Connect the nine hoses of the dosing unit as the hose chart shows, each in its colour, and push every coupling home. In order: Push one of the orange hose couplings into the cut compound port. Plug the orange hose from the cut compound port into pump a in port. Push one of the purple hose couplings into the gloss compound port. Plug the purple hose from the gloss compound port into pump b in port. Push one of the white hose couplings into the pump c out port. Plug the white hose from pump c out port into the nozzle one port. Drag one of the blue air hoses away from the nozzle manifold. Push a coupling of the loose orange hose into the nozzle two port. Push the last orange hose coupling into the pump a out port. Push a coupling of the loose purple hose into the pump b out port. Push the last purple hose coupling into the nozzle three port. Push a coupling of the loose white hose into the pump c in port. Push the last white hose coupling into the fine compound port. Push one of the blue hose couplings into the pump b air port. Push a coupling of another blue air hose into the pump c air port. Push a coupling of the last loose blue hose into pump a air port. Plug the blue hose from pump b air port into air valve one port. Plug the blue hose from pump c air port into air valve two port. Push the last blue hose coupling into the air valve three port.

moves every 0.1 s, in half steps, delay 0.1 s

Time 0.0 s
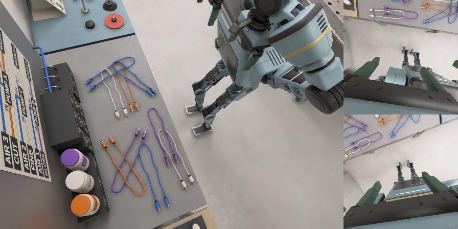C567 R544646417500600500471500596110e523628481 L568640365500600501471499596110e622620322

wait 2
L499500503503498501500
L497502505504496501500
L497504509509494501500
L496506514513492502500
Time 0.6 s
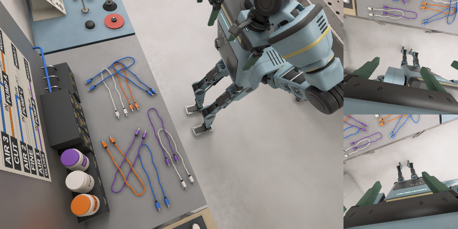C567 R544646417500600500471500596110e523628481 L567640366499600503469497595110e622621322

L495508516516490503500e511504496
L492508520520488502500e516504497
L491506524524484502500e513506494
L488504527528480503500e514510491
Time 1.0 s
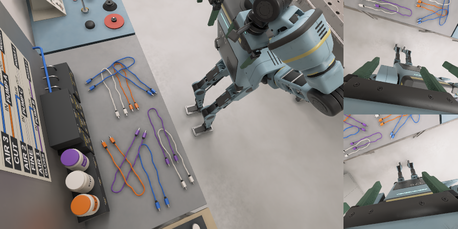C567 R544646417500600500471500596110e523628481 L566642370497599516461484591110e624622321

L487502530530478502500e516512490
L486500532536476501500e516514490
L484496533540472499500e519516487
L480490534542468499500e519516487
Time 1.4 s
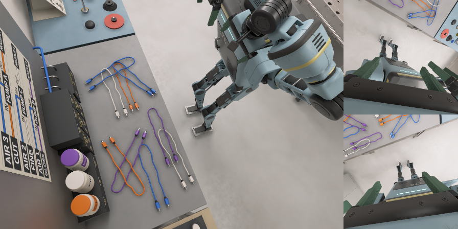C567 R544646417500600500471500596110e523628481 L563642377491592539447463576110e627624319

L478484535547466497500e519518487
L473478532551464494500e521520487
L469470527554462490500e520522485
L467464520559460488500e522524484
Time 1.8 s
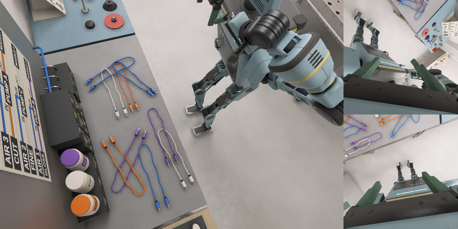C567 R544646417500600500471500596110e523628481 L558638384481574565429444542110e631628316

L461458511563458485500e524526484
L458454501566456482500e522528484
L453450491569456479500e522530484
L449450475572456476500e520532485
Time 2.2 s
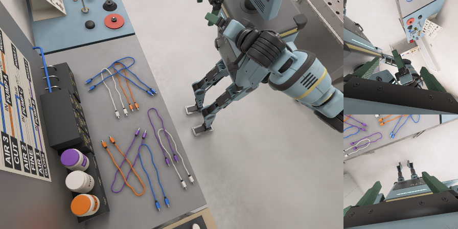C567 R544646417500600500471500596110e523628481 L549629385463541584416447489110e636633313

L444452460575456473500e520534485
L444458445576456470500e518536484
L443468431580456467500e518536484
L442480416583456464500e516538484
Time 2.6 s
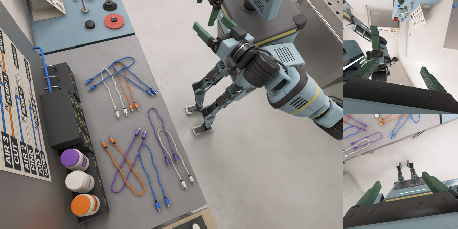C567 R544646417500600500471500596110e523628481 L537619375440504580420486441110e639640310

L440496404584458461500e514538485
L442516397584460461500e512538485
L447534391583460459500
L453556391583460457500
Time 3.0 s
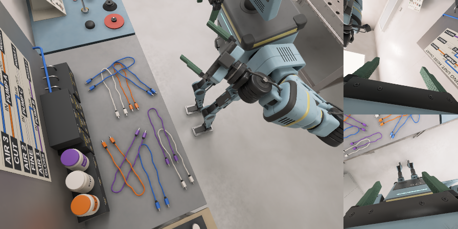C567 R544646417500600500471500596110e523628481 L524620354417482552447550431110e643648307

L460574393583460457500
L469594401583462457500
L478610408582462456500
L487622418580462454500
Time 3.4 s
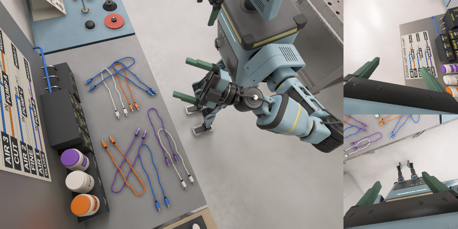C567 R544646417500600500471500596110e523628481 L517638332402491516487594469110e644656304

L495628430576462456500
L506632441574462456500
L516634453572462457500e496532493
L524630465568462458500e491536492
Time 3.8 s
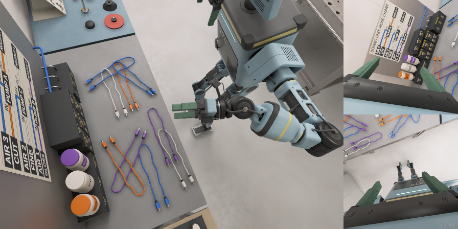C567 R544646417500600500471500596110e523628481 L517666318403523492520594526110e643664302

L530626475564462459500e489534493
L537618485558462459500e487534494
L544612498554464459500e490532495
L547602507550466460500
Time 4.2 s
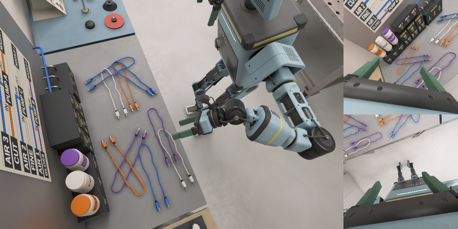C567 R544646417500600500471500596110e523628481 L524693314419557484530563572110e642672300

L549596515544468460500
L550576517536470463500
L549572521532474464500
L548562524529478467500
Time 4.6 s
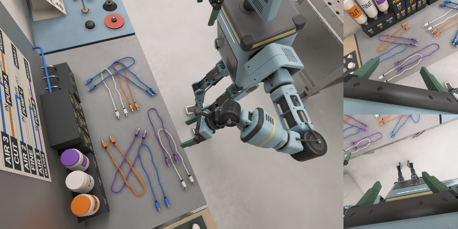C567 R544646417500600500471500596110e524628481 L534712317442581489523529593110e639678299

L546554523523480469500e493514498
L543544521518482473500e489516499
L537534521515484476500e491516499
L534530518514488478500e494516500
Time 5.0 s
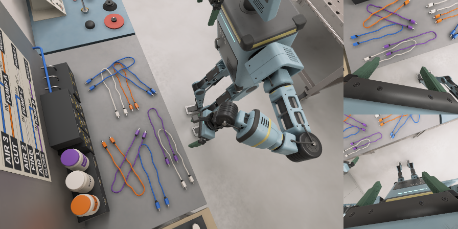C567 R544646417501600500471500596110e524628481 L544723322462593496513509599110e637682299

L525518513511490482500e491510499
L523522513508492485500e496512499
L515510508505496490500e494508500
L509502503503498495500
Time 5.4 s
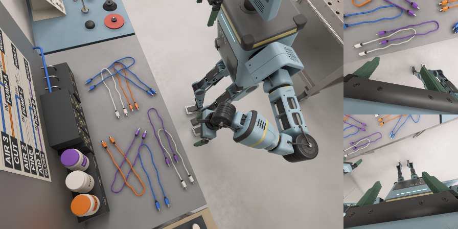C567 R544646417500600500471500596110e523628481 L550727325474596501506501600110e636685299

hold
hold
hold
hold
B502501500
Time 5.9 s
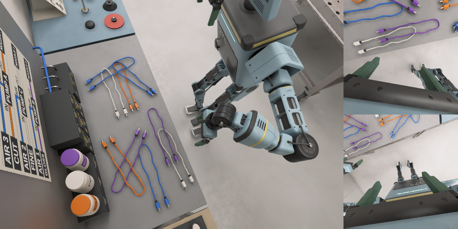C567 R544646417500600500471500596110e523628481 L550727325476597501506500600110e636684299

B509506502
B520512504
B532519506
B541524508
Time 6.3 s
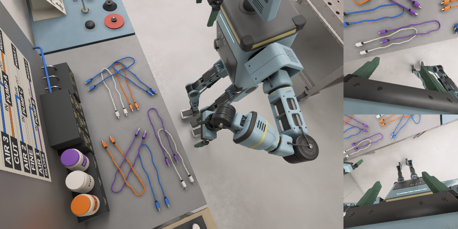C567 R542646414500600499471501596110e520628477 L549727322475597501505501600110e634684296

B548529510
B552532510
B554533510
B554532511
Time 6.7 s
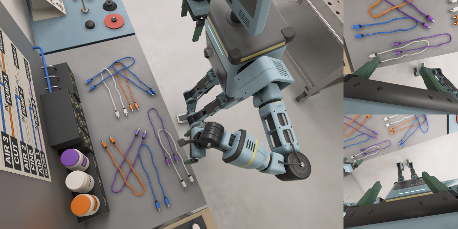C567 R527646394500600500468500595110e504628457 L536727303475597500503500600110e622684279

B551530510
B545527509
B537523507
B528517506
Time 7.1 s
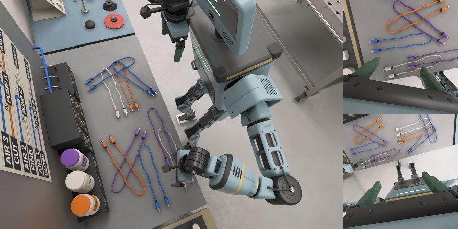C567 R510646372501600500466500594110e486628435 L522728281476597500500500600110e610684260

B517510504
hold
hold
hold
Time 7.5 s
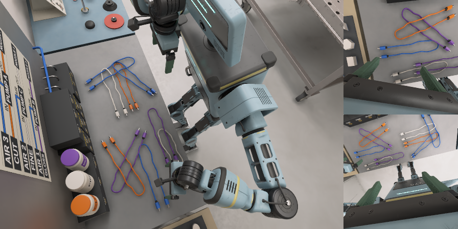C567 R504646363501600500464500593110e480628426 L518728272476597500498500600110e606684253

hold
hold
hold
hold
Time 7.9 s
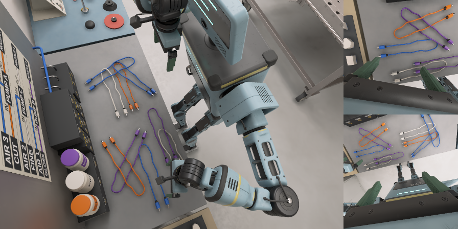C567 R506646364500600500464500593110e480628427 L519728273475597500498500600110e606684253

hold
hold
hold
hold
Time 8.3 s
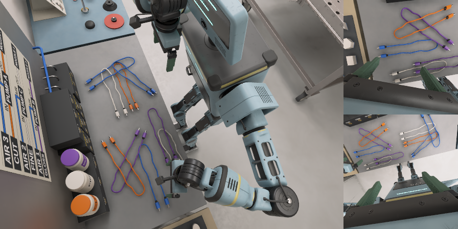C567 R506646364500600500464500593110e480628426 L519727273475597499498500600110e606684253

R496500501
R489502504497498499500
R479506505494496496500
R466512507492494494500
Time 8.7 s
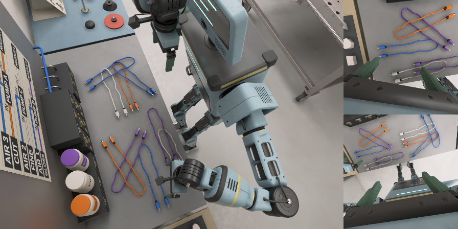C567 R504646364501600499464501593110e479629427 L519727273475597499498500600110e606684253

R453516511490494495500
R444520515487494494500
R436526517485492492500
R427534522485492494500
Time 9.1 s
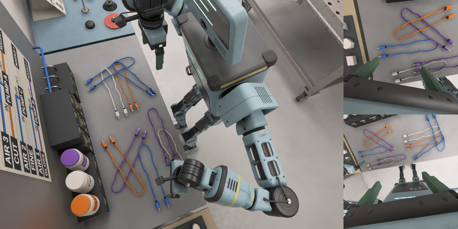C567 R495650366505600492460510591110e472635434 L519727273475597500498500600110e606684253

R419540529484492495500
R417548534482490496500
R413558542482492498500
R411568549481494500500
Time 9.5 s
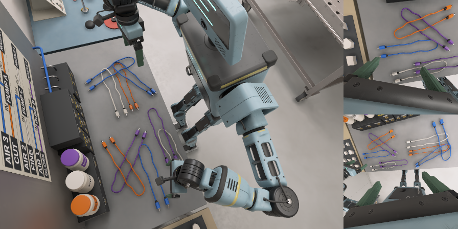C567 R478658372510597479455523586110e463648447 L519727273475597500498500600110e606684253

R413576556482494504500
R418582563485494507500
R424586570488494508500
R431592576491496510500
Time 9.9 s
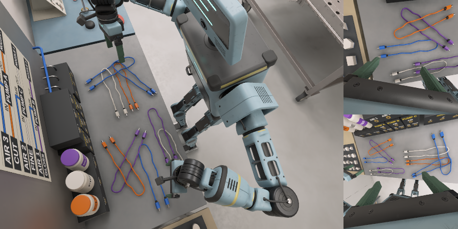C567 R460674385509594468450533580110e459665466 L518727273475597500498500600110e606684253

R439594582496496512500
R448592589499496515500
R459590592501494516500
R470586592505494515500e546544581
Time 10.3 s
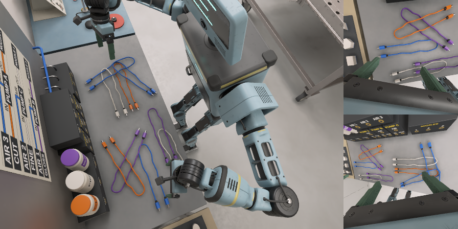C567 R446695403502593463444531577110e465680487 L518727273475597500498500600110e606684253

R477580590510492516500e551536576
R485572587511492515500e553522571
R491562585511492515500e556510566
R497556579513492513500e553508558
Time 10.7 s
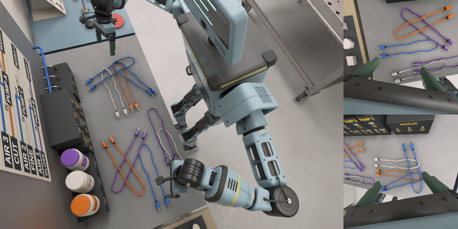C567 R441712422493595468437520575110e476687504 L518727273475597499498500600110e606684253

R503544571513490513500e548500547
R504540562514490510500
R505530553513492508500
R506522542510494505500
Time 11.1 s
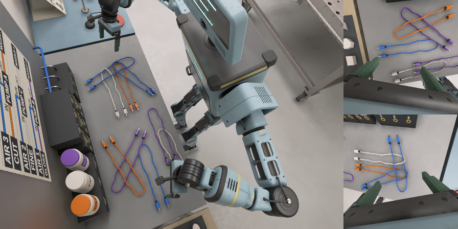C567 R442723438486596477430507571110e487688515 L519728273476597500498500600110e606685253

R506518532508496504500
R504512520505496503500
R501504510503498501500
hold
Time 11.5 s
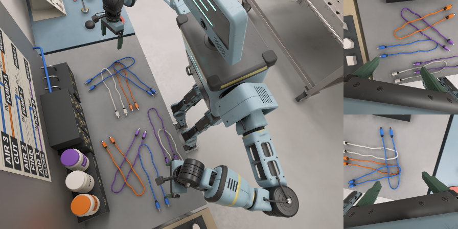C567 R443727445484597482427500569110e492686519 L519727273475597499498500600110e606684253

hold
L497482503500502500460
L491468510501508502460
L467478522499516504460
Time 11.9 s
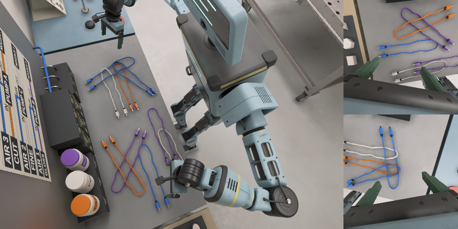C567 R443727446483597482427500568110e492686520 L518726273476597500499500600106e605685253

L443498530500524506460
L422514539501530508460
L417520541501534508469
L417522541501534508500
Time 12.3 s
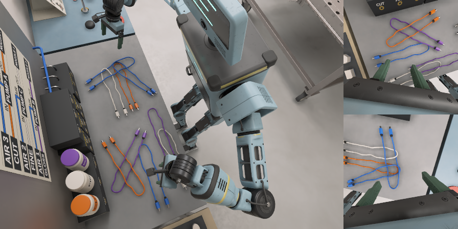C567 R443727446484597482427500569110e492686520 L507724279471596505516500599048e591700253

L417522541501532510500
L415524541503532509500
L415524541503532508500
L417524541503532508500
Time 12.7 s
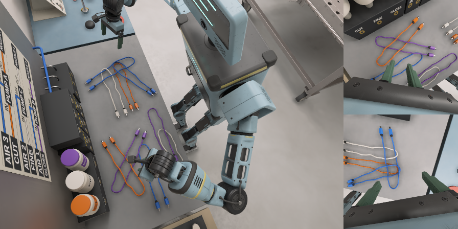C567 R443727446483597482427500569110e492686520 L489730289468594514540500592032e572711258

L417524541503532509500
L417524541505532509500
L417522541505532509500
L415524541504532507500
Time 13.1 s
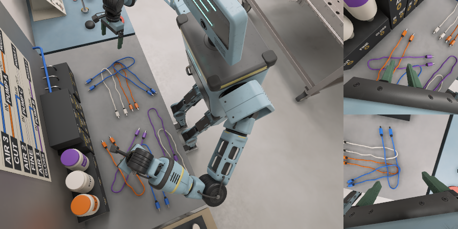C567 R443727446483597482427500569110e492686520 L471735298468591525561500579032e556716265

L418528540506530506500
L436528534504524505500
L455526523504516505500
L473520515
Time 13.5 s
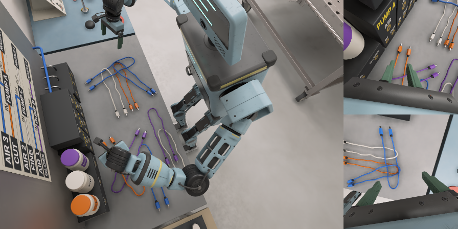C567 R443727446484597482427500569110e492686520 L455741307472589536577499563032e542717274

L488518508501502502500
hold
hold
hold
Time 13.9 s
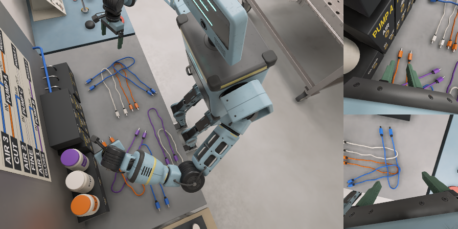C567 R443727446484597482427500569110e492686520 L451744309471588538580500560032e539718276

L494522502497502499500
L488546508497506497500
L480566522
L474572530500502500500
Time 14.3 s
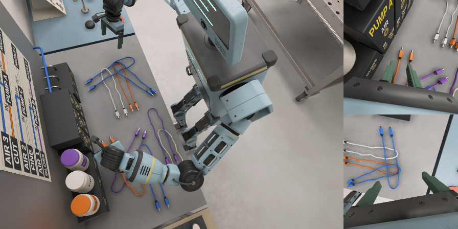C567 R443727446484597482427500569110e492686520 L450749310473589537581500559032e538719278

L480566528
L484552522
L489534516
L493522511
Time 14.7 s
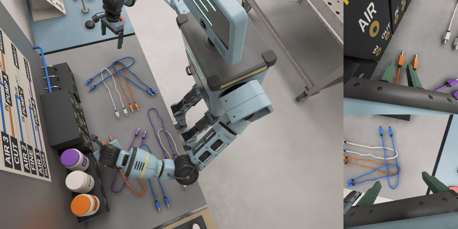C567 R443727446484597482427500569110e492686520 L445763316474589537582500558032e535724284

L497512505
hold
hold
hold
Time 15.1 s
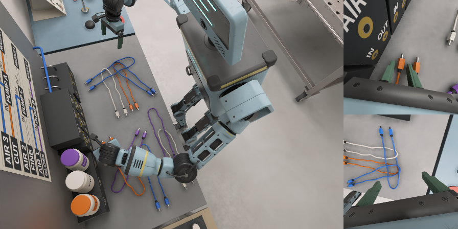C567 R443727446484597482427500569110e492686520 L444766317474589537582500558032e535725286

L500500500500500500468
hold
hold
hold
hold
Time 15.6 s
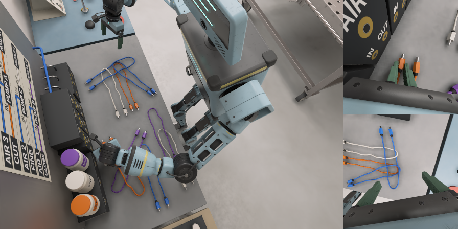C567 R443727446484597482427500569110e492686520 L444766317474589537582500558015e535725286

hold
L507480502
L515458506500498500500
L524434509500490500500
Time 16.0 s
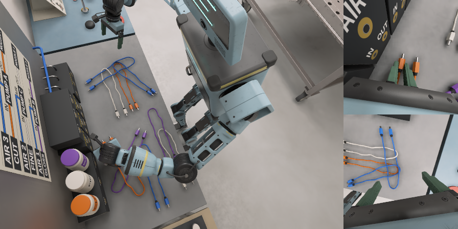C567 R443727446484597482427500569110e492686520 L445764317474589537582500558014e535725285

L530424509500480500500
L535432490502466499500
L537450466502452499500e544494462
L540472436503444501500
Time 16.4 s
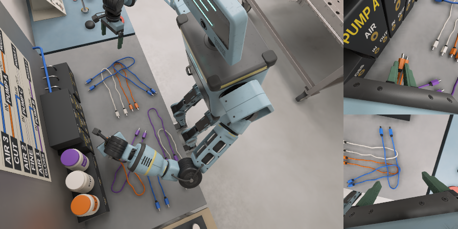C567 R443727446484597482427500569110e492686520 L451750317468589532571501570014e540723280

L539488415503442503500
L540500404503442503500
L541500402503442503500
L541500402501442504500
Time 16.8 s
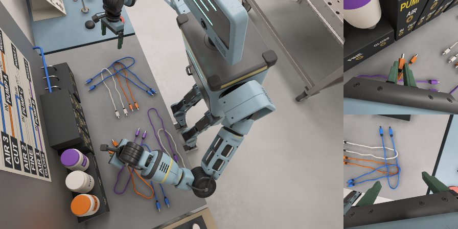C567 R443727446484597482427500569110e492686520 L459746301455588517536500593014e553724271

L541500402501442504500
L541500402501442504500
L538506401499444504500
L524522408499450503500
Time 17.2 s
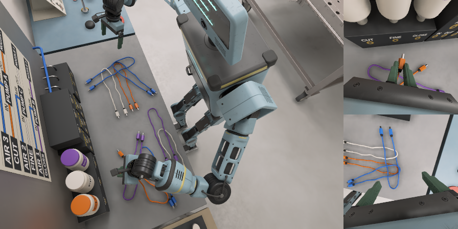C567 R443727446484597482427500569110e492686520 L468746279449586497492499600014e567723265

L505540420499458503500
L487546448499476503500
L473538475
L473524490
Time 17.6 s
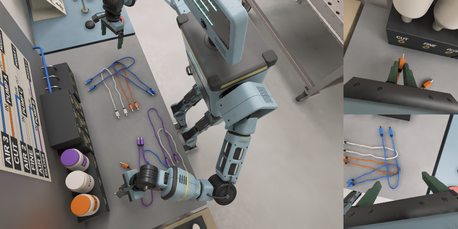C567 R443727446484597482427500569110e492686520 L470753263451585481463500593014e571725265

L481508494
L490500495
L496498499500500500500
hold
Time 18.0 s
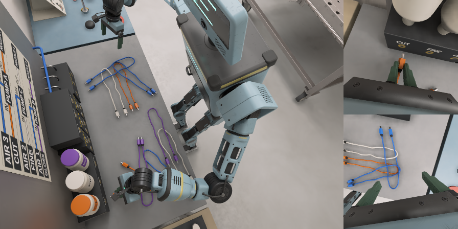C567 R443727446484597482427500569110e492686520 L466756261451585481463500593014e568726267

L501500502
hold
hold
L492506488
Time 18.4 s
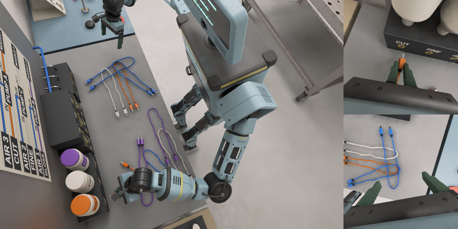C567 R443727446484597482427500569110e492686520 L466756261451585481463500593014e568726267

L484510478
L484506482
L486500490
L483498493
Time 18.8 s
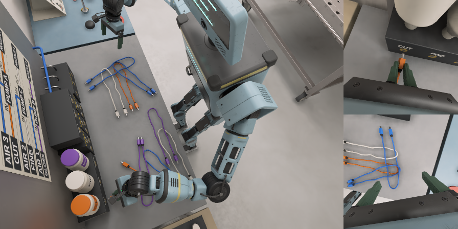C567 R443727446484597482427500569110e492686520 L463757258451585481463500593014e566726268

L480500492
L475500489
L473498490
L480498492
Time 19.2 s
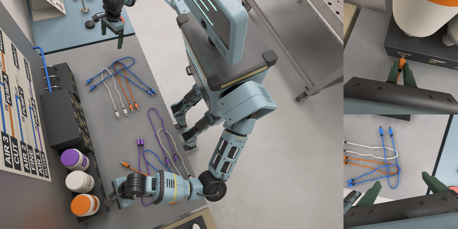C567 R443727446483597482427500569110e492686520 L459757256451585481463500593014e562726269

hold
L497500499
L505500503
hold
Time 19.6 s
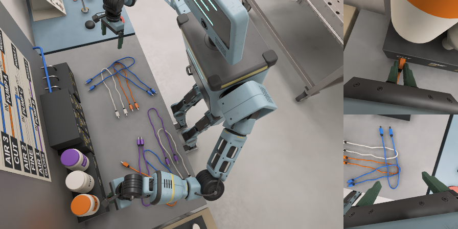C567 R443727446483597482427500569110e492686520 L458757256452585481463500593014e560725269

L505498503
hold
hold
L505498503500500500518
hold
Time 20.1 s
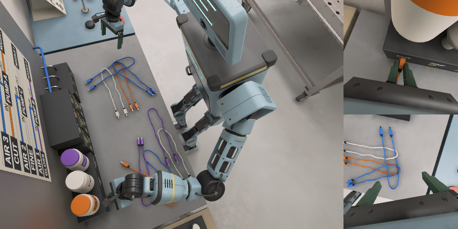C567 R443727446484597482427500569110e492686520 L458757256451585481463500593014e561726269

hold
hold
hold
hold
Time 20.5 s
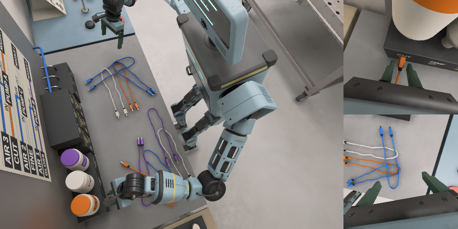C567 R443727446484597482427500569110e492686520 L459757256451585480463500593032e561726269

hold
L510482505
L523462511
L537446523499508498500
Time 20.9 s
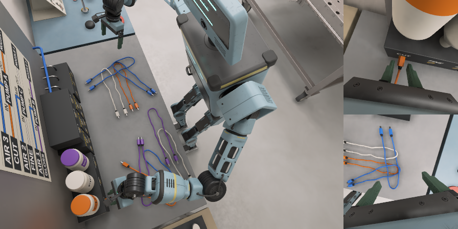C567 R443727446484597482427500569110e492686520 L460754257451585481463500593032e562725268

L546442537501520497500
L548454554501538497500
L545472565501552496500
L541488571500558494500
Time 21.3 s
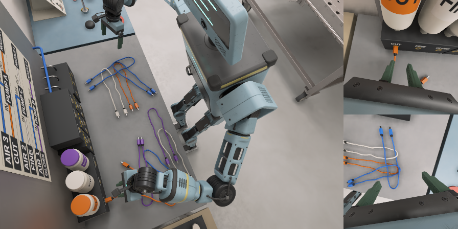C567 R443727446484597482427500568110e492686520 L470744266449586491482500598032e569722264

L537494572500560494500
L534498571501562496500
L533500567499560496500
L524506559499550496500
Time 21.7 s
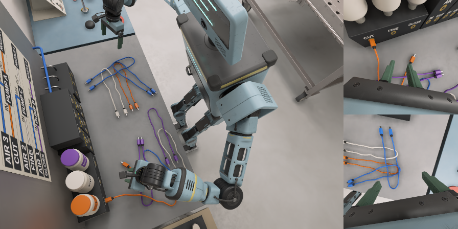C567 R443727446484597482427500569110e492686520 L478743281453587513526500596032e575719261

L515514546499536496500
L503518528501520497500
L496516512
hold
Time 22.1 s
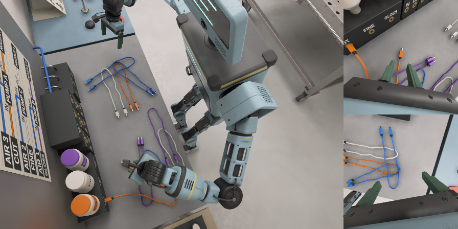C567 R443727446484597482427500569110e492686520 L480745289459588522548500588032e575719261

hold
hold
L493524504
L484548508501500502500
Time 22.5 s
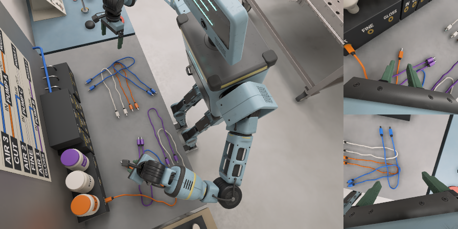C567 R443727446483597482427500569110e492686520 L480746289459588523547500588032e575720262

L473566513
L468570517
L470562517
L477546512
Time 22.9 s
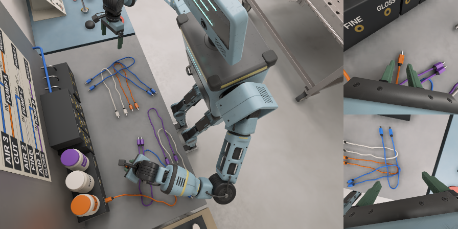C567 R443727446484597482427500569110e492686520 L474761293458588523548499588032e572726266

L484534508
L489522506
L495510504
hold
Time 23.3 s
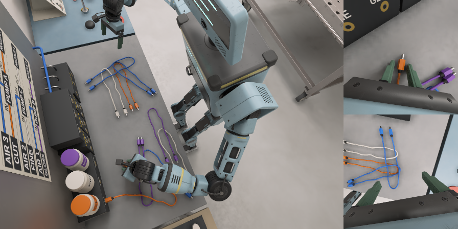C567 R443726445483597482427500568110e492686520 L471766294458588523548500588032e569729269

hold
L498508501500498500468
hold
hold
L496508501
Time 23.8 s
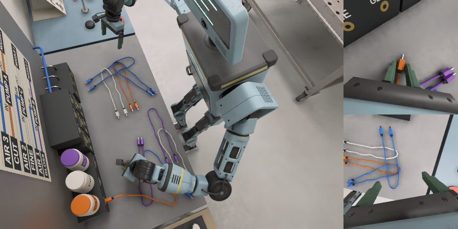C567 R443727446484597482427500569110e492686520 L471766294458588523547500588018e569729269

hold
hold
L498484501
L498458501500498500500
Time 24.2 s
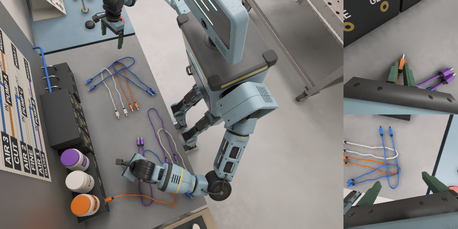C567 R443727446484597482427500569110e492686520 L471766294458588523547500588015e569729269

L497424499500488500500
L499410503500476500500
L487418519500458500500
L474440541502444499500
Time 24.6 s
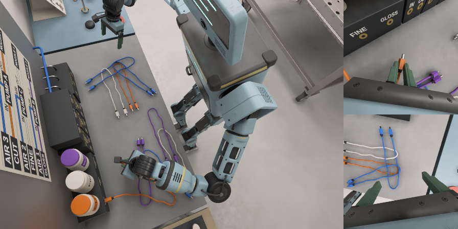C567 R443726446483597482427500569110e492686520 L471752294456588518539500592015e567726267

L456466563501440502500
L446486577501442502500
L439500584501442504500
L436510580499444504500
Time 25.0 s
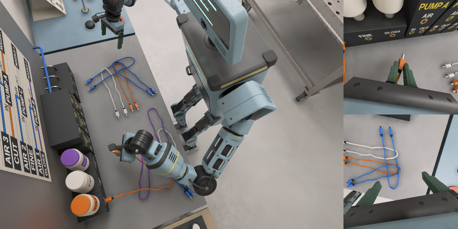C567 R443727446484597482427500569110e492686520 L462744306451587499497500600015e551729276

L434536556499456503500e429510572
L436558530501472502500
L447562505501486502500
L461550490
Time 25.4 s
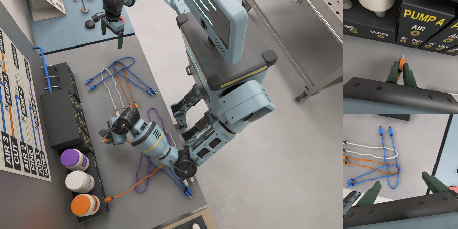C567 R443727446484597482427500569110e492686520 L448751319453586482465500594015e536732292

L473530488
L482514491
L490502495
L497500497
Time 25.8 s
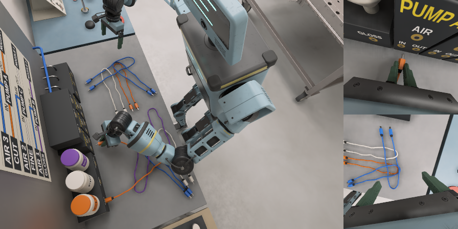C567 R443727446483597482427500569110e492686520 L442757317453586481463500593015e534732295

hold
hold
hold
hold
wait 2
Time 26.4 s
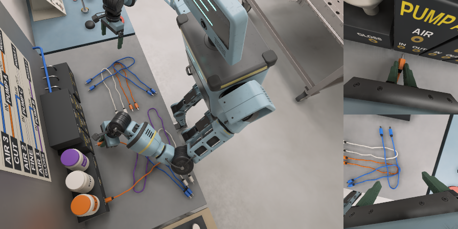C567 R443727446484597482427500569110e492686520 L441757317453586481463500593015e534732295

L496500489
L490498478501498502500
L487498481
L486498490498500501500
L483498493
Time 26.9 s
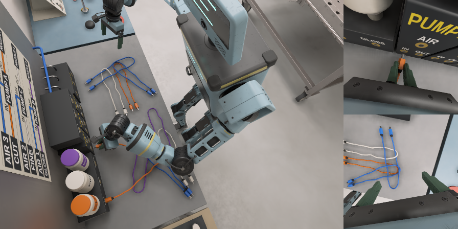C567 R443727446484597482427500569110e492686520 L440757314452586481463499593015e534731294

L478500492
L476500491
L473500490
L478500491501500502500
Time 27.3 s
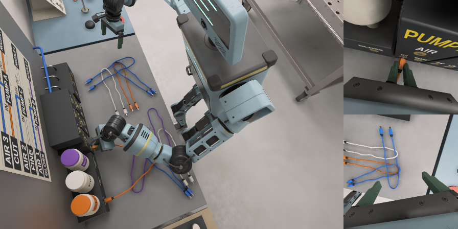C567 R443726446483597482427500569110e492686520 L436757313453586481463501593014e531729295

L487500494
L495500497
L502500499
L503500501
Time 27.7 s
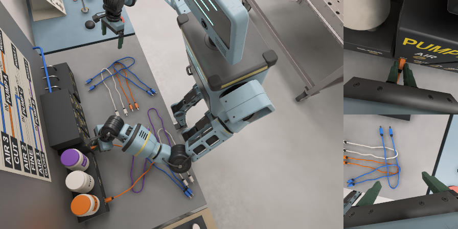C567 R443727446483597482427500569110e492686520 L435757312453586481463500593014e530729296

hold
hold
L503500501500500500518
hold
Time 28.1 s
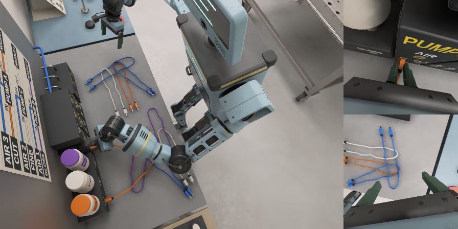C567 R443727446484597482427500569110e492686520 L435757312452586481463500593014e531729295

hold
hold
hold
hold
L509480503
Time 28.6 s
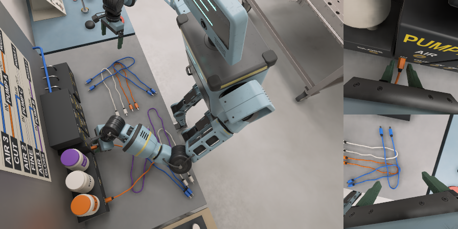C567 R443727446484597482427500569110e492686520 L435757312452586481463500593032e531730295

L522460508500502500500
L534440514500510500500
L542436518500522500500e512484466
L541450516499538498500
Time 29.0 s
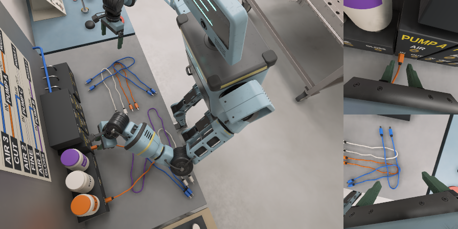C567 R443727446484597482427500569110e492686520 L441748315451585483468500595032e532729293

L541472514501552496500
L541490514501560496500
L540496512499560496500
L540498512499560496500
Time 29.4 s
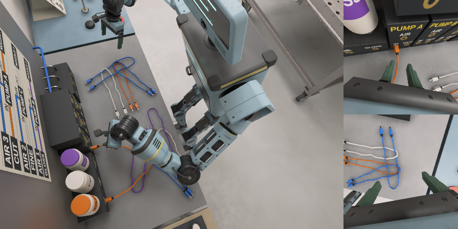C567 R443727446484597482427500569110e492686520 L450742317450587503506500600032e538726284

L538496513499560496500
L538498513499560496500
L538498513499560496500
L540498512499560496500
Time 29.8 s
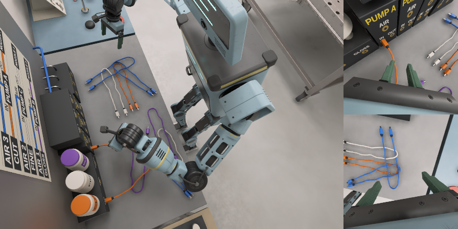C567 R443727446484597482427500569110e492686520 L458742320458588523549500587032e544724277

L540498512496560495500
L540498512495560497500
L540498512495558497500
L540498512497558497500
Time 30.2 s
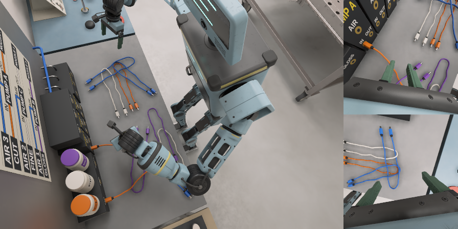C567 R443727446484597482427500569110e492686520 L467741322474590536582501557032e546722274

L538498513497560497500
L538500513495560497500
L538502513496558499500
L532508513496548499500
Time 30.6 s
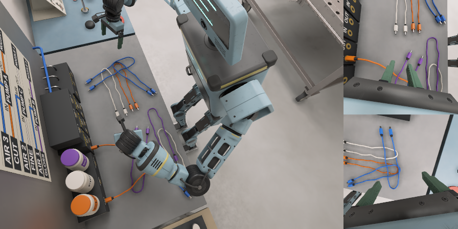C567 R443727446484597482427500569110e492686520 L475741325493591541599500516032e545719273

L523514513497534499500
L513516513498518501500
L504516507500506500500
L501510504500502500500
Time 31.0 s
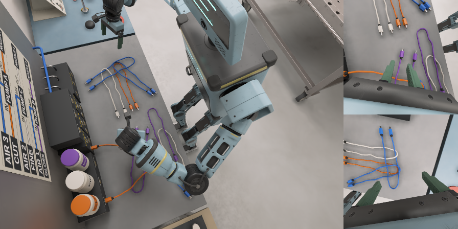C567 R443727446484597482427500569110e492686520 L479743328502592540600500494032e543719274

hold
hold
hold
L501522502496500499500
L502548506494500500500
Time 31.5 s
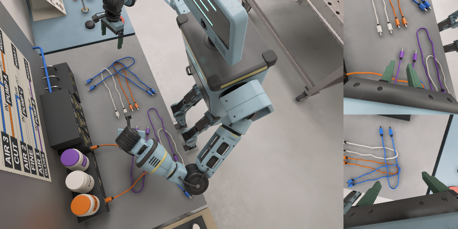C567 R443727446484597482427500569110e492686520 L480744328502592540600500494032e544720274

L501568521
L501572535
L501564535
L503548527
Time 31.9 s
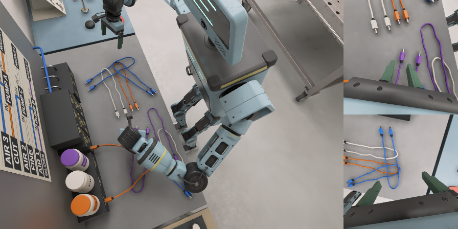C567 R443727446484597482427500569110e492686520 L480757332503593538600500493032e545725277

L502534518
L500524513
hold
L501504502
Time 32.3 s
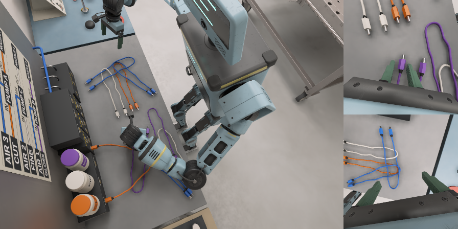C567 R443727446484597482427500569110e492686520 L480765337502593538600500494032e546729280

hold
hold
L500500500500500500468
hold
hold
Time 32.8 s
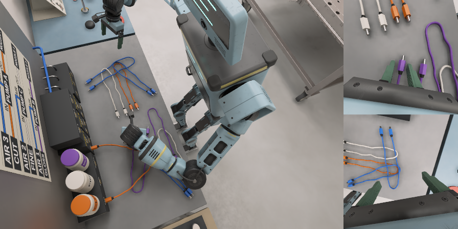C567 R443727446484597482427500569110e492686520 L480766337502593538600500494025e546729280

hold
hold
hold
L500478500
L500452500500498500500
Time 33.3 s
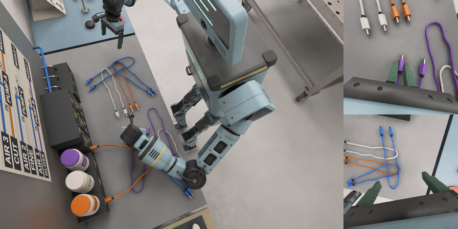C567 R443727446484597482427500569110e492686520 L481766337503593538600500494014e546729280

L500428500500490500500
L499416498500478500500
L496420493502462499500
L490436484504448499500
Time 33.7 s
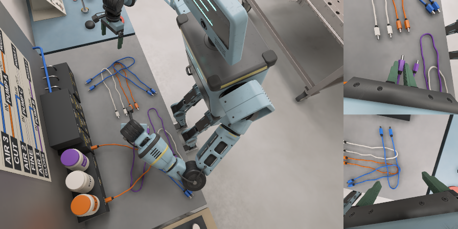C567 R443727446484597482427500569110e492686520 L480750337497593537600501506014e543725278

L485460473506442500500
L480482465507440502500
L477494461508440504500
L473498458508440506500
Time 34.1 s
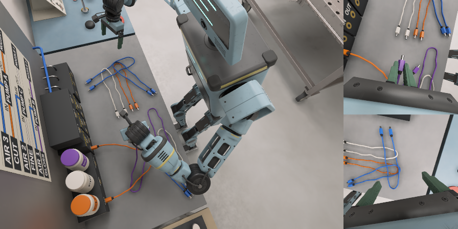C567 R443727446484597482427500569110e492686520 L476742330480591536588500548014e547724275

L473500458508440506500
L473500458506440506500
L473500458504442507500
L475500458504442507500
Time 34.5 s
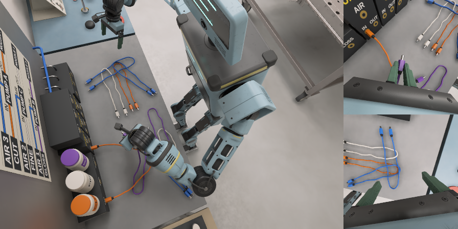C567 R443727446484597482427500569110e492686520 L470742322461588528558500581014e553726273

L475500458504440507500
L475500458503440508500
L473500458501440510500
L473502458501440510500
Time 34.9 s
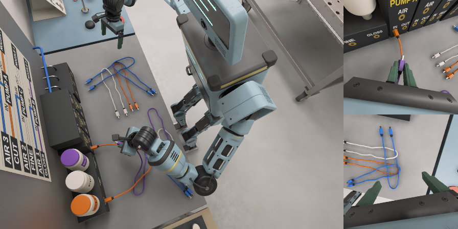C567 R443727446484597482427500569110e492686520 L465742312448585509517500599014e555729274

L474508460501440508500
L470516461500442506500
L462544468499454503500
L456568475498466501500
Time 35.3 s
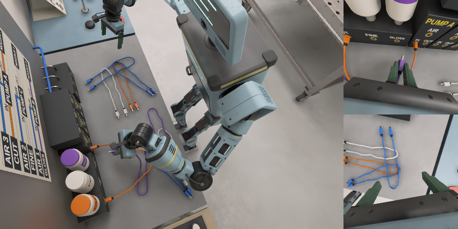C567 R443727446483597482427500569110e492686520 L458745304444582485474499597014e552732279

L458566480498482501500
L463548485
L473526490
L481508494
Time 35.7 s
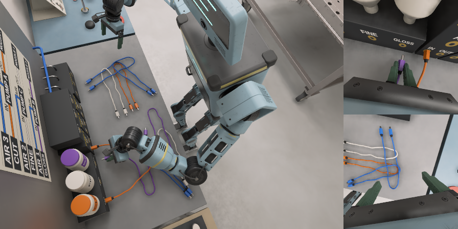C567 R443727446484597482427500569110e492686520 L450758300447582478463500593014e548736285

hold
hold
L500500500
hold
hold
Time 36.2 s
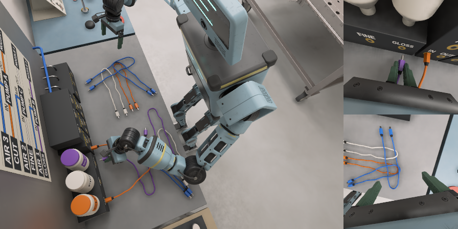C567 R443727446484597482427500569110e492686520 L448758299446581478463500593014e547735285

hold
L490500491
L483500480
L482500483
L484502491
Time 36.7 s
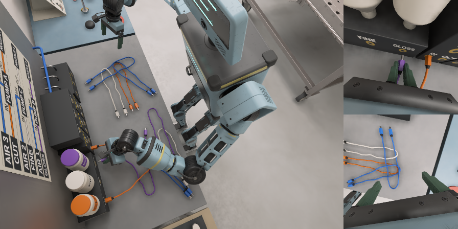C567 R443727446484597482427500569110e492686520 L446758297446582478463500593014e546735285

L483500493
L480498492
L475498489
L473500488501498502500
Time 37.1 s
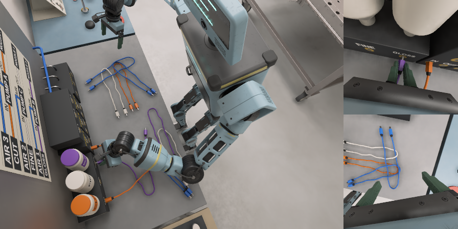C567 R443727446483597482427500569110e492686520 L443758295447582479463500593014e543733286

L478500491
hold
L492500496
L499500498e508498491
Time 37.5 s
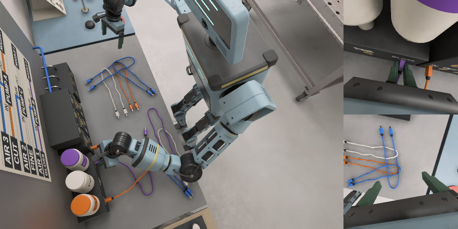C567 R443726446483597482427500568110e492686520 L441758295447582479463500593014e541732287

L500500500
L500500500
hold
hold
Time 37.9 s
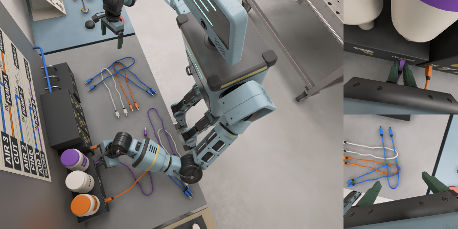C567 R443727446484597482427500569110e492686520 L441758295446582478463500593014e542732286

L500500500500500500518
hold
hold
hold
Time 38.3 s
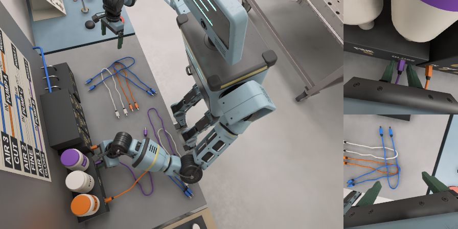C567 R443727446484597482427500569110e492686520 L441758295446582478463500593032e542732286

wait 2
L512482504
L525462511500504500500
L539444514500512500500
L546434518500522500500
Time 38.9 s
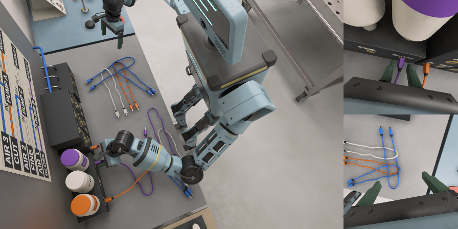C567 R443727446484597482427500569110e492686520 L443754296446582479464500593032e543732284

L553442525499538498500
L554462528499552496500
L554482530500560494500
L553492531499560492500
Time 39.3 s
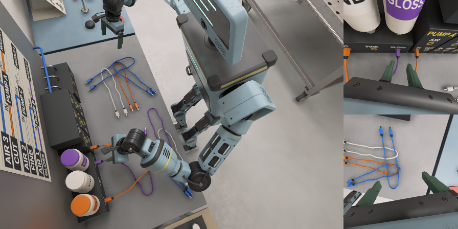C567 R443727446484597482427500569110e492686520 L454742301443582493489501599032e550729277

L553498533499560492500
L554500535499560492500
L554500535497560492500
L553500533496560493500
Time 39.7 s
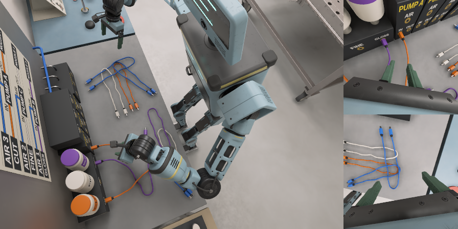C567 R443727446484597482427500569110e492686520 L466741308450585517533500594032e558726270

L553500533496562493500
L553498531496560493500
L553498531494560494500
L553500533494560494500
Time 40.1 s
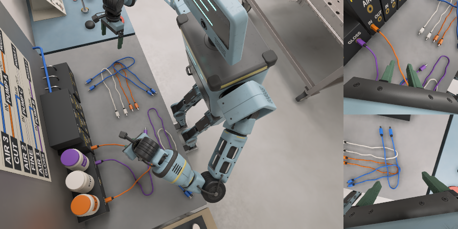C567 R443727446484597482427500569110e492686520 L477741314466588534571501570032e561723267

L554502535494560494500
L551502533492556496500
L542508530493548498500
L530516526496536499500
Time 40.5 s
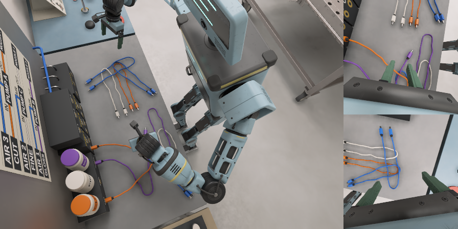C567 R443727446484597482427500569110e492686520 L489741321486591540595500533032e559721266

L516518518497520499500
L505516509
L499510504
hold
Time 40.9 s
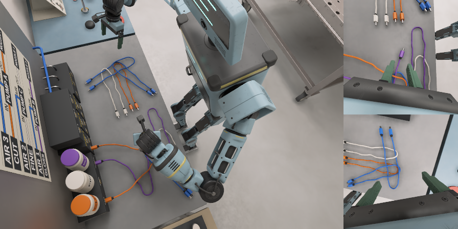C567 R443727446484597482427500569110e492686520 L493744325494592539599500515032e559722267

hold
hold
L499504496504506501500
L496512495506512500500
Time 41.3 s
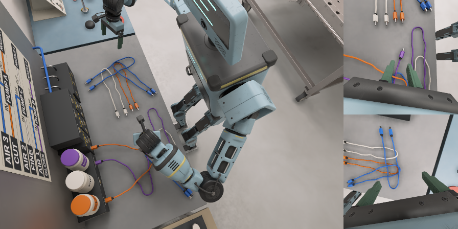C567 R443727446484597482427500569110e492686520 L493745326494592540599500515032e558722268

L495534504506514500500
L496554518504512501500
L498566530503508501500
L497568535
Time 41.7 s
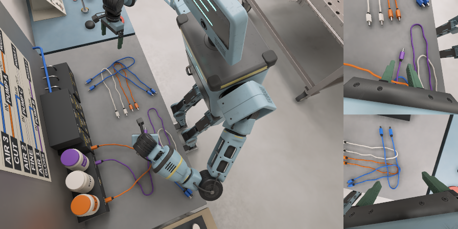C567 R443727446484597482427500569110e492686520 L492753328498590544600500506032e559725269

L498558530
L498542524
L499528517
L499518511
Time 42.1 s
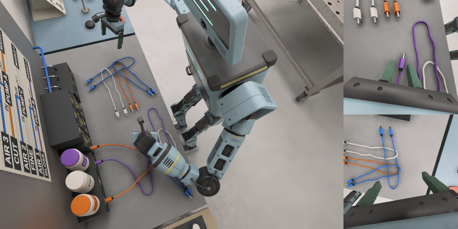C567 R443727446484597482427500569110e492686520 L492765334498590544600500505032e560731273

L499510504
hold
hold
L501504502500500500468
hold
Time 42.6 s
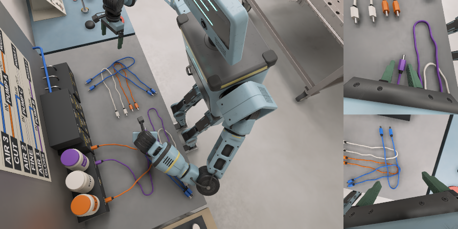C567 R443727446484597482427500569110e492686520 L492766335498590544600500505032e559732274

hold
hold
hold
hold
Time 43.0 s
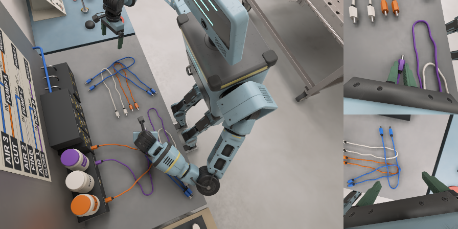C567 R443727446484597482427500569110e492686520 L492766335498590544600500505014e560732274

hold
hold
L496482501
L496456501500496500500
L498426501500488500500
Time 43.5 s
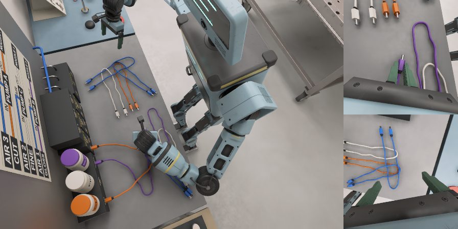C567 R443727446484597482427500569110e492686520 L492763335498590544600500505014e559731274

L500410500500476500500
L490414501502458499500
L476432504504444499500
L458458508504440501500
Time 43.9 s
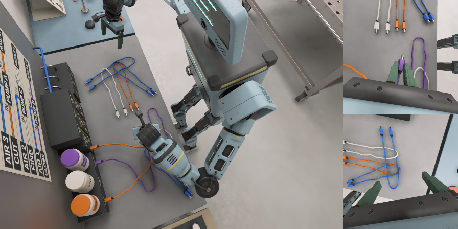C567 R443726446483597482427500569110e492686520 L490746335487590543596500529014e556727272

L442480509503438501500
L434494510503436501500
L432498510503436503500
L432500510504438505500
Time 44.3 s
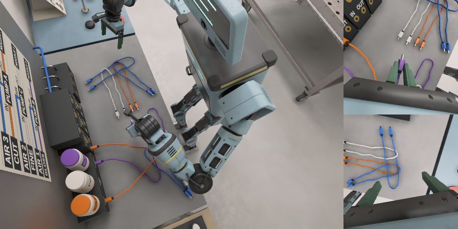C567 R443727446484597482427500569110e492686520 L478742337468589533572500569014e550728276

L432500510503438503500
L430500513503436503500
L430500511501436504500
L432500510499438504500
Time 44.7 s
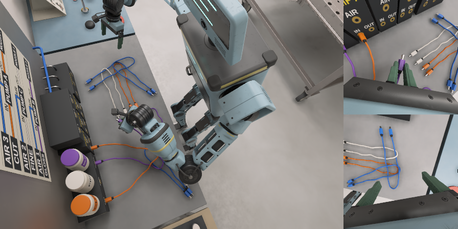C567 R443727446484597482427500569110e492686520 L463742340454587516532499595014e541731285

L434502510499436504500
L433506508501436504500
L434514505501440504500
L439542495499450503500
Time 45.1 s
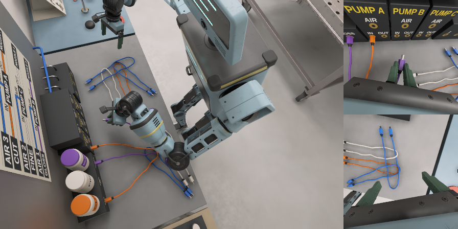C567 R443727446483597482427500569110e492686520 L448743342449586493485499599014e530731299

L445566487498462501500
L454566482500478500500
L463552483
L473530488
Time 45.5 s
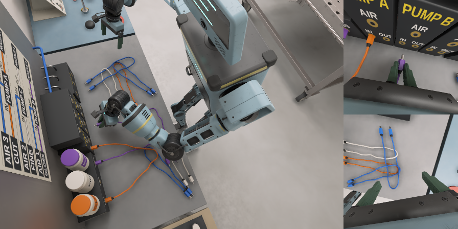C567 R443727446484597482427500569110e492686520 L437754339452585480462500593014e525731309

L480512492
hold
L497500499
hold
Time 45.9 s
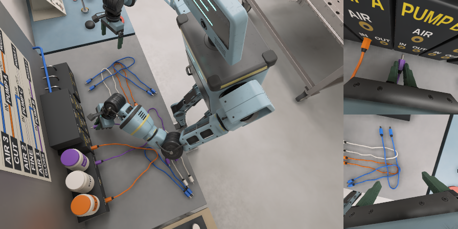C567 R443727446484597482427500569110e492686520 L433757338451585481463500593014e524730310

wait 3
L492502488
L484504478
L483502480
L486502490
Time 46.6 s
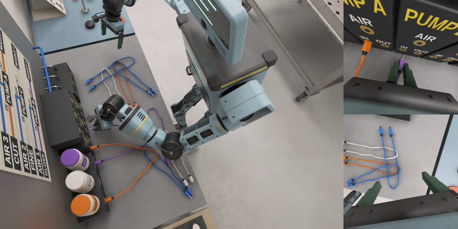C567 R443727446484597482427500569110e492686520 L432757335451585481463500593014e523730310

L483500493
L480498492
L476498491
L473500488
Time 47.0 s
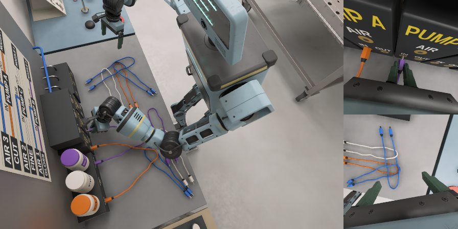C567 R443727446483597482427500569110e492686520 L428757334452585481463500593014e522728311

L478500491499500503500
hold
L494500496
L502500499
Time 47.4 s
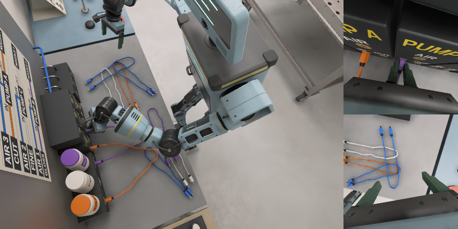C567 R443726446483597482427500569110e492686520 L426757333453586481463500593014e520726312

hold
hold
hold
L502500499500500500518
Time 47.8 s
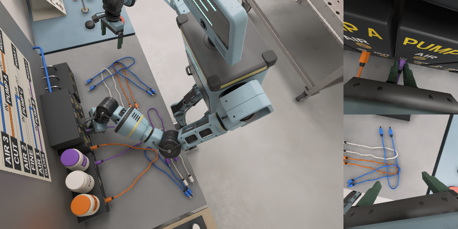C567 R443727446484597482427500569110e492686520 L426757333452585481463500593014e521727311

Le500496494
hold
hold
hold
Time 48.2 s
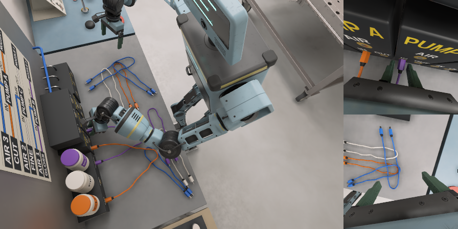C567 R443727446483597482427500569110e492686520 L426757333452585481463500593032e521727310

hold
R500500500500500500460 L510482505
R500500500500500500460 L522460509500502500500
R500500500500500500460 L534438514501508502500
R500500500500500500460 L545428514500514500500
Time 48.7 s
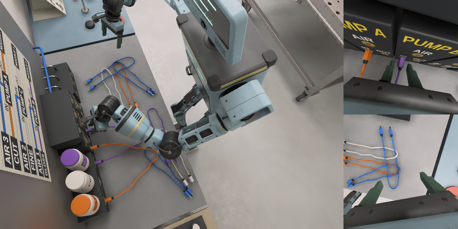C567 R443727446484597482427500569093e492686520 L429753334451585481463500593032e521727309

R500500500500500500460 L560434497499520496500
R502496499500500500468 L573448473500522494500
R506482494501496502500 L580470450501518491500
R509468482499488503500 L583484438503514491500e552506430
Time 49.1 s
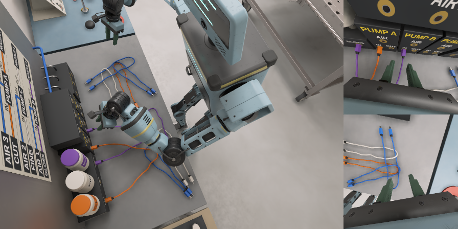C567 R443727446484597482427500569035e492686520 L441739333450586488476500597032e525727301

R508480449495474504500 L585490432503512489500
R508502417491462505500 L584492430503510489500
R508518398491454505500 L582496430501510489500e568480418
R507524394489452506500 L582496430501510489500e573456404
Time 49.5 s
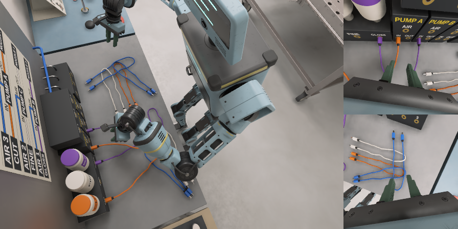C567 R445723435485596476416500554032e487688515 L459736319456589494485500599032e538728286

R506526392487452506500 L582492430503508489500e581446407
R509528394489452504500 L585494432503508489500e585448421
R507524394488452502500 L583492432501510489500e588458437
R507528394487452500500 L584494430500510487500
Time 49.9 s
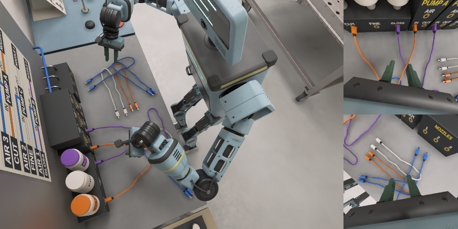C567 R446729412492593464402500521032e476696502 L477735304462592497492500600032e555718267

R509526394487452500500 L584492430501510489500
R509526396487452500500 L582494430501510489500
R507528396487454500500 L582494430501510489500
R507532403489458497500 L581496433501508489500
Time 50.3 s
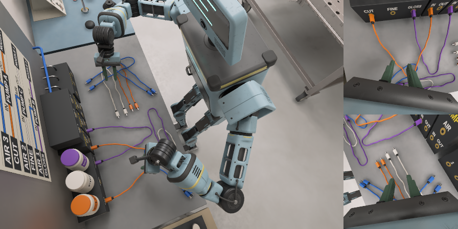C567 R447734389508589455401501484032e467704484 L494733289469595500500500600032e575710257

R510534423491468499500 L566504444499506492500
R510534448496482499500 L548512461500506494500
R506528473497492499500 L527516478
R504518486 L510516492
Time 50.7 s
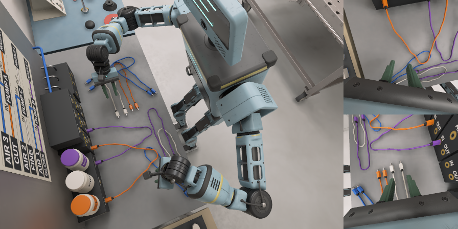C567 R449742372520586453408500461032e464710468 L509734277475597501505500600032e594699253

R501510496 L502512499499500498500
R499502498
R500500500
hold
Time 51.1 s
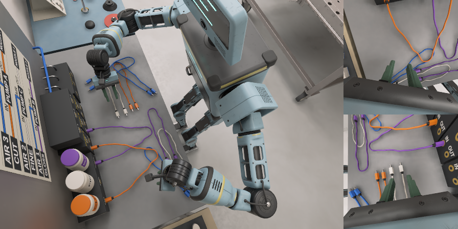C567 R449744370521586453408500460032e465712467 L510736276476597501506500600032e596698253

R500504500
R502520493503502503500
R503540484506504504500
R509560472505504503500
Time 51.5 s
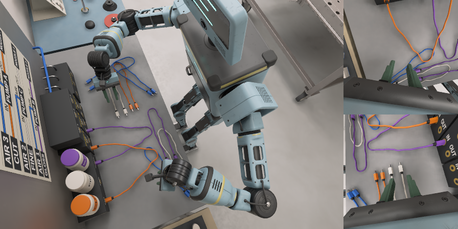C567 R450747369519587454408500461032e465712466 L510736276476597501506500600032e596698253

R512570466
R515562470
R511546475
R505532484
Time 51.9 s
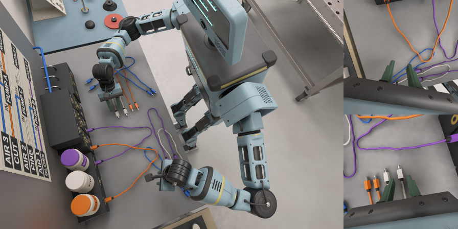C567 R452760363518588455408500462032e467718460 L510736276476597501506500600032e596699253

R505522490
R503512495
hold
hold
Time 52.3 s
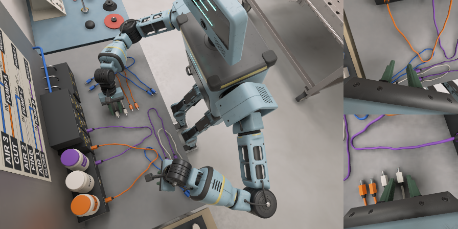C567 R453765361518588455407500462032e468720458 L510736276476597501506500600032e596699253

hold
R500498500500500500468
hold
hold
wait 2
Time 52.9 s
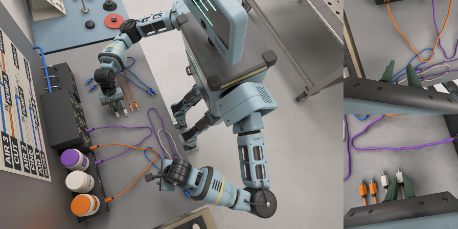C567 R453764361518588455407500462016e468720458 L510736276476597501506500600032e596699253

hold
hold
hold
R500480500
R500454500500502500500
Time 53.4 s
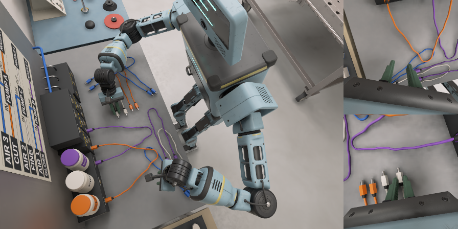C567 R453764361518588455407500462014e468720458 L510736276476597501506500600032e596699253

R498426501500510500500
R498416501500522500500e484464510
R494424502500538500500
R489440504499552498500
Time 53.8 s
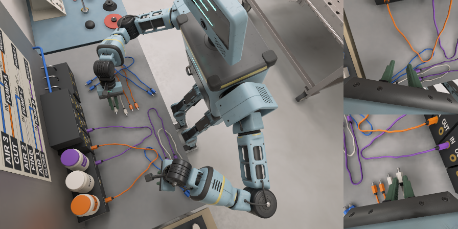C567 R453748361512588453404499474014e465715459 L510736276476597501506500600032e596698253

R480466509499560498500
R472482511498560501500
R468496513498560501500
R467498513500560500500
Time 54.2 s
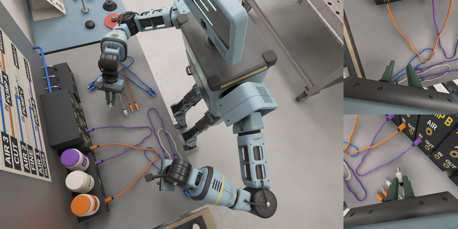C567 R448742363492587452401500517014e464712463 L510736276476597501506500600032e596698253

R468500513500562500500
R468500513498560501500
R468500513498560501500
R468500513500560500500
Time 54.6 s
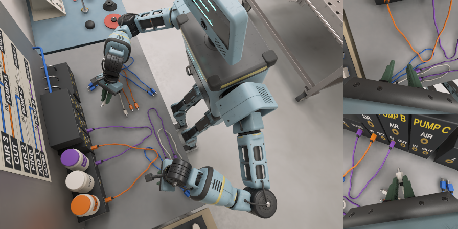C567 R441742366471587460419500559014e465714462 L510736276476597501506500600032e596698253

R466504511500560500500e499500471
R463510510500558500500
R455534505501550502500
R450558496501538502500
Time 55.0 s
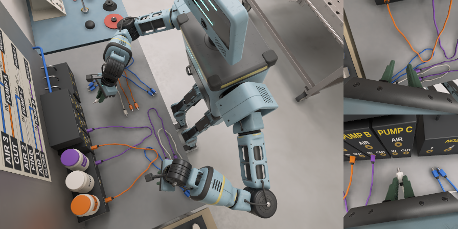C567 R433743368457587476451500587014e465715456 L510736276476597501506500600032e596698253

R453558491500520500500
R462546487498506501500
R473526488
R480508492
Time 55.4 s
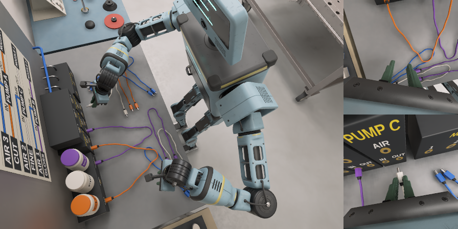C567 R424755366453587482464500593014e467719450 L510736276476597501506500600032e596698253

hold
R497500499
hold
hold
R489502504
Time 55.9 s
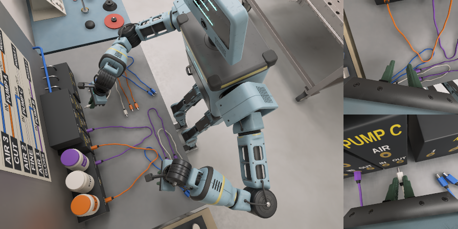C567 R422755366453586481463500593014e467719449 L510736276476597501506500600032e596698253

R479504507
R480504504
R485502499
R483500493
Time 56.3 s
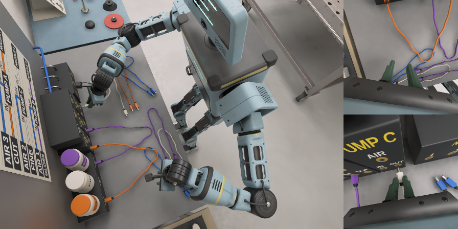C567 R419756367453586481463500593014e467718450 L510736276476597501506500600032e596698253

R480498492
R478500491
R473500488
R478500491
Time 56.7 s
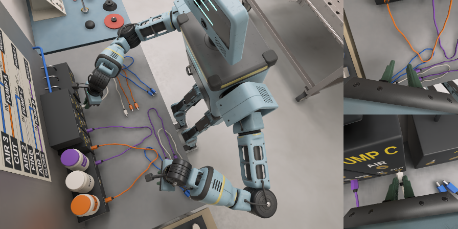C567 R415756365454587482463500593014e466717447 L510736276476597501506500600032e596698253

R485500494
R496500499
R503500501e497498511
R503500501 L497500499
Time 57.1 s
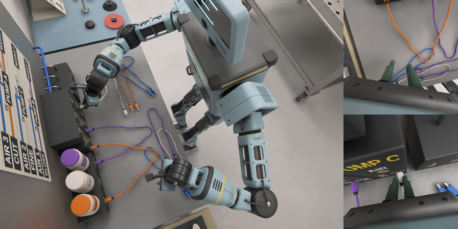C567 R414755365454587482463500593014e466717446 L510736276476597501506500600032e596698253

R503500501
hold
hold
R503500501500500500518
hold
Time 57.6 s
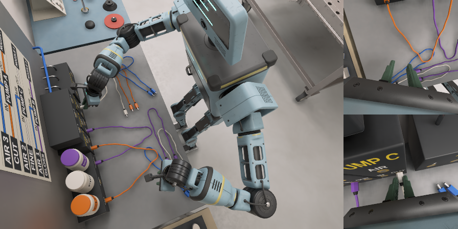C567 R414756365453586481463500593014e466717447 L510736276476597501506500600032e596699253

hold
hold
hold
hold
R510480505
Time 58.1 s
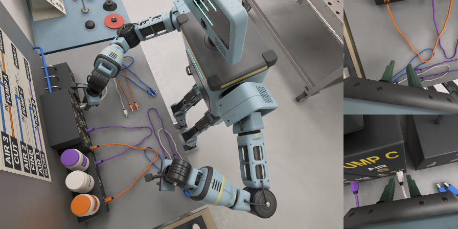C567 R414756365453586481463500593032e466717447 L510736276476597501506500600032e596699253

R522458509500498500500
R534440512500490500500
R541436516502478499500
R546452516502460499500
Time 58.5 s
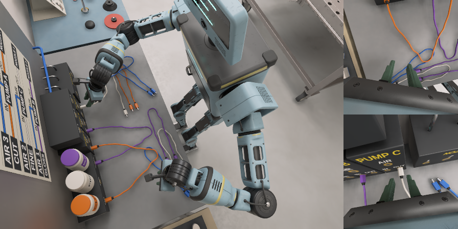C567 R420746367454586479458500591032e465715450 L510736276476597501506500600032e596699253

R549476513500444500500
R551494513500438500500
R553498512500438500500e503492558
R553500512500438500500
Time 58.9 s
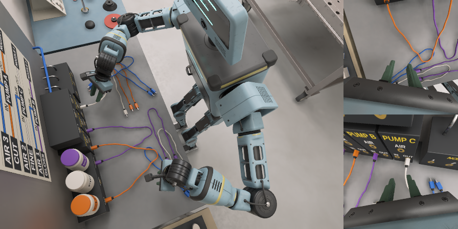C567 R431741370466586463426499567032e465713461 L510736276476597501506500600032e596699253

R550500511500438500500
R550500511499438498500
R551502513499440498500
R551502513498440501500
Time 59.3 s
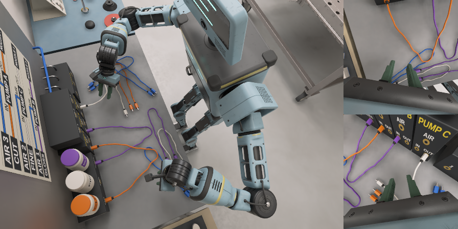C567 R442741372486586451404500527032e466712471 L510736276476597501506500600032e596699253

R553500512498438501500
R553500512500438500500
R549504509499440498500
R542510505499450498500
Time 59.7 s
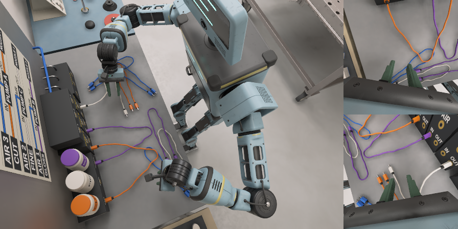C567 R453741375509586449402499482032e467711475 L510736276476597501506500600032e596699253

R533516497500464500500
R521518493500480500500
R510516492
R503510497
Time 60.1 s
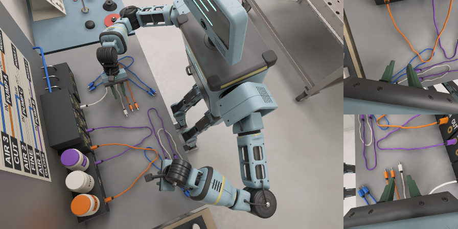C567 R459744374521585452409500460032e467713473 L510736276476597501506500600032e596699253

hold
R500502500
hold
R501504497503500501500
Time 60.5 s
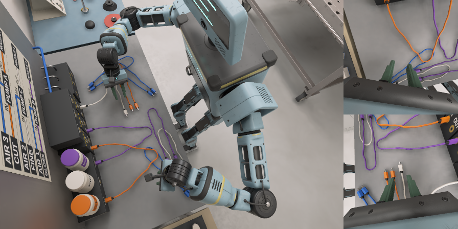C567 R459745374521585452408500460032e467713473 L510736276476597501506500600032e596699253

R503518489505502503500
R506536479507504502500
R511556471
R514566466
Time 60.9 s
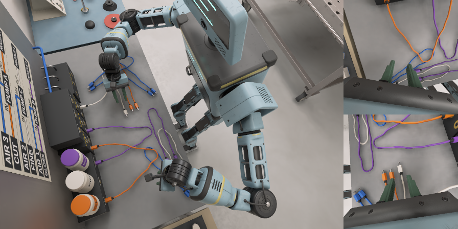C567 R460751371519587455408500461032e467715470 L510736276476597501506500600032e596699253

R513560470501500502500
R511546477e506516481
R507532483e503508489
R505524490
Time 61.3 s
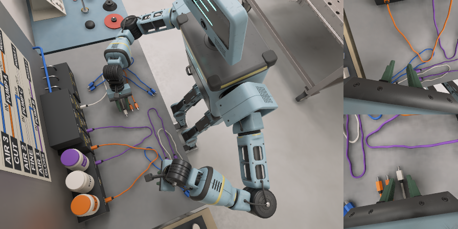C567 R463762365519588456408500461032e468720464 L510736276476597501506500600032e595699253

hold
hold
R500500500
hold
R500500500500500500468
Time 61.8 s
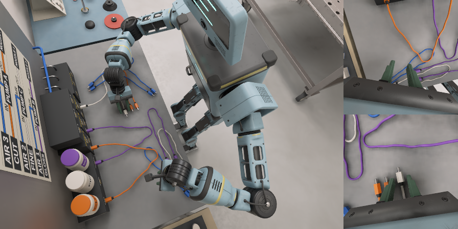C567 R463765364518588456408500461032e469721463 L510736276476597501506500600032e595699253

hold
hold
hold
hold
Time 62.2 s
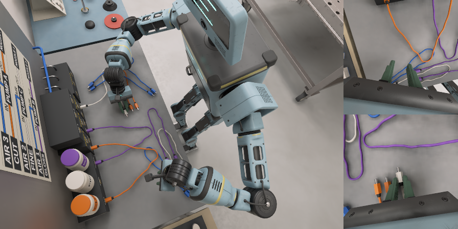C567 R463765364518588456408500461014e469721463 L510736276476597501506500600032e596699253

hold
R500478500
R500452500500502500500
R499426498500512500500
R498416501500524500500
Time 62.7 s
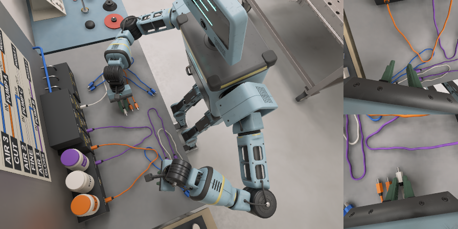C567 R463760364518588455408500462014e468719463 L510736276476597501506500600032e596699253

R488418508500538500500
R476432516499552498500
R460458526497560499500
R447480537498560501500
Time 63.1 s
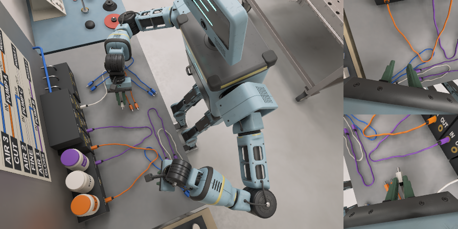C567 R461743365505588452401500489014e465714466 L510736276476597501506500600032e596699253

R439494544500560500500
R435498545500562500500
R431502546500562500500
R433500546498560501500
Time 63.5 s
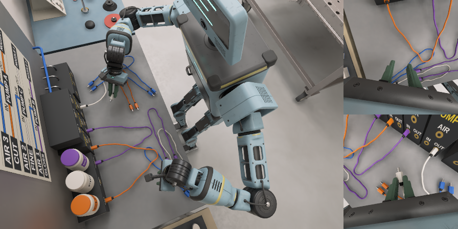C567 R448740374483587454406500534014e467713473 L510736276476597501506500600032e596699253

R434500548500560500500e503494516
R433502546500562500500e500494506
R434506541501562502500e499500496
R437518534501558502500e500508487
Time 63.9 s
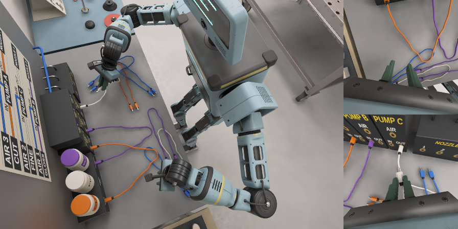C567 R434740384465587466431500572014e467712476 L510736276476597501506500600032e596698253

R441544513501548502500e500518475
R447568494500534500500
R457566485500518500500
R463546485
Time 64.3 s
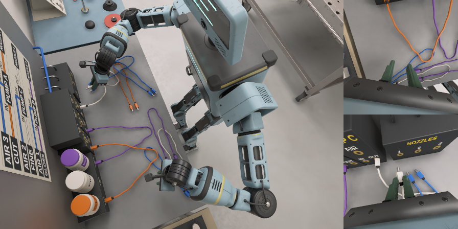C567 R421749388455587481461500592014e468716471 L510736276476597501506500600032e595699253

R475526487
R484510491
R492502494
hold
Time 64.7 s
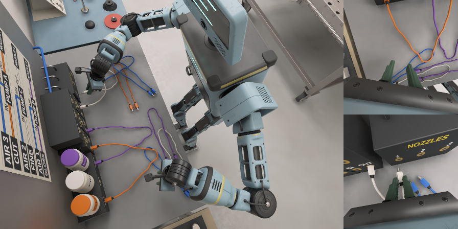C567 R415756386454587482463500593014e468718467 L510736276476597501506500600032e595699253

R500498500
hold
hold
hold
R489500504
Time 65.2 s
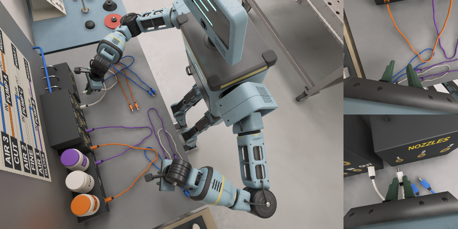C567 R414756385454587482463500593014e468718467 L510736276476597501506500600032e596699253

R477498508499500503500
R478498503
R484500497
R485500492
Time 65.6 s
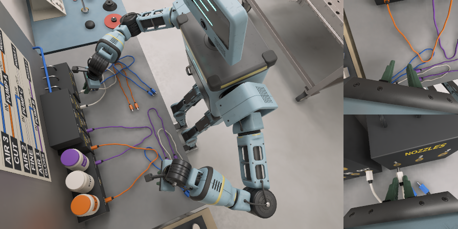C567 R411756386453586481463500593014e467717467 L510736276476597501506500600032e596699253

R480500492
R475500489
R473498488
R478498492
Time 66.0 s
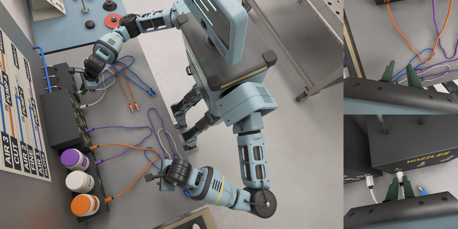C567 R407756385453587481463500593014e466717463 L510736276476597501506500600032e595699253

hold
R494498500
R501498502
R503498501
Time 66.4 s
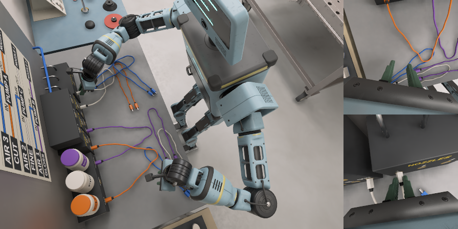C567 R406756384454587482463500593014e466717462 L510736276476597501506500600032e596699253

hold
hold
R503498501500500500518
hold
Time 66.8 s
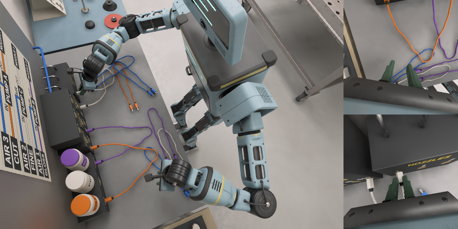C567 R406756384453586481463500593014e466717463 L510736276476597501506500600032e595699253

hold
hold
hold
hold
R509482503
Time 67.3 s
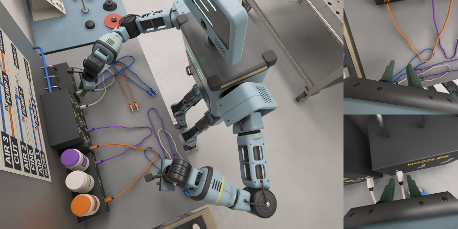C567 R407756385453586481463500593032e466717463 L510736276476597501506500600032e596699253

R520464510
R534448520500496500500e496478531
R546444529501490497500
R553450544503480495500
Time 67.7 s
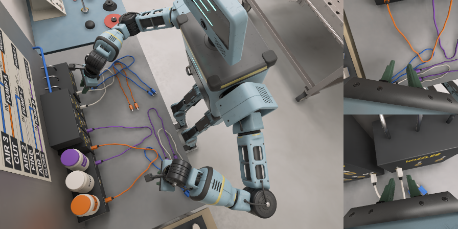C567 R411749387453586481462500592032e466715467 L510736276476597501506500600032e596699253

R556466553504472492500
R555480556506468492500
R549492553506468492500
R536502543504474494500
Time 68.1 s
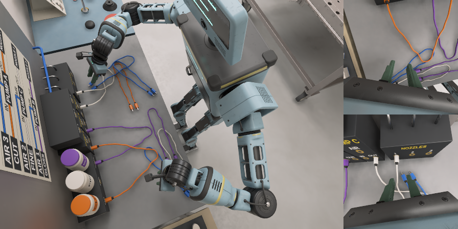C567 R422741397461588475446500584032e468710481 L510736276476597501506500600032e596699253

R524512528503480495500
R510516511503488497500
R498514501
R497510497
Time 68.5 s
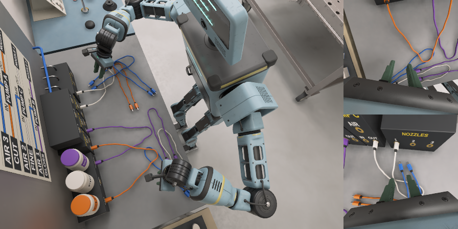C567 R428742403468590472434500575032e472709489 L510736276476597501506500600032e596699253

hold
hold
hold
R491514497498496501468
R482528491498494501500
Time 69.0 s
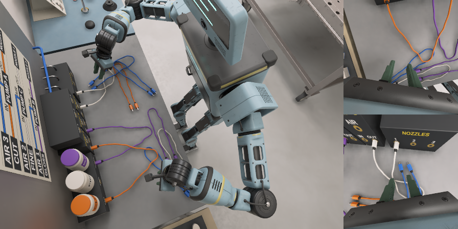C567 R428743403468590472433499575032e472710489 L510736276476597501506500600032e596699253

R478544484
R477552480500498500500
R480552479
R484544482e498512482
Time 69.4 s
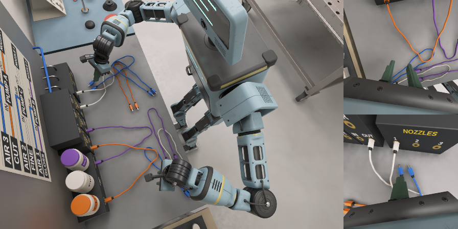C567 R423752400469590470431500573000e472713486 L510736276476597501506500600032e596699253

R487532487
R491518492
R497512497
hold
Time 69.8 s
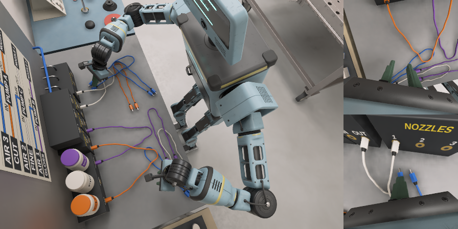C567 R420759397469590470431500572000e471715482 L510736276476597501506500600032e596699253

hold
hold
R500500500500500500532
hold
hold
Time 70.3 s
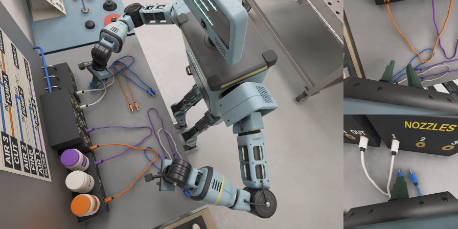C567 R420760397468590470431500572000e471716482 L510736276476597501506500600032e596699253

hold
hold
hold
hold
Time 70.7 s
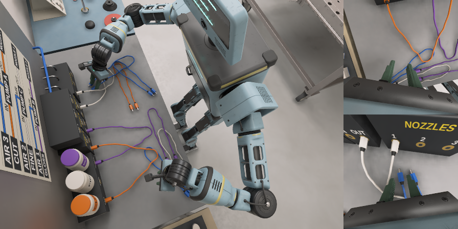C567 R420760397468590470431500572032e471716482 L510736276476597501506500600032e596699253

hold
R500506500
R500518500
R500524500
R500520500
R500512500
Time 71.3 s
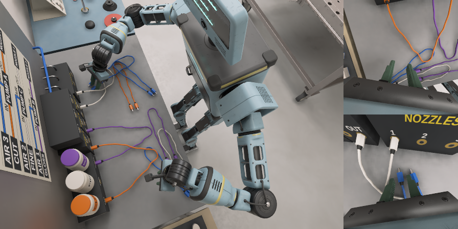C567 R420763397469590470431500572032e472717482 L510736276476597501506500600032e596699253

hold
hold
hold
R499500498500500500468
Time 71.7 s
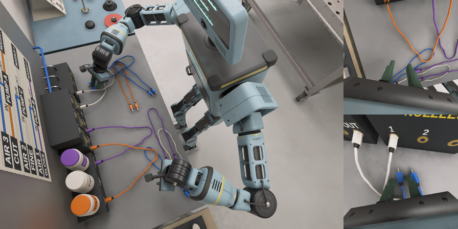C567 R420764397468590470431500572032e472718482 L510736276476597501506500600032e596699253

hold
R500500500
hold
hold
hold
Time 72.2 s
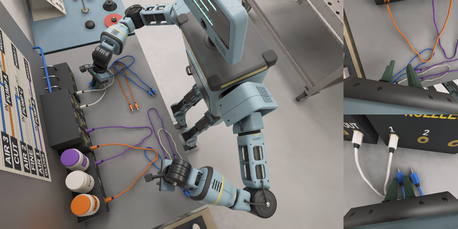C567 R420765397468590470431500572016e472718482 L510736276476597501506500600032e596699253

R495498510500506500500
R490494520500514500500
R484494528500520500500
R482498535500526500500
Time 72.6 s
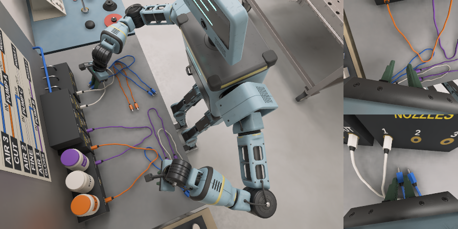C567 R419764400467590472436500577016e473717483 L510736276476597501506500600032e596699253

R478500541500532500500
R477500546500534500500
R478500547500534500500
R480500549501534502500
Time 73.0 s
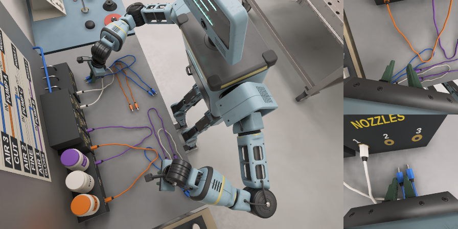C567 R414764409461590481456500590016e474717485 L510736276476597501506500600032e596699253

R484500552501536502500
R487500551500536500500
R493500553500534500500e506492519
R497500554500534500500e507490521
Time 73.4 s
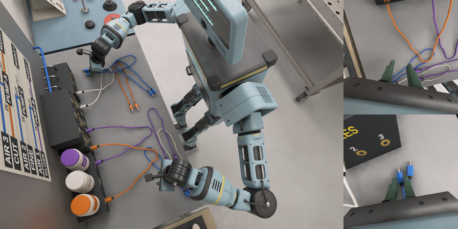C567 R411764420457590492481500598016e476717489 L510736276476597501506500600032e596699253

R499500553500534500500
R501500552500534500500
R500502544500530500500
R499504536502522499500
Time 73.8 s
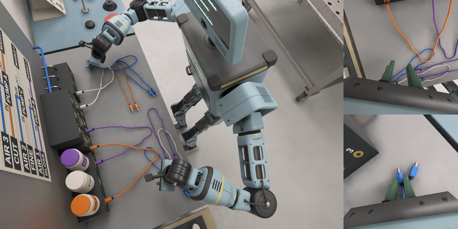C567 R411763431456590503506500600016e478716493 L510736276476597501506500600032e596698253

R499504528502516499500
R500502519500512500500
R501502510
R501502504500502500500
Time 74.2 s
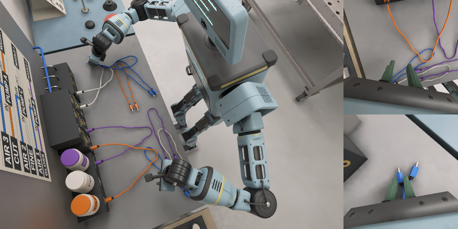C567 R411764436457590508518500598016e479716495 L510736276476597501506500600032e596698253

hold
hold
hold
R500500500500500500516
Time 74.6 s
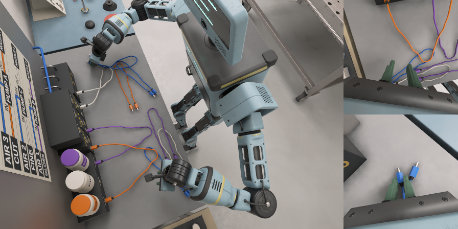C567 R411764436457590508518500598016e479716495 L510736276476597501506500600032e596698253

hold
hold
hold
hold
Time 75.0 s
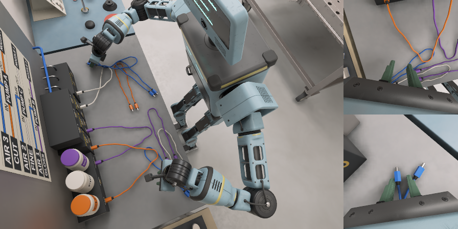C567 R411764436457590508518500598032e479716495 L510736276476597501506500600032e596698253

hold
R508480499
R520458496500496500500
R530436494500488500500
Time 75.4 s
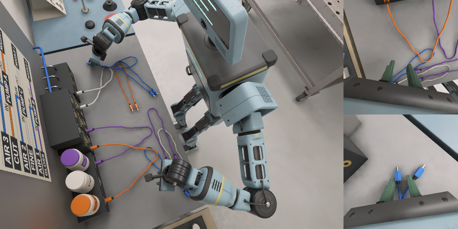C567 R412761436457590508518500598032e479716495 L510736276476597501506500600032e596699253

R538422494500476500500
R541418490500462500500
R545424483500448500500
R545444472500440500500e509462533
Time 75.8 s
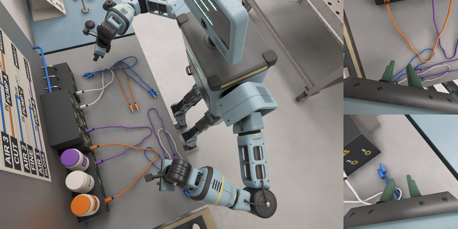C567 R421745434456590498496500600032e480709501 L510736276476597501506500600032e596698253

R546466461501440502500e508472523
R545486451501440502500
R545494445499438503500
R547502446498438501500
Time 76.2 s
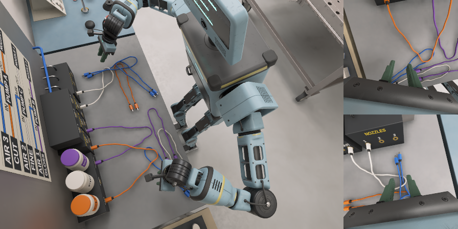C567 R430738425460589479453499588032e482703506 L510736276476597501506500600032e596698253

R547500446498440501500
R547500444496440501500
R545500445496440501500
R545500445498440501500
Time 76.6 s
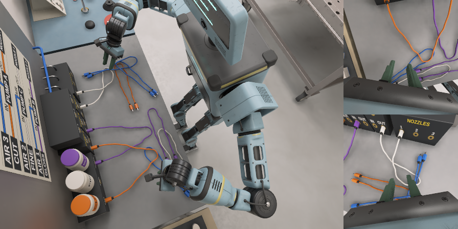C567 R441739413472588462419500558032e481704505 L510736276476597501506500600032e596699253

R545500445496440501500
R547500444496440501500
R547500446498440501500
R547500446498438501500
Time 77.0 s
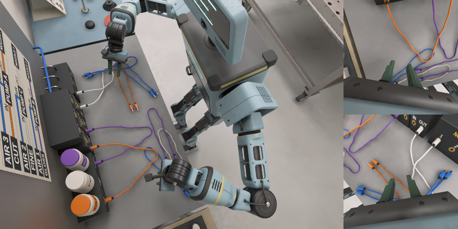C567 R450739401492587452401500517032e478707500 L510736276476597501506500600032e595699253

R547500444497438499500
R547504444497440499500
R547510444496444499500
R538520451497458499500
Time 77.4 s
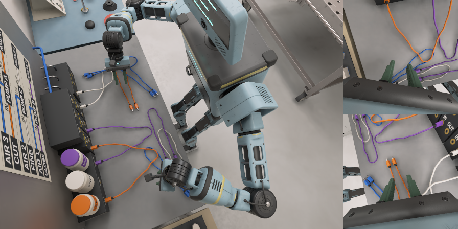C567 R460739389515586451404500471032e473711489 L510736276476597501506500600032e595699253

R529528461500472500500
R517524475
R508518487
R501510496498500501500
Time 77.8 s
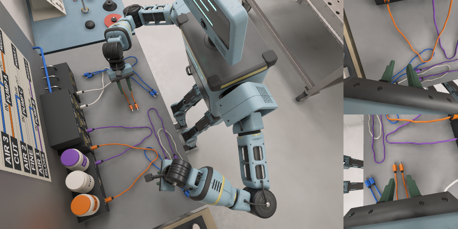C567 R466744381523586454411500455032e470715479 L510736276476597501506500600032e595699253

R500504500
hold
hold
R506510479503502501494e491500480
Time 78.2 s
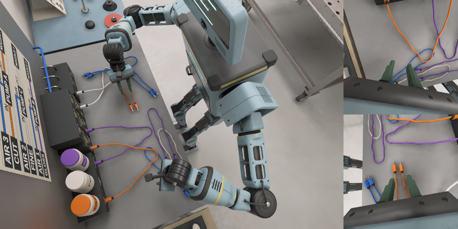C567 R466745381523586454411500455032e471716479 L510736276476597501506500600032e596699253

R513526458505504503500e490508459
R515550451505504503500e497522454
R514566459
R511568475502502499500
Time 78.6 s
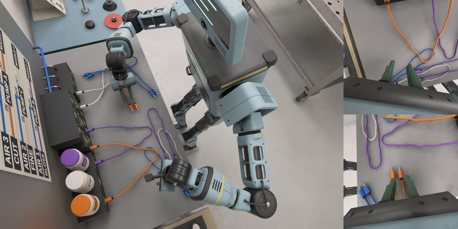C567 R468753373521587456410500457026e469718473 L510736276476597501506500600032e596698253

R505554490
R501538497
R500526500
R500512500
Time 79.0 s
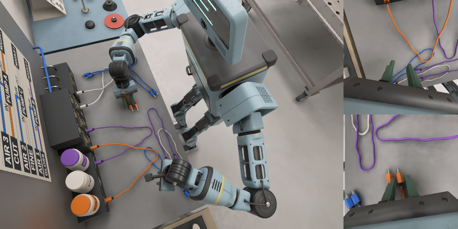C567 R469763371521587456410500457026e472724470 L510736276476597501506500600032e595699253

R500504500
hold
hold
R500500500500500500474
hold
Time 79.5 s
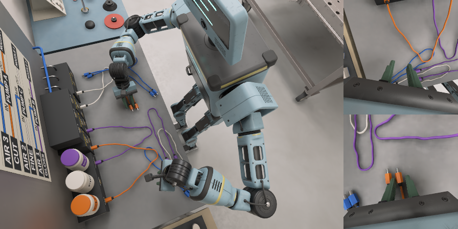C567 R469765371521587456410500457025e472724470 L510736276476597501506500600032e596699253

hold
hold
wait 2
R500478500
R500452500500502500500
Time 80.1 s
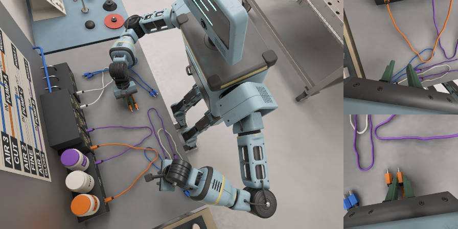C567 R469764371521587456410501457014e472724470 L510736276476597501506500600032e596699253

R500426500501512502500
R498414501500524500500
R486414509500540500500
R470430518500554500500
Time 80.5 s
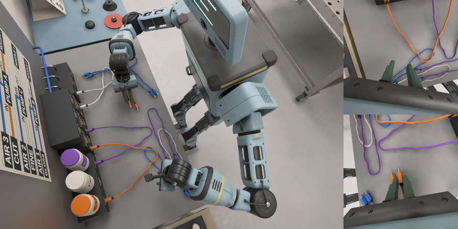C567 R469748371514587454405500470014e469719470 L510736276476597501506500600032e596699253

R450454534497560499500
R429478547497562499500
R417494555500562500500
R412500557500562500500
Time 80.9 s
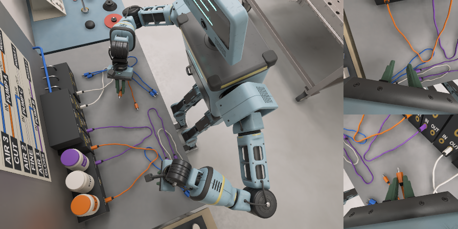C567 R457739379493587451401500514014e469715477 L510736276476597501506500600032e596699253

R412500559498564501500
R414500558498562501500e509488533
R412500559499562503500
R412502559501562502500
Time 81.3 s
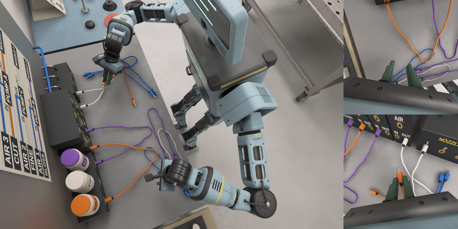C567 R438739392471586459418500557014e472713486 L510736276476597501506500600032e596699253

R415508554500562500500
R418516544499560503500
R430544519501550502500
R444570496501538502500
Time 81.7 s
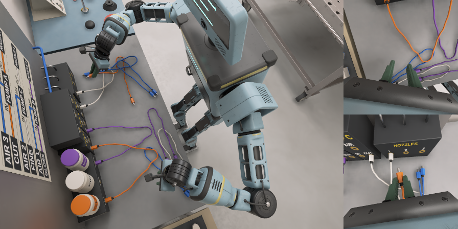C567 R420742403455586475452500587014e472713486 L510736276476597501506500600032e596699253

R454570484500520500500
R463552483
R473526488
R484510491
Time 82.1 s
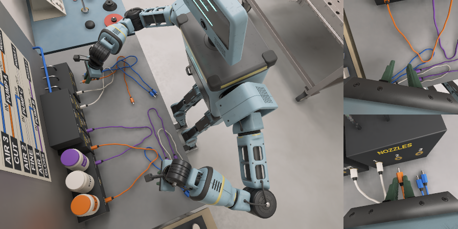C567 R410755400453586481463500593014e472719478 L510736276476597501506500600032e595699253

R491500492
hold
hold
hold
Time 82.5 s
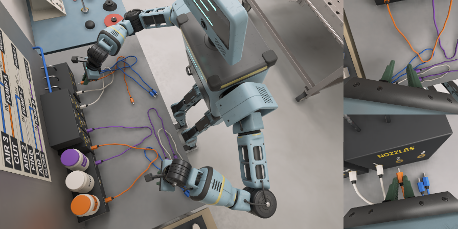C567 R409755399453586481463500593014e471719476 L510736276476597501506500600032e595699253

R488500502
R477500501
R476500498
R484500495
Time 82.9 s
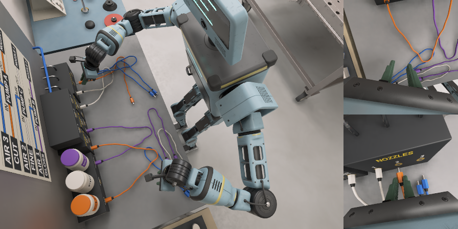C567 R406755400453586481463500593014e471719476 L510736276476597501506500600032e596699253

R483500493501500502500
R480500492
R477498487e490490482
R472498486
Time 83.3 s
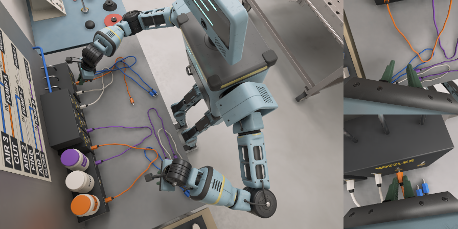C567 R402756399453586482463499593014e470719473 L510736276476597501506500600032e595699253

R477498489
R487500492
R494500496
R499500498
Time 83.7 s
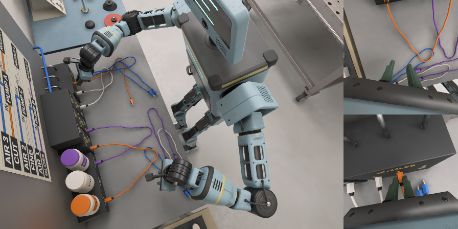C567 R401756398454587482463499593014e468717471 L510736276476597501506500600032e596699253

R501500497
hold
hold
R501498496498500501518
hold
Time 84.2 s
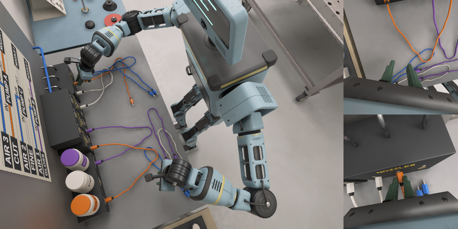C567 R401756398452586482463499593014e469718472 L510736276476597501506500600032e596699253

hold
hold
R501502502
hold
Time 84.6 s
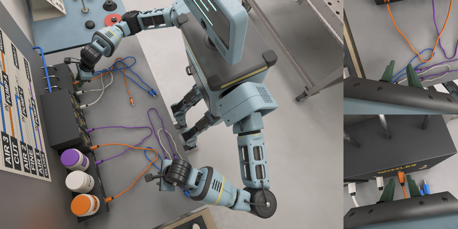C567 R401755397452586481463500593032e469718472 L510736276476597501506500600032e596699253

hold
hold
R510480505
R522458509500498500500
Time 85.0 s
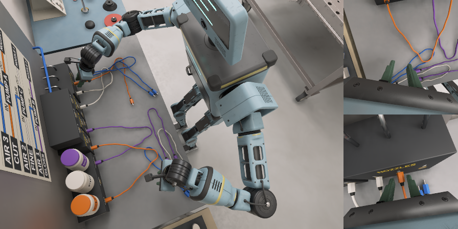C567 R401755398452586481463500593032e469718472 L510736276476597501506500600032e596699253

R534438514500488500500
R545432514500476500500
R558444508500460500500
R571470499502446499500
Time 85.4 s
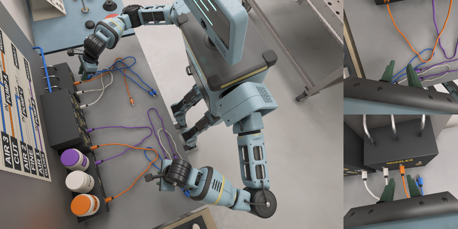C567 R409742400454585475452500588032e469714478 L510736276476597501506500600032e596699253

R578488495502438499500
R582496492500436500500
R585502488499436498500e515488539
R584502487499438498500
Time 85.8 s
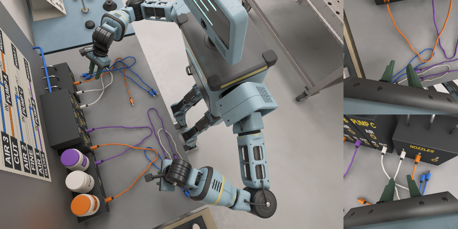C567 R426739399470586458418499558032e473712489 L510736276476597501506500600032e596699253

R582500487499438498500
R583502489500438500500
R583500489500438500500
R585500488499438498500
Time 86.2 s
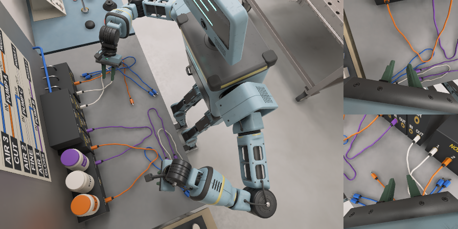C567 R444740396491586449401499515032e475710494 L510736276476597501506500600032e596699253

R585502488499438498500
R580508488499440498500
R566514484500452500500
R549522482500466500500
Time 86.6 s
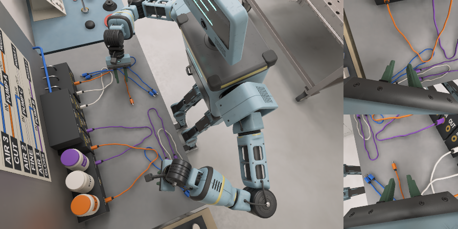C567 R462740393515586450404500471032e475711493 L510736276476597501506500600032e596699253

R528522484
R511518490500496500500
hold
hold
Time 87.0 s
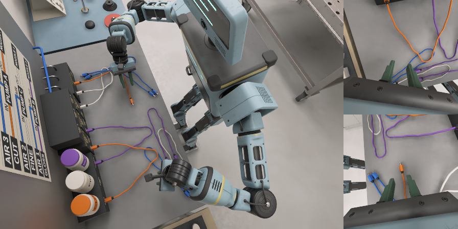C567 R467745390520586452408500461032e474714489 L510736276476597501506500600032e595699253

hold
hold
R501520489504502501500
R502540476507504502500
R508558468
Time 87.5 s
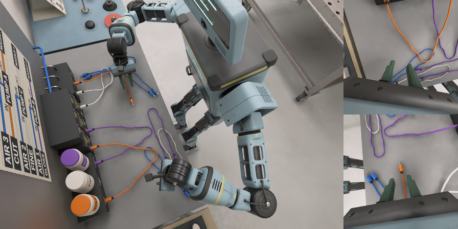C567 R467748389519587454408500462032e474715488 L510736276476597501506500600032e596699253

R511568465503502501500
R513562468
R511548475
R508532485
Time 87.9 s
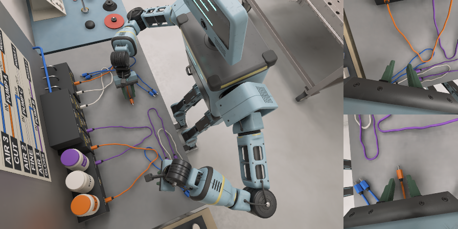C567 R469761382518588455407500463032e475722482 L510736276476597501506500600032e596699253

R505520490
R502510493
R499504498
hold
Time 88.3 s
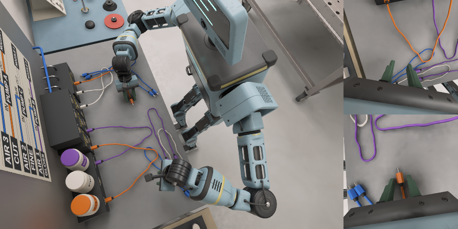C567 R470765380518588455407500463032e476725479 L510736276476597501506500600032e596699253

hold
R500500500500500500468
hold
hold
hold
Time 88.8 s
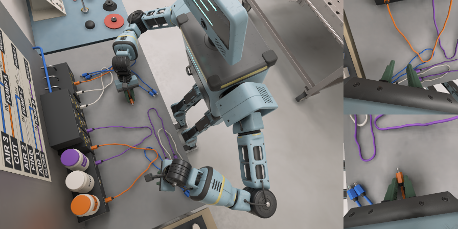C567 R470765380518588455407500463015e476725479 L510736276476597501506500600032e596699253

hold
hold
R500478500
R500452500500502500500
R500428500500512500500
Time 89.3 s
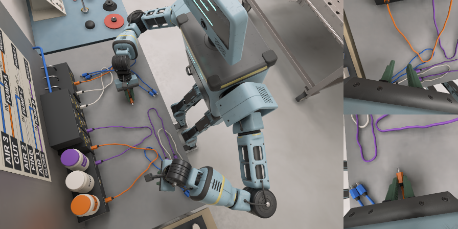C567 R470761380518588455407500463014e475724479 L510736276476597501506500600032e596699253

R499416498500522500500e479468501
R496416487500538500500
R490428470499552498500
R482454445497558499500
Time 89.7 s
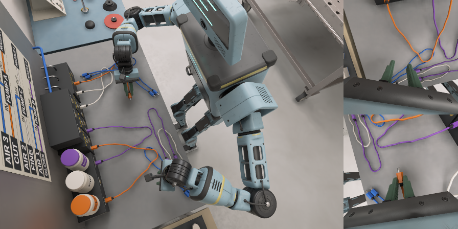C567 R469744378507588452401500485014e471718479 L510736276476597501506500600032e595699253

R473478425498560501500
R468492412498562501500
R464496406498562501500
R464500406498560501500
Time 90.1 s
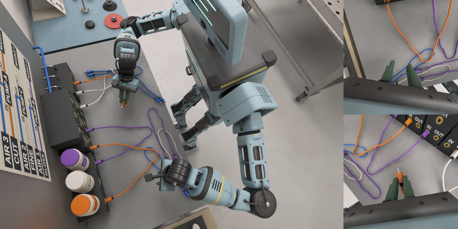C567 R463740362486587453404500529014e467719462 L510736276476597501506500600032e595699253

R466500406499560503500
R466500406499562503500
R464502406497562503500
R464510413499560503500
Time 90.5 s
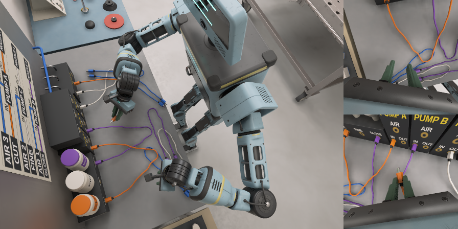C567 R455740341466586463427500568014e468720437 L510736276476597501506500600032e595699253

R462520424499558503500
R456546445498548501500
R453572467498534501500e527502455
R456570481500518500500
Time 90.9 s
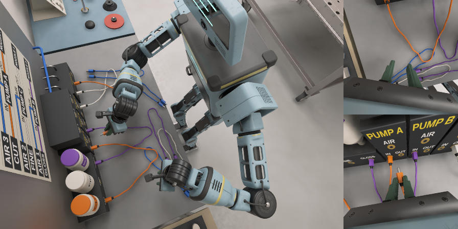C567 R447747327454586479458500591014e475717415 L510736276476597501506500600032e595699253

R462550487
R472530491500500500500
R481512494
R491502497
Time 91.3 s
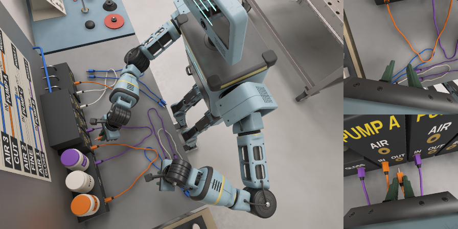C567 R439756324452586481463500593014e478717410 L510736276476597501506500600032e595699253

hold
hold
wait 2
R488502502
R476502504
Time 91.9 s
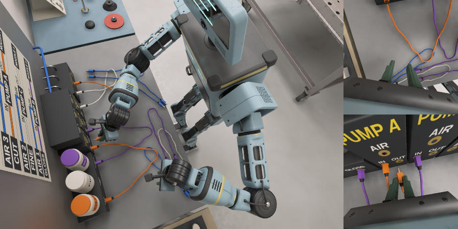C567 R439756324452586481463500593014e478717410 L510736276476597501506500600032e596699253

R477500501
R484500497
R485500492
R480500492
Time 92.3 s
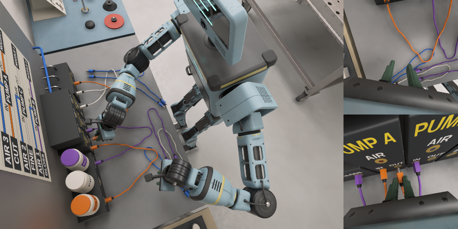C567 R434756324452586481463500593014e478716409 L510736276476597501506500600032e596699253

R475498489
R471500489
hold
hold
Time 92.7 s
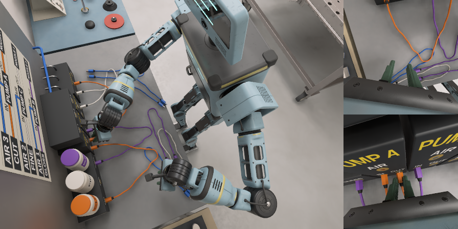C567 R431756323453586482463500593014e479713406 L510736276476597501506500600032e596699253

R493502498
R501502502
R503502501
hold
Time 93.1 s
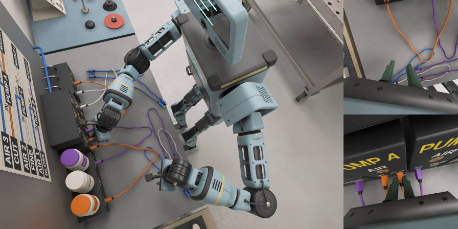C567 R430756323453586481463500593014e479713406 L510736276476597501506500600032e596699253

hold
R501500502500500500518
hold
R500500500
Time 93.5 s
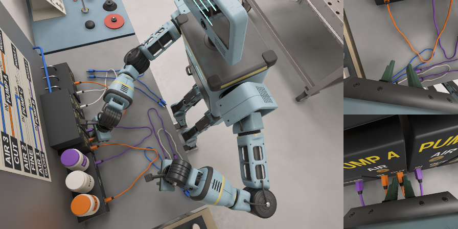C567 R431756323452586481463500593023e479714407 L510736276476597501506500600032e595699253

hold
hold
hold
R512480504
R524458509500498500500
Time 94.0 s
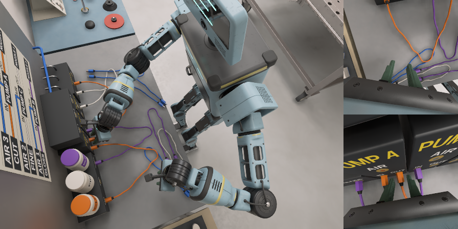C567 R431756323452586481463500593032e479714407 L510736276476597501506500600032e596699253

R535436516500488500500e476492529
R546428516500474500500e470490537
R566438509500458500500e475498540
R586462499502444499500e484508535
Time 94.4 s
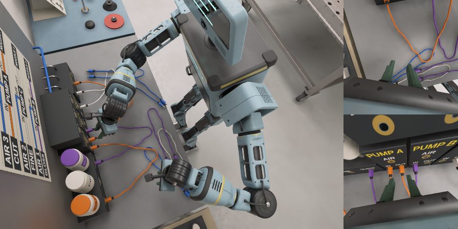C567 R440742326455585474451500587032e474713413 L510736276476597501506500600032e596699253

R602482489502436499500e492514528
R613496483502436499500e498516518
R616502482500436500500e503514509
R618502481499436498500e505512503
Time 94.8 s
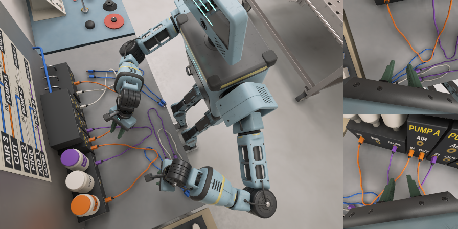C567 R462738323471586458417499556032e472715419 L510736276476597501506500600032e596699253

R616500482499436498500
R616504482502434499500
R616500480502436499500
R618500480500436500500
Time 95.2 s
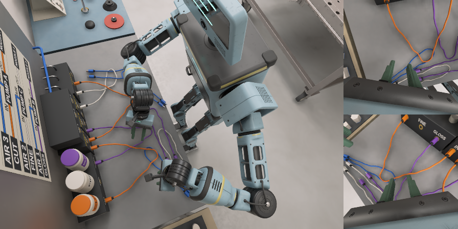C567 R487739319494586449401499511032e474717418 L510736276476597501506500600032e596699253

R616504480499436498500
R611508478499440498500
R583520476500456500500
R554528478500474500500
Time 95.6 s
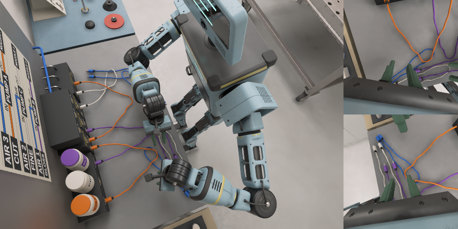C567 R511740314517586451406500467032e478717411 L510736276476597501506500600032e595699253

R528528484
R509518490
R501510496500500500500
hold
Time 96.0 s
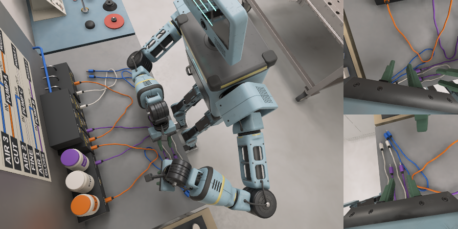C567 R516745311520586453408500460032e482719407 L510736276476597501506500600032e595699253

hold
hold
R501516489504500501490
R501536478508500504500
R507556470508500504500
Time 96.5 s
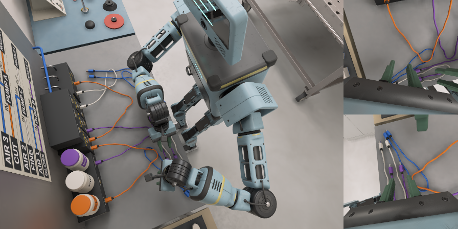C567 R516746310520586454408500460028e482719406 L510736276476597501506500600032e596699253

R512566466
R513560470
R509548478
R505532484
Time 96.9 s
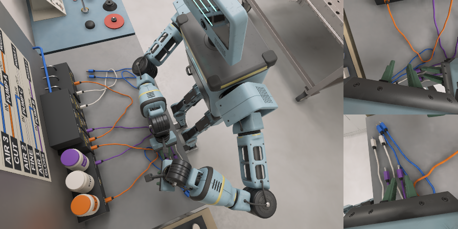C567 R518759303519588457409500460022e489721401 L510736276476597501506500600032e595699253

R505522490
R504510494
hold
hold
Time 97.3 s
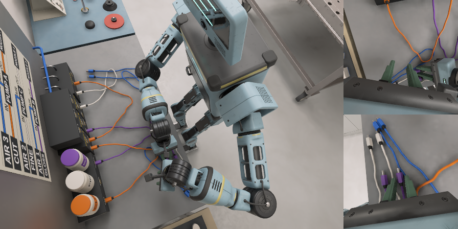C567 R519764301519588457408500460022e492723399 L510736276476597501506500600032e595699253

R500500500500500500478
hold
hold
hold
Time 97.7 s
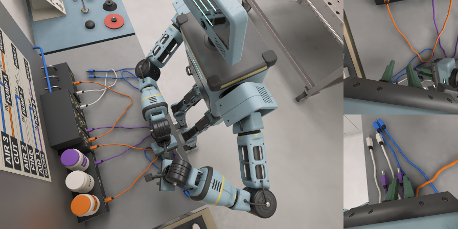C567 R519764301519588457409500460014e492723399 L510736276476597501506500600032e596699253

hold
hold
R498478501500502500500
R500452500500504500500e486478496
R500426500500512500500e484468491
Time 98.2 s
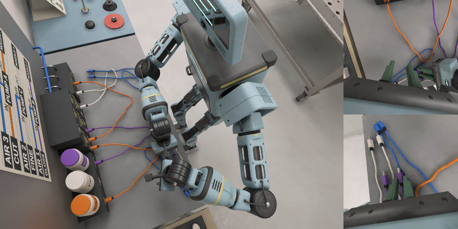C567 R519761301519588457408500461014e491722399 L510736276476597501506500600032e596699253

R498412501500524500500e486466490
R484410510500540500500
R465422522500554500500
R437450540500554500500
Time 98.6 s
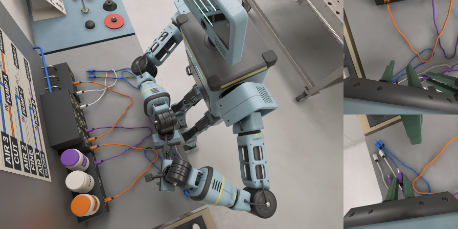C567 R517743302508588453402500483014e488715397 L510736276476597501506500600032e596699253

R415476554498550501500
R404494560497544499500
R404498560499542498500
R404500560500540500500
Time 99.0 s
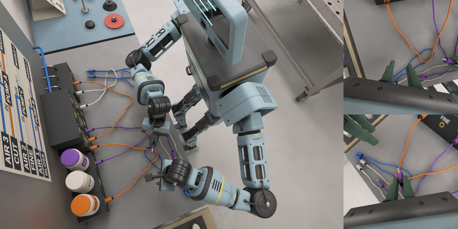C567 R499738314491587452402500519014e480716406 L510736276476597501506500600032e596699253

R404500560501540502500
R405502562501540502500e470500556
R405500562500540500500
R403500562500542500500
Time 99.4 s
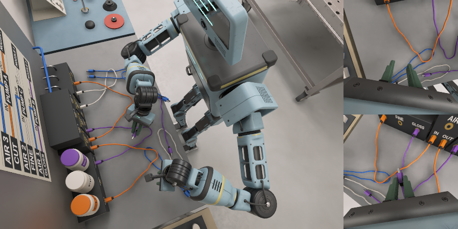C567 R478738327477587457412500547014e474718419 L510736276476597501506500600032e596699253

R403502562500542500500
R404500560501540502500
R404502560501540502500
R405510555498546501500
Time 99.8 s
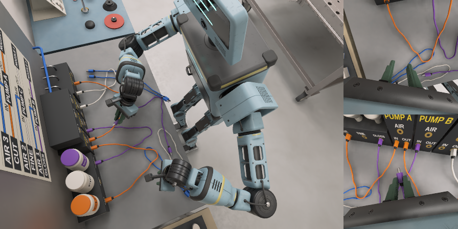C567 R457738341465587466430500572014e470718430 L510736276476597501506500600032e596699253

R406526546498550501500
R420552519501544502500e504506499
R439574493501534502500e510512480
R456570481501518502500e513514477
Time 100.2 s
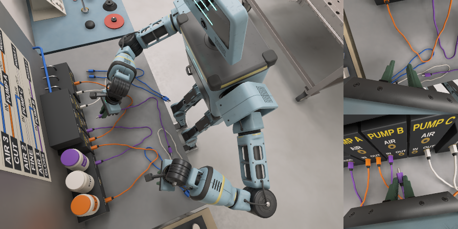C567 R438746348455587480458500591014e469719434 L510736276476597501506500600032e596698253

R465552482500506500500
R474524486
R482510491
hold
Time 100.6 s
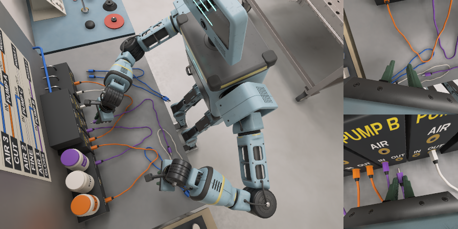C567 R431755345454587482463500593014e471721430 L510736276476597501506500600032e595699253

hold
hold
R500500500
R497500499
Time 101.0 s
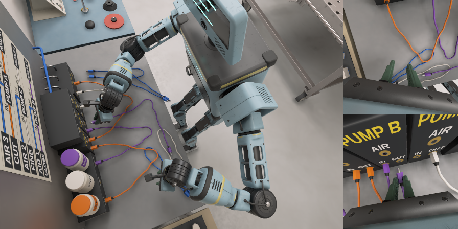C567 R431755345454587482463500593014e471721429 L510736276476597501506500600032e596699253

R486500503
R478500503
R477500501
R484500497
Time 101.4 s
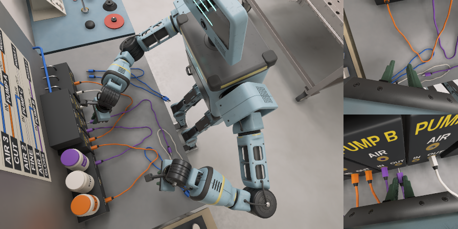C567 R427755345454587482463500593014e471720429 L510736276476597501506500600032e596699253

R483500493
R480500492
R475500489
R473500488
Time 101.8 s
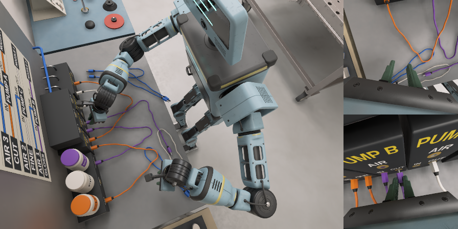C567 R424755344454587482463500593014e471719427 L510736276476597501506500600032e595699253

R478500491
hold
R495500497
R502500499
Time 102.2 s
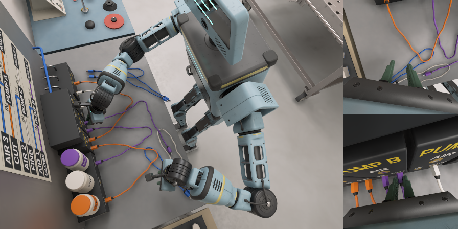C567 R422755344455588483463499593014e471717425 L510736276476597501506500600032e596699253

hold
R502500499
hold
hold
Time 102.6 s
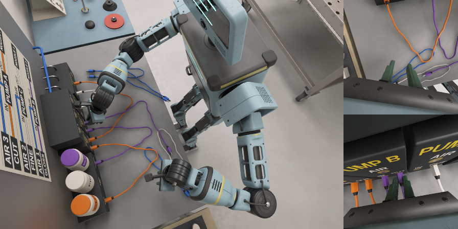C567 R422755344454587482463500593014e471718426 L510736276476597501506500600032e595699253

R502500499500500500518
hold
hold
hold
hold
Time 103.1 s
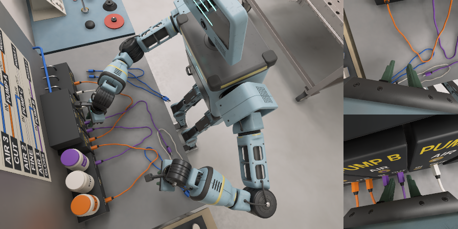C567 R422755343454587482463500593032e471718426 L510736276476597501506500600032e596699253

hold
hold
R510480505
R522458509500496500500
R534436512498488501500e484484527
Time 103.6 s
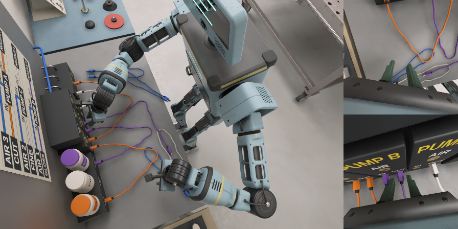C567 R424752344454587482463500593032e470718427 L510736276476597501506500600032e596699253

R543430515500478500500e480480534
R563440506500460500500
R583462495500446500500
R598482484500440500500
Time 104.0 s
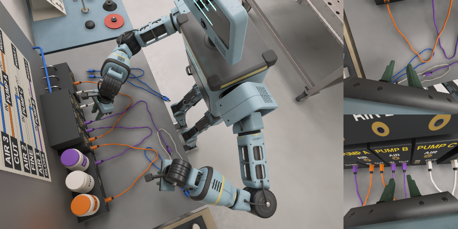C567 R435739346459586471443500582032e467715433 L510736276476597501506500600032e596699253

R606494477500438500500
R612500475500438500500
R614502474500438500500
R614502474500438500500e503502491
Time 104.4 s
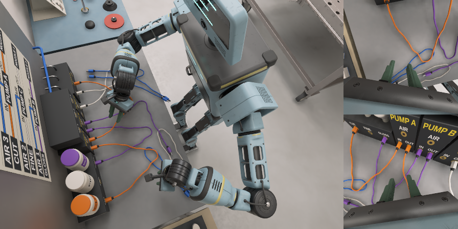C567 R458738341475586456413500549032e467718437 L510736276476597501506500600032e596699253

R613500473500440500500
R611498473500440500500
R612500475499438498500
R612500475499438498500
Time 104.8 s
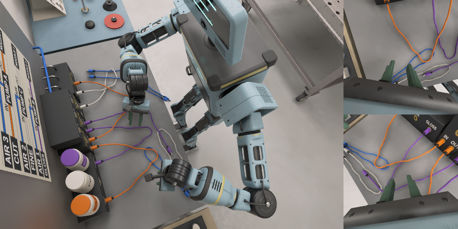C567 R483738335497586449400499505032e469718434 L510736276476597501506500600032e596699253

R612502475499440498500
R609506474500442500500
R602514472500446500500
R577522472499462498500
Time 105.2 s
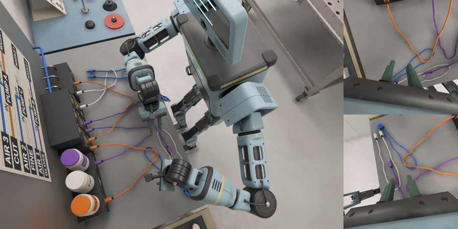C567 R506739329519586453408500461032e472719425 L510736276476597501506500600032e595699253

R549530475499478498500
R524528484
R509520490
R501510496500500500500
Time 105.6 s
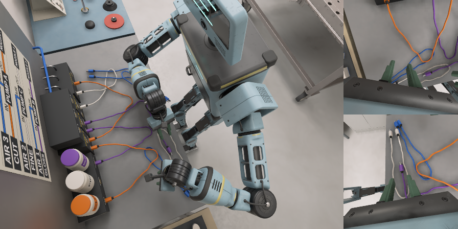C567 R516744325527586456414500448032e476721418 L510736276476597501506500600032e595699253

hold
R500500500
hold
R500502500501500502490
R503516491506502504500
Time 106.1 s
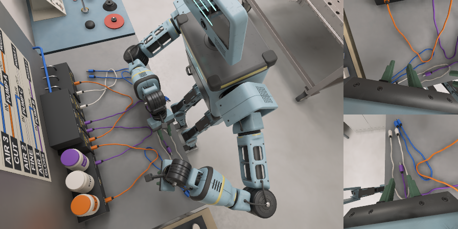C567 R516745324527586456415500448032e477721417 L510736276476597501506500600032e596699253

R508532478508504506500
R513552470508504504500
R518568466
R518562471
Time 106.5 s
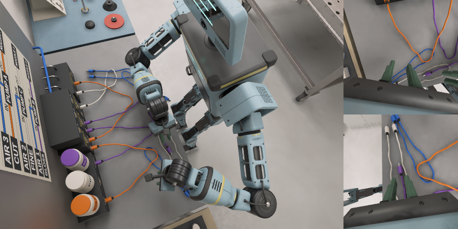C567 R518752320524588460414500450022e480722413 L510736276476597501506500600032e596699253

R514546478
R508532485
R505522490
R503512495
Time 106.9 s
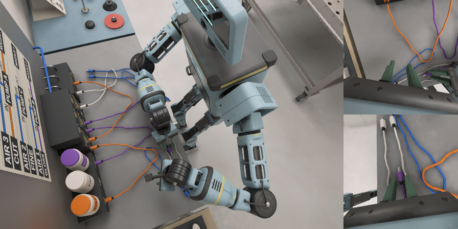C567 R521763315523589460413500450022e485726410 L510736276476597501506500600032e595699253

hold
hold
R500500500500500500478
hold
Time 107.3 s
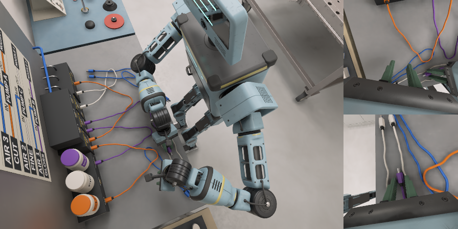C567 R521764315523589460413500450022e485726409 L510736276476597501506500600032e595699253

hold
hold
hold
hold
R496480499500502500500
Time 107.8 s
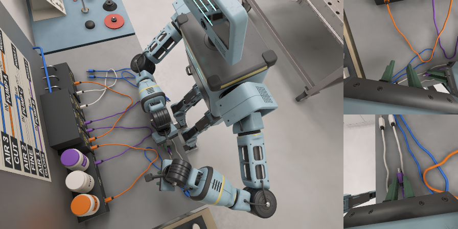C567 R521764315523589460413500450014e485726409 L510736276476597501506500600032e596699253

R487458500500504500500
R463442504500512500500
R437440506500520500500
R417440509500526500500e463468521
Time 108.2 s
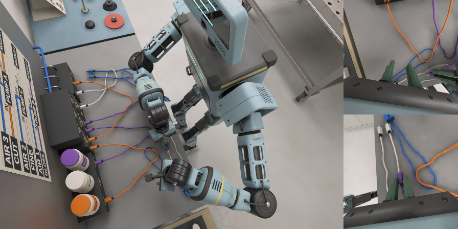C567 R515755315520589458410500456014e483723409 L510736276476597501506500600032e596699253

R410444509497528499500e464468525
R405448513497532499500
R405454517500532500500
R403458524500532500500
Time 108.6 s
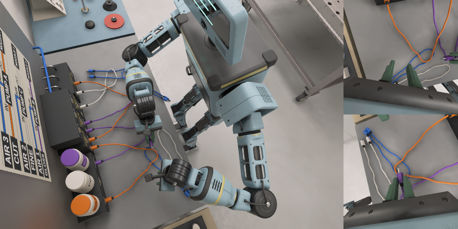C567 R496743318511588454403500477014e475717415 L510736276476597501506500600032e596698253

R404460528500532500500
R402464535498532501500
R404466541498532501500
R406470548500532500500
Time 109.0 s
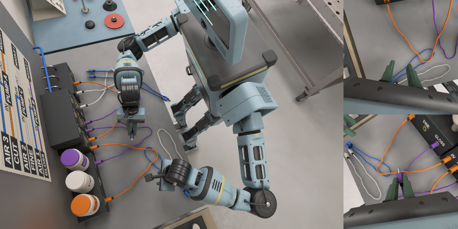C567 R475735325500588452400500500014e470713422 L510736276476597501506500600032e596698253

R410474551500532500500
R410478560500532500500
R415482567500532500500
R422488575498532501500
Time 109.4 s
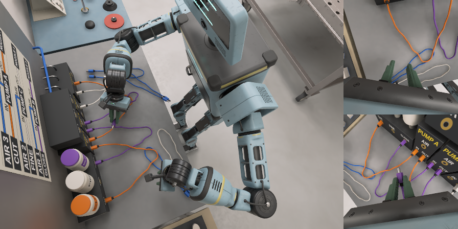C567 R455729337489587453403500524014e465710433 L510736276476597501506500600032e596699253

R428492581499534503500e487496570
R434498587501534502500e491498573
R442502591500532500500e495502573
R448508596500532500500
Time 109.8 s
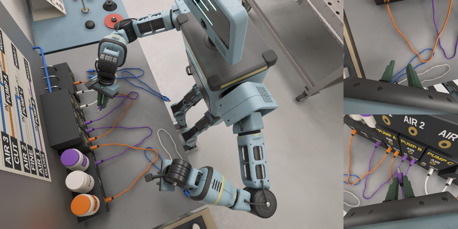C567 R440728355476587457412500548014e463710447 L510736276476597501506500600032e596698253

R448508598500532500500
R452512596500530500500
R455514597500530500500
R455518599500532500500
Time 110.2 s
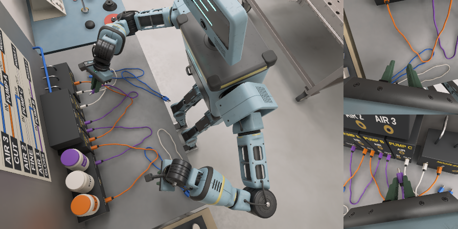C567 R430730376467587463426500567014e464711464 L510736276476597501506500600032e596699253

R457522597500532500500
R458528596498532501500
R458532596501532502500e527498569
R458538596501530502500
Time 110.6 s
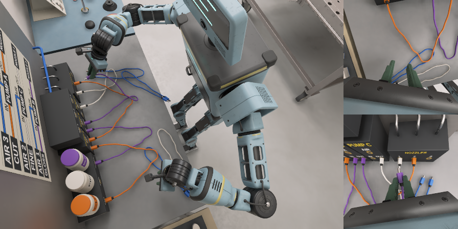C567 R421735398458586471444500583014e469713479 L510736276476597502506500600032e596699253

R458544588500528500500
R454562564500524500500
R449570538501518502500
R455566511
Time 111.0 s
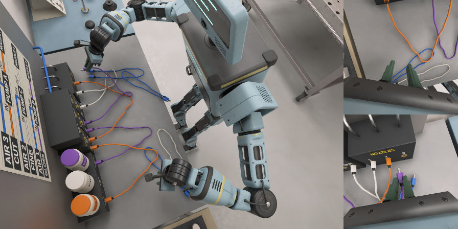C567 R411746414453586480461500592014e475714490 L510736276476597501506500600032e596698253

R464548493
R475526487500500500500
R482508491
R490498495
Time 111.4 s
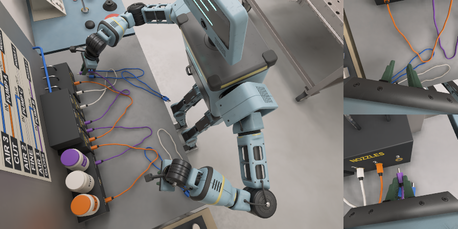C567 R404755414452586481463500593014e475717486 L510736276476597501506500600032e596698253

hold
hold
R500500500
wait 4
R488502502
R478504503
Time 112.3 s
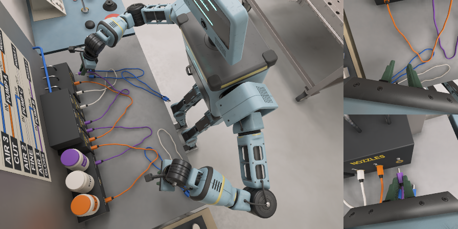C567 R403755413452586481463500593014e474717485 L510736276476597501506500600032e596698253

R479502501
R484500495
R483500493
R480500492
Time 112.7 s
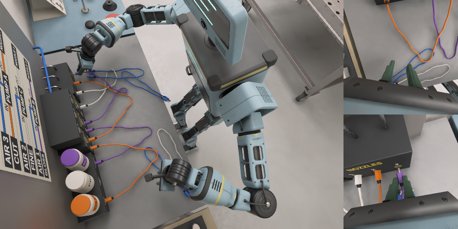C567 R399755413452586481463500593014e473717483 L510736276476597501506500600032e596698253

R476500491
R473500488
R478500491
R485500494
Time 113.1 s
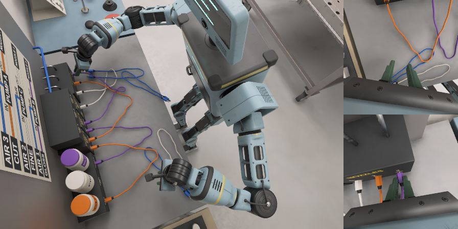C567 R395755412453587482463500593014e471717479 L510736276476597501506500600032e596698253

R495500497
R501500502
R503500501
hold
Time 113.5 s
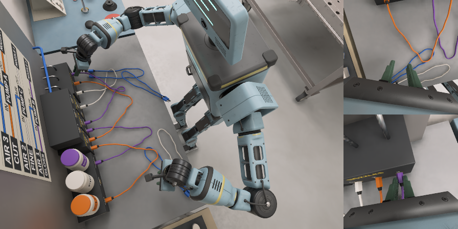C567 R395755412453586482463500593014e471717479 L510736276476597501506500600032e596699253

hold
R502500499500500500518
hold
hold
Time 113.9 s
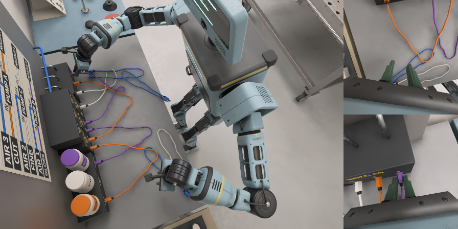C567 R395755412453586482463500593024e471717480 L510736276476597501506500600032e596698253

hold
hold
hold
R510482505 L504482501500492500500
R522460509500498500500e500482525 L509464501499484503500
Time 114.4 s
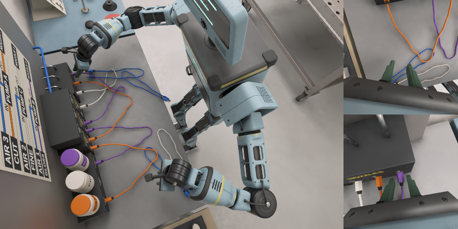C567 R396755412453586482463500593032e471717480 L510736276476597501505500600032e596698253

R532440514500492500500e502472537 L509464501497468503500
R540434518500484500500 L507476502497450503500
R553442533503476495500 L503486501496440506500
R568458547505472490500 L501492502496438506500
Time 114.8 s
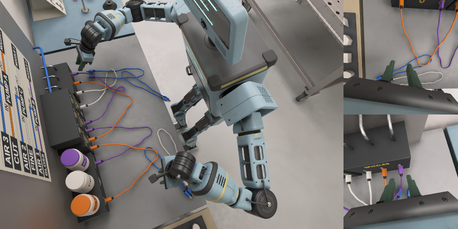C567 R403742415454586478456500590032e472712487 L512729276474596491476502597032e595697253

R579470558508476487500 L503496503495438504500
R582476563509478484500 L506498504494436502500e461506498
R584480567511480484500 L510504505494436502500e463492498
R584480567511480484500 L517506507494436500500e467484496
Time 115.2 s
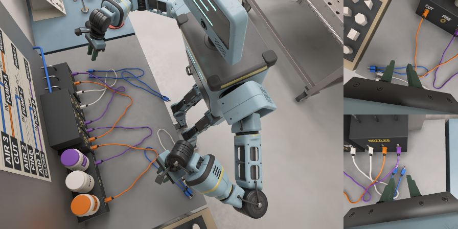C567 R420736428467591476441499580032e478706501 L512728277479595476435505575032e588700253

R586480566511480484500 L525510513494436500500e467482496
R583484565512482485500 L532514514494436500500e472482497
R569496555511484488500 L542520518493436498500e473474496
R551504540509488490500 L549522521494436496500e477458495
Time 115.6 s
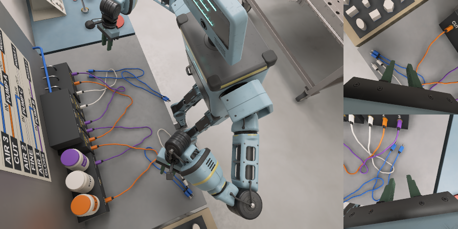C567 R438732442479596480430499572032e488696515 L518731279494593464407508537032e582697252

R529512522 L554526524494436496500e483456493
R510514509501498497500 L557528525494436496500e482466498
R503512501 L561532526496436495500e489480499
L561532524496438495500e497490499
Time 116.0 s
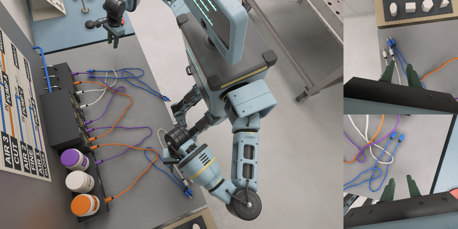C567 R443734446483597482427500569032e493692520 L530736284515591460401511490032e577689252

L553532518498448494500
L540530512499462496500
L524526502499478498500
L512518498
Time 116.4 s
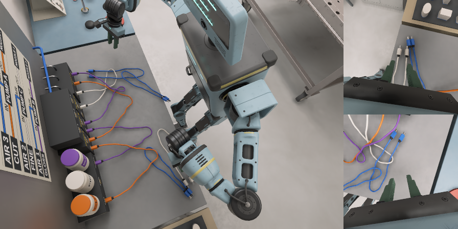C567 R443735446483597482427500569032e493692520 L541743288530589466411513457032e578689251

L505510496
hold
hold
L498500501
L503502501500500500490
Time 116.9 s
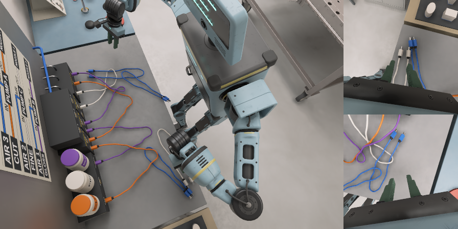C567 R443735446483597482427500569032e493692520 L542745287530589466411514456032e580689251

L515518499503500501500
L528536497505500503500
R500500500 L532558483
L525570468
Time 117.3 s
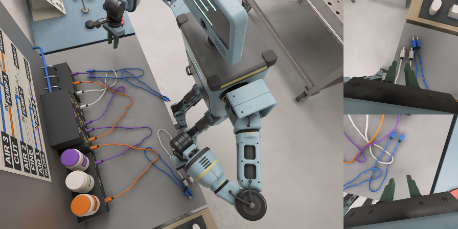C567 R443735446483597482427500569032e493692520 L545750286529590468411514456022e584690251

L516564467
L511550475
L509534484
L507522489
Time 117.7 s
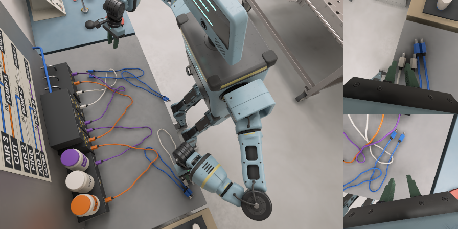C567 R443735446483597482427500569032e493692520 L549763280530590468411514456022e591692252

L503510495
hold
hold
L499502498500500500478
hold
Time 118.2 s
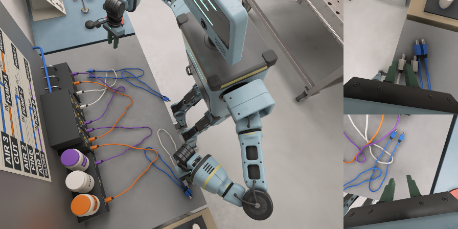C567 R443735446483597482427500569032e493692520 L550765279529590468411514456022e592692252

hold
hold
hold
hold
L496480499500502500500
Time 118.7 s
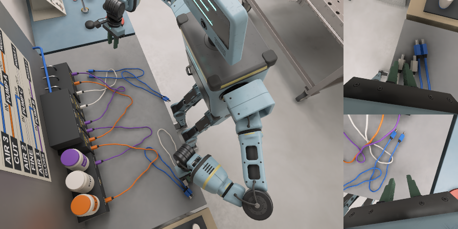C567 R443735446483597482427500569032e493692520 L550765279529590468411514456015e592692252

L485460499500504500500
L458446499500512500500
L432444500498522501500e450492496
L413444498499528503500e434490499
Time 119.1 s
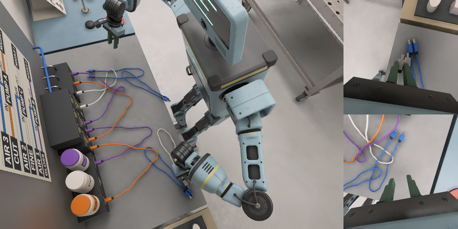C567 R443734446483597482427500569032e493692520 L543756279527590467408513462015e590691251

L404448496499530503500
L401454501499532503500
L399458507499534503500
L397462513499534503500e420482512
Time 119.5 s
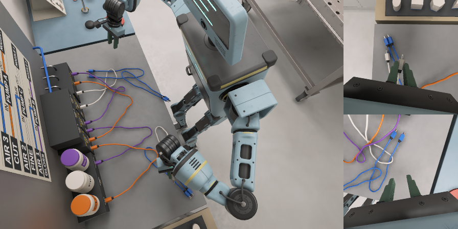C567 R443735446483597483427500569032e493692520 L523746279517590461402512484015e575689252

L395466520499534504500e419468517
L396470529499534504500e418458521
L400474536499534504500e422466526
L402478541499532504500e424480532
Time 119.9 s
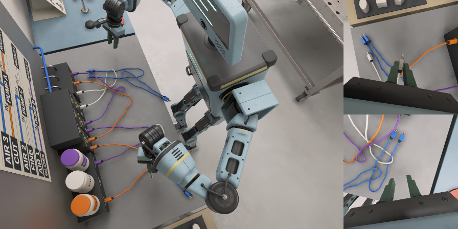C567 R443735446483597483427500569032e493692519 L500739284505590458401510509015e557684256

L401480546499532504500e427488535
L404484553501534504500e429492541
L408486558501534504500e432494544
L412488565501534504500e436494547
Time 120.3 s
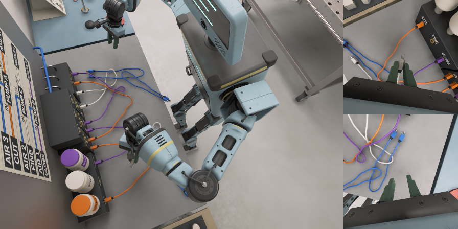C567 R443734446483597482427500569032e493692519 L479735295493591458406508533015e541680264

L417494572501534504500e436498549
L423496579501534504500e439498552
L429502585501534504500e444500555
R500498500500500500500 L436504591502532506500e448502558
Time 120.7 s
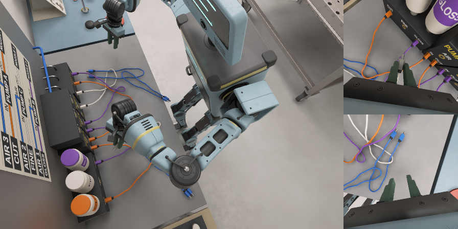C567 R443735446483597483427500569032e493692519 L462734311481591462417506556015e527679274

L443510595501532504500e450506559
L446514596501532504500e455510560
L448514596501532504500e460520562
L450518595503532503500
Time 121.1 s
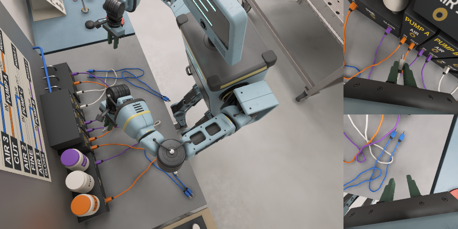C567 R443735446483597483427500569032e493692519 L449736332470590469433503574015e516680288

L451524594503532503500
L450528595503532503500
L450536589503532501500
L447552568501526502500e479526564
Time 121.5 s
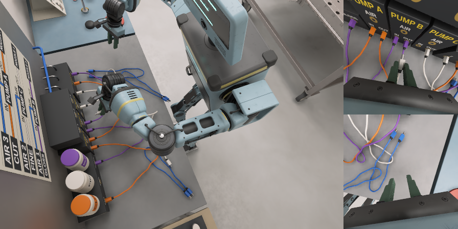C567 R443735446483597483427500569032e493692519 L438741352463591479453501588015e509685302

L446566541501518504500e486530558
L451562512
L461546492
L472528486500500500500
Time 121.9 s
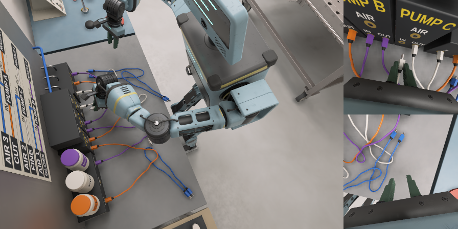C567 R443734446483597483427500569032e493692519 L428754360460590484463500593015e505692315

L482510489
L492502494
L497500497
hold
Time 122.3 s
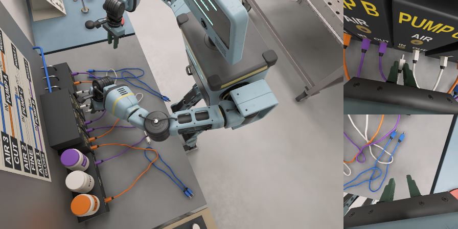C567 R443735446483597483427500569032e493692519 L425756358460590484463500593015e505694318

hold
L500500500
L499500498
L494502489
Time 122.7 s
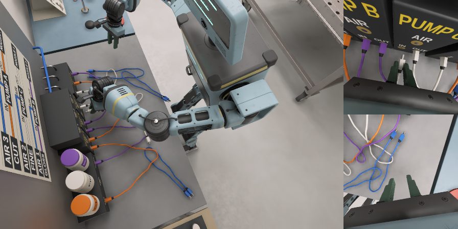C567 R443735446483597483427500569032e493692519 L424756358460590484463500593015e505694318

L489504480
L486504484
L486502490
L485500492
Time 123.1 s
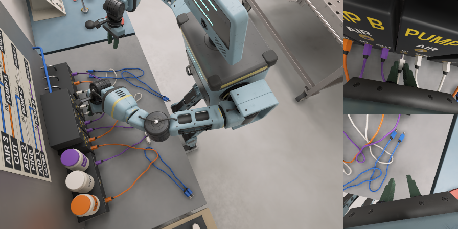C567 R443735445483597483427500569032e493692519 L422757355460590484463500593015e505694318

L480500492
L475500489
L470498487
L477498489
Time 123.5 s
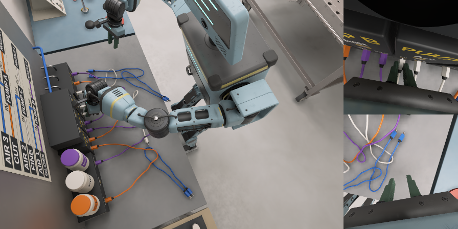C567 R443734446483597483427500569032e493692519 L419757354461591484463500593015e505695322

hold
L492500496
L499500498
L502500499
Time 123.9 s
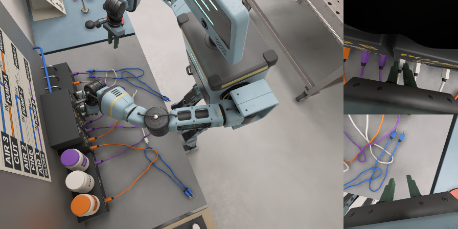C567 R443734446483597483427500569032e493692519 L418757354461591484463500593015e504695323

hold
hold
L499500498500500500518
hold
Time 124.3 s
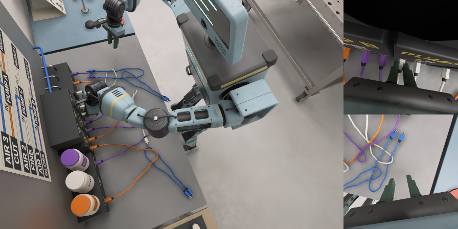C567 R443735446483597483427500569032e493692519 L418757353460590484463500593017e505695322

hold
hold
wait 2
L510478505
L518456509500502500500e499472473
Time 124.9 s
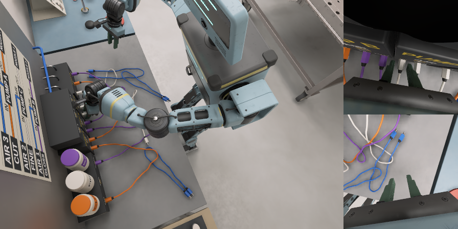C567 R443735446483597483427500569032e493692519 L418757353461590484463500593033e505695322

L527436512501508502500e501460460
L537430509500516500500
L551436487499520498500
L565458461501522496500
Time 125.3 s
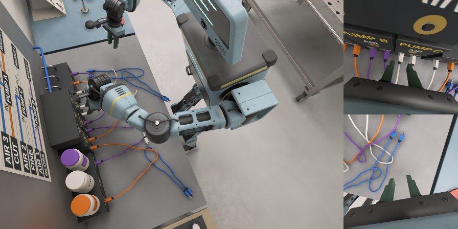C567 R443734446483597482427500569032e493692519 L424744355459590487469500595033e505688313

L575474441503518495500
L578486432503512495500e548488399
L577494428500508494500e554488408
L577496428500508494500e560492414
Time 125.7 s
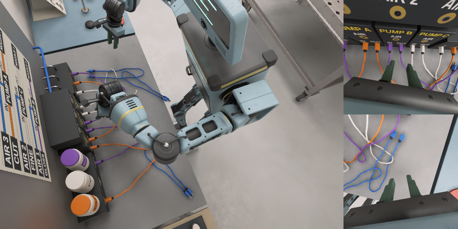C567 R443735445483597482427500569032e493692519 L439738344460591492481500598033e514684292

L574494426502508493500e566494419
L576494426502508493500e571496423
L576496426500508494500e575496428
L576496426500508494500e580494435
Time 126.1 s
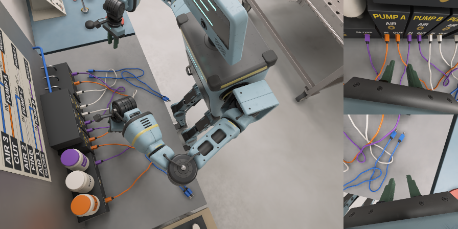C567 R443735446483597482427500569032e493692520 L455736329463593495487500599033e527683274

L577496428500506494500e583496440
L576494426500506494500e589494445
L574498426502508493500e590496453
L574494426500508494500e595494457
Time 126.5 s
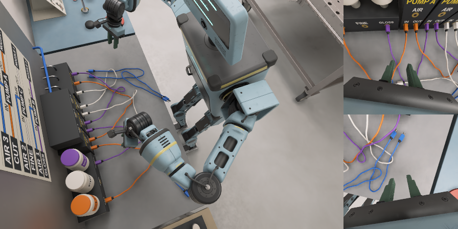C567 R443735446483597482427500569032e493692519 L471735313466594497492500600033e546681261

L577494428500508494500e598494465
L575494428500508494500
L574494426500506494500
L576496426500506494500
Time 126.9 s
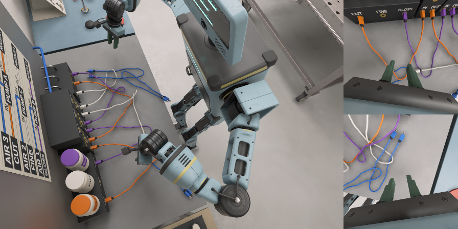C567 R443735446483597482427500569032e493692519 L488734297470595500498500600033e567680253

L577496428498508494500
L574500431498508494500
L559506442501506496500
L543512458501504496500
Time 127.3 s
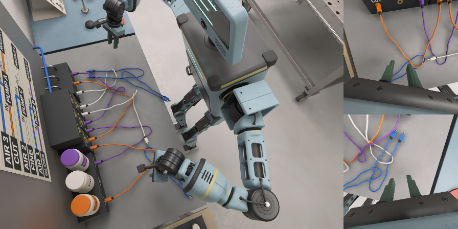C567 R443735446483597482427500569032e493692519 L504733281474597501504500600033e589680251

L521516476
L508516491
L500510500
L500504500
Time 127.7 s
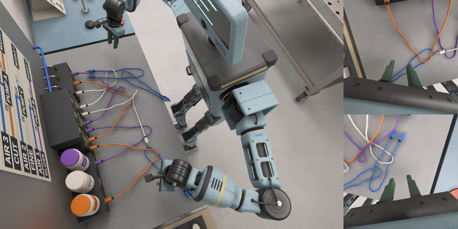C567 R443735446483597483427500569032e493692519 L510736275476597502506500600033e597681251

hold
hold
hold
L496500499499502503500
L489498497496504508500
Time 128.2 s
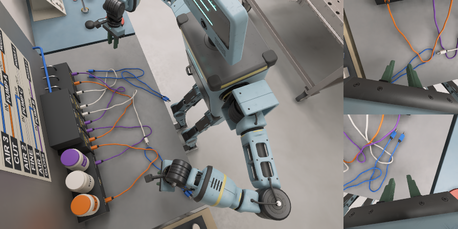C567 R443735446483597483427500569032e493692519 L510736275476597502506500600033e597681251

L481496494493508511500
L474494492492512513500
L466492488489514518500
L459488486487518523500
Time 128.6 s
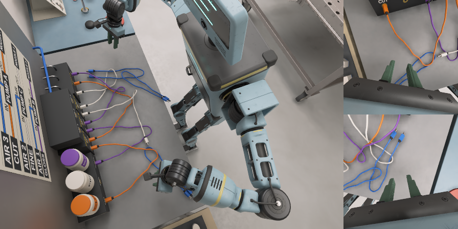C567 R443735446483597483427500569032e493692519 L505735274468595499513506599033e597681251

L453482486482522527500
L449476486479524530500
L445472487475528532500
L442464490470532535500
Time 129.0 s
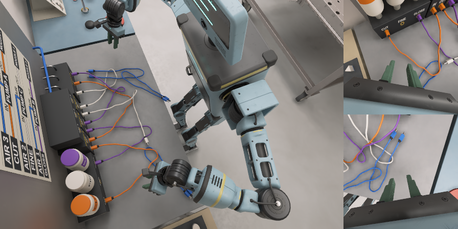C567 R443735446483597483427500569032e493692519 L495731271448585494526523594033e597681251

L441456493466536537500
L442450498461540541500
L444442504455542542500
L448436513451544544500
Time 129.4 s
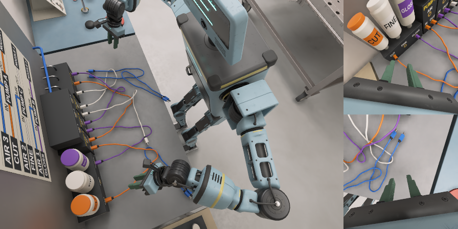C567 R443735446483597483427500569032e493692519 L482722270424565492539555573033e597682251

L453432522445548544500e503512501
L462430532439550544500
L472426543433550546500
L480422553425550548500
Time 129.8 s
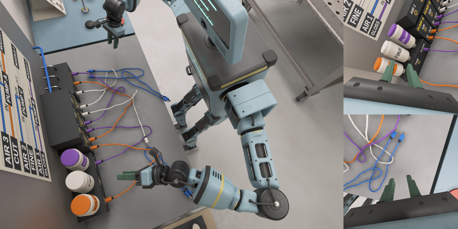C567 R443735446483597483427500569032e493692519 L472707275406535502534590527033e597684252

L492428564418552551500
L505436572416552551500
L518448578412552551500
L528464583410552551500
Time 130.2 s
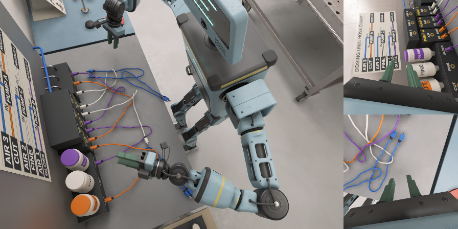C567 R443735446483597483427500569032e493692519 L471692290404507528496592461033e597684252

L539482584410550551500
L547502583408552554500
L551512576405552557500
L553522563404550560500
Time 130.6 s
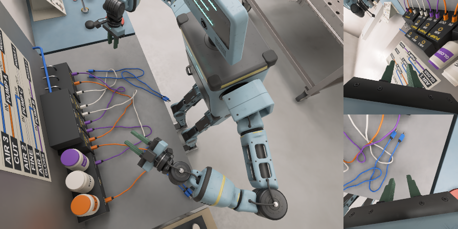C567 R443735446483597483427500569032e493692519 L480689308421503561445538426033e598687252

L553532550406548559500
L550546536407548556500
L549556521408550554500
L546564506412550551500
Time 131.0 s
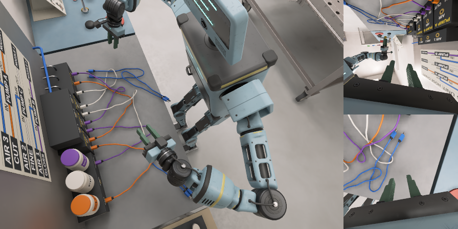C567 R443735446483597483427500569032e493692519 L491697318441523578422460453033e597687252

L541568490414550546500
L536568475418550540500
L532566462421550535500
L528562451425548529500
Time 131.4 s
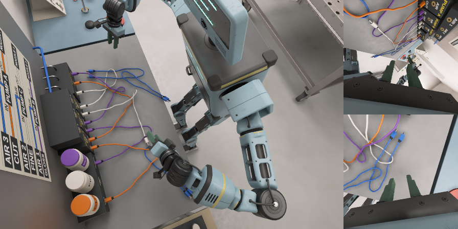C567 R443735446483597483427500569032e493692519 L500712315458554573437425519033e597687252

L523554444428546524500
L519546439434544518500
L518540435439540514500e494506500
L516532434442536511500e498506501
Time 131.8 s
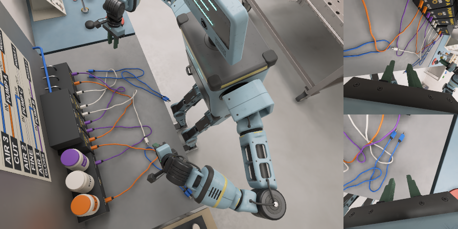C567 R443735446483597483427500569032e493692519 L505723302467580550466440573033e596687252

L514526434448534507500e498504501
L511516437453530503500e496500499
L510514442458526499500e497504499
L509506446462522500500e500504500
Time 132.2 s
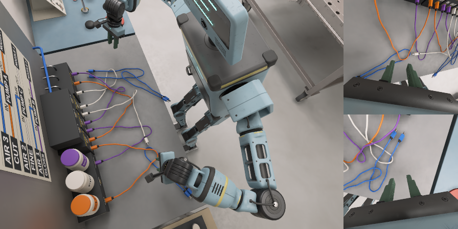C567 R443735446483597483427500569032e493692519 L508728288472593525489472595033e596687252

L509504453468518498500
L508504461474514498500
L506500468480512498500
L505500477484508497500
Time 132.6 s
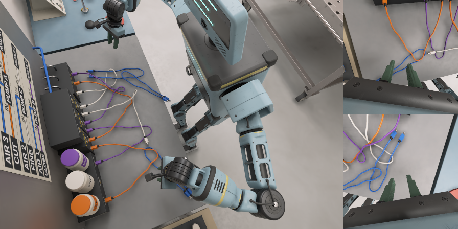C567 R443735446483597483427500569032e493692519 L509729279474596507502493600033e596688252

L503500484489506497500
hold
L501500497
hold
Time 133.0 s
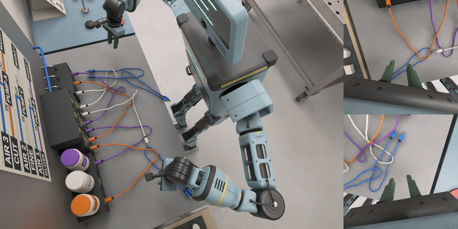C567 R443735446483597483427500569032e493692519 L510729276476597501506500600033e596688252

hold
L502480506500494500500
L503466516501484502500
L494476534499468504500
L485496549498452507500
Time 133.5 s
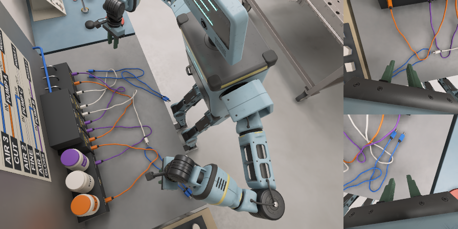C567 R443735445483597483427500569032e493692519 L510725277475597500500500600033e595687251

L475510559498442507500
L473518564498438507500
L473520564496436508500
L473520564496436508500e393528519
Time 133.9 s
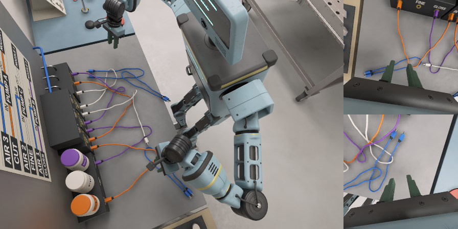C567 R443735446483597483427500569032e493692519 L506726289473596489461500592033e581694252

L472520566496436508500e386504524
L474520566494436506500e382488531
L474518566494436506500e383480541
L474518566494438506500e386474551
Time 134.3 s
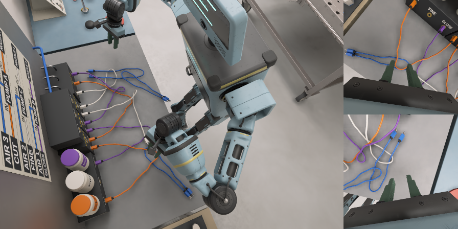C567 R443735446483597483427500569032e493692519 L501731304478594473423500564033e557697258

L474520566493438504500e391468558
L473520564494436502500e398464566
L474518566494436502500e406460572
L475520565492438503500e415458575
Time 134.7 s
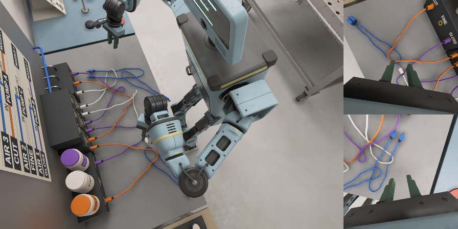C567 R443735446483597483427500569032e493692519 L495735318491591460403500522033e533690270

L475522565492438501500e426456580
L475522563494440500500e438460578
L481524551496448499500e454470564
L489528531497462499500e472486543
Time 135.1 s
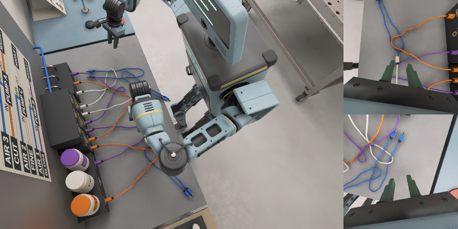C567 R443734446483597483427500569032e493692519 L490740332511588455403500476033e517681287

L496522512498480501500e488490521
L500518500e497492505
L503510495e501496497
L501502497502500499500e501498497
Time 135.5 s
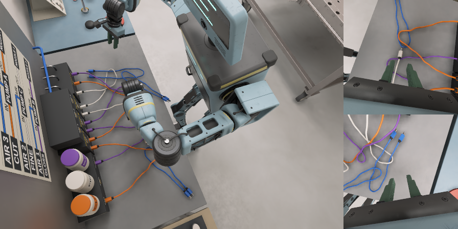C567 R443735446483597483427500569032e493692519 L488745335520587456409500459033e513678293

hold
hold
L508514487503500503500e509492484
L518532473506500504500e518488471
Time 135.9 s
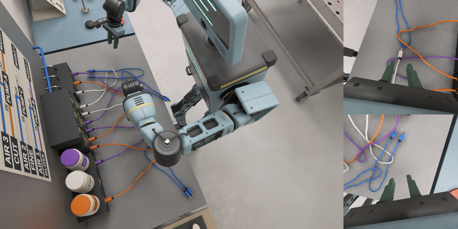C567 R443735446483597483427500569032e493692519 L488745335520588456409500459033e513678293

L523552463e521504468
L521566461
L516566467
L514558472
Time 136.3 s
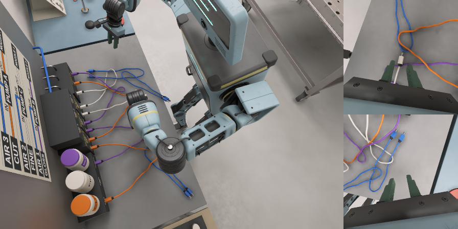C567 R443734446483597483427500569032e493692519 L493755328519589459409500459033e517679287

L509542478
L506530485
L501514502
L494504513
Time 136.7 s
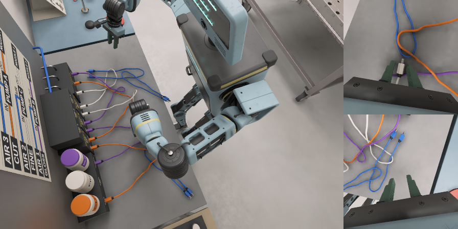C567 R443735446483597483427500569032e493692519 L495765323519589459409500459033e519685284

L491500518
L492500515
L495500510
hold
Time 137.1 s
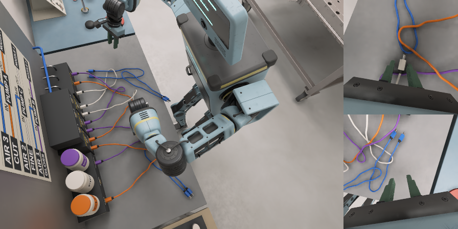C567 R443735446483597483427500569032e493692519 L493766326519589459409500459033e517686287

hold
hold
L500500500502500499467
hold
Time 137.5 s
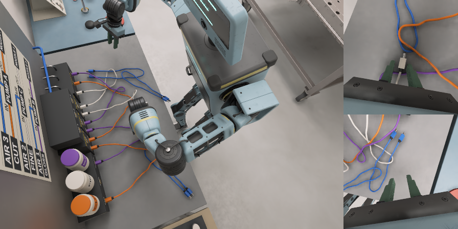C567 R443735446483597483427500569032e493692519 L493766327519589459409500459031e517686287

hold
hold
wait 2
L502478499
L502452499500502500500
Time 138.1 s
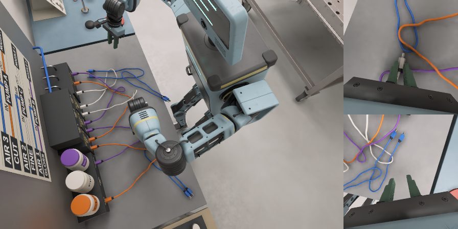C567 R443735446483597483427500569032e493692519 L493766327519589459409500459014e517686287

L500426500500512500500
L499414496498524501500
L491416486498540501500
L485432473499554498500
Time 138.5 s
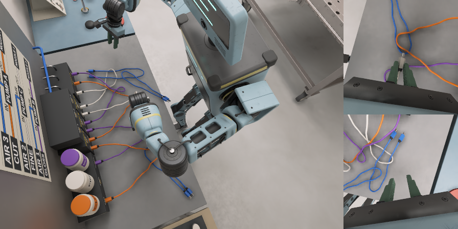C567 R443735446483597482427500569032e493692519 L493752326514589458406500467014e519677285

L474458454497560499500e532456468
L464482438497560499500e540468461
L457494428497560499500
L456498424498562501500
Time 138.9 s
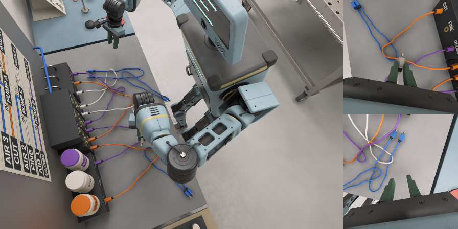C567 R443735446483597482427500569032e493692519 L488742317496589454400500509014e525668278

L456502426496562501500
L456500426496562501500
L456500424498562501500
L456500424499562503500
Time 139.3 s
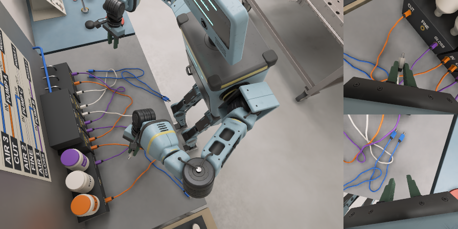C567 R443735446483597482427500569032e493692519 L478742301475588459415500553014e537667267

L457504428499562503500e564502464
L455516435499560503500
L452542451498550501500
L451566468500536500500
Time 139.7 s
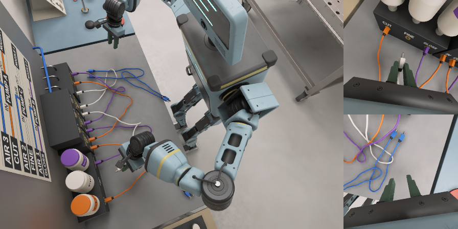C567 R443735446483597483427500569032e493692519 L468743286458587474447500585014e551668259

L455566479500520500500
L463550485
L472526491
L481510494
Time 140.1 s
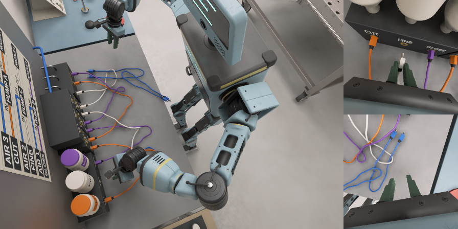C567 R443735446483597483427500569032e493692519 L458755280454587481463500593014e547674260

L491502497
hold
hold
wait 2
L494500496
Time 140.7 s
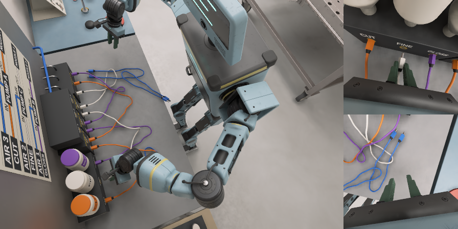C567 R443735446483597483427500569032e493692519 L456757279454587481463500593014e545675261

L489500491
L487500492
L485500494
L483500493
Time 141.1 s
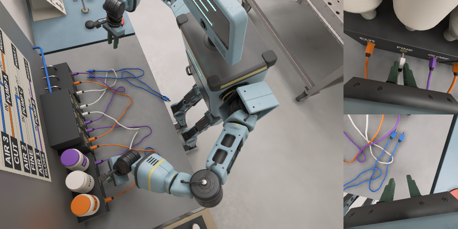C567 R443735446483597483427500569032e493692519 L454757278454587481463500593014e544676262

L481500494
L476500491
L471498489e481498513
L476500491
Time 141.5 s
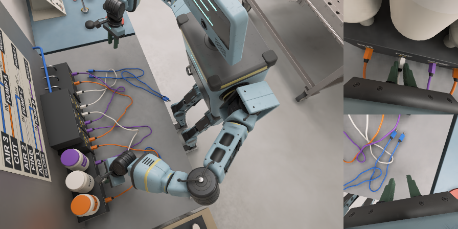C567 R443734446483597483427500569032e493692519 L450757276455587481462500593014e542676263

L483500493
L493500498
L500500500
L501500502
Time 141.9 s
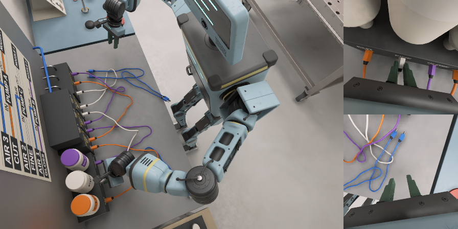C567 R443735446483597483427500569032e493692519 L450757276455587481462500593014e540676264

hold
hold
L501500502501500502518
hold
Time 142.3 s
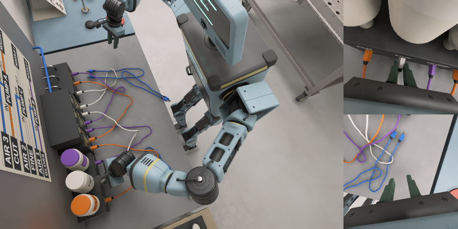C567 R443735446483597483427500569032e493692519 L450757276454587481462500593015e541676264

L500500500500500500500
hold
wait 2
L502502499
L503504497
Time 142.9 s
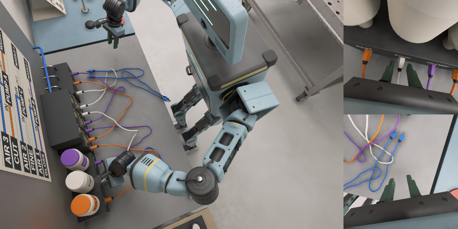C567 R443735446483597483427500569032e493692519 L450757276454587481463500593032e541676264

hold
L502502499
hold
hold
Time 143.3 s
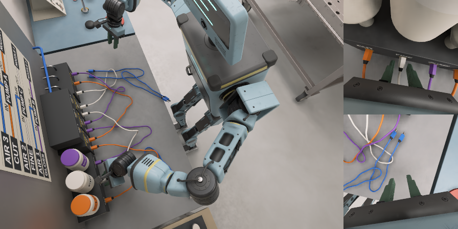C567 R443735446483597483427500569032e493692519 L450758276454587481462500593032e541676264

L500500500500500500468
hold
hold
hold
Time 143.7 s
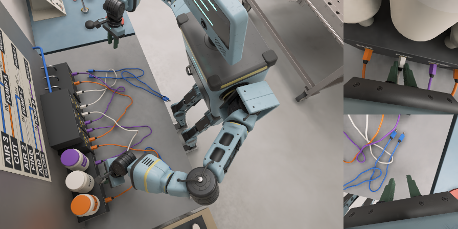C567 R443735446483597483427500569032e493692519 L450758276454587481462500593015e541676264

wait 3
L497500499
L490500495
L483500493
L480500492
L483500493
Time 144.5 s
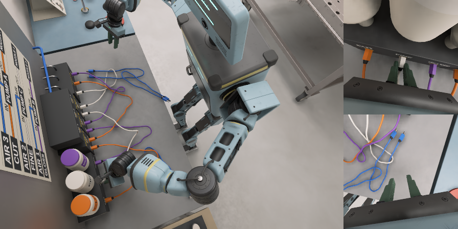C567 R444734446483597482427500569032e493692519 L450757276455587482462500593015e541676264

L492500494
L499500498
L500500500
hold
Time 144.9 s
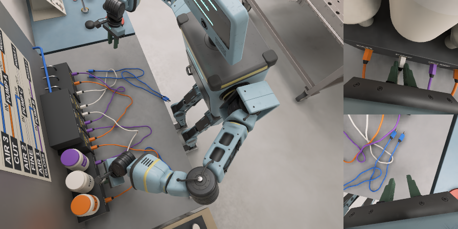C567 R443735446483597483427500569032e493692519 L450758276455587482463500593015e541676264

hold
L498500501500500500518
hold
hold
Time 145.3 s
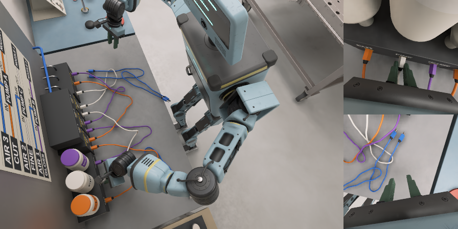C567 R443735446483597483427500569032e493692519 L450758276454587481462500593020e541676264

hold
hold
hold
R508482499500496500500 L511480503
R520466496498488501500 L522460508500502500500
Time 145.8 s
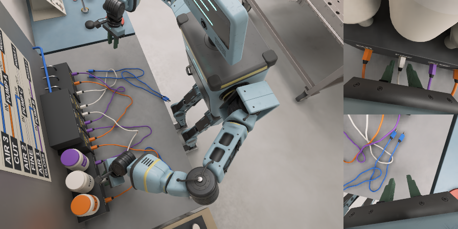C567 R443735446483597483427500569032e493692519 L450758276454587481462500593033e541676264

R537470477497472503500 L532438513501510502500
R552488459495456504500 L543432515500518500500
R562500445493448504500 L565440510502524493500e567464473
R565508442492444503500 L586456505503528489500e580468473
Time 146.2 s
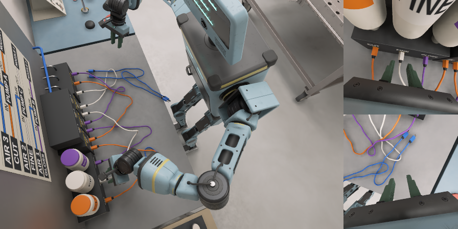C567 R450729441486596477415500553032e494690520 L457746278452587485469500595033e550670260

R564512440492442501500 L599468500504526486500e592486471
R564510440490442501500 L606474496503522484500e595498475
R566514440492442501500e475526477 L610484495504518480500e590504480
R564510440492442501500e472530467 L610480495502518480500e592506486
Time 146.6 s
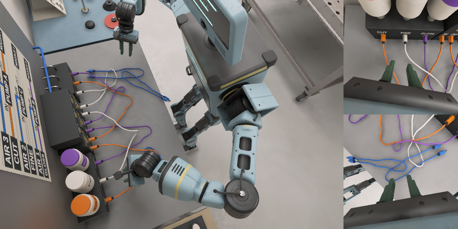C567 R464732428496594467401500513032e491695517 L477738278459591494487500599033e568667253

R564510440491442499500 L610482495502518480500e592512490
R566514440491442497500 L608488495502518480500e589522495
R564512440491444497500 L589496495501516485500e571524499
R564510440492444496500 L566504497501512489500
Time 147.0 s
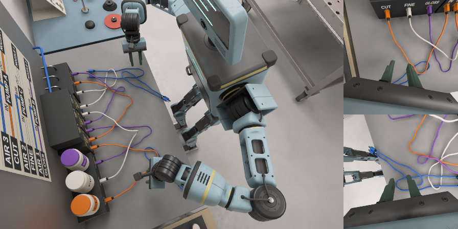C567 R478734415512592463405500469032e484703509 L500734277471596500500500600033e588670251

R565514442494442494500 L539516497499506492500
R562512441494442494500 L514516497
R564516440494444494500
R565520442494448494500 L500504500
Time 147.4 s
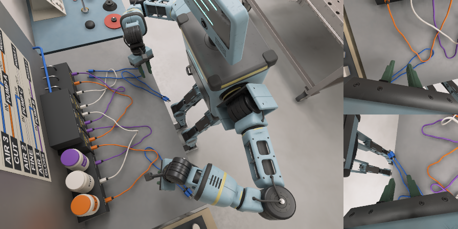C567 R492737402531589467427501432032e476713493 L509735276475597501505500600033e596673252

R554526454496462495500
R540532470497478499500 L500500500
R523526486
R511518494500498500500
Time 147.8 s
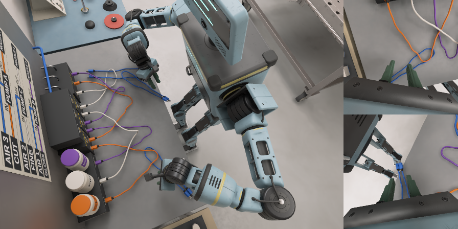C567 R504742392543587475450500414032e473721477 L509736276476597501505500600033e596673251

hold
R502504499
R500500500
hold
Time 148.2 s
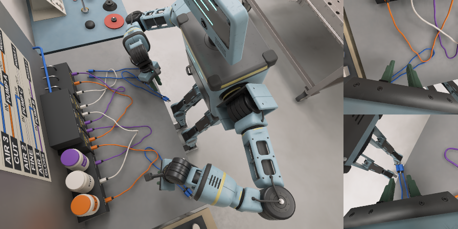C567 R505745391543587476451500413032e473723476 L509736276476597501505500600033e596673251

R501502497500500500494
R515512482
R529526467501500502500
R534550463501500504500
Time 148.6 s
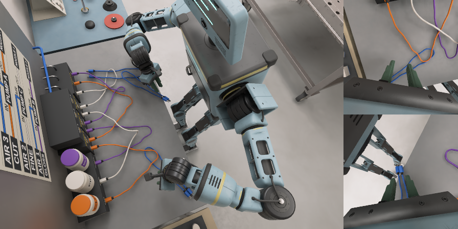C567 R507747388543587476451500413026e473724475 L509736277476597501505500600033e596673251

R532568470
R521566482
R508554493
R502538499
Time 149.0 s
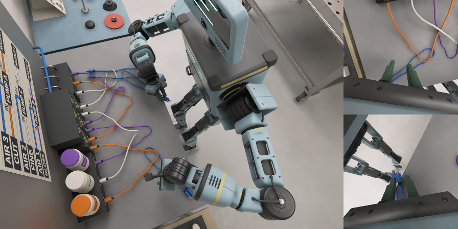C567 R513760383542588477451500413026e477731469 L509736276476597501505500600033e595673251

R502526499
R499520498501500502500
hold
hold
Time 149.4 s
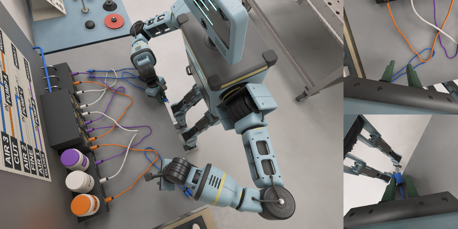C567 R513765383541588477451500413026e479733470 L509736276476597501505500600033e596673251

hold
hold
hold
hold
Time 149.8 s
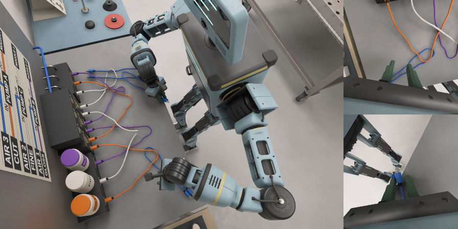C567 R513765383541588477451500413026e479733470 L509736276476597501505500600033e596673251

hold
R500500500
R500500500500500500474
hold
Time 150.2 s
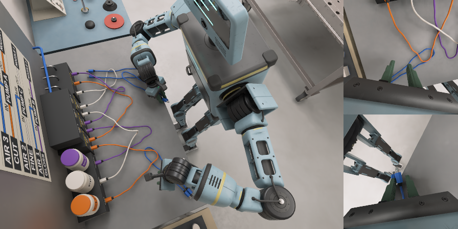C567 R513765383541588477451500413026e479733470 L509736276476597501505500600033e596673251

hold
hold
hold
hold
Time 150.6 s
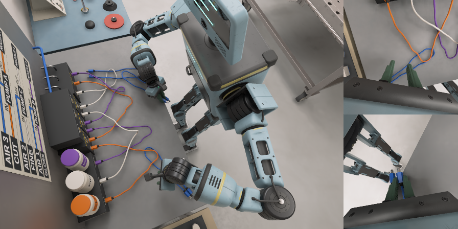C567 R513765383541588477451500413014e479733470 L509736276476597501505500600033e596673251

R497478499500502500500
R489456499500506500500
R466444501500522500500
R444442502499540498500
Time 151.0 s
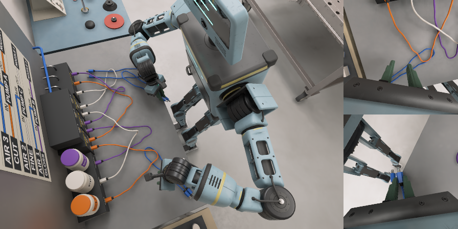C567 R511759383540588475447500415014e478732469 L509736276476597501505500600033e596673251

R425444502499552498500
R417450503500558500500
R414456501500558500500
R413458500498558501500
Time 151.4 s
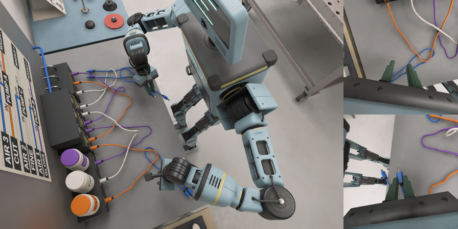C567 R495747384528588461419500442014e475726476 L509736276476597501505500600033e596673251

R413460500498560501500
R415462499500560500500
R421468491500558500500
R423474479500560500500
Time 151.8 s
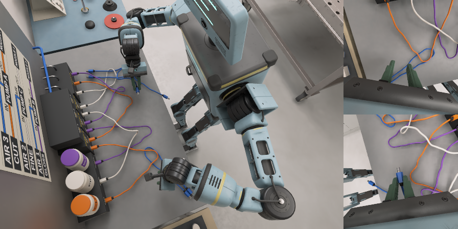C567 R477739383509588453402500482014e474721480 L509736276476597501505500600033e596673251

R428482467500560500500
R431486458498560501500
R439494444498558501500
R442500435501560502500
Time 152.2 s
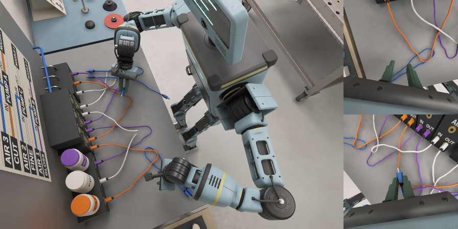C567 R461735376487587453404500527014e471720473 L509736276476597501505500600033e595673251

R445506425501560502500
R449508422498558501500
R450510420498558501500
R448510420501560502500
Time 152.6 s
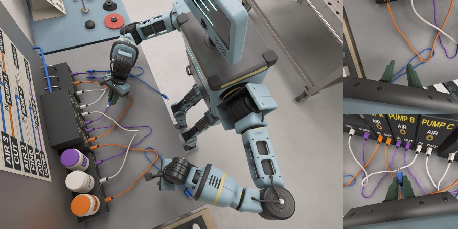C567 R449736360469587463424501565014e468721453 L509736276476597501505500600033e595673251

R448512420501560502500
R449516424499556503500
R453522442499538503500
R463524464500518500500
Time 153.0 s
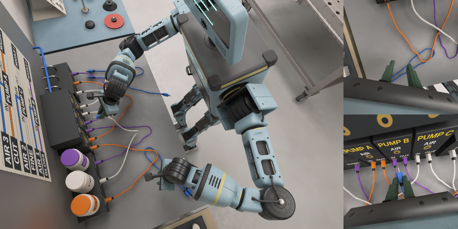C567 R438739344455587479458500591014e470718429 L509736276476597501505500600033e595673251

R473516482500508500500e500488481
R482506491
R490502495
hold
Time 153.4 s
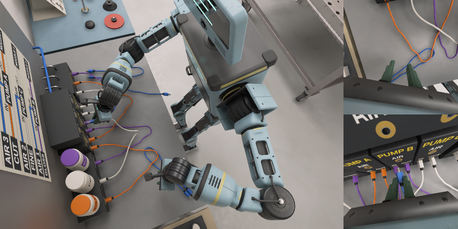C567 R432742340454587482464500593014e471716423 L509736276476597501505500600033e595673251

hold
hold
R488502502
R478504503
R478502499
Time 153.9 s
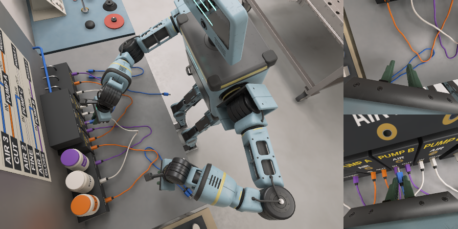C567 R431742340454587482463500593014e471716422 L509736276476597501505500600033e596673251

R484500497
R485498492
R480500492
R475500489
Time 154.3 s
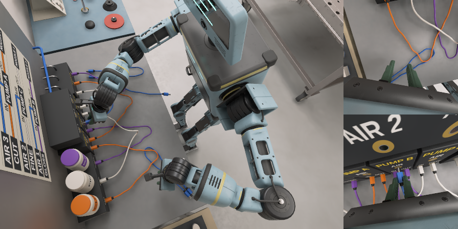C567 R427743340454587482463500593014e471714421 L509736276476597501505500600033e596673251

R472500486
R477500489
hold
R492500496
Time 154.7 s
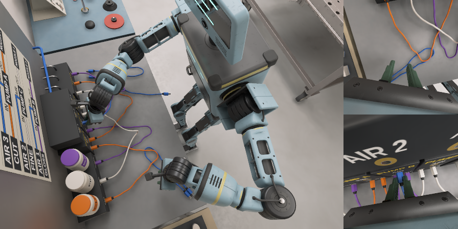C567 R424743339456588483464499593014e471712419 L510736277475597501505500600033e596673251

R499500498
R502500499
hold
hold
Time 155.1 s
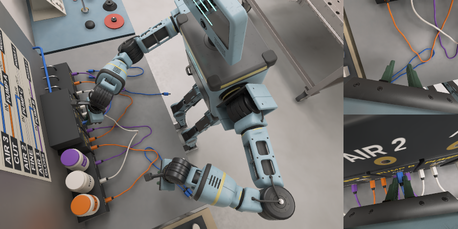C567 R424743339455587483464500593014e471713420 L509736276476597501505500600033e596673251

R499500498498498501518
hold
hold
hold
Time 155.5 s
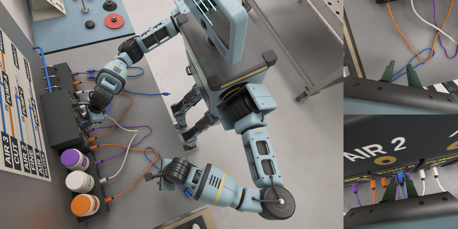C567 R424743339455587481463500593031e471713420 L509736276476597501505500600033e596673251

hold
hold
R511480507
R522462520500502500500
R521458550502506499500
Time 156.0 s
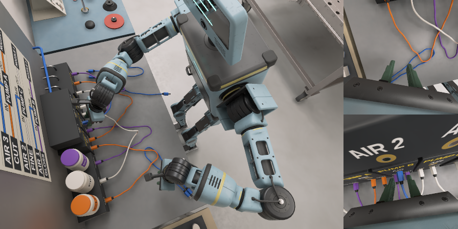C567 R426740340454587481463500593032e470713421 L509736276476597501505500600033e596673251

R517470581501510497500
R509482602501512497500e481516580
R501494611501512497500e486516589
R499500616501514497500
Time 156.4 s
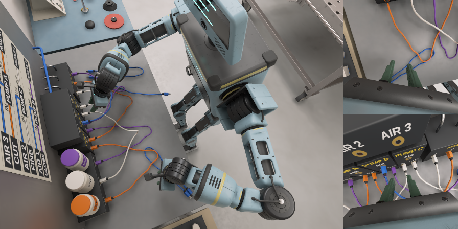C567 R429734357454587485470500595032e467715433 L509736276476597501505500600033e596673251

R499500616501514496500
R499502616503514495500e500512593
R497500617503514497500e495486605
R497502617501514497500e495466616
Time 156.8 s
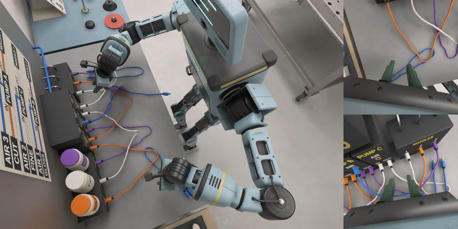C567 R429734382454588490479500598032e467719453 L509736276476597501505500600033e596673251

R497504617501514496500e507470614
R494514614501514496500e521488601
R489520607501514496500e529496592
R482534573501510497500e525502563
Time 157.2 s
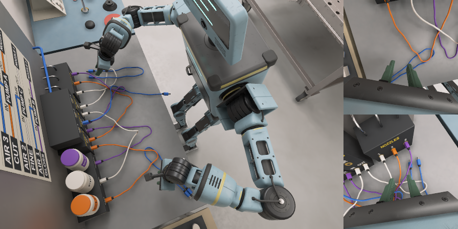C567 R428735407455589495489500599032e468714477 L509736276475597501505500600033e596673251

R479542539
R483536512
R489524504
R494508500500502500500
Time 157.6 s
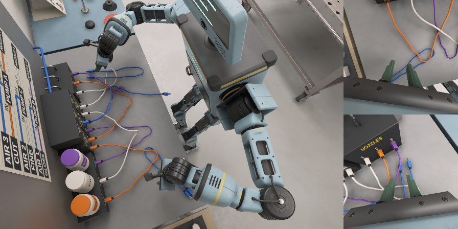C567 R425743415456590497492500600032e473715486 L509736276476597501505500600033e596673251

hold
R500500500
hold
R500502500500500500468
R504506507501506502500
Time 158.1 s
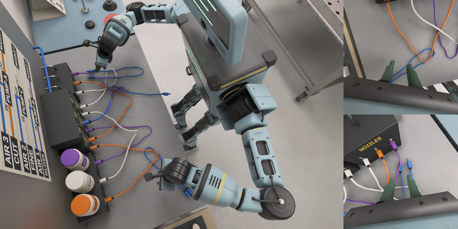C567 R424743415456590497493500600032e473716486 L509736276476597501505500600033e596673251

R509516514499510504500
R496536514499510504500
R482554510499508503500
R474558504
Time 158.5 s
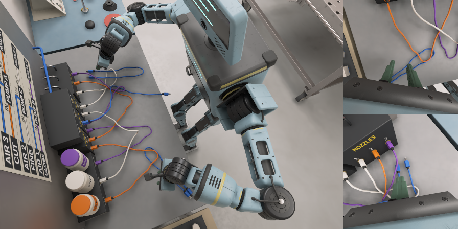C567 R425747417454589500499500600000e475717487 L509736276476597501505500600033e596673251

R475550502
R481536500
R485524499
R485512492
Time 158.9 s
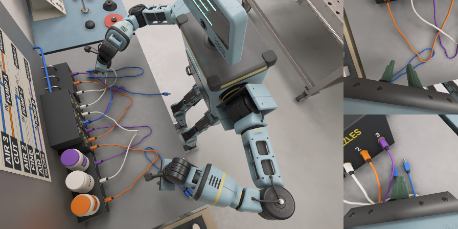C567 R420758417454589500500500600000e476721487 L509736276476597501505500600033e596673251

R484504484
R483498480
R484498482
R489498491
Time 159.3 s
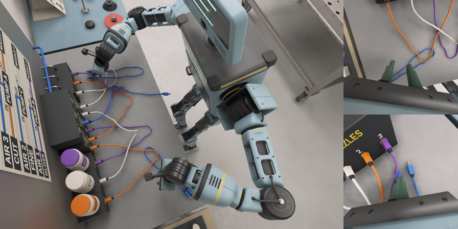C567 R416760415454589500500500600000e475722483 L509736276476597501505500600033e596673251

hold
hold
R498500501
R498500501501502502532
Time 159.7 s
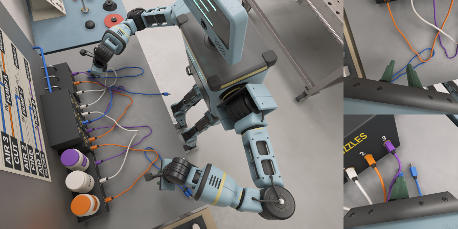C567 R415760414454589500500500600000e475722481 L509736276476597501505500600033e596673251

hold
R498500501500500500500
hold
hold
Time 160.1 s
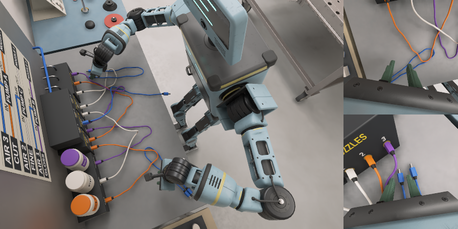C567 R415760414454589500501500600032e475722481 L509736276476597501505500600033e596673251

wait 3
R500502500
R500514500
R499524498
R501524497
R502516499e501500502
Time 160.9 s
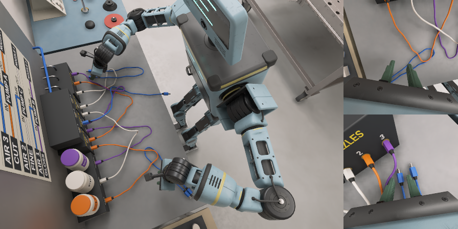C567 R415762414453589500501500600032e475723481 L509736276476597501505500600033e596673251

R500510500
hold
hold
hold
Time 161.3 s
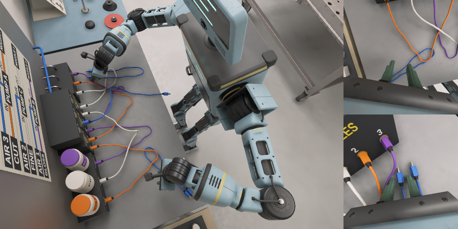C567 R415764414453588500501500600032e475723482 L509736276476597501505500600033e596673251

R500500500500500500468
hold
hold
hold
hold
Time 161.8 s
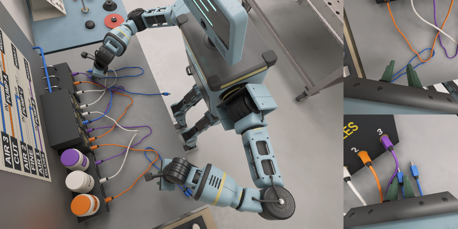C567 R415764414453589500501500600014e475723482 L509736276476597501505500600033e596673251

hold
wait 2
R521498499
R544492500
R561474501
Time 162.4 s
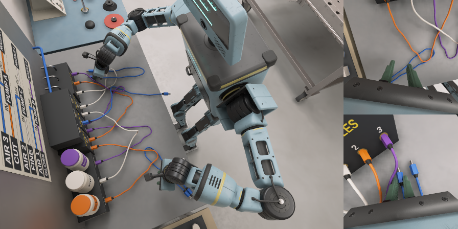C567 R418764414453588500501500600014e476723482 L509736276476597501505500600033e596673251

R563452500
R552426499502496499500
R537406498502490499500e483466506
R529400486500484500500e475462496
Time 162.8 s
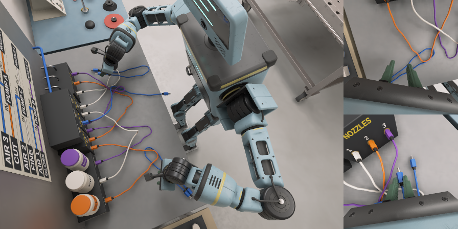C567 R430751413453588500499500600014e477722485 L509736276476597501505500600033e596673251

R525408466500480500500e471468478
R516436434500478500500
R504462406501478502500
R497486391499480504500
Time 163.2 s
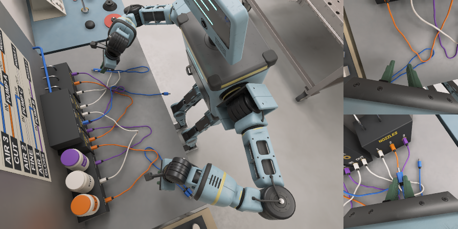C567 R434735403453588492484500599014e471715480 L509736277476597501505500600033e596673251

R494494388497482505500
R493500391499484504500
R490502389499484504500
R485512393497484503500e492492420
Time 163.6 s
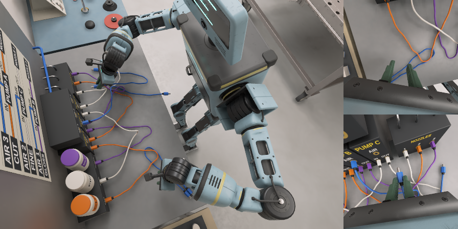C567 R432734379452587486471499596014e466716460 L509736276476597501505500600033e595673251

R480524401497486503500e498494431
R472534436499490503500
R468536468
R471526489498500501500
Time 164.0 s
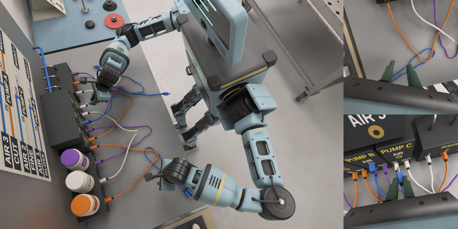C567 R427740362452586482463499593014e465715445 L509736276476597501505500600033e596673251

R479510494
R489502497
hold
R500500500
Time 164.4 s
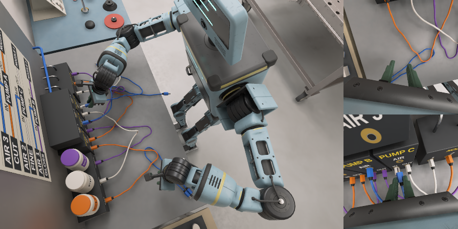C567 R424742361452586481463500593014e465715444 L509736276476597501505500600033e596673251

hold
R498500501
R491500503
R481500506
R480500503
R482500498
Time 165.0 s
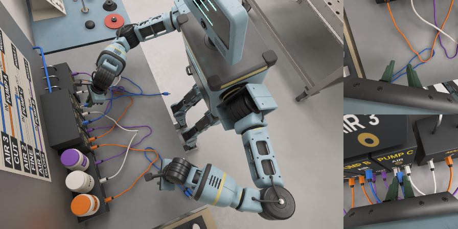C567 R422742361452586481463500593014e465715444 L509736276476597501505500600033e596673251

R485498492
R480500492
R475500489
R473500488
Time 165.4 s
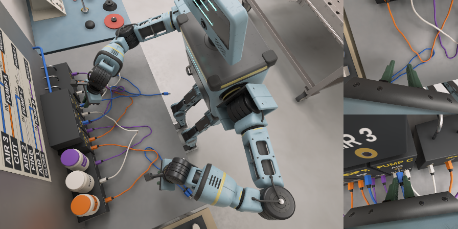C567 R418742361452586481463500593014e465714442 L509736276476597501505500600033e596673251

R478500491
R485500494
R495500497
R500500500
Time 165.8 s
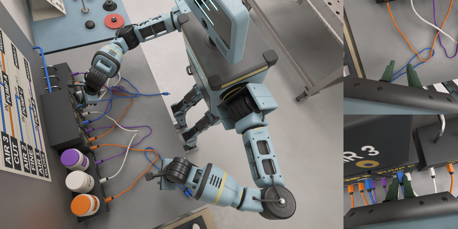C567 R416742360453587482463499593014e465713440 L510736277475597501505500600033e596673251

R503500501
hold
hold
R502500499500500500518
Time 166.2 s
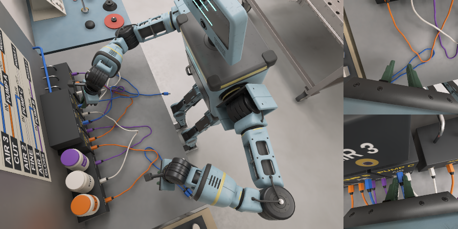C567 R416742360452586481463500593014e465713441 L509736276476597501505500600033e596673251

hold
hold
hold
hold
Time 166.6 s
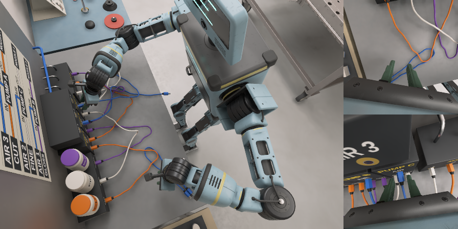C567 R416742360452586481463500593032e465713441 L509736276476597501505500600033e596673251

hold
R511482507 L506482500500494500500
R522464520500498500500 L515466499501486502500
R530458547501494497500e491488547 L518470498499470504500
R533466573502490493500e492490570 L520488497499454504500
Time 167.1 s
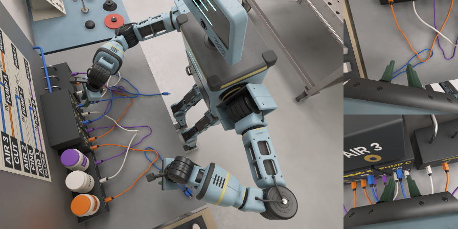C567 R419737363453586481462500592032e464713443 L511731276474597499497500600033e598673252

R531478591503488491500e498496587 L518500498498444507500
R527490601505486490500 L516508497498440507500
R527496605507484489500 L518512496498440507500
R526496607507484489500 L518510496496440506500
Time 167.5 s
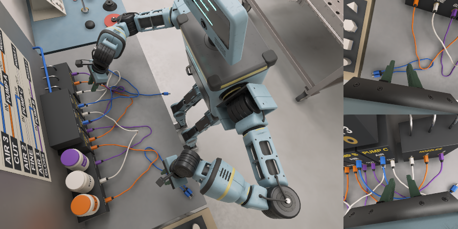C567 R426733382460589479453500588032e464712461 L515732276473595487457500590033e601675252

R528498609507484489500 L518510496496438506500
R526498607507484489500 L518510496496438506500
R526498607507484489500 L518512498493438504500
R526498607508484491500 L518512498493438504500
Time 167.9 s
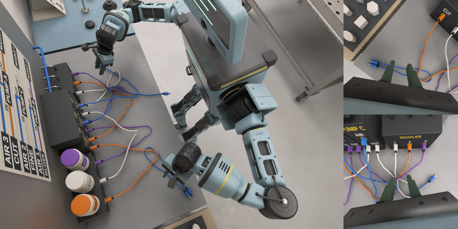C567 R432732405469593479443500582032e469710483 L519734275478594473421500562033e599675252

R526496607508484491500 L518510498493440504500
R527496605508484491500 L518510496492440503500
R527498605508484491500e558448592 L518510496494438500500
R526502603508486491500 L518510496494438500500
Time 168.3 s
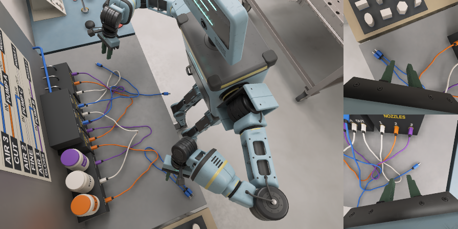C567 R438731428477595480433499575032e479704503 L523737274492591460402500521033e590673251

R520508586506488492500 L520510497492440501500e454486503
R514514561504490494500 L520512497492440501500
R507518534 L518510496493438498500
R504518511 L518512496493438498500
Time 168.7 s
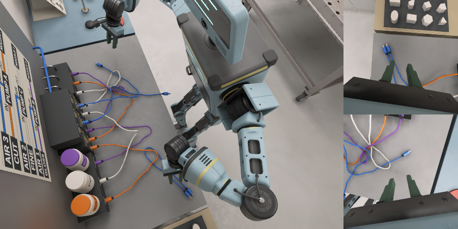C567 R442733445483597482427500569032e491693518 L527739273511589456403500475033e581671251

R501510502 L518512496493440498500
L520514497494442496500
L520516496496452495500e485502501
L517520494497464497500
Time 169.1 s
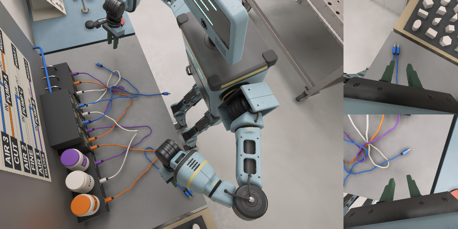C567 R443735445483597482427500569032e493692519 L531742273532586462423500436033e575672252

L513520494497480499500
L508516493
L505510496
L502502499500500500500
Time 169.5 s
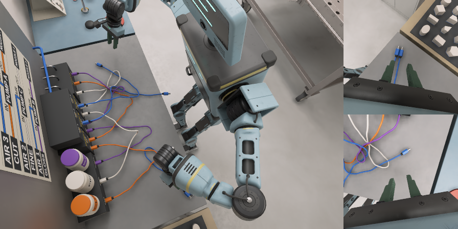C567 R443735445483597482427500569032e493693519 L534746271538586465432500427033e575673252

L500500500
hold
L498504501501500502480
L494522506503500503500
L491542510503500503500
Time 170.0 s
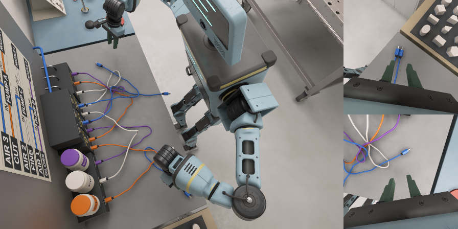C567 R443735445483597482427500569032e493693519 L534746271537586465432500427026e575673252

L500560500503500503500
L513570487
L521562482
L518546484
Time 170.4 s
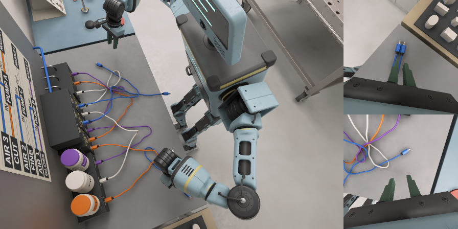C567 R443735445483597482427500569032e493693519 L534758271536587467432500427013e574678251

L513530489
L508520493
L505510496
hold
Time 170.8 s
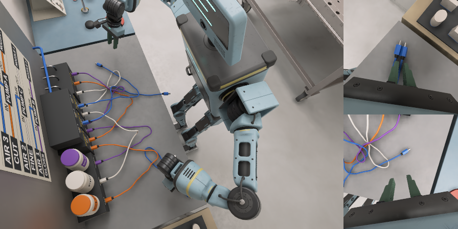C567 R443735445483597482427500569032e493693519 L537765269536587467432500427013e576680251

L503510497
hold
hold
L496492501
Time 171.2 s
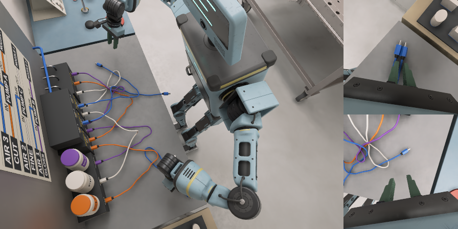C567 R443735445483597482427500569032e493693519 L537765269536587467432500427012e576680251

L490474508
L478450516
L475434521
L487434513
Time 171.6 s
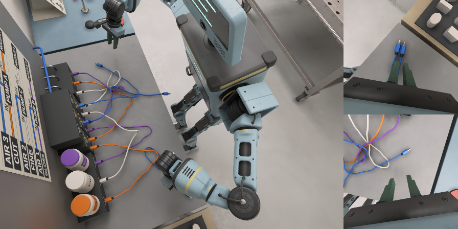C567 R443735445483597482427500569032e493693519 L534757271536587467432500427013e575679251

L504444499
L514460491
L514474491
L509488495
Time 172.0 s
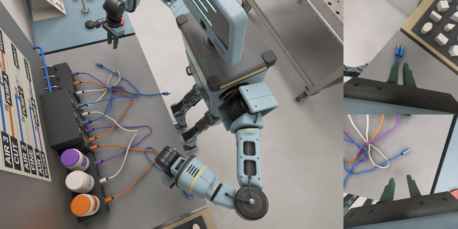C567 R443735445483597482427500569032e493693519 L535747271535588467432500427013e578675251

hold
hold
hold
L513514483500502500514
L525532466e535510499
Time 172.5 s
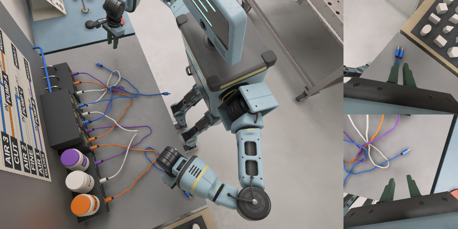C567 R443735445483597482427500569032e493693519 L535746271536587467432500427013e579675251

L530556463e535516499
L525570468e523518499
L518570479e506516498
L508554491501500502500
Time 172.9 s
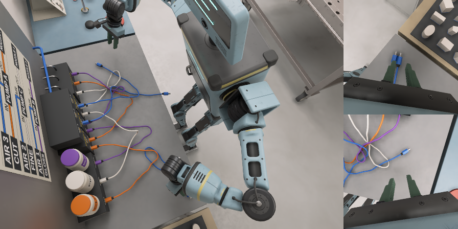C567 R443735445483597482427500569032e493692519 L541756263536587467431500427027e585679251

L501536497
L502534499
hold
L509534490
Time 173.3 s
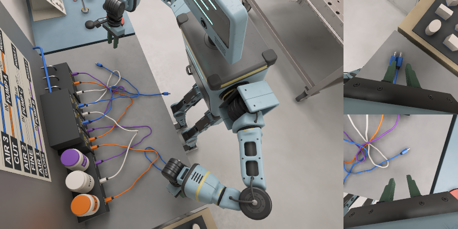C567 R443735446483597482427500569032e493693519 L541762263535588467431500428026e584680251

hold
hold
L503512497
L494492508
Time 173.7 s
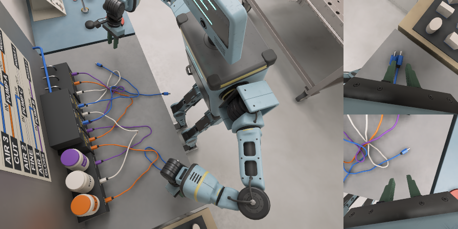C567 R443735446483597482427500569032e493693519 L540762264536588468431502428027e583680251

L477474527
L463462542495500504500
L463466542
L474478530499500503500
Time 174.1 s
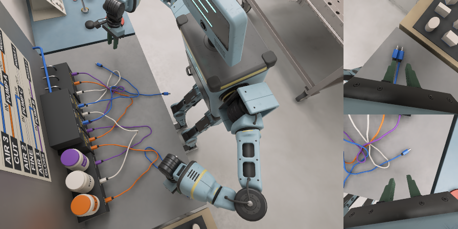C567 R443734445483597482427500569032e493693519 L536758268535588467431500427027e578679251

L488490515
hold
hold
hold
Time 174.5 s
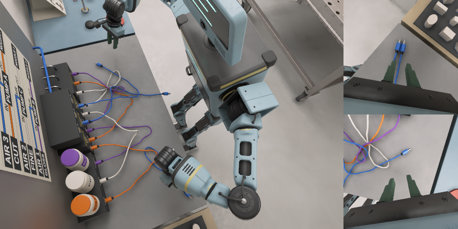C567 R443734445483597482427500569032e493693519 L533755273534588466432498427027e574677251

L495520504501500497486
L491538505
L492544503501502497500
L496540499
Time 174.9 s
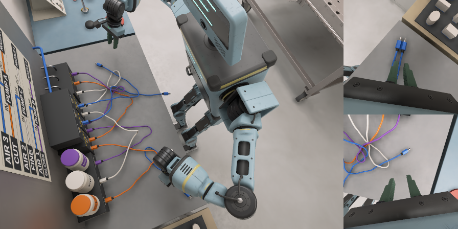C567 R443735445483597482427500569032e493693519 L532759273535588467431500427012e571679252

L500530500
L502520499
L502510499
hold
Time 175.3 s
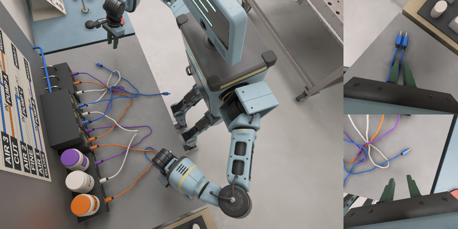C567 R443735445483597482427500569032e493693519 L531765273535587467431500428013e568682252

L500502500
hold
L500502500500500500520
L503502501
L510502505
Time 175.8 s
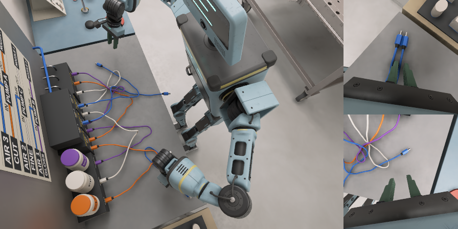C567 R443735445483597482427500569032e493693519 L531766273535588467431500428022e568682252

L518502509
L522502509
L516502505
L509502497
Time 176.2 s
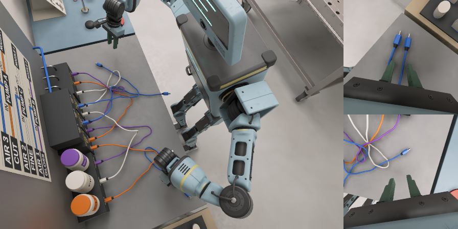C567 R443735445483597482427500569032e493693519 L534766275535588467431500428032e570682252

L506502479
L508502461
L523502454
L533502455
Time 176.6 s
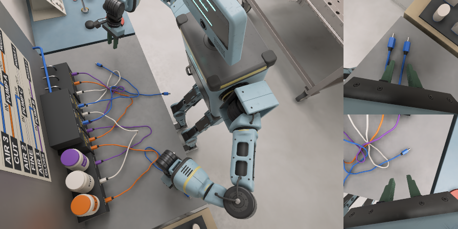C567 R443735445483597482427500569032e493693519 L535766271535588467431500428032e574682251

L530502465
L523502473
L512502485
L504502494
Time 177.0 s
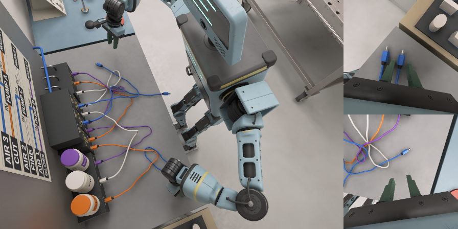C567 R443735445483597482427500569032e493693519 L541766264535588467431500428032e583682251

hold
hold
L500502500500500500467
hold
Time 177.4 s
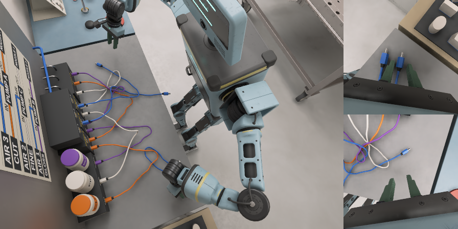C567 R443735445483597482427500569032e493693519 L542766263535588467431500428030e584682251

hold
hold
hold
hold
L499478498
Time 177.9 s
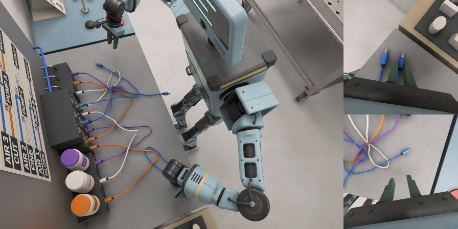C567 R443735445483597482427500569032e493693519 L542766263535588467431500428014e584682251

L499452498500504500500
L498424501500514500500
L499408503500526500500e535478503
L493402504500542500500e535476503
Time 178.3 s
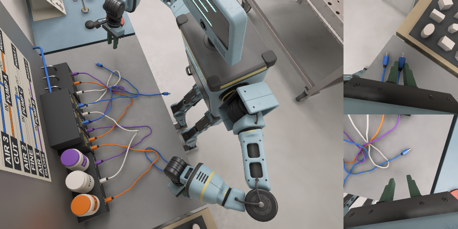C567 R443735445483597482427500569032e493693519 L542754263532588464426500433014e588680251

L482408510499556498500
L457434529499560496500
L427456546497558499500
L408480558497554499500
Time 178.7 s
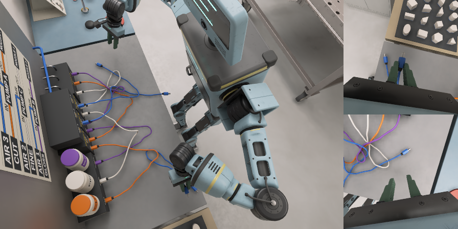C567 R443734445483597482427500569032e493693519 L535736267516587454405500468014e592676251

L401494563500550500500
L401500563500548500500e396472516
L401502565501548502500e402472522
L401500565501548502500
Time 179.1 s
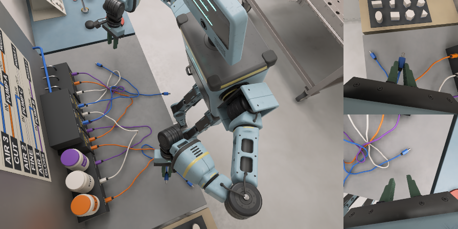C567 R443734445483597482427500569032e493693519 L514735281498587450400501505014e569670253

L401502565500548500500
L401500563500548500500
L401500565501548502500
L401500565501548502500
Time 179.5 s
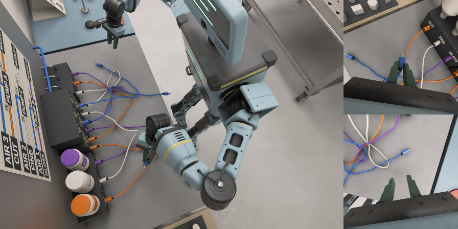C567 R443735445483597482427500569032e493693519 L493735295481587454408501540014e550666260

L401500565501548502500e439492539
L401500563501548502500e444492540
L401500563501548502500
L403502564500548500500
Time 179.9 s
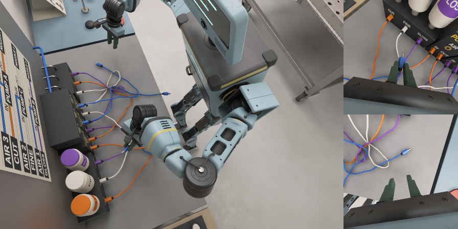C567 R443735445483597482427500569032e493692519 L471735309465586464428501570014e536665269

L403500562501548502500
L401510556501546502500
L406522546501540502500
L427534522501524502500
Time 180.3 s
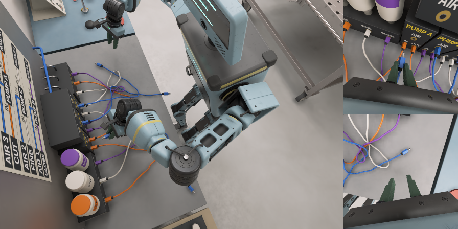C567 R443735445483597482427500569032e493693519 L450737323455586478457501590014e525667278

L451538498
L470526487
L481510487500500500500
hold
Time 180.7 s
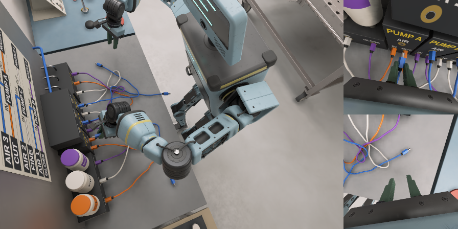C567 R443735445483597482427500569032e493693519 L440743323452586481463500593014e520673283

L497502499
hold
hold
L494500489
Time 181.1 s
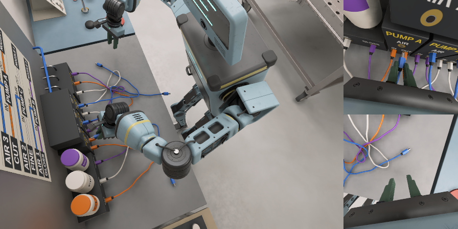C567 R443735445483597482427500569032e493693519 L440743323453586481463500593014e520673283

L489502480
L486502484
L487500492
L484498495
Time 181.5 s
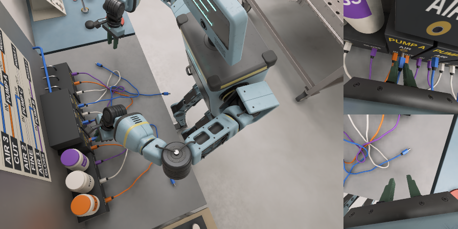C567 R443735445483597482427500569032e493693519 L437744320453586481463500593014e520674283

L480500492
L475500489
L472500491
L477502493
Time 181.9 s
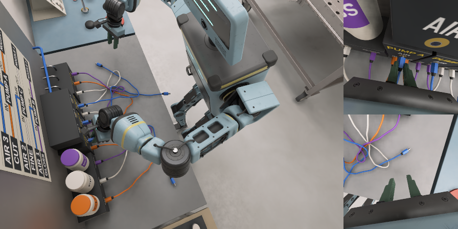C567 R443734445483597482427500569032e493693519 L434743318453586481463501593014e519674284

L484502497
L494502500
L501502502
L501502504
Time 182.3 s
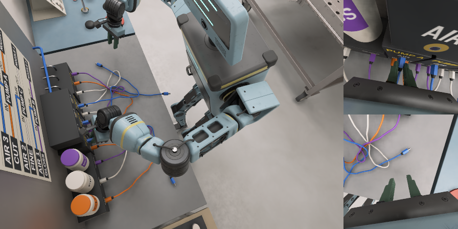C567 R443735445483597482427500569032e493693519 L433743318453586481463501593014e519674285

hold
hold
L501502504500502500518
hold
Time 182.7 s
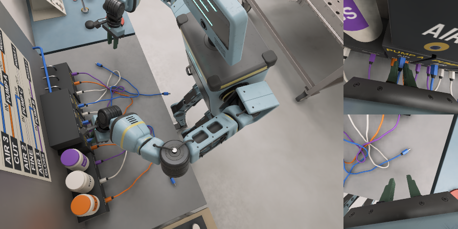C567 R443735445483597482427500569032e493693519 L433743318453586480463501593014e519674284

L501500502
hold
hold
hold
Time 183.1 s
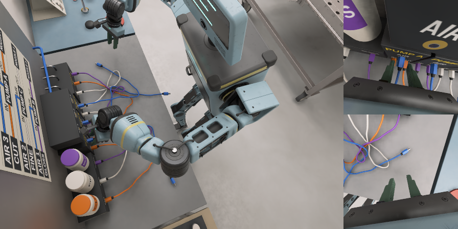C567 R443735445483597482427500569032e493693519 L433743318452586481464500593032e519674284

hold
R508482499500494500500 L513482502e506482494
R518464496500486500500 L528466503e518470484
R534468482498468501500 L552460491501504497500e538468462
R546486468497452503500 L572468476504510492500e554472446
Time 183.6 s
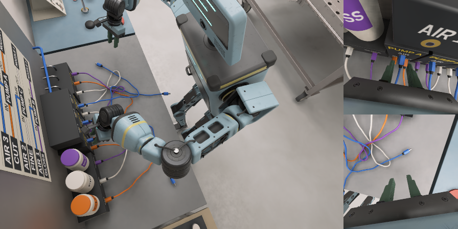C567 R444731445484597481424500565032e493691520 L436740318452586481464501593032e521671283

R553502457497442503500 L585480459503514491500
R554506452496438501500 L588488449503516491500
R553508451496438499500 L592496446504516488500
R554510452496438499500 L592498446503516489500
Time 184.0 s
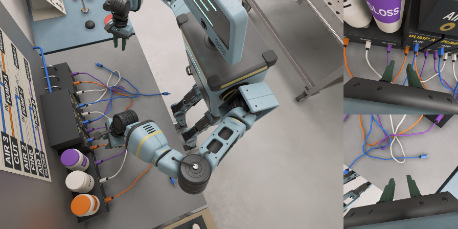C567 R455730436491596474405500530032e492692519 L453734311455589487472500596032e535667269

R554510452494438500500 L592498446503516489500
R556508452494438500500 L593498445502516487500
R554508452496438499500 L593496444502516487500e597500463
R554510452497438499500 L591496444502516487500
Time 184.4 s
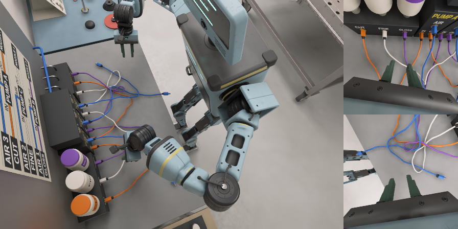C567 R467732426505595469401500483032e488698514 L473733299462592494484500599032e555667258

R554510452495438497500 L591498444502516487500
R554510452495436497500 L593500445500516487500
R554508452497438497500 L593498445501516489500
R554510452499438496500 L588500447501516489500
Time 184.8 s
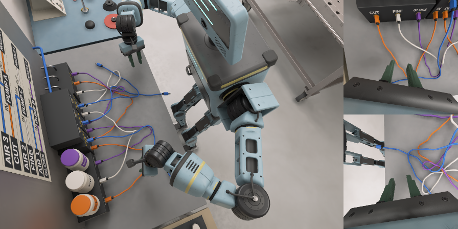C567 R478734415521594472420500440032e480707503 L492733287469595498496500600032e577669252

R554510452498438494500 L572508457501512489500
R554508452496438495500e464524417 L551514470499508492500
R554508452496438495500e462504418 L528518482
R552510453499438496500e462488418 L508516493499502498500
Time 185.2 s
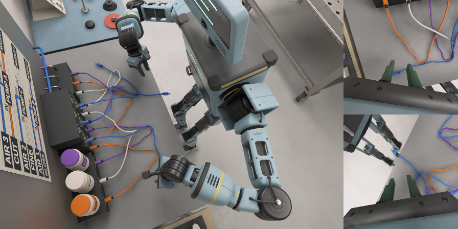C567 R490736405535592483456500410032e472714485 L508734277475597501505500600032e594675251

R554512452499440496500e466482412 L499510498
R555520456501442496500e471482413 L500506500
R549528469501456496500e483496432
R539534483499472498500e499512458
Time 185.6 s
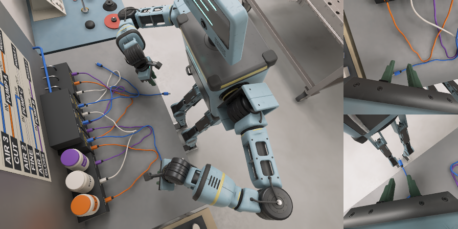C567 R502739395541591501500500400032e464711467 L509736277476597501506500600032e595675251

R525530494499488498500
R512520498
R504512501
hold
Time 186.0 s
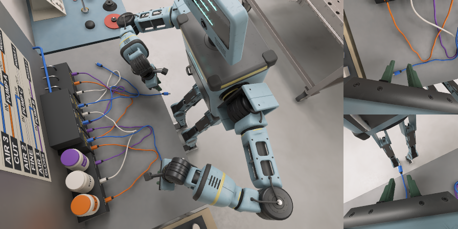C567 R507745392542590506513501401032e465713461 L509736277476597501506500600032e595675251

hold
hold
R497522499499498503500
R498546501499496504500
R514564504
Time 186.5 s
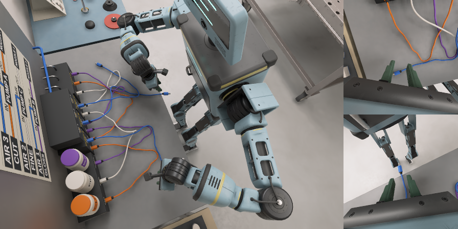C567 R507747392542591506514500401032e465714461 L509736277476597501506500600032e595675251

R531570504
R535564505
R528550503
R520534502
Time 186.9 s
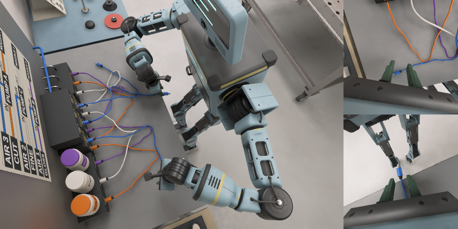C567 R512761393541591507515501401032e469722463 L509736277476597501506500600032e595676251

R511522503
hold
R503504501
hold
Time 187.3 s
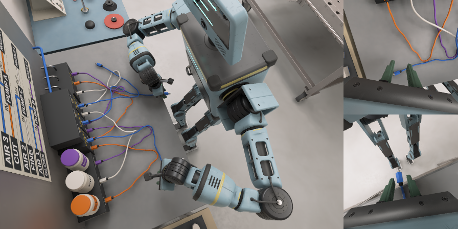C567 R515767394541591507515501401032e471725463 L509736277476597501506500600032e595676251

R500500500
R500500500498500501468
hold
R500500500500500500500
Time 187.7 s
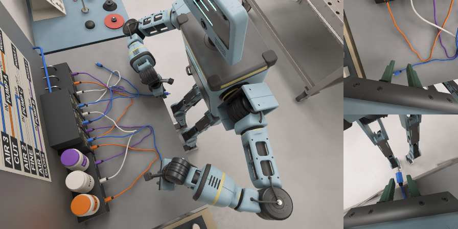C567 R515767394540591506515500401025e471725463 L509736277476597501506500600032e595676251

hold
hold
hold
R500476500
R500450500500504500500
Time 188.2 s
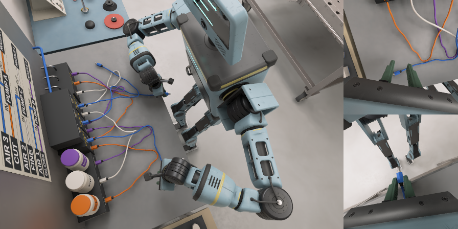C567 R515767394540591506515500401016e471725463 L509736277476597501506500600032e595676251

R500424500500514500500
R500408500500528500500
R497400497500544500500
R491402492501556497500
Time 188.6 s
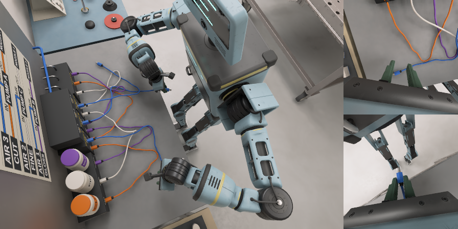C567 R515752394540592501504500400016e468719463 L509736277476597501506500600032e595676251

R478418480501562496500
R465442465499564496500
R452462451499566496500
R440476442499566496500
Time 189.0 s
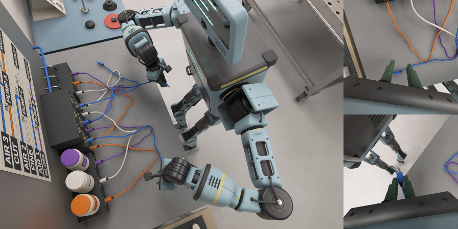C567 R511734389538591483460500408016e465712466 L509736277476597501506500600032e595676251

R437484437497564497500e494486494
R434486436495564497500
R435486438496566499500
R435486438496566499500
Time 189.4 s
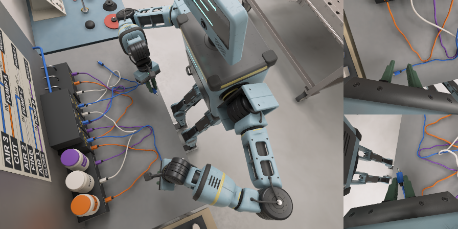C567 R498730376528590465422500437016e463709464 L509736277476597501506500600032e595676251

R434486436496564499500
R434486436496564499500
R435486438496564499500
R435486439496564499500
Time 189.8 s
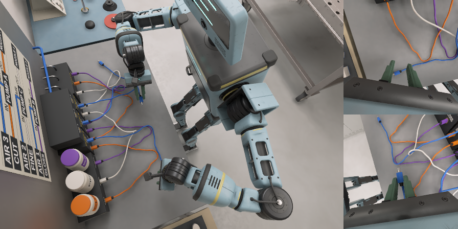C567 R483727363509588454402500481016e462708457 L509736277476597501506500600032e595675251

R435486438496566501500
R435486438495566504500
R435486438495566504500
R435484438495564504500
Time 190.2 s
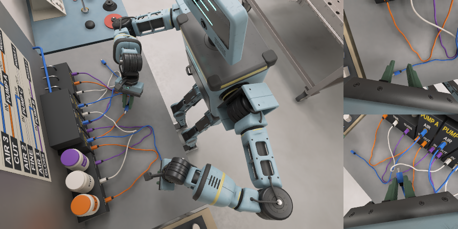C567 R469724350485587452405500530016e461706445 L509736277476597501506500600032e595675251

R437486437497564503500
R435486438497566503500
R435486438497564503500
R435484439497562505500e526460409
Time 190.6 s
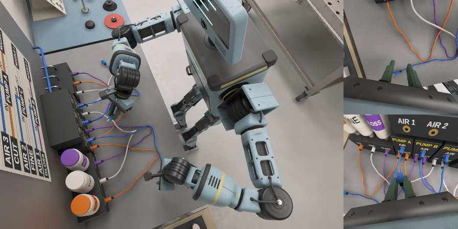C567 R454721336463585463430500571016e464702427 L509736277476597501506500600032e595675251

R442488448497550505500
R451492462499534504500
R465496476499518503500
R479496488
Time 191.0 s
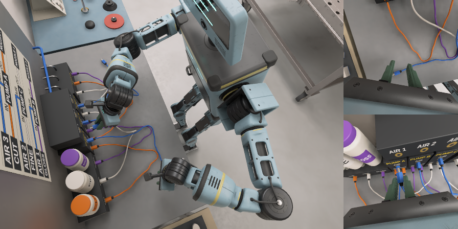C567 R441719325450584479460500592016e469695411 L509736276476597501506500600032e595676251

R490498495
R497500497500500500500
hold
hold
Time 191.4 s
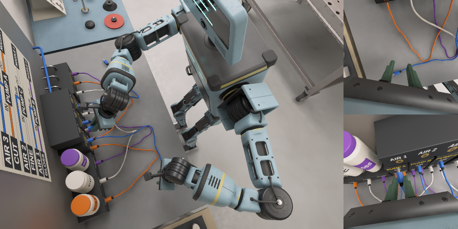C567 R438718324448583479463500593016e470694409 L509736277476597501506500600032e595676251

hold
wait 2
R489500504
R477500506
R477500501
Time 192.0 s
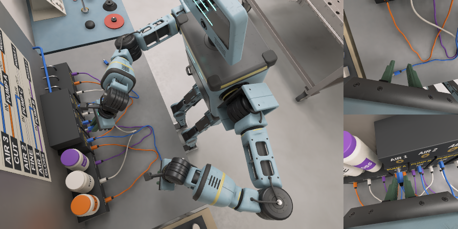C567 R438718324448583480463500593016e470694409 L509736277476597501506500600032e595676251

R484500497
R485500492
R480500492
R475500489
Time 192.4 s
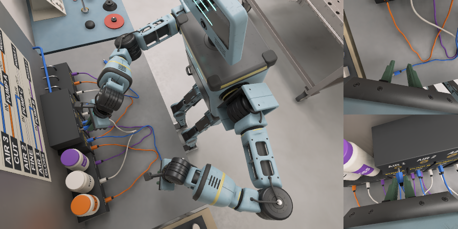C567 R433718324449583480463500593016e470693409 L509736277476597501506500600032e595676251

R471500489
R478500491
R485500494
R495500497
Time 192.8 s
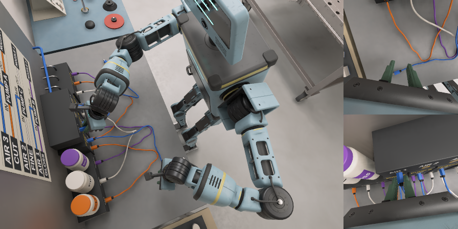C567 R430718322450584480463500593016e471691406 L510736277476597501506500600032e595676251

R501500502
R503500501
hold
hold
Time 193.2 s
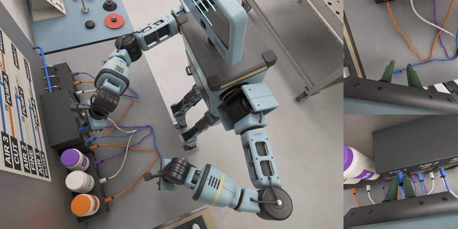C567 R430718322449583480463500593016e471692407 L509736276476597501506500600032e595676251

hold
hold
R503500501500500500516
hold
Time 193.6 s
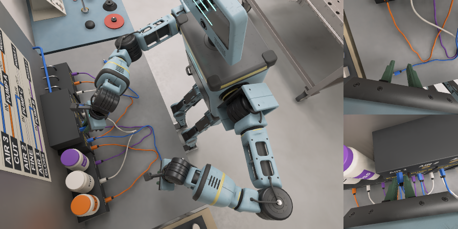C567 R430718322448583479463500593016e471692407 L509736277476597501506500600032e595676251

hold
hold
hold
hold
R511482507
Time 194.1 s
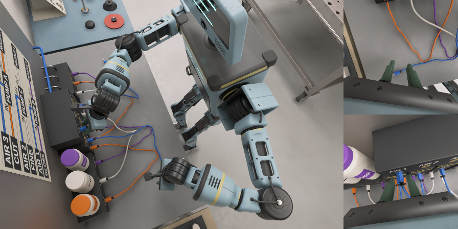C567 R431718323448583479463500593032e471692407 L509736277476597501506500600032e595676251

R523466518500502500500
R529460543501510497500e482488527
R530466570501516497500e474496542
R524478591501522497500e471506558
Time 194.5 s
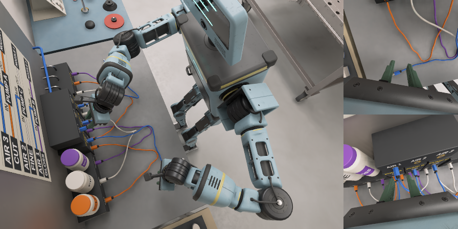C567 R436712329448584482467500594032e469691410 L509736276476597501506500600032e595676251

R520492603501524497500e467496570
R519500607501526496500e466476581
R518502610501528496500e467460585
R518500610503528495500e474452585
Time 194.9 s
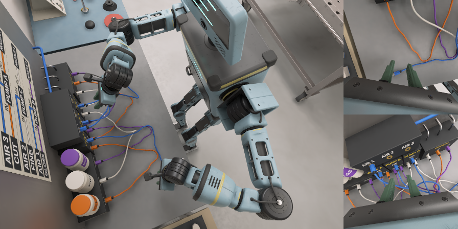C567 R440709351447584491484501599032e462689425 L509736277476597501506500600032e595676251

R515504609503528495500e480450585
R515500609501528496500e487442587
R518502610501528496500e494440589
R517502608501528496500e501438586
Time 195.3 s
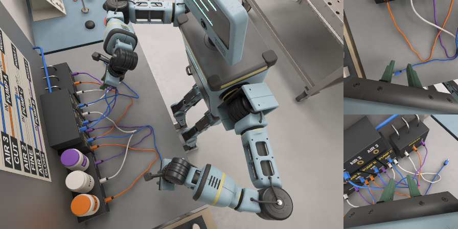C567 R444710374448585502505500600032e457678444 L509736277476597501506500600032e595676251

R517500608501528496500e508436588
R518502610500528494500e517438589
R515502609501528496500e524440589
R512508606501530496500e528450583
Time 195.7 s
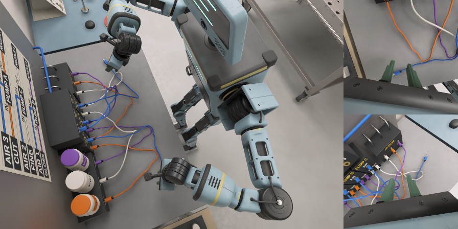C567 R448710397451587512525500597032e459665464 L509736277476597501506500600032e595676251

R508524601501534496500e524482576
R496534583499536496500e517508562
R487554568499536498500
R479566551500536500500
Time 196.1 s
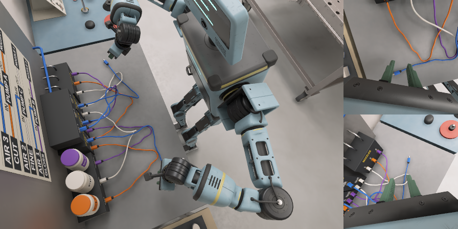C567 R449716417458588523548500588032e464660480 L509736277476597501506500600032e595675251

R473574539500536500500
R467584534500532500500
R467588534500528500500e497540505
R472574530500518500500e501530508
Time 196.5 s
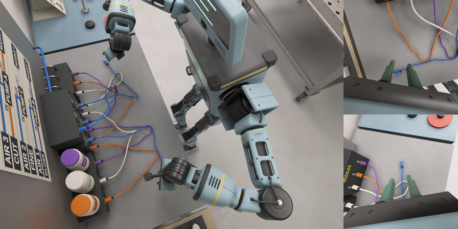C567 R443733426465588533568500573032e464670483 L509736277476597501506500600032e595676251

R480554523500508500500e502524506
R488536515
R492522507
hold
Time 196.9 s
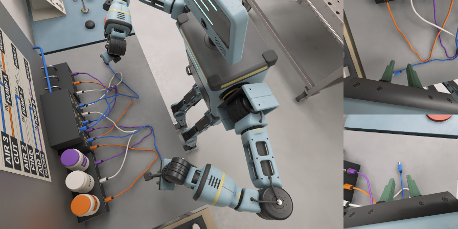C567 R439743430467588535573500569032e464675485 L509736277476597501506500600032e595675251

hold
hold
R500500500
R499504503
R494522506500502500500
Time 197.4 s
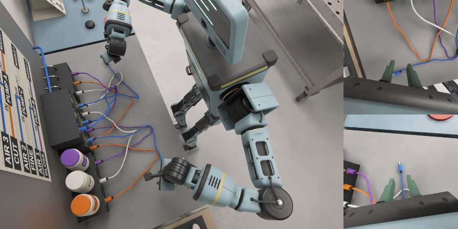C567 R439744431467588535573500569032e464676485 L509736277476597501506500600032e595675251

R485544511
R477562518500502500500
R475568525e503526508
R479560524e503520508
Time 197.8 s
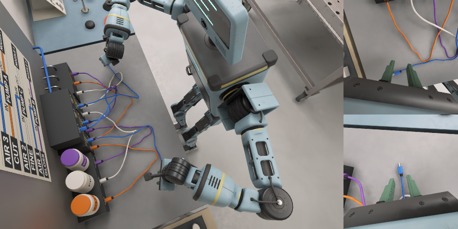C567 R435755434468588536574500567032e464680486 L509736277476597501506500600032e595675251

R484546520e502516506
R487530513
R492520507
R495510504
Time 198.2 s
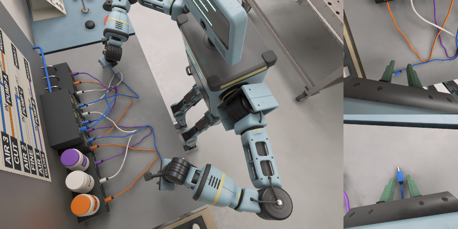C567 R432763438468588536574500568032e465684487 L509736277476597501506500600032e595676251

hold
R500500500
hold
R500500500500500500468
R500500500
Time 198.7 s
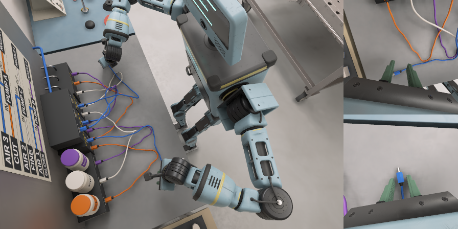C567 R431764438468588535574500568032e465684487 L509736277476597501506500600032e595676251

hold
hold
hold
hold
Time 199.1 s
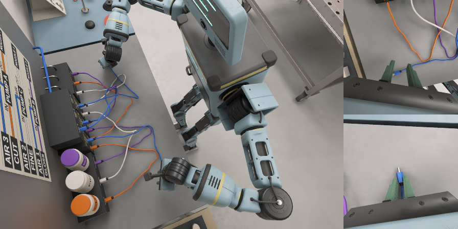C567 R431764438468588535574500568014e465684487 L509736277476597501506500600032e595676251

hold
R500478500
R500452500500498500500
R500424500500492500500
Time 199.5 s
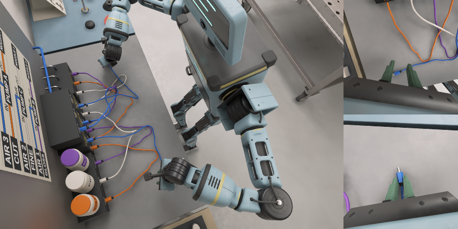C567 R431761438467588535574500568014e465684487 L509736277476597501506500600032e595676251

R500410500500486500500e513456525
R500398500500482500500e518450528
R500392500502478499500e520454529
R501390497502474499500e520458527
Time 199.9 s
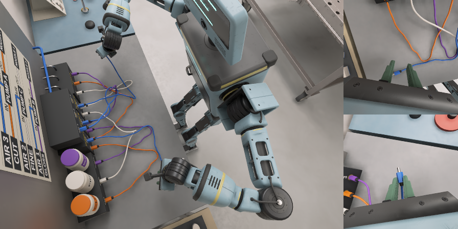C567 R431741438463588531565501576014e468675493 L509736277476597501506500600032e595675251

R501398491501470497500e517460520
R501400472500468500500
R502406451500466500500
R505434427502464499500
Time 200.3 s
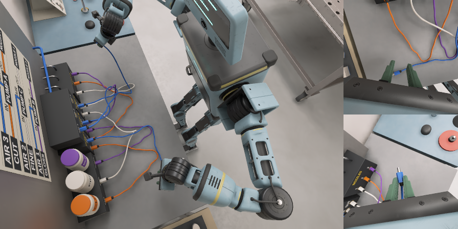C567 R432719434457588522546500589014e472666497 L509736277476597501506500600032e595675251

R504454406501464502500
R504476393501468502500e470474430
R507490388500470500500e471476419 Le500496500
R509500387500472500500e472488417
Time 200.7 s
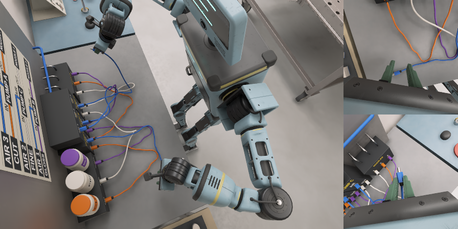C567 R432710413453587512522499597014e467660486 L509737277476597501506500600032e595676251

R506500386499472503500e478488415
R507512388498472501500
R507508388498474501500
R507512390500474500500
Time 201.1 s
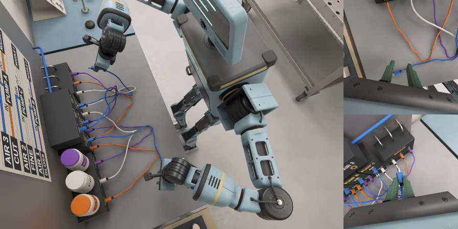C567 R434711389451587501502500600014e461658467 L509736277476597501506500600032e595675251

R507512388499472503500e494506418
R507516388499472503500e499506416
R507518390499474503500e502514417
R505520389498474501500e506516416
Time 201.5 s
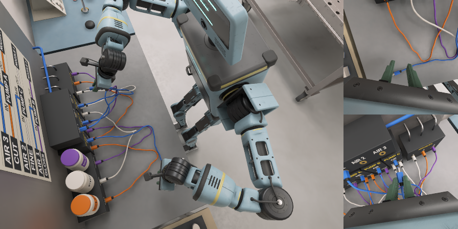C567 R435714364451587492482499598014e460659448 L509736277476597501506500600032e595675251

R500520394498474501500
R493512411499478503500
R489508436499484503500
R485504463
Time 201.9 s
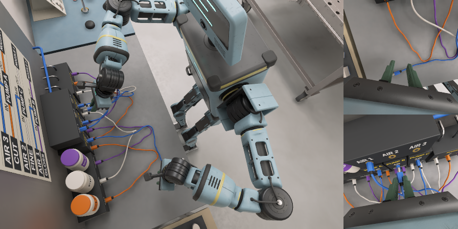C567 R435718344452586483465499594014e461663431 L509736276476597501506500600032e595675251

R485502482
R490500495
hold
hold
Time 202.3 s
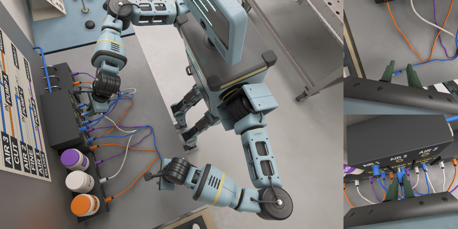C567 R432718340453586482463500593014e462665427 L509736277476597501506500600032e595675251

hold
R488498502
R478498503
R477500501
R482500498
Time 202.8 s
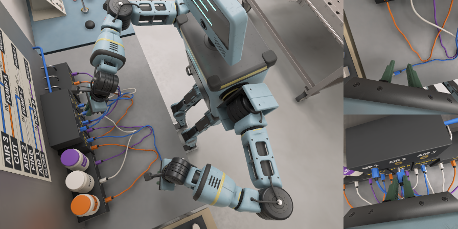C567 R430718340453586482463500593014e462665427 L509736277476597501506500600032e595675251

R485498492
R482498489
R475500489e506500485
R471500489e506500487
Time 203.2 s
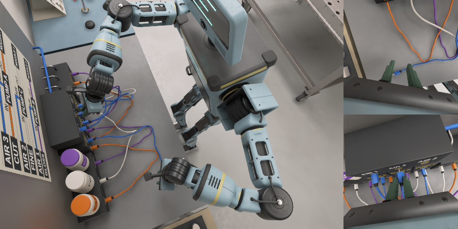C567 R426718339453586482463500593014e462666425 L509736277476597501506500600032e595675251

R478500491
R485500494
R493500498
R500500500
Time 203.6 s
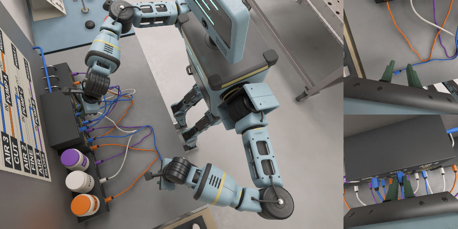C567 R424718339454587482463499593014e463666423 L510736277476597501506500600032e595675251

R503500501
hold
hold
hold
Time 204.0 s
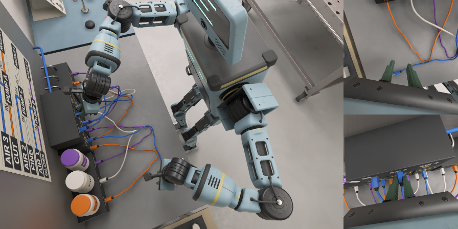C567 R424718339453586482463500593014e463666425 L509736277476597501506500600032e595675251

hold
R501500502500500500518
hold
hold
hold
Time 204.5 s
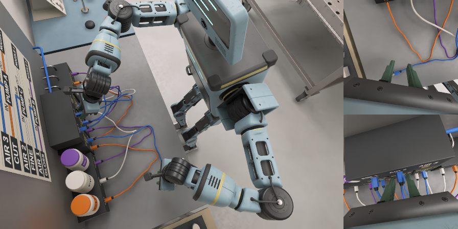C567 R424718339453586481463500593032e463666425 L509736277476597501506500600032e595675251

hold
hold
R511480507
R521462518501498497500 L500496500
R527460548501496496500 L506480500501494502500
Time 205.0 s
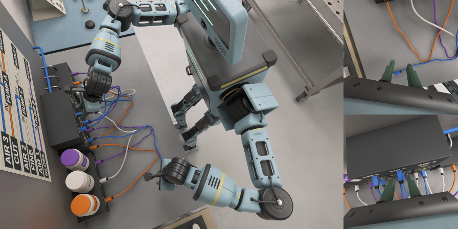C567 R426715340453586481463500593032e463665425 L509736277476597501506500600032e595675251

R526470578503494495500e485472581 L511468503501486502500
R521482601504494492500e485478600 L511472509499470504500
R515492609504492492500e488492609 L510488511498454507500
R514500611504492492500e494500614 L508502510498444507500
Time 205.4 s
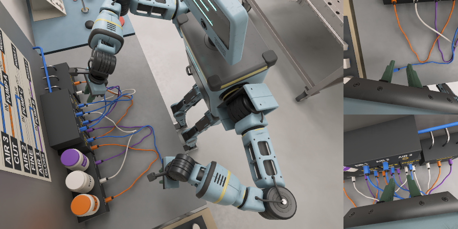C567 R431710357457588481459500591032e460660441 L511731278474596497490500599032e598675252

R514500609506492492500e503500609 L506508511498442507500
R512502612505492490500e510504611 L506512513496440508500
R512500612505490490500 L506512513494440508500
R515504613506490492500 L506514513496440508500
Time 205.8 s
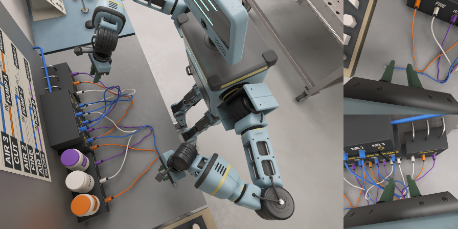C567 R434709381463591480453500588032e460660465 L513733280473595483448501586032e596674251

R514500611506492492500 L506510513494440506500
R512500612506492492500 L508512512494438506500
R512500612506492492500e545512597 L506512513494440506500e435482503
R514500611506492492500e550514593 L506512513493440504500
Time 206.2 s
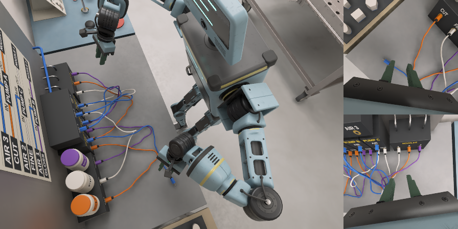C567 R437709405470593481447500585032e467664487 L514736283479592468416500554032e586673251

R514502609506490492500e554520585 L506510513492440503500
R512502610506490492500e559522581 L508512512492440503500
R514504609506490492500e563522574 L506512513492440503500
R515520607506488492500 L508514512492440501500
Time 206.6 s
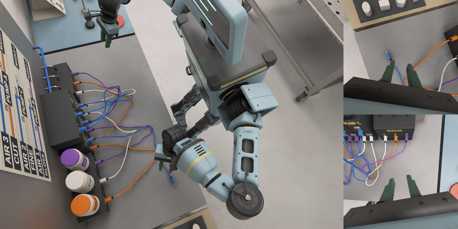C567 R441709428476596483441500581032e479667507 L516738285494590457401500513032e571670253

R511536595506482494500 L506510513491440499500
R508570561505478496500 L508514512491440499500
R501592523504480499500 L508516512493442498500
R499588504502486499500 L508520506495450497500
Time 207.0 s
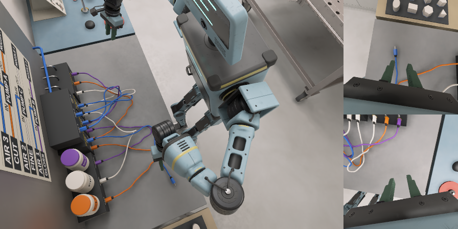C567 R443721445482597483430500572032e492674519 L518741288516587453405500468032e557671256

R500566500 L508522499495464497500
R500542500 L509520495497482499500
R502526499500500500500 L506514494500494500500
L503508495
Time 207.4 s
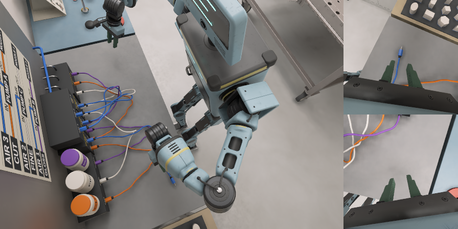C567 R443733445483597483427500569032e493678520 L519745288527586456415500448032e553674257

R500504500 L501504497
hold
hold
L507518496503502503500
L517538488508502506500e532510487
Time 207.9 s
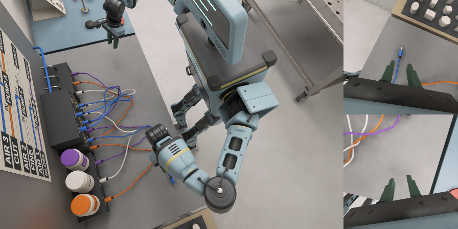C567 R443734445483597483427500569032e492678520 L520746288527586456415500448032e554675257

L522558478508502506500
L521570470
L520564470
L513548477
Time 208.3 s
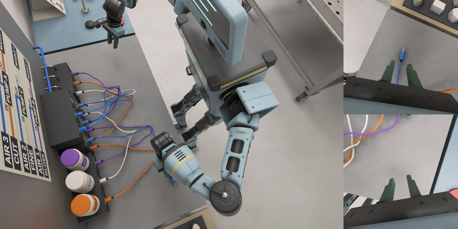C567 R443734445483597483427500569032e493678520 L524758283524588460414500449032e561679254

L509534484
R500500500 L507524489
hold
L501504497
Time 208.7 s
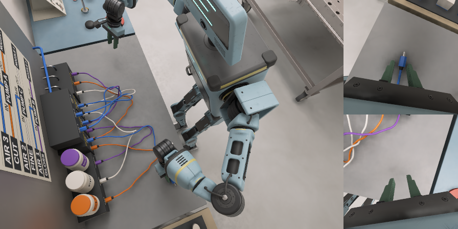C567 R443734445483597483427500569032e492678520 L526766279524588460414500449032e563683254

hold
hold
L501504497500500500468
hold
hold
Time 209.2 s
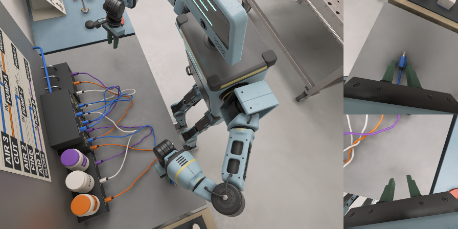C567 R443734445483597483427500569032e492678520 L526766279524588460414500449022e563683254

hold
hold
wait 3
L502480499
L502454499500502500500
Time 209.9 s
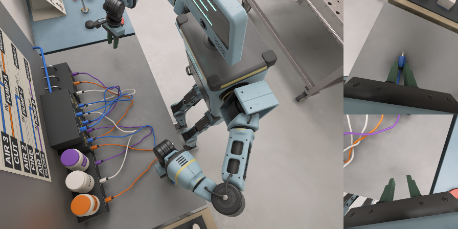C567 R443735445483597483427500569032e492678520 L526766279524588460414500449016e564683254

L500426500500510500500e521462495
L500408500499520498500
L500398500499528498500
L500396500499532498500
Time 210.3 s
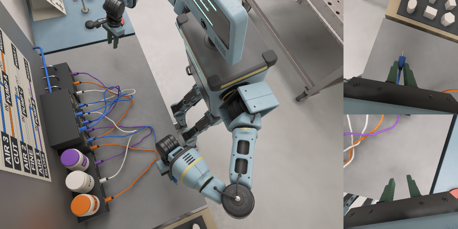C567 R443734445483597483427500569032e492678520 L526749279520588458409500458016e568676253

L498396501500536500500
L495400504500536500500
L487410511499536498500e515462501
L477422518497538499500e494458508
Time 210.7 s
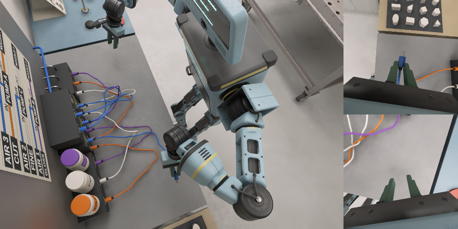C567 R443734445483597483427500569032e492678520 L525726280507589454401500484016e576669252

L462434532497538499500
L447446543500538500500
L432464556500536500500
L420478565500536500500
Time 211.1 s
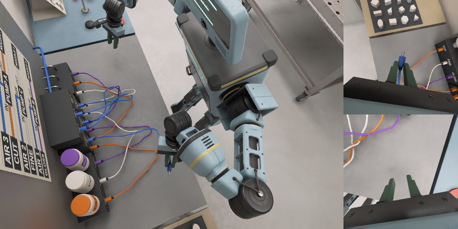C567 R443734445483597483427500569032e492678520 L516713287494588453401500512016e571661254

L416490570500534500500e409470537
L414498571500530500500e411472543
L412500572501530502500
L413500574501530502500
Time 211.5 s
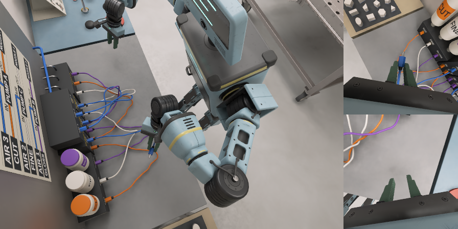C567 R443734445483597483427500569032e492678520 L498711303484588455407501536016e552654262

L413502574499530503500
L412506572499530503500
L412506572501530502500
L412508572500530500500e438502559
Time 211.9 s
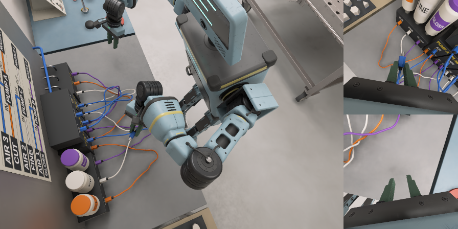C567 R443734445483597483427500569032e492678520 L479712319473587459417501556016e535653274

L412510572500530500500e443500561
L412512572501530502500e448510558
L414514571501530502500
L414514571501530502500
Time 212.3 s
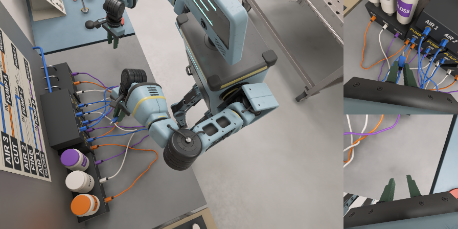C567 R443734445483597483427500569032e492678520 L461714335465587466432501573016e522654287

L412514572501528502500
L412514572499528503500
L411514568499530503500
L413514563501528502500
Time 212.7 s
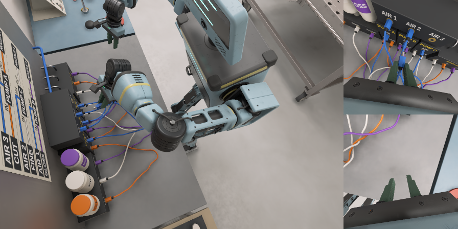C567 R443734445483597483427500569032e492678520 L442717351458587474449501586016e512659302

L424510549501522502500
L439508531501516502500
L458502512
L474500498501504502500
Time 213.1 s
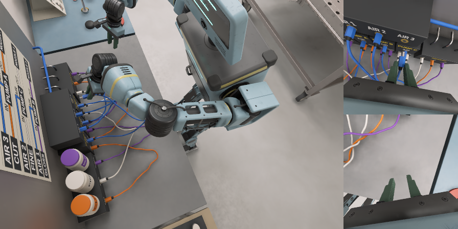C567 R443734445483597483427500569032e492678520 L427719361454587481463501593016e506664315

hold
L497500497
hold
hold
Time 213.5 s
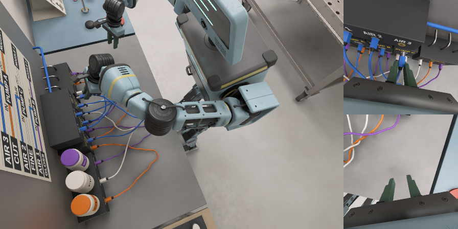C567 R443734445483597483427500569032e492678520 L425719360453587481464500593016e506665316

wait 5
L494500489
L489502480
L485502482
L486500490
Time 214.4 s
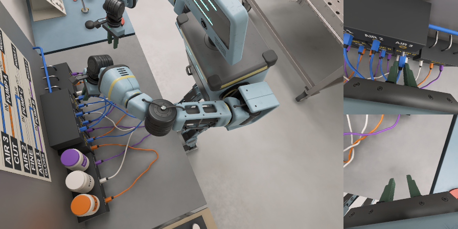C567 R443734445483597483427500569032e492678520 L424719358453587481464500593016e506665315

L484500495
L481500494
L476500491
L472500491
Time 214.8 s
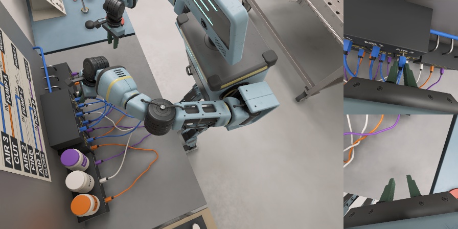C567 R443734445483597483427500569032e492678520 L421719356454587481463501593016e505666317

L477500493501500502500
hold
L493502498
L501502502
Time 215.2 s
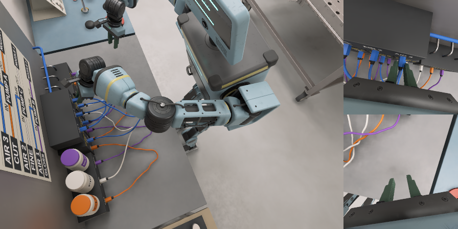C567 R443734445483597483427500569032e493678520 L419719355455587481463501593016e505667319

hold
L501502502
hold
hold
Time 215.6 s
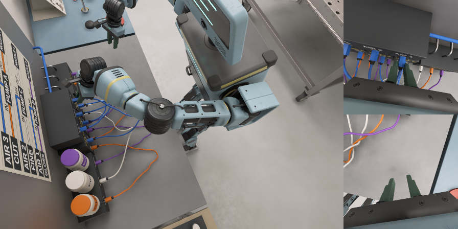C567 R443734445483597483427500569032e492678520 L419719355453586481463500593016e505667318

L501502502500500500516
hold
hold
hold
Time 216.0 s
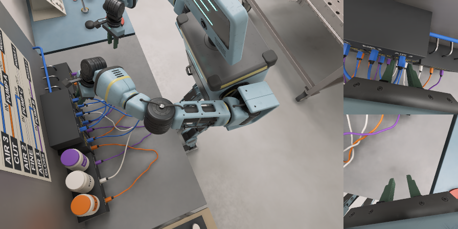C567 R443734445483597483427500569032e492678520 L419720355453586481463500593032e505667318

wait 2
L513480502
L529462499500502500500
L550460479501504497500
L570472457503504495500
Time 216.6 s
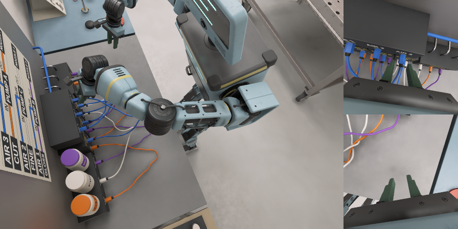C567 R443734445483597483427500569032e492678520 L422715356453586482464500593032e506664315

L578484438502506493500
L581492428504508492500
L583500426503508491500
L582500424501508491500
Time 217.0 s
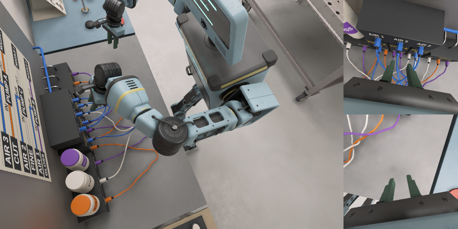C567 R443734445483597483427500569032e493678520 L438711344456588485468500595032e515659295

L580502425501508491500e569492416
L582502424503508491500
L584502423503508491500
L582500424501508491500
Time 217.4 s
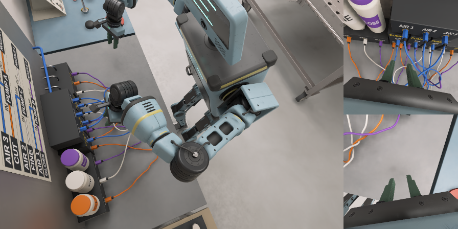C567 R443735445483597483427500569032e492678520 L455711327460591489474500597032e529658277

L581502422501506491500
L582502424501506491500
L582502424501508491500
L582500424501508491500e601512456
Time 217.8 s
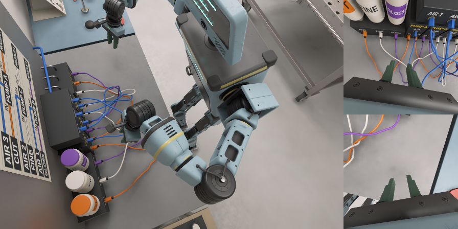C567 R443734445483597483427500569032e492678520 L472711311465593492479500598032e548661262

L582500424501508491500e602514464
L582502424501508491500e606522469
L582504424501508489500e600528477
L581502426501510491500e601526485
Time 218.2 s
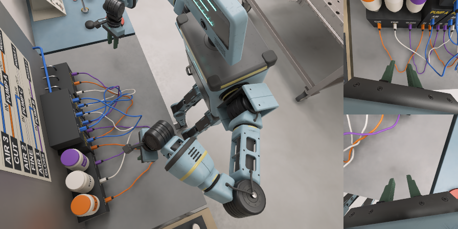C567 R443735445484597483427500569032e492678520 L490711294470595495485500599032e571665253

L580520429501512491500
L569538437501516491500
L543568458500520494500
L517592482499522498500
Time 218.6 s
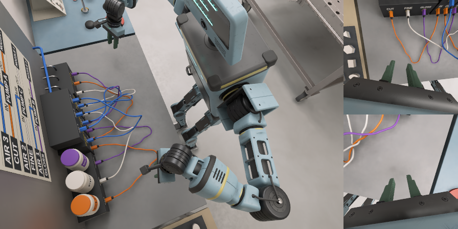C567 R443734445483597483427500569032e492678520 L507715279475597499495500600032e592672251

L503588497500514500500
L500566500500506500500
L500542500
L500524500
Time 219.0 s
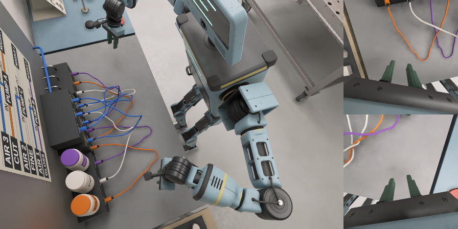C567 R443734445483597483427500569032e492678520 L509733277476597502506500600032e596677251

L500512500
hold
hold
hold
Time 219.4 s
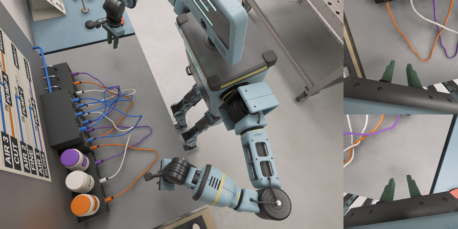C567 R443734445483597483427500569032e492678520 L509736277476597502506500600032e595678251

hold
hold
hold
hold
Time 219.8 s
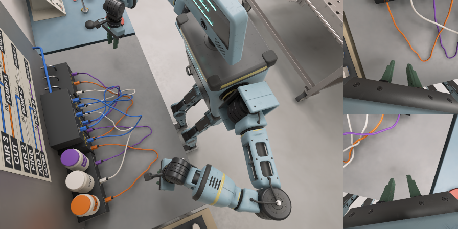C567 R443734445483597483427500569032e492678520 L509736277476597502506500600032e595678251

hold
hold
hold
hold
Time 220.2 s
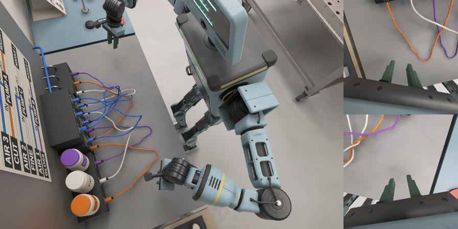C567 R443734445483597483427500569032e492678520 L509736277476597502506500600032e595678251

done
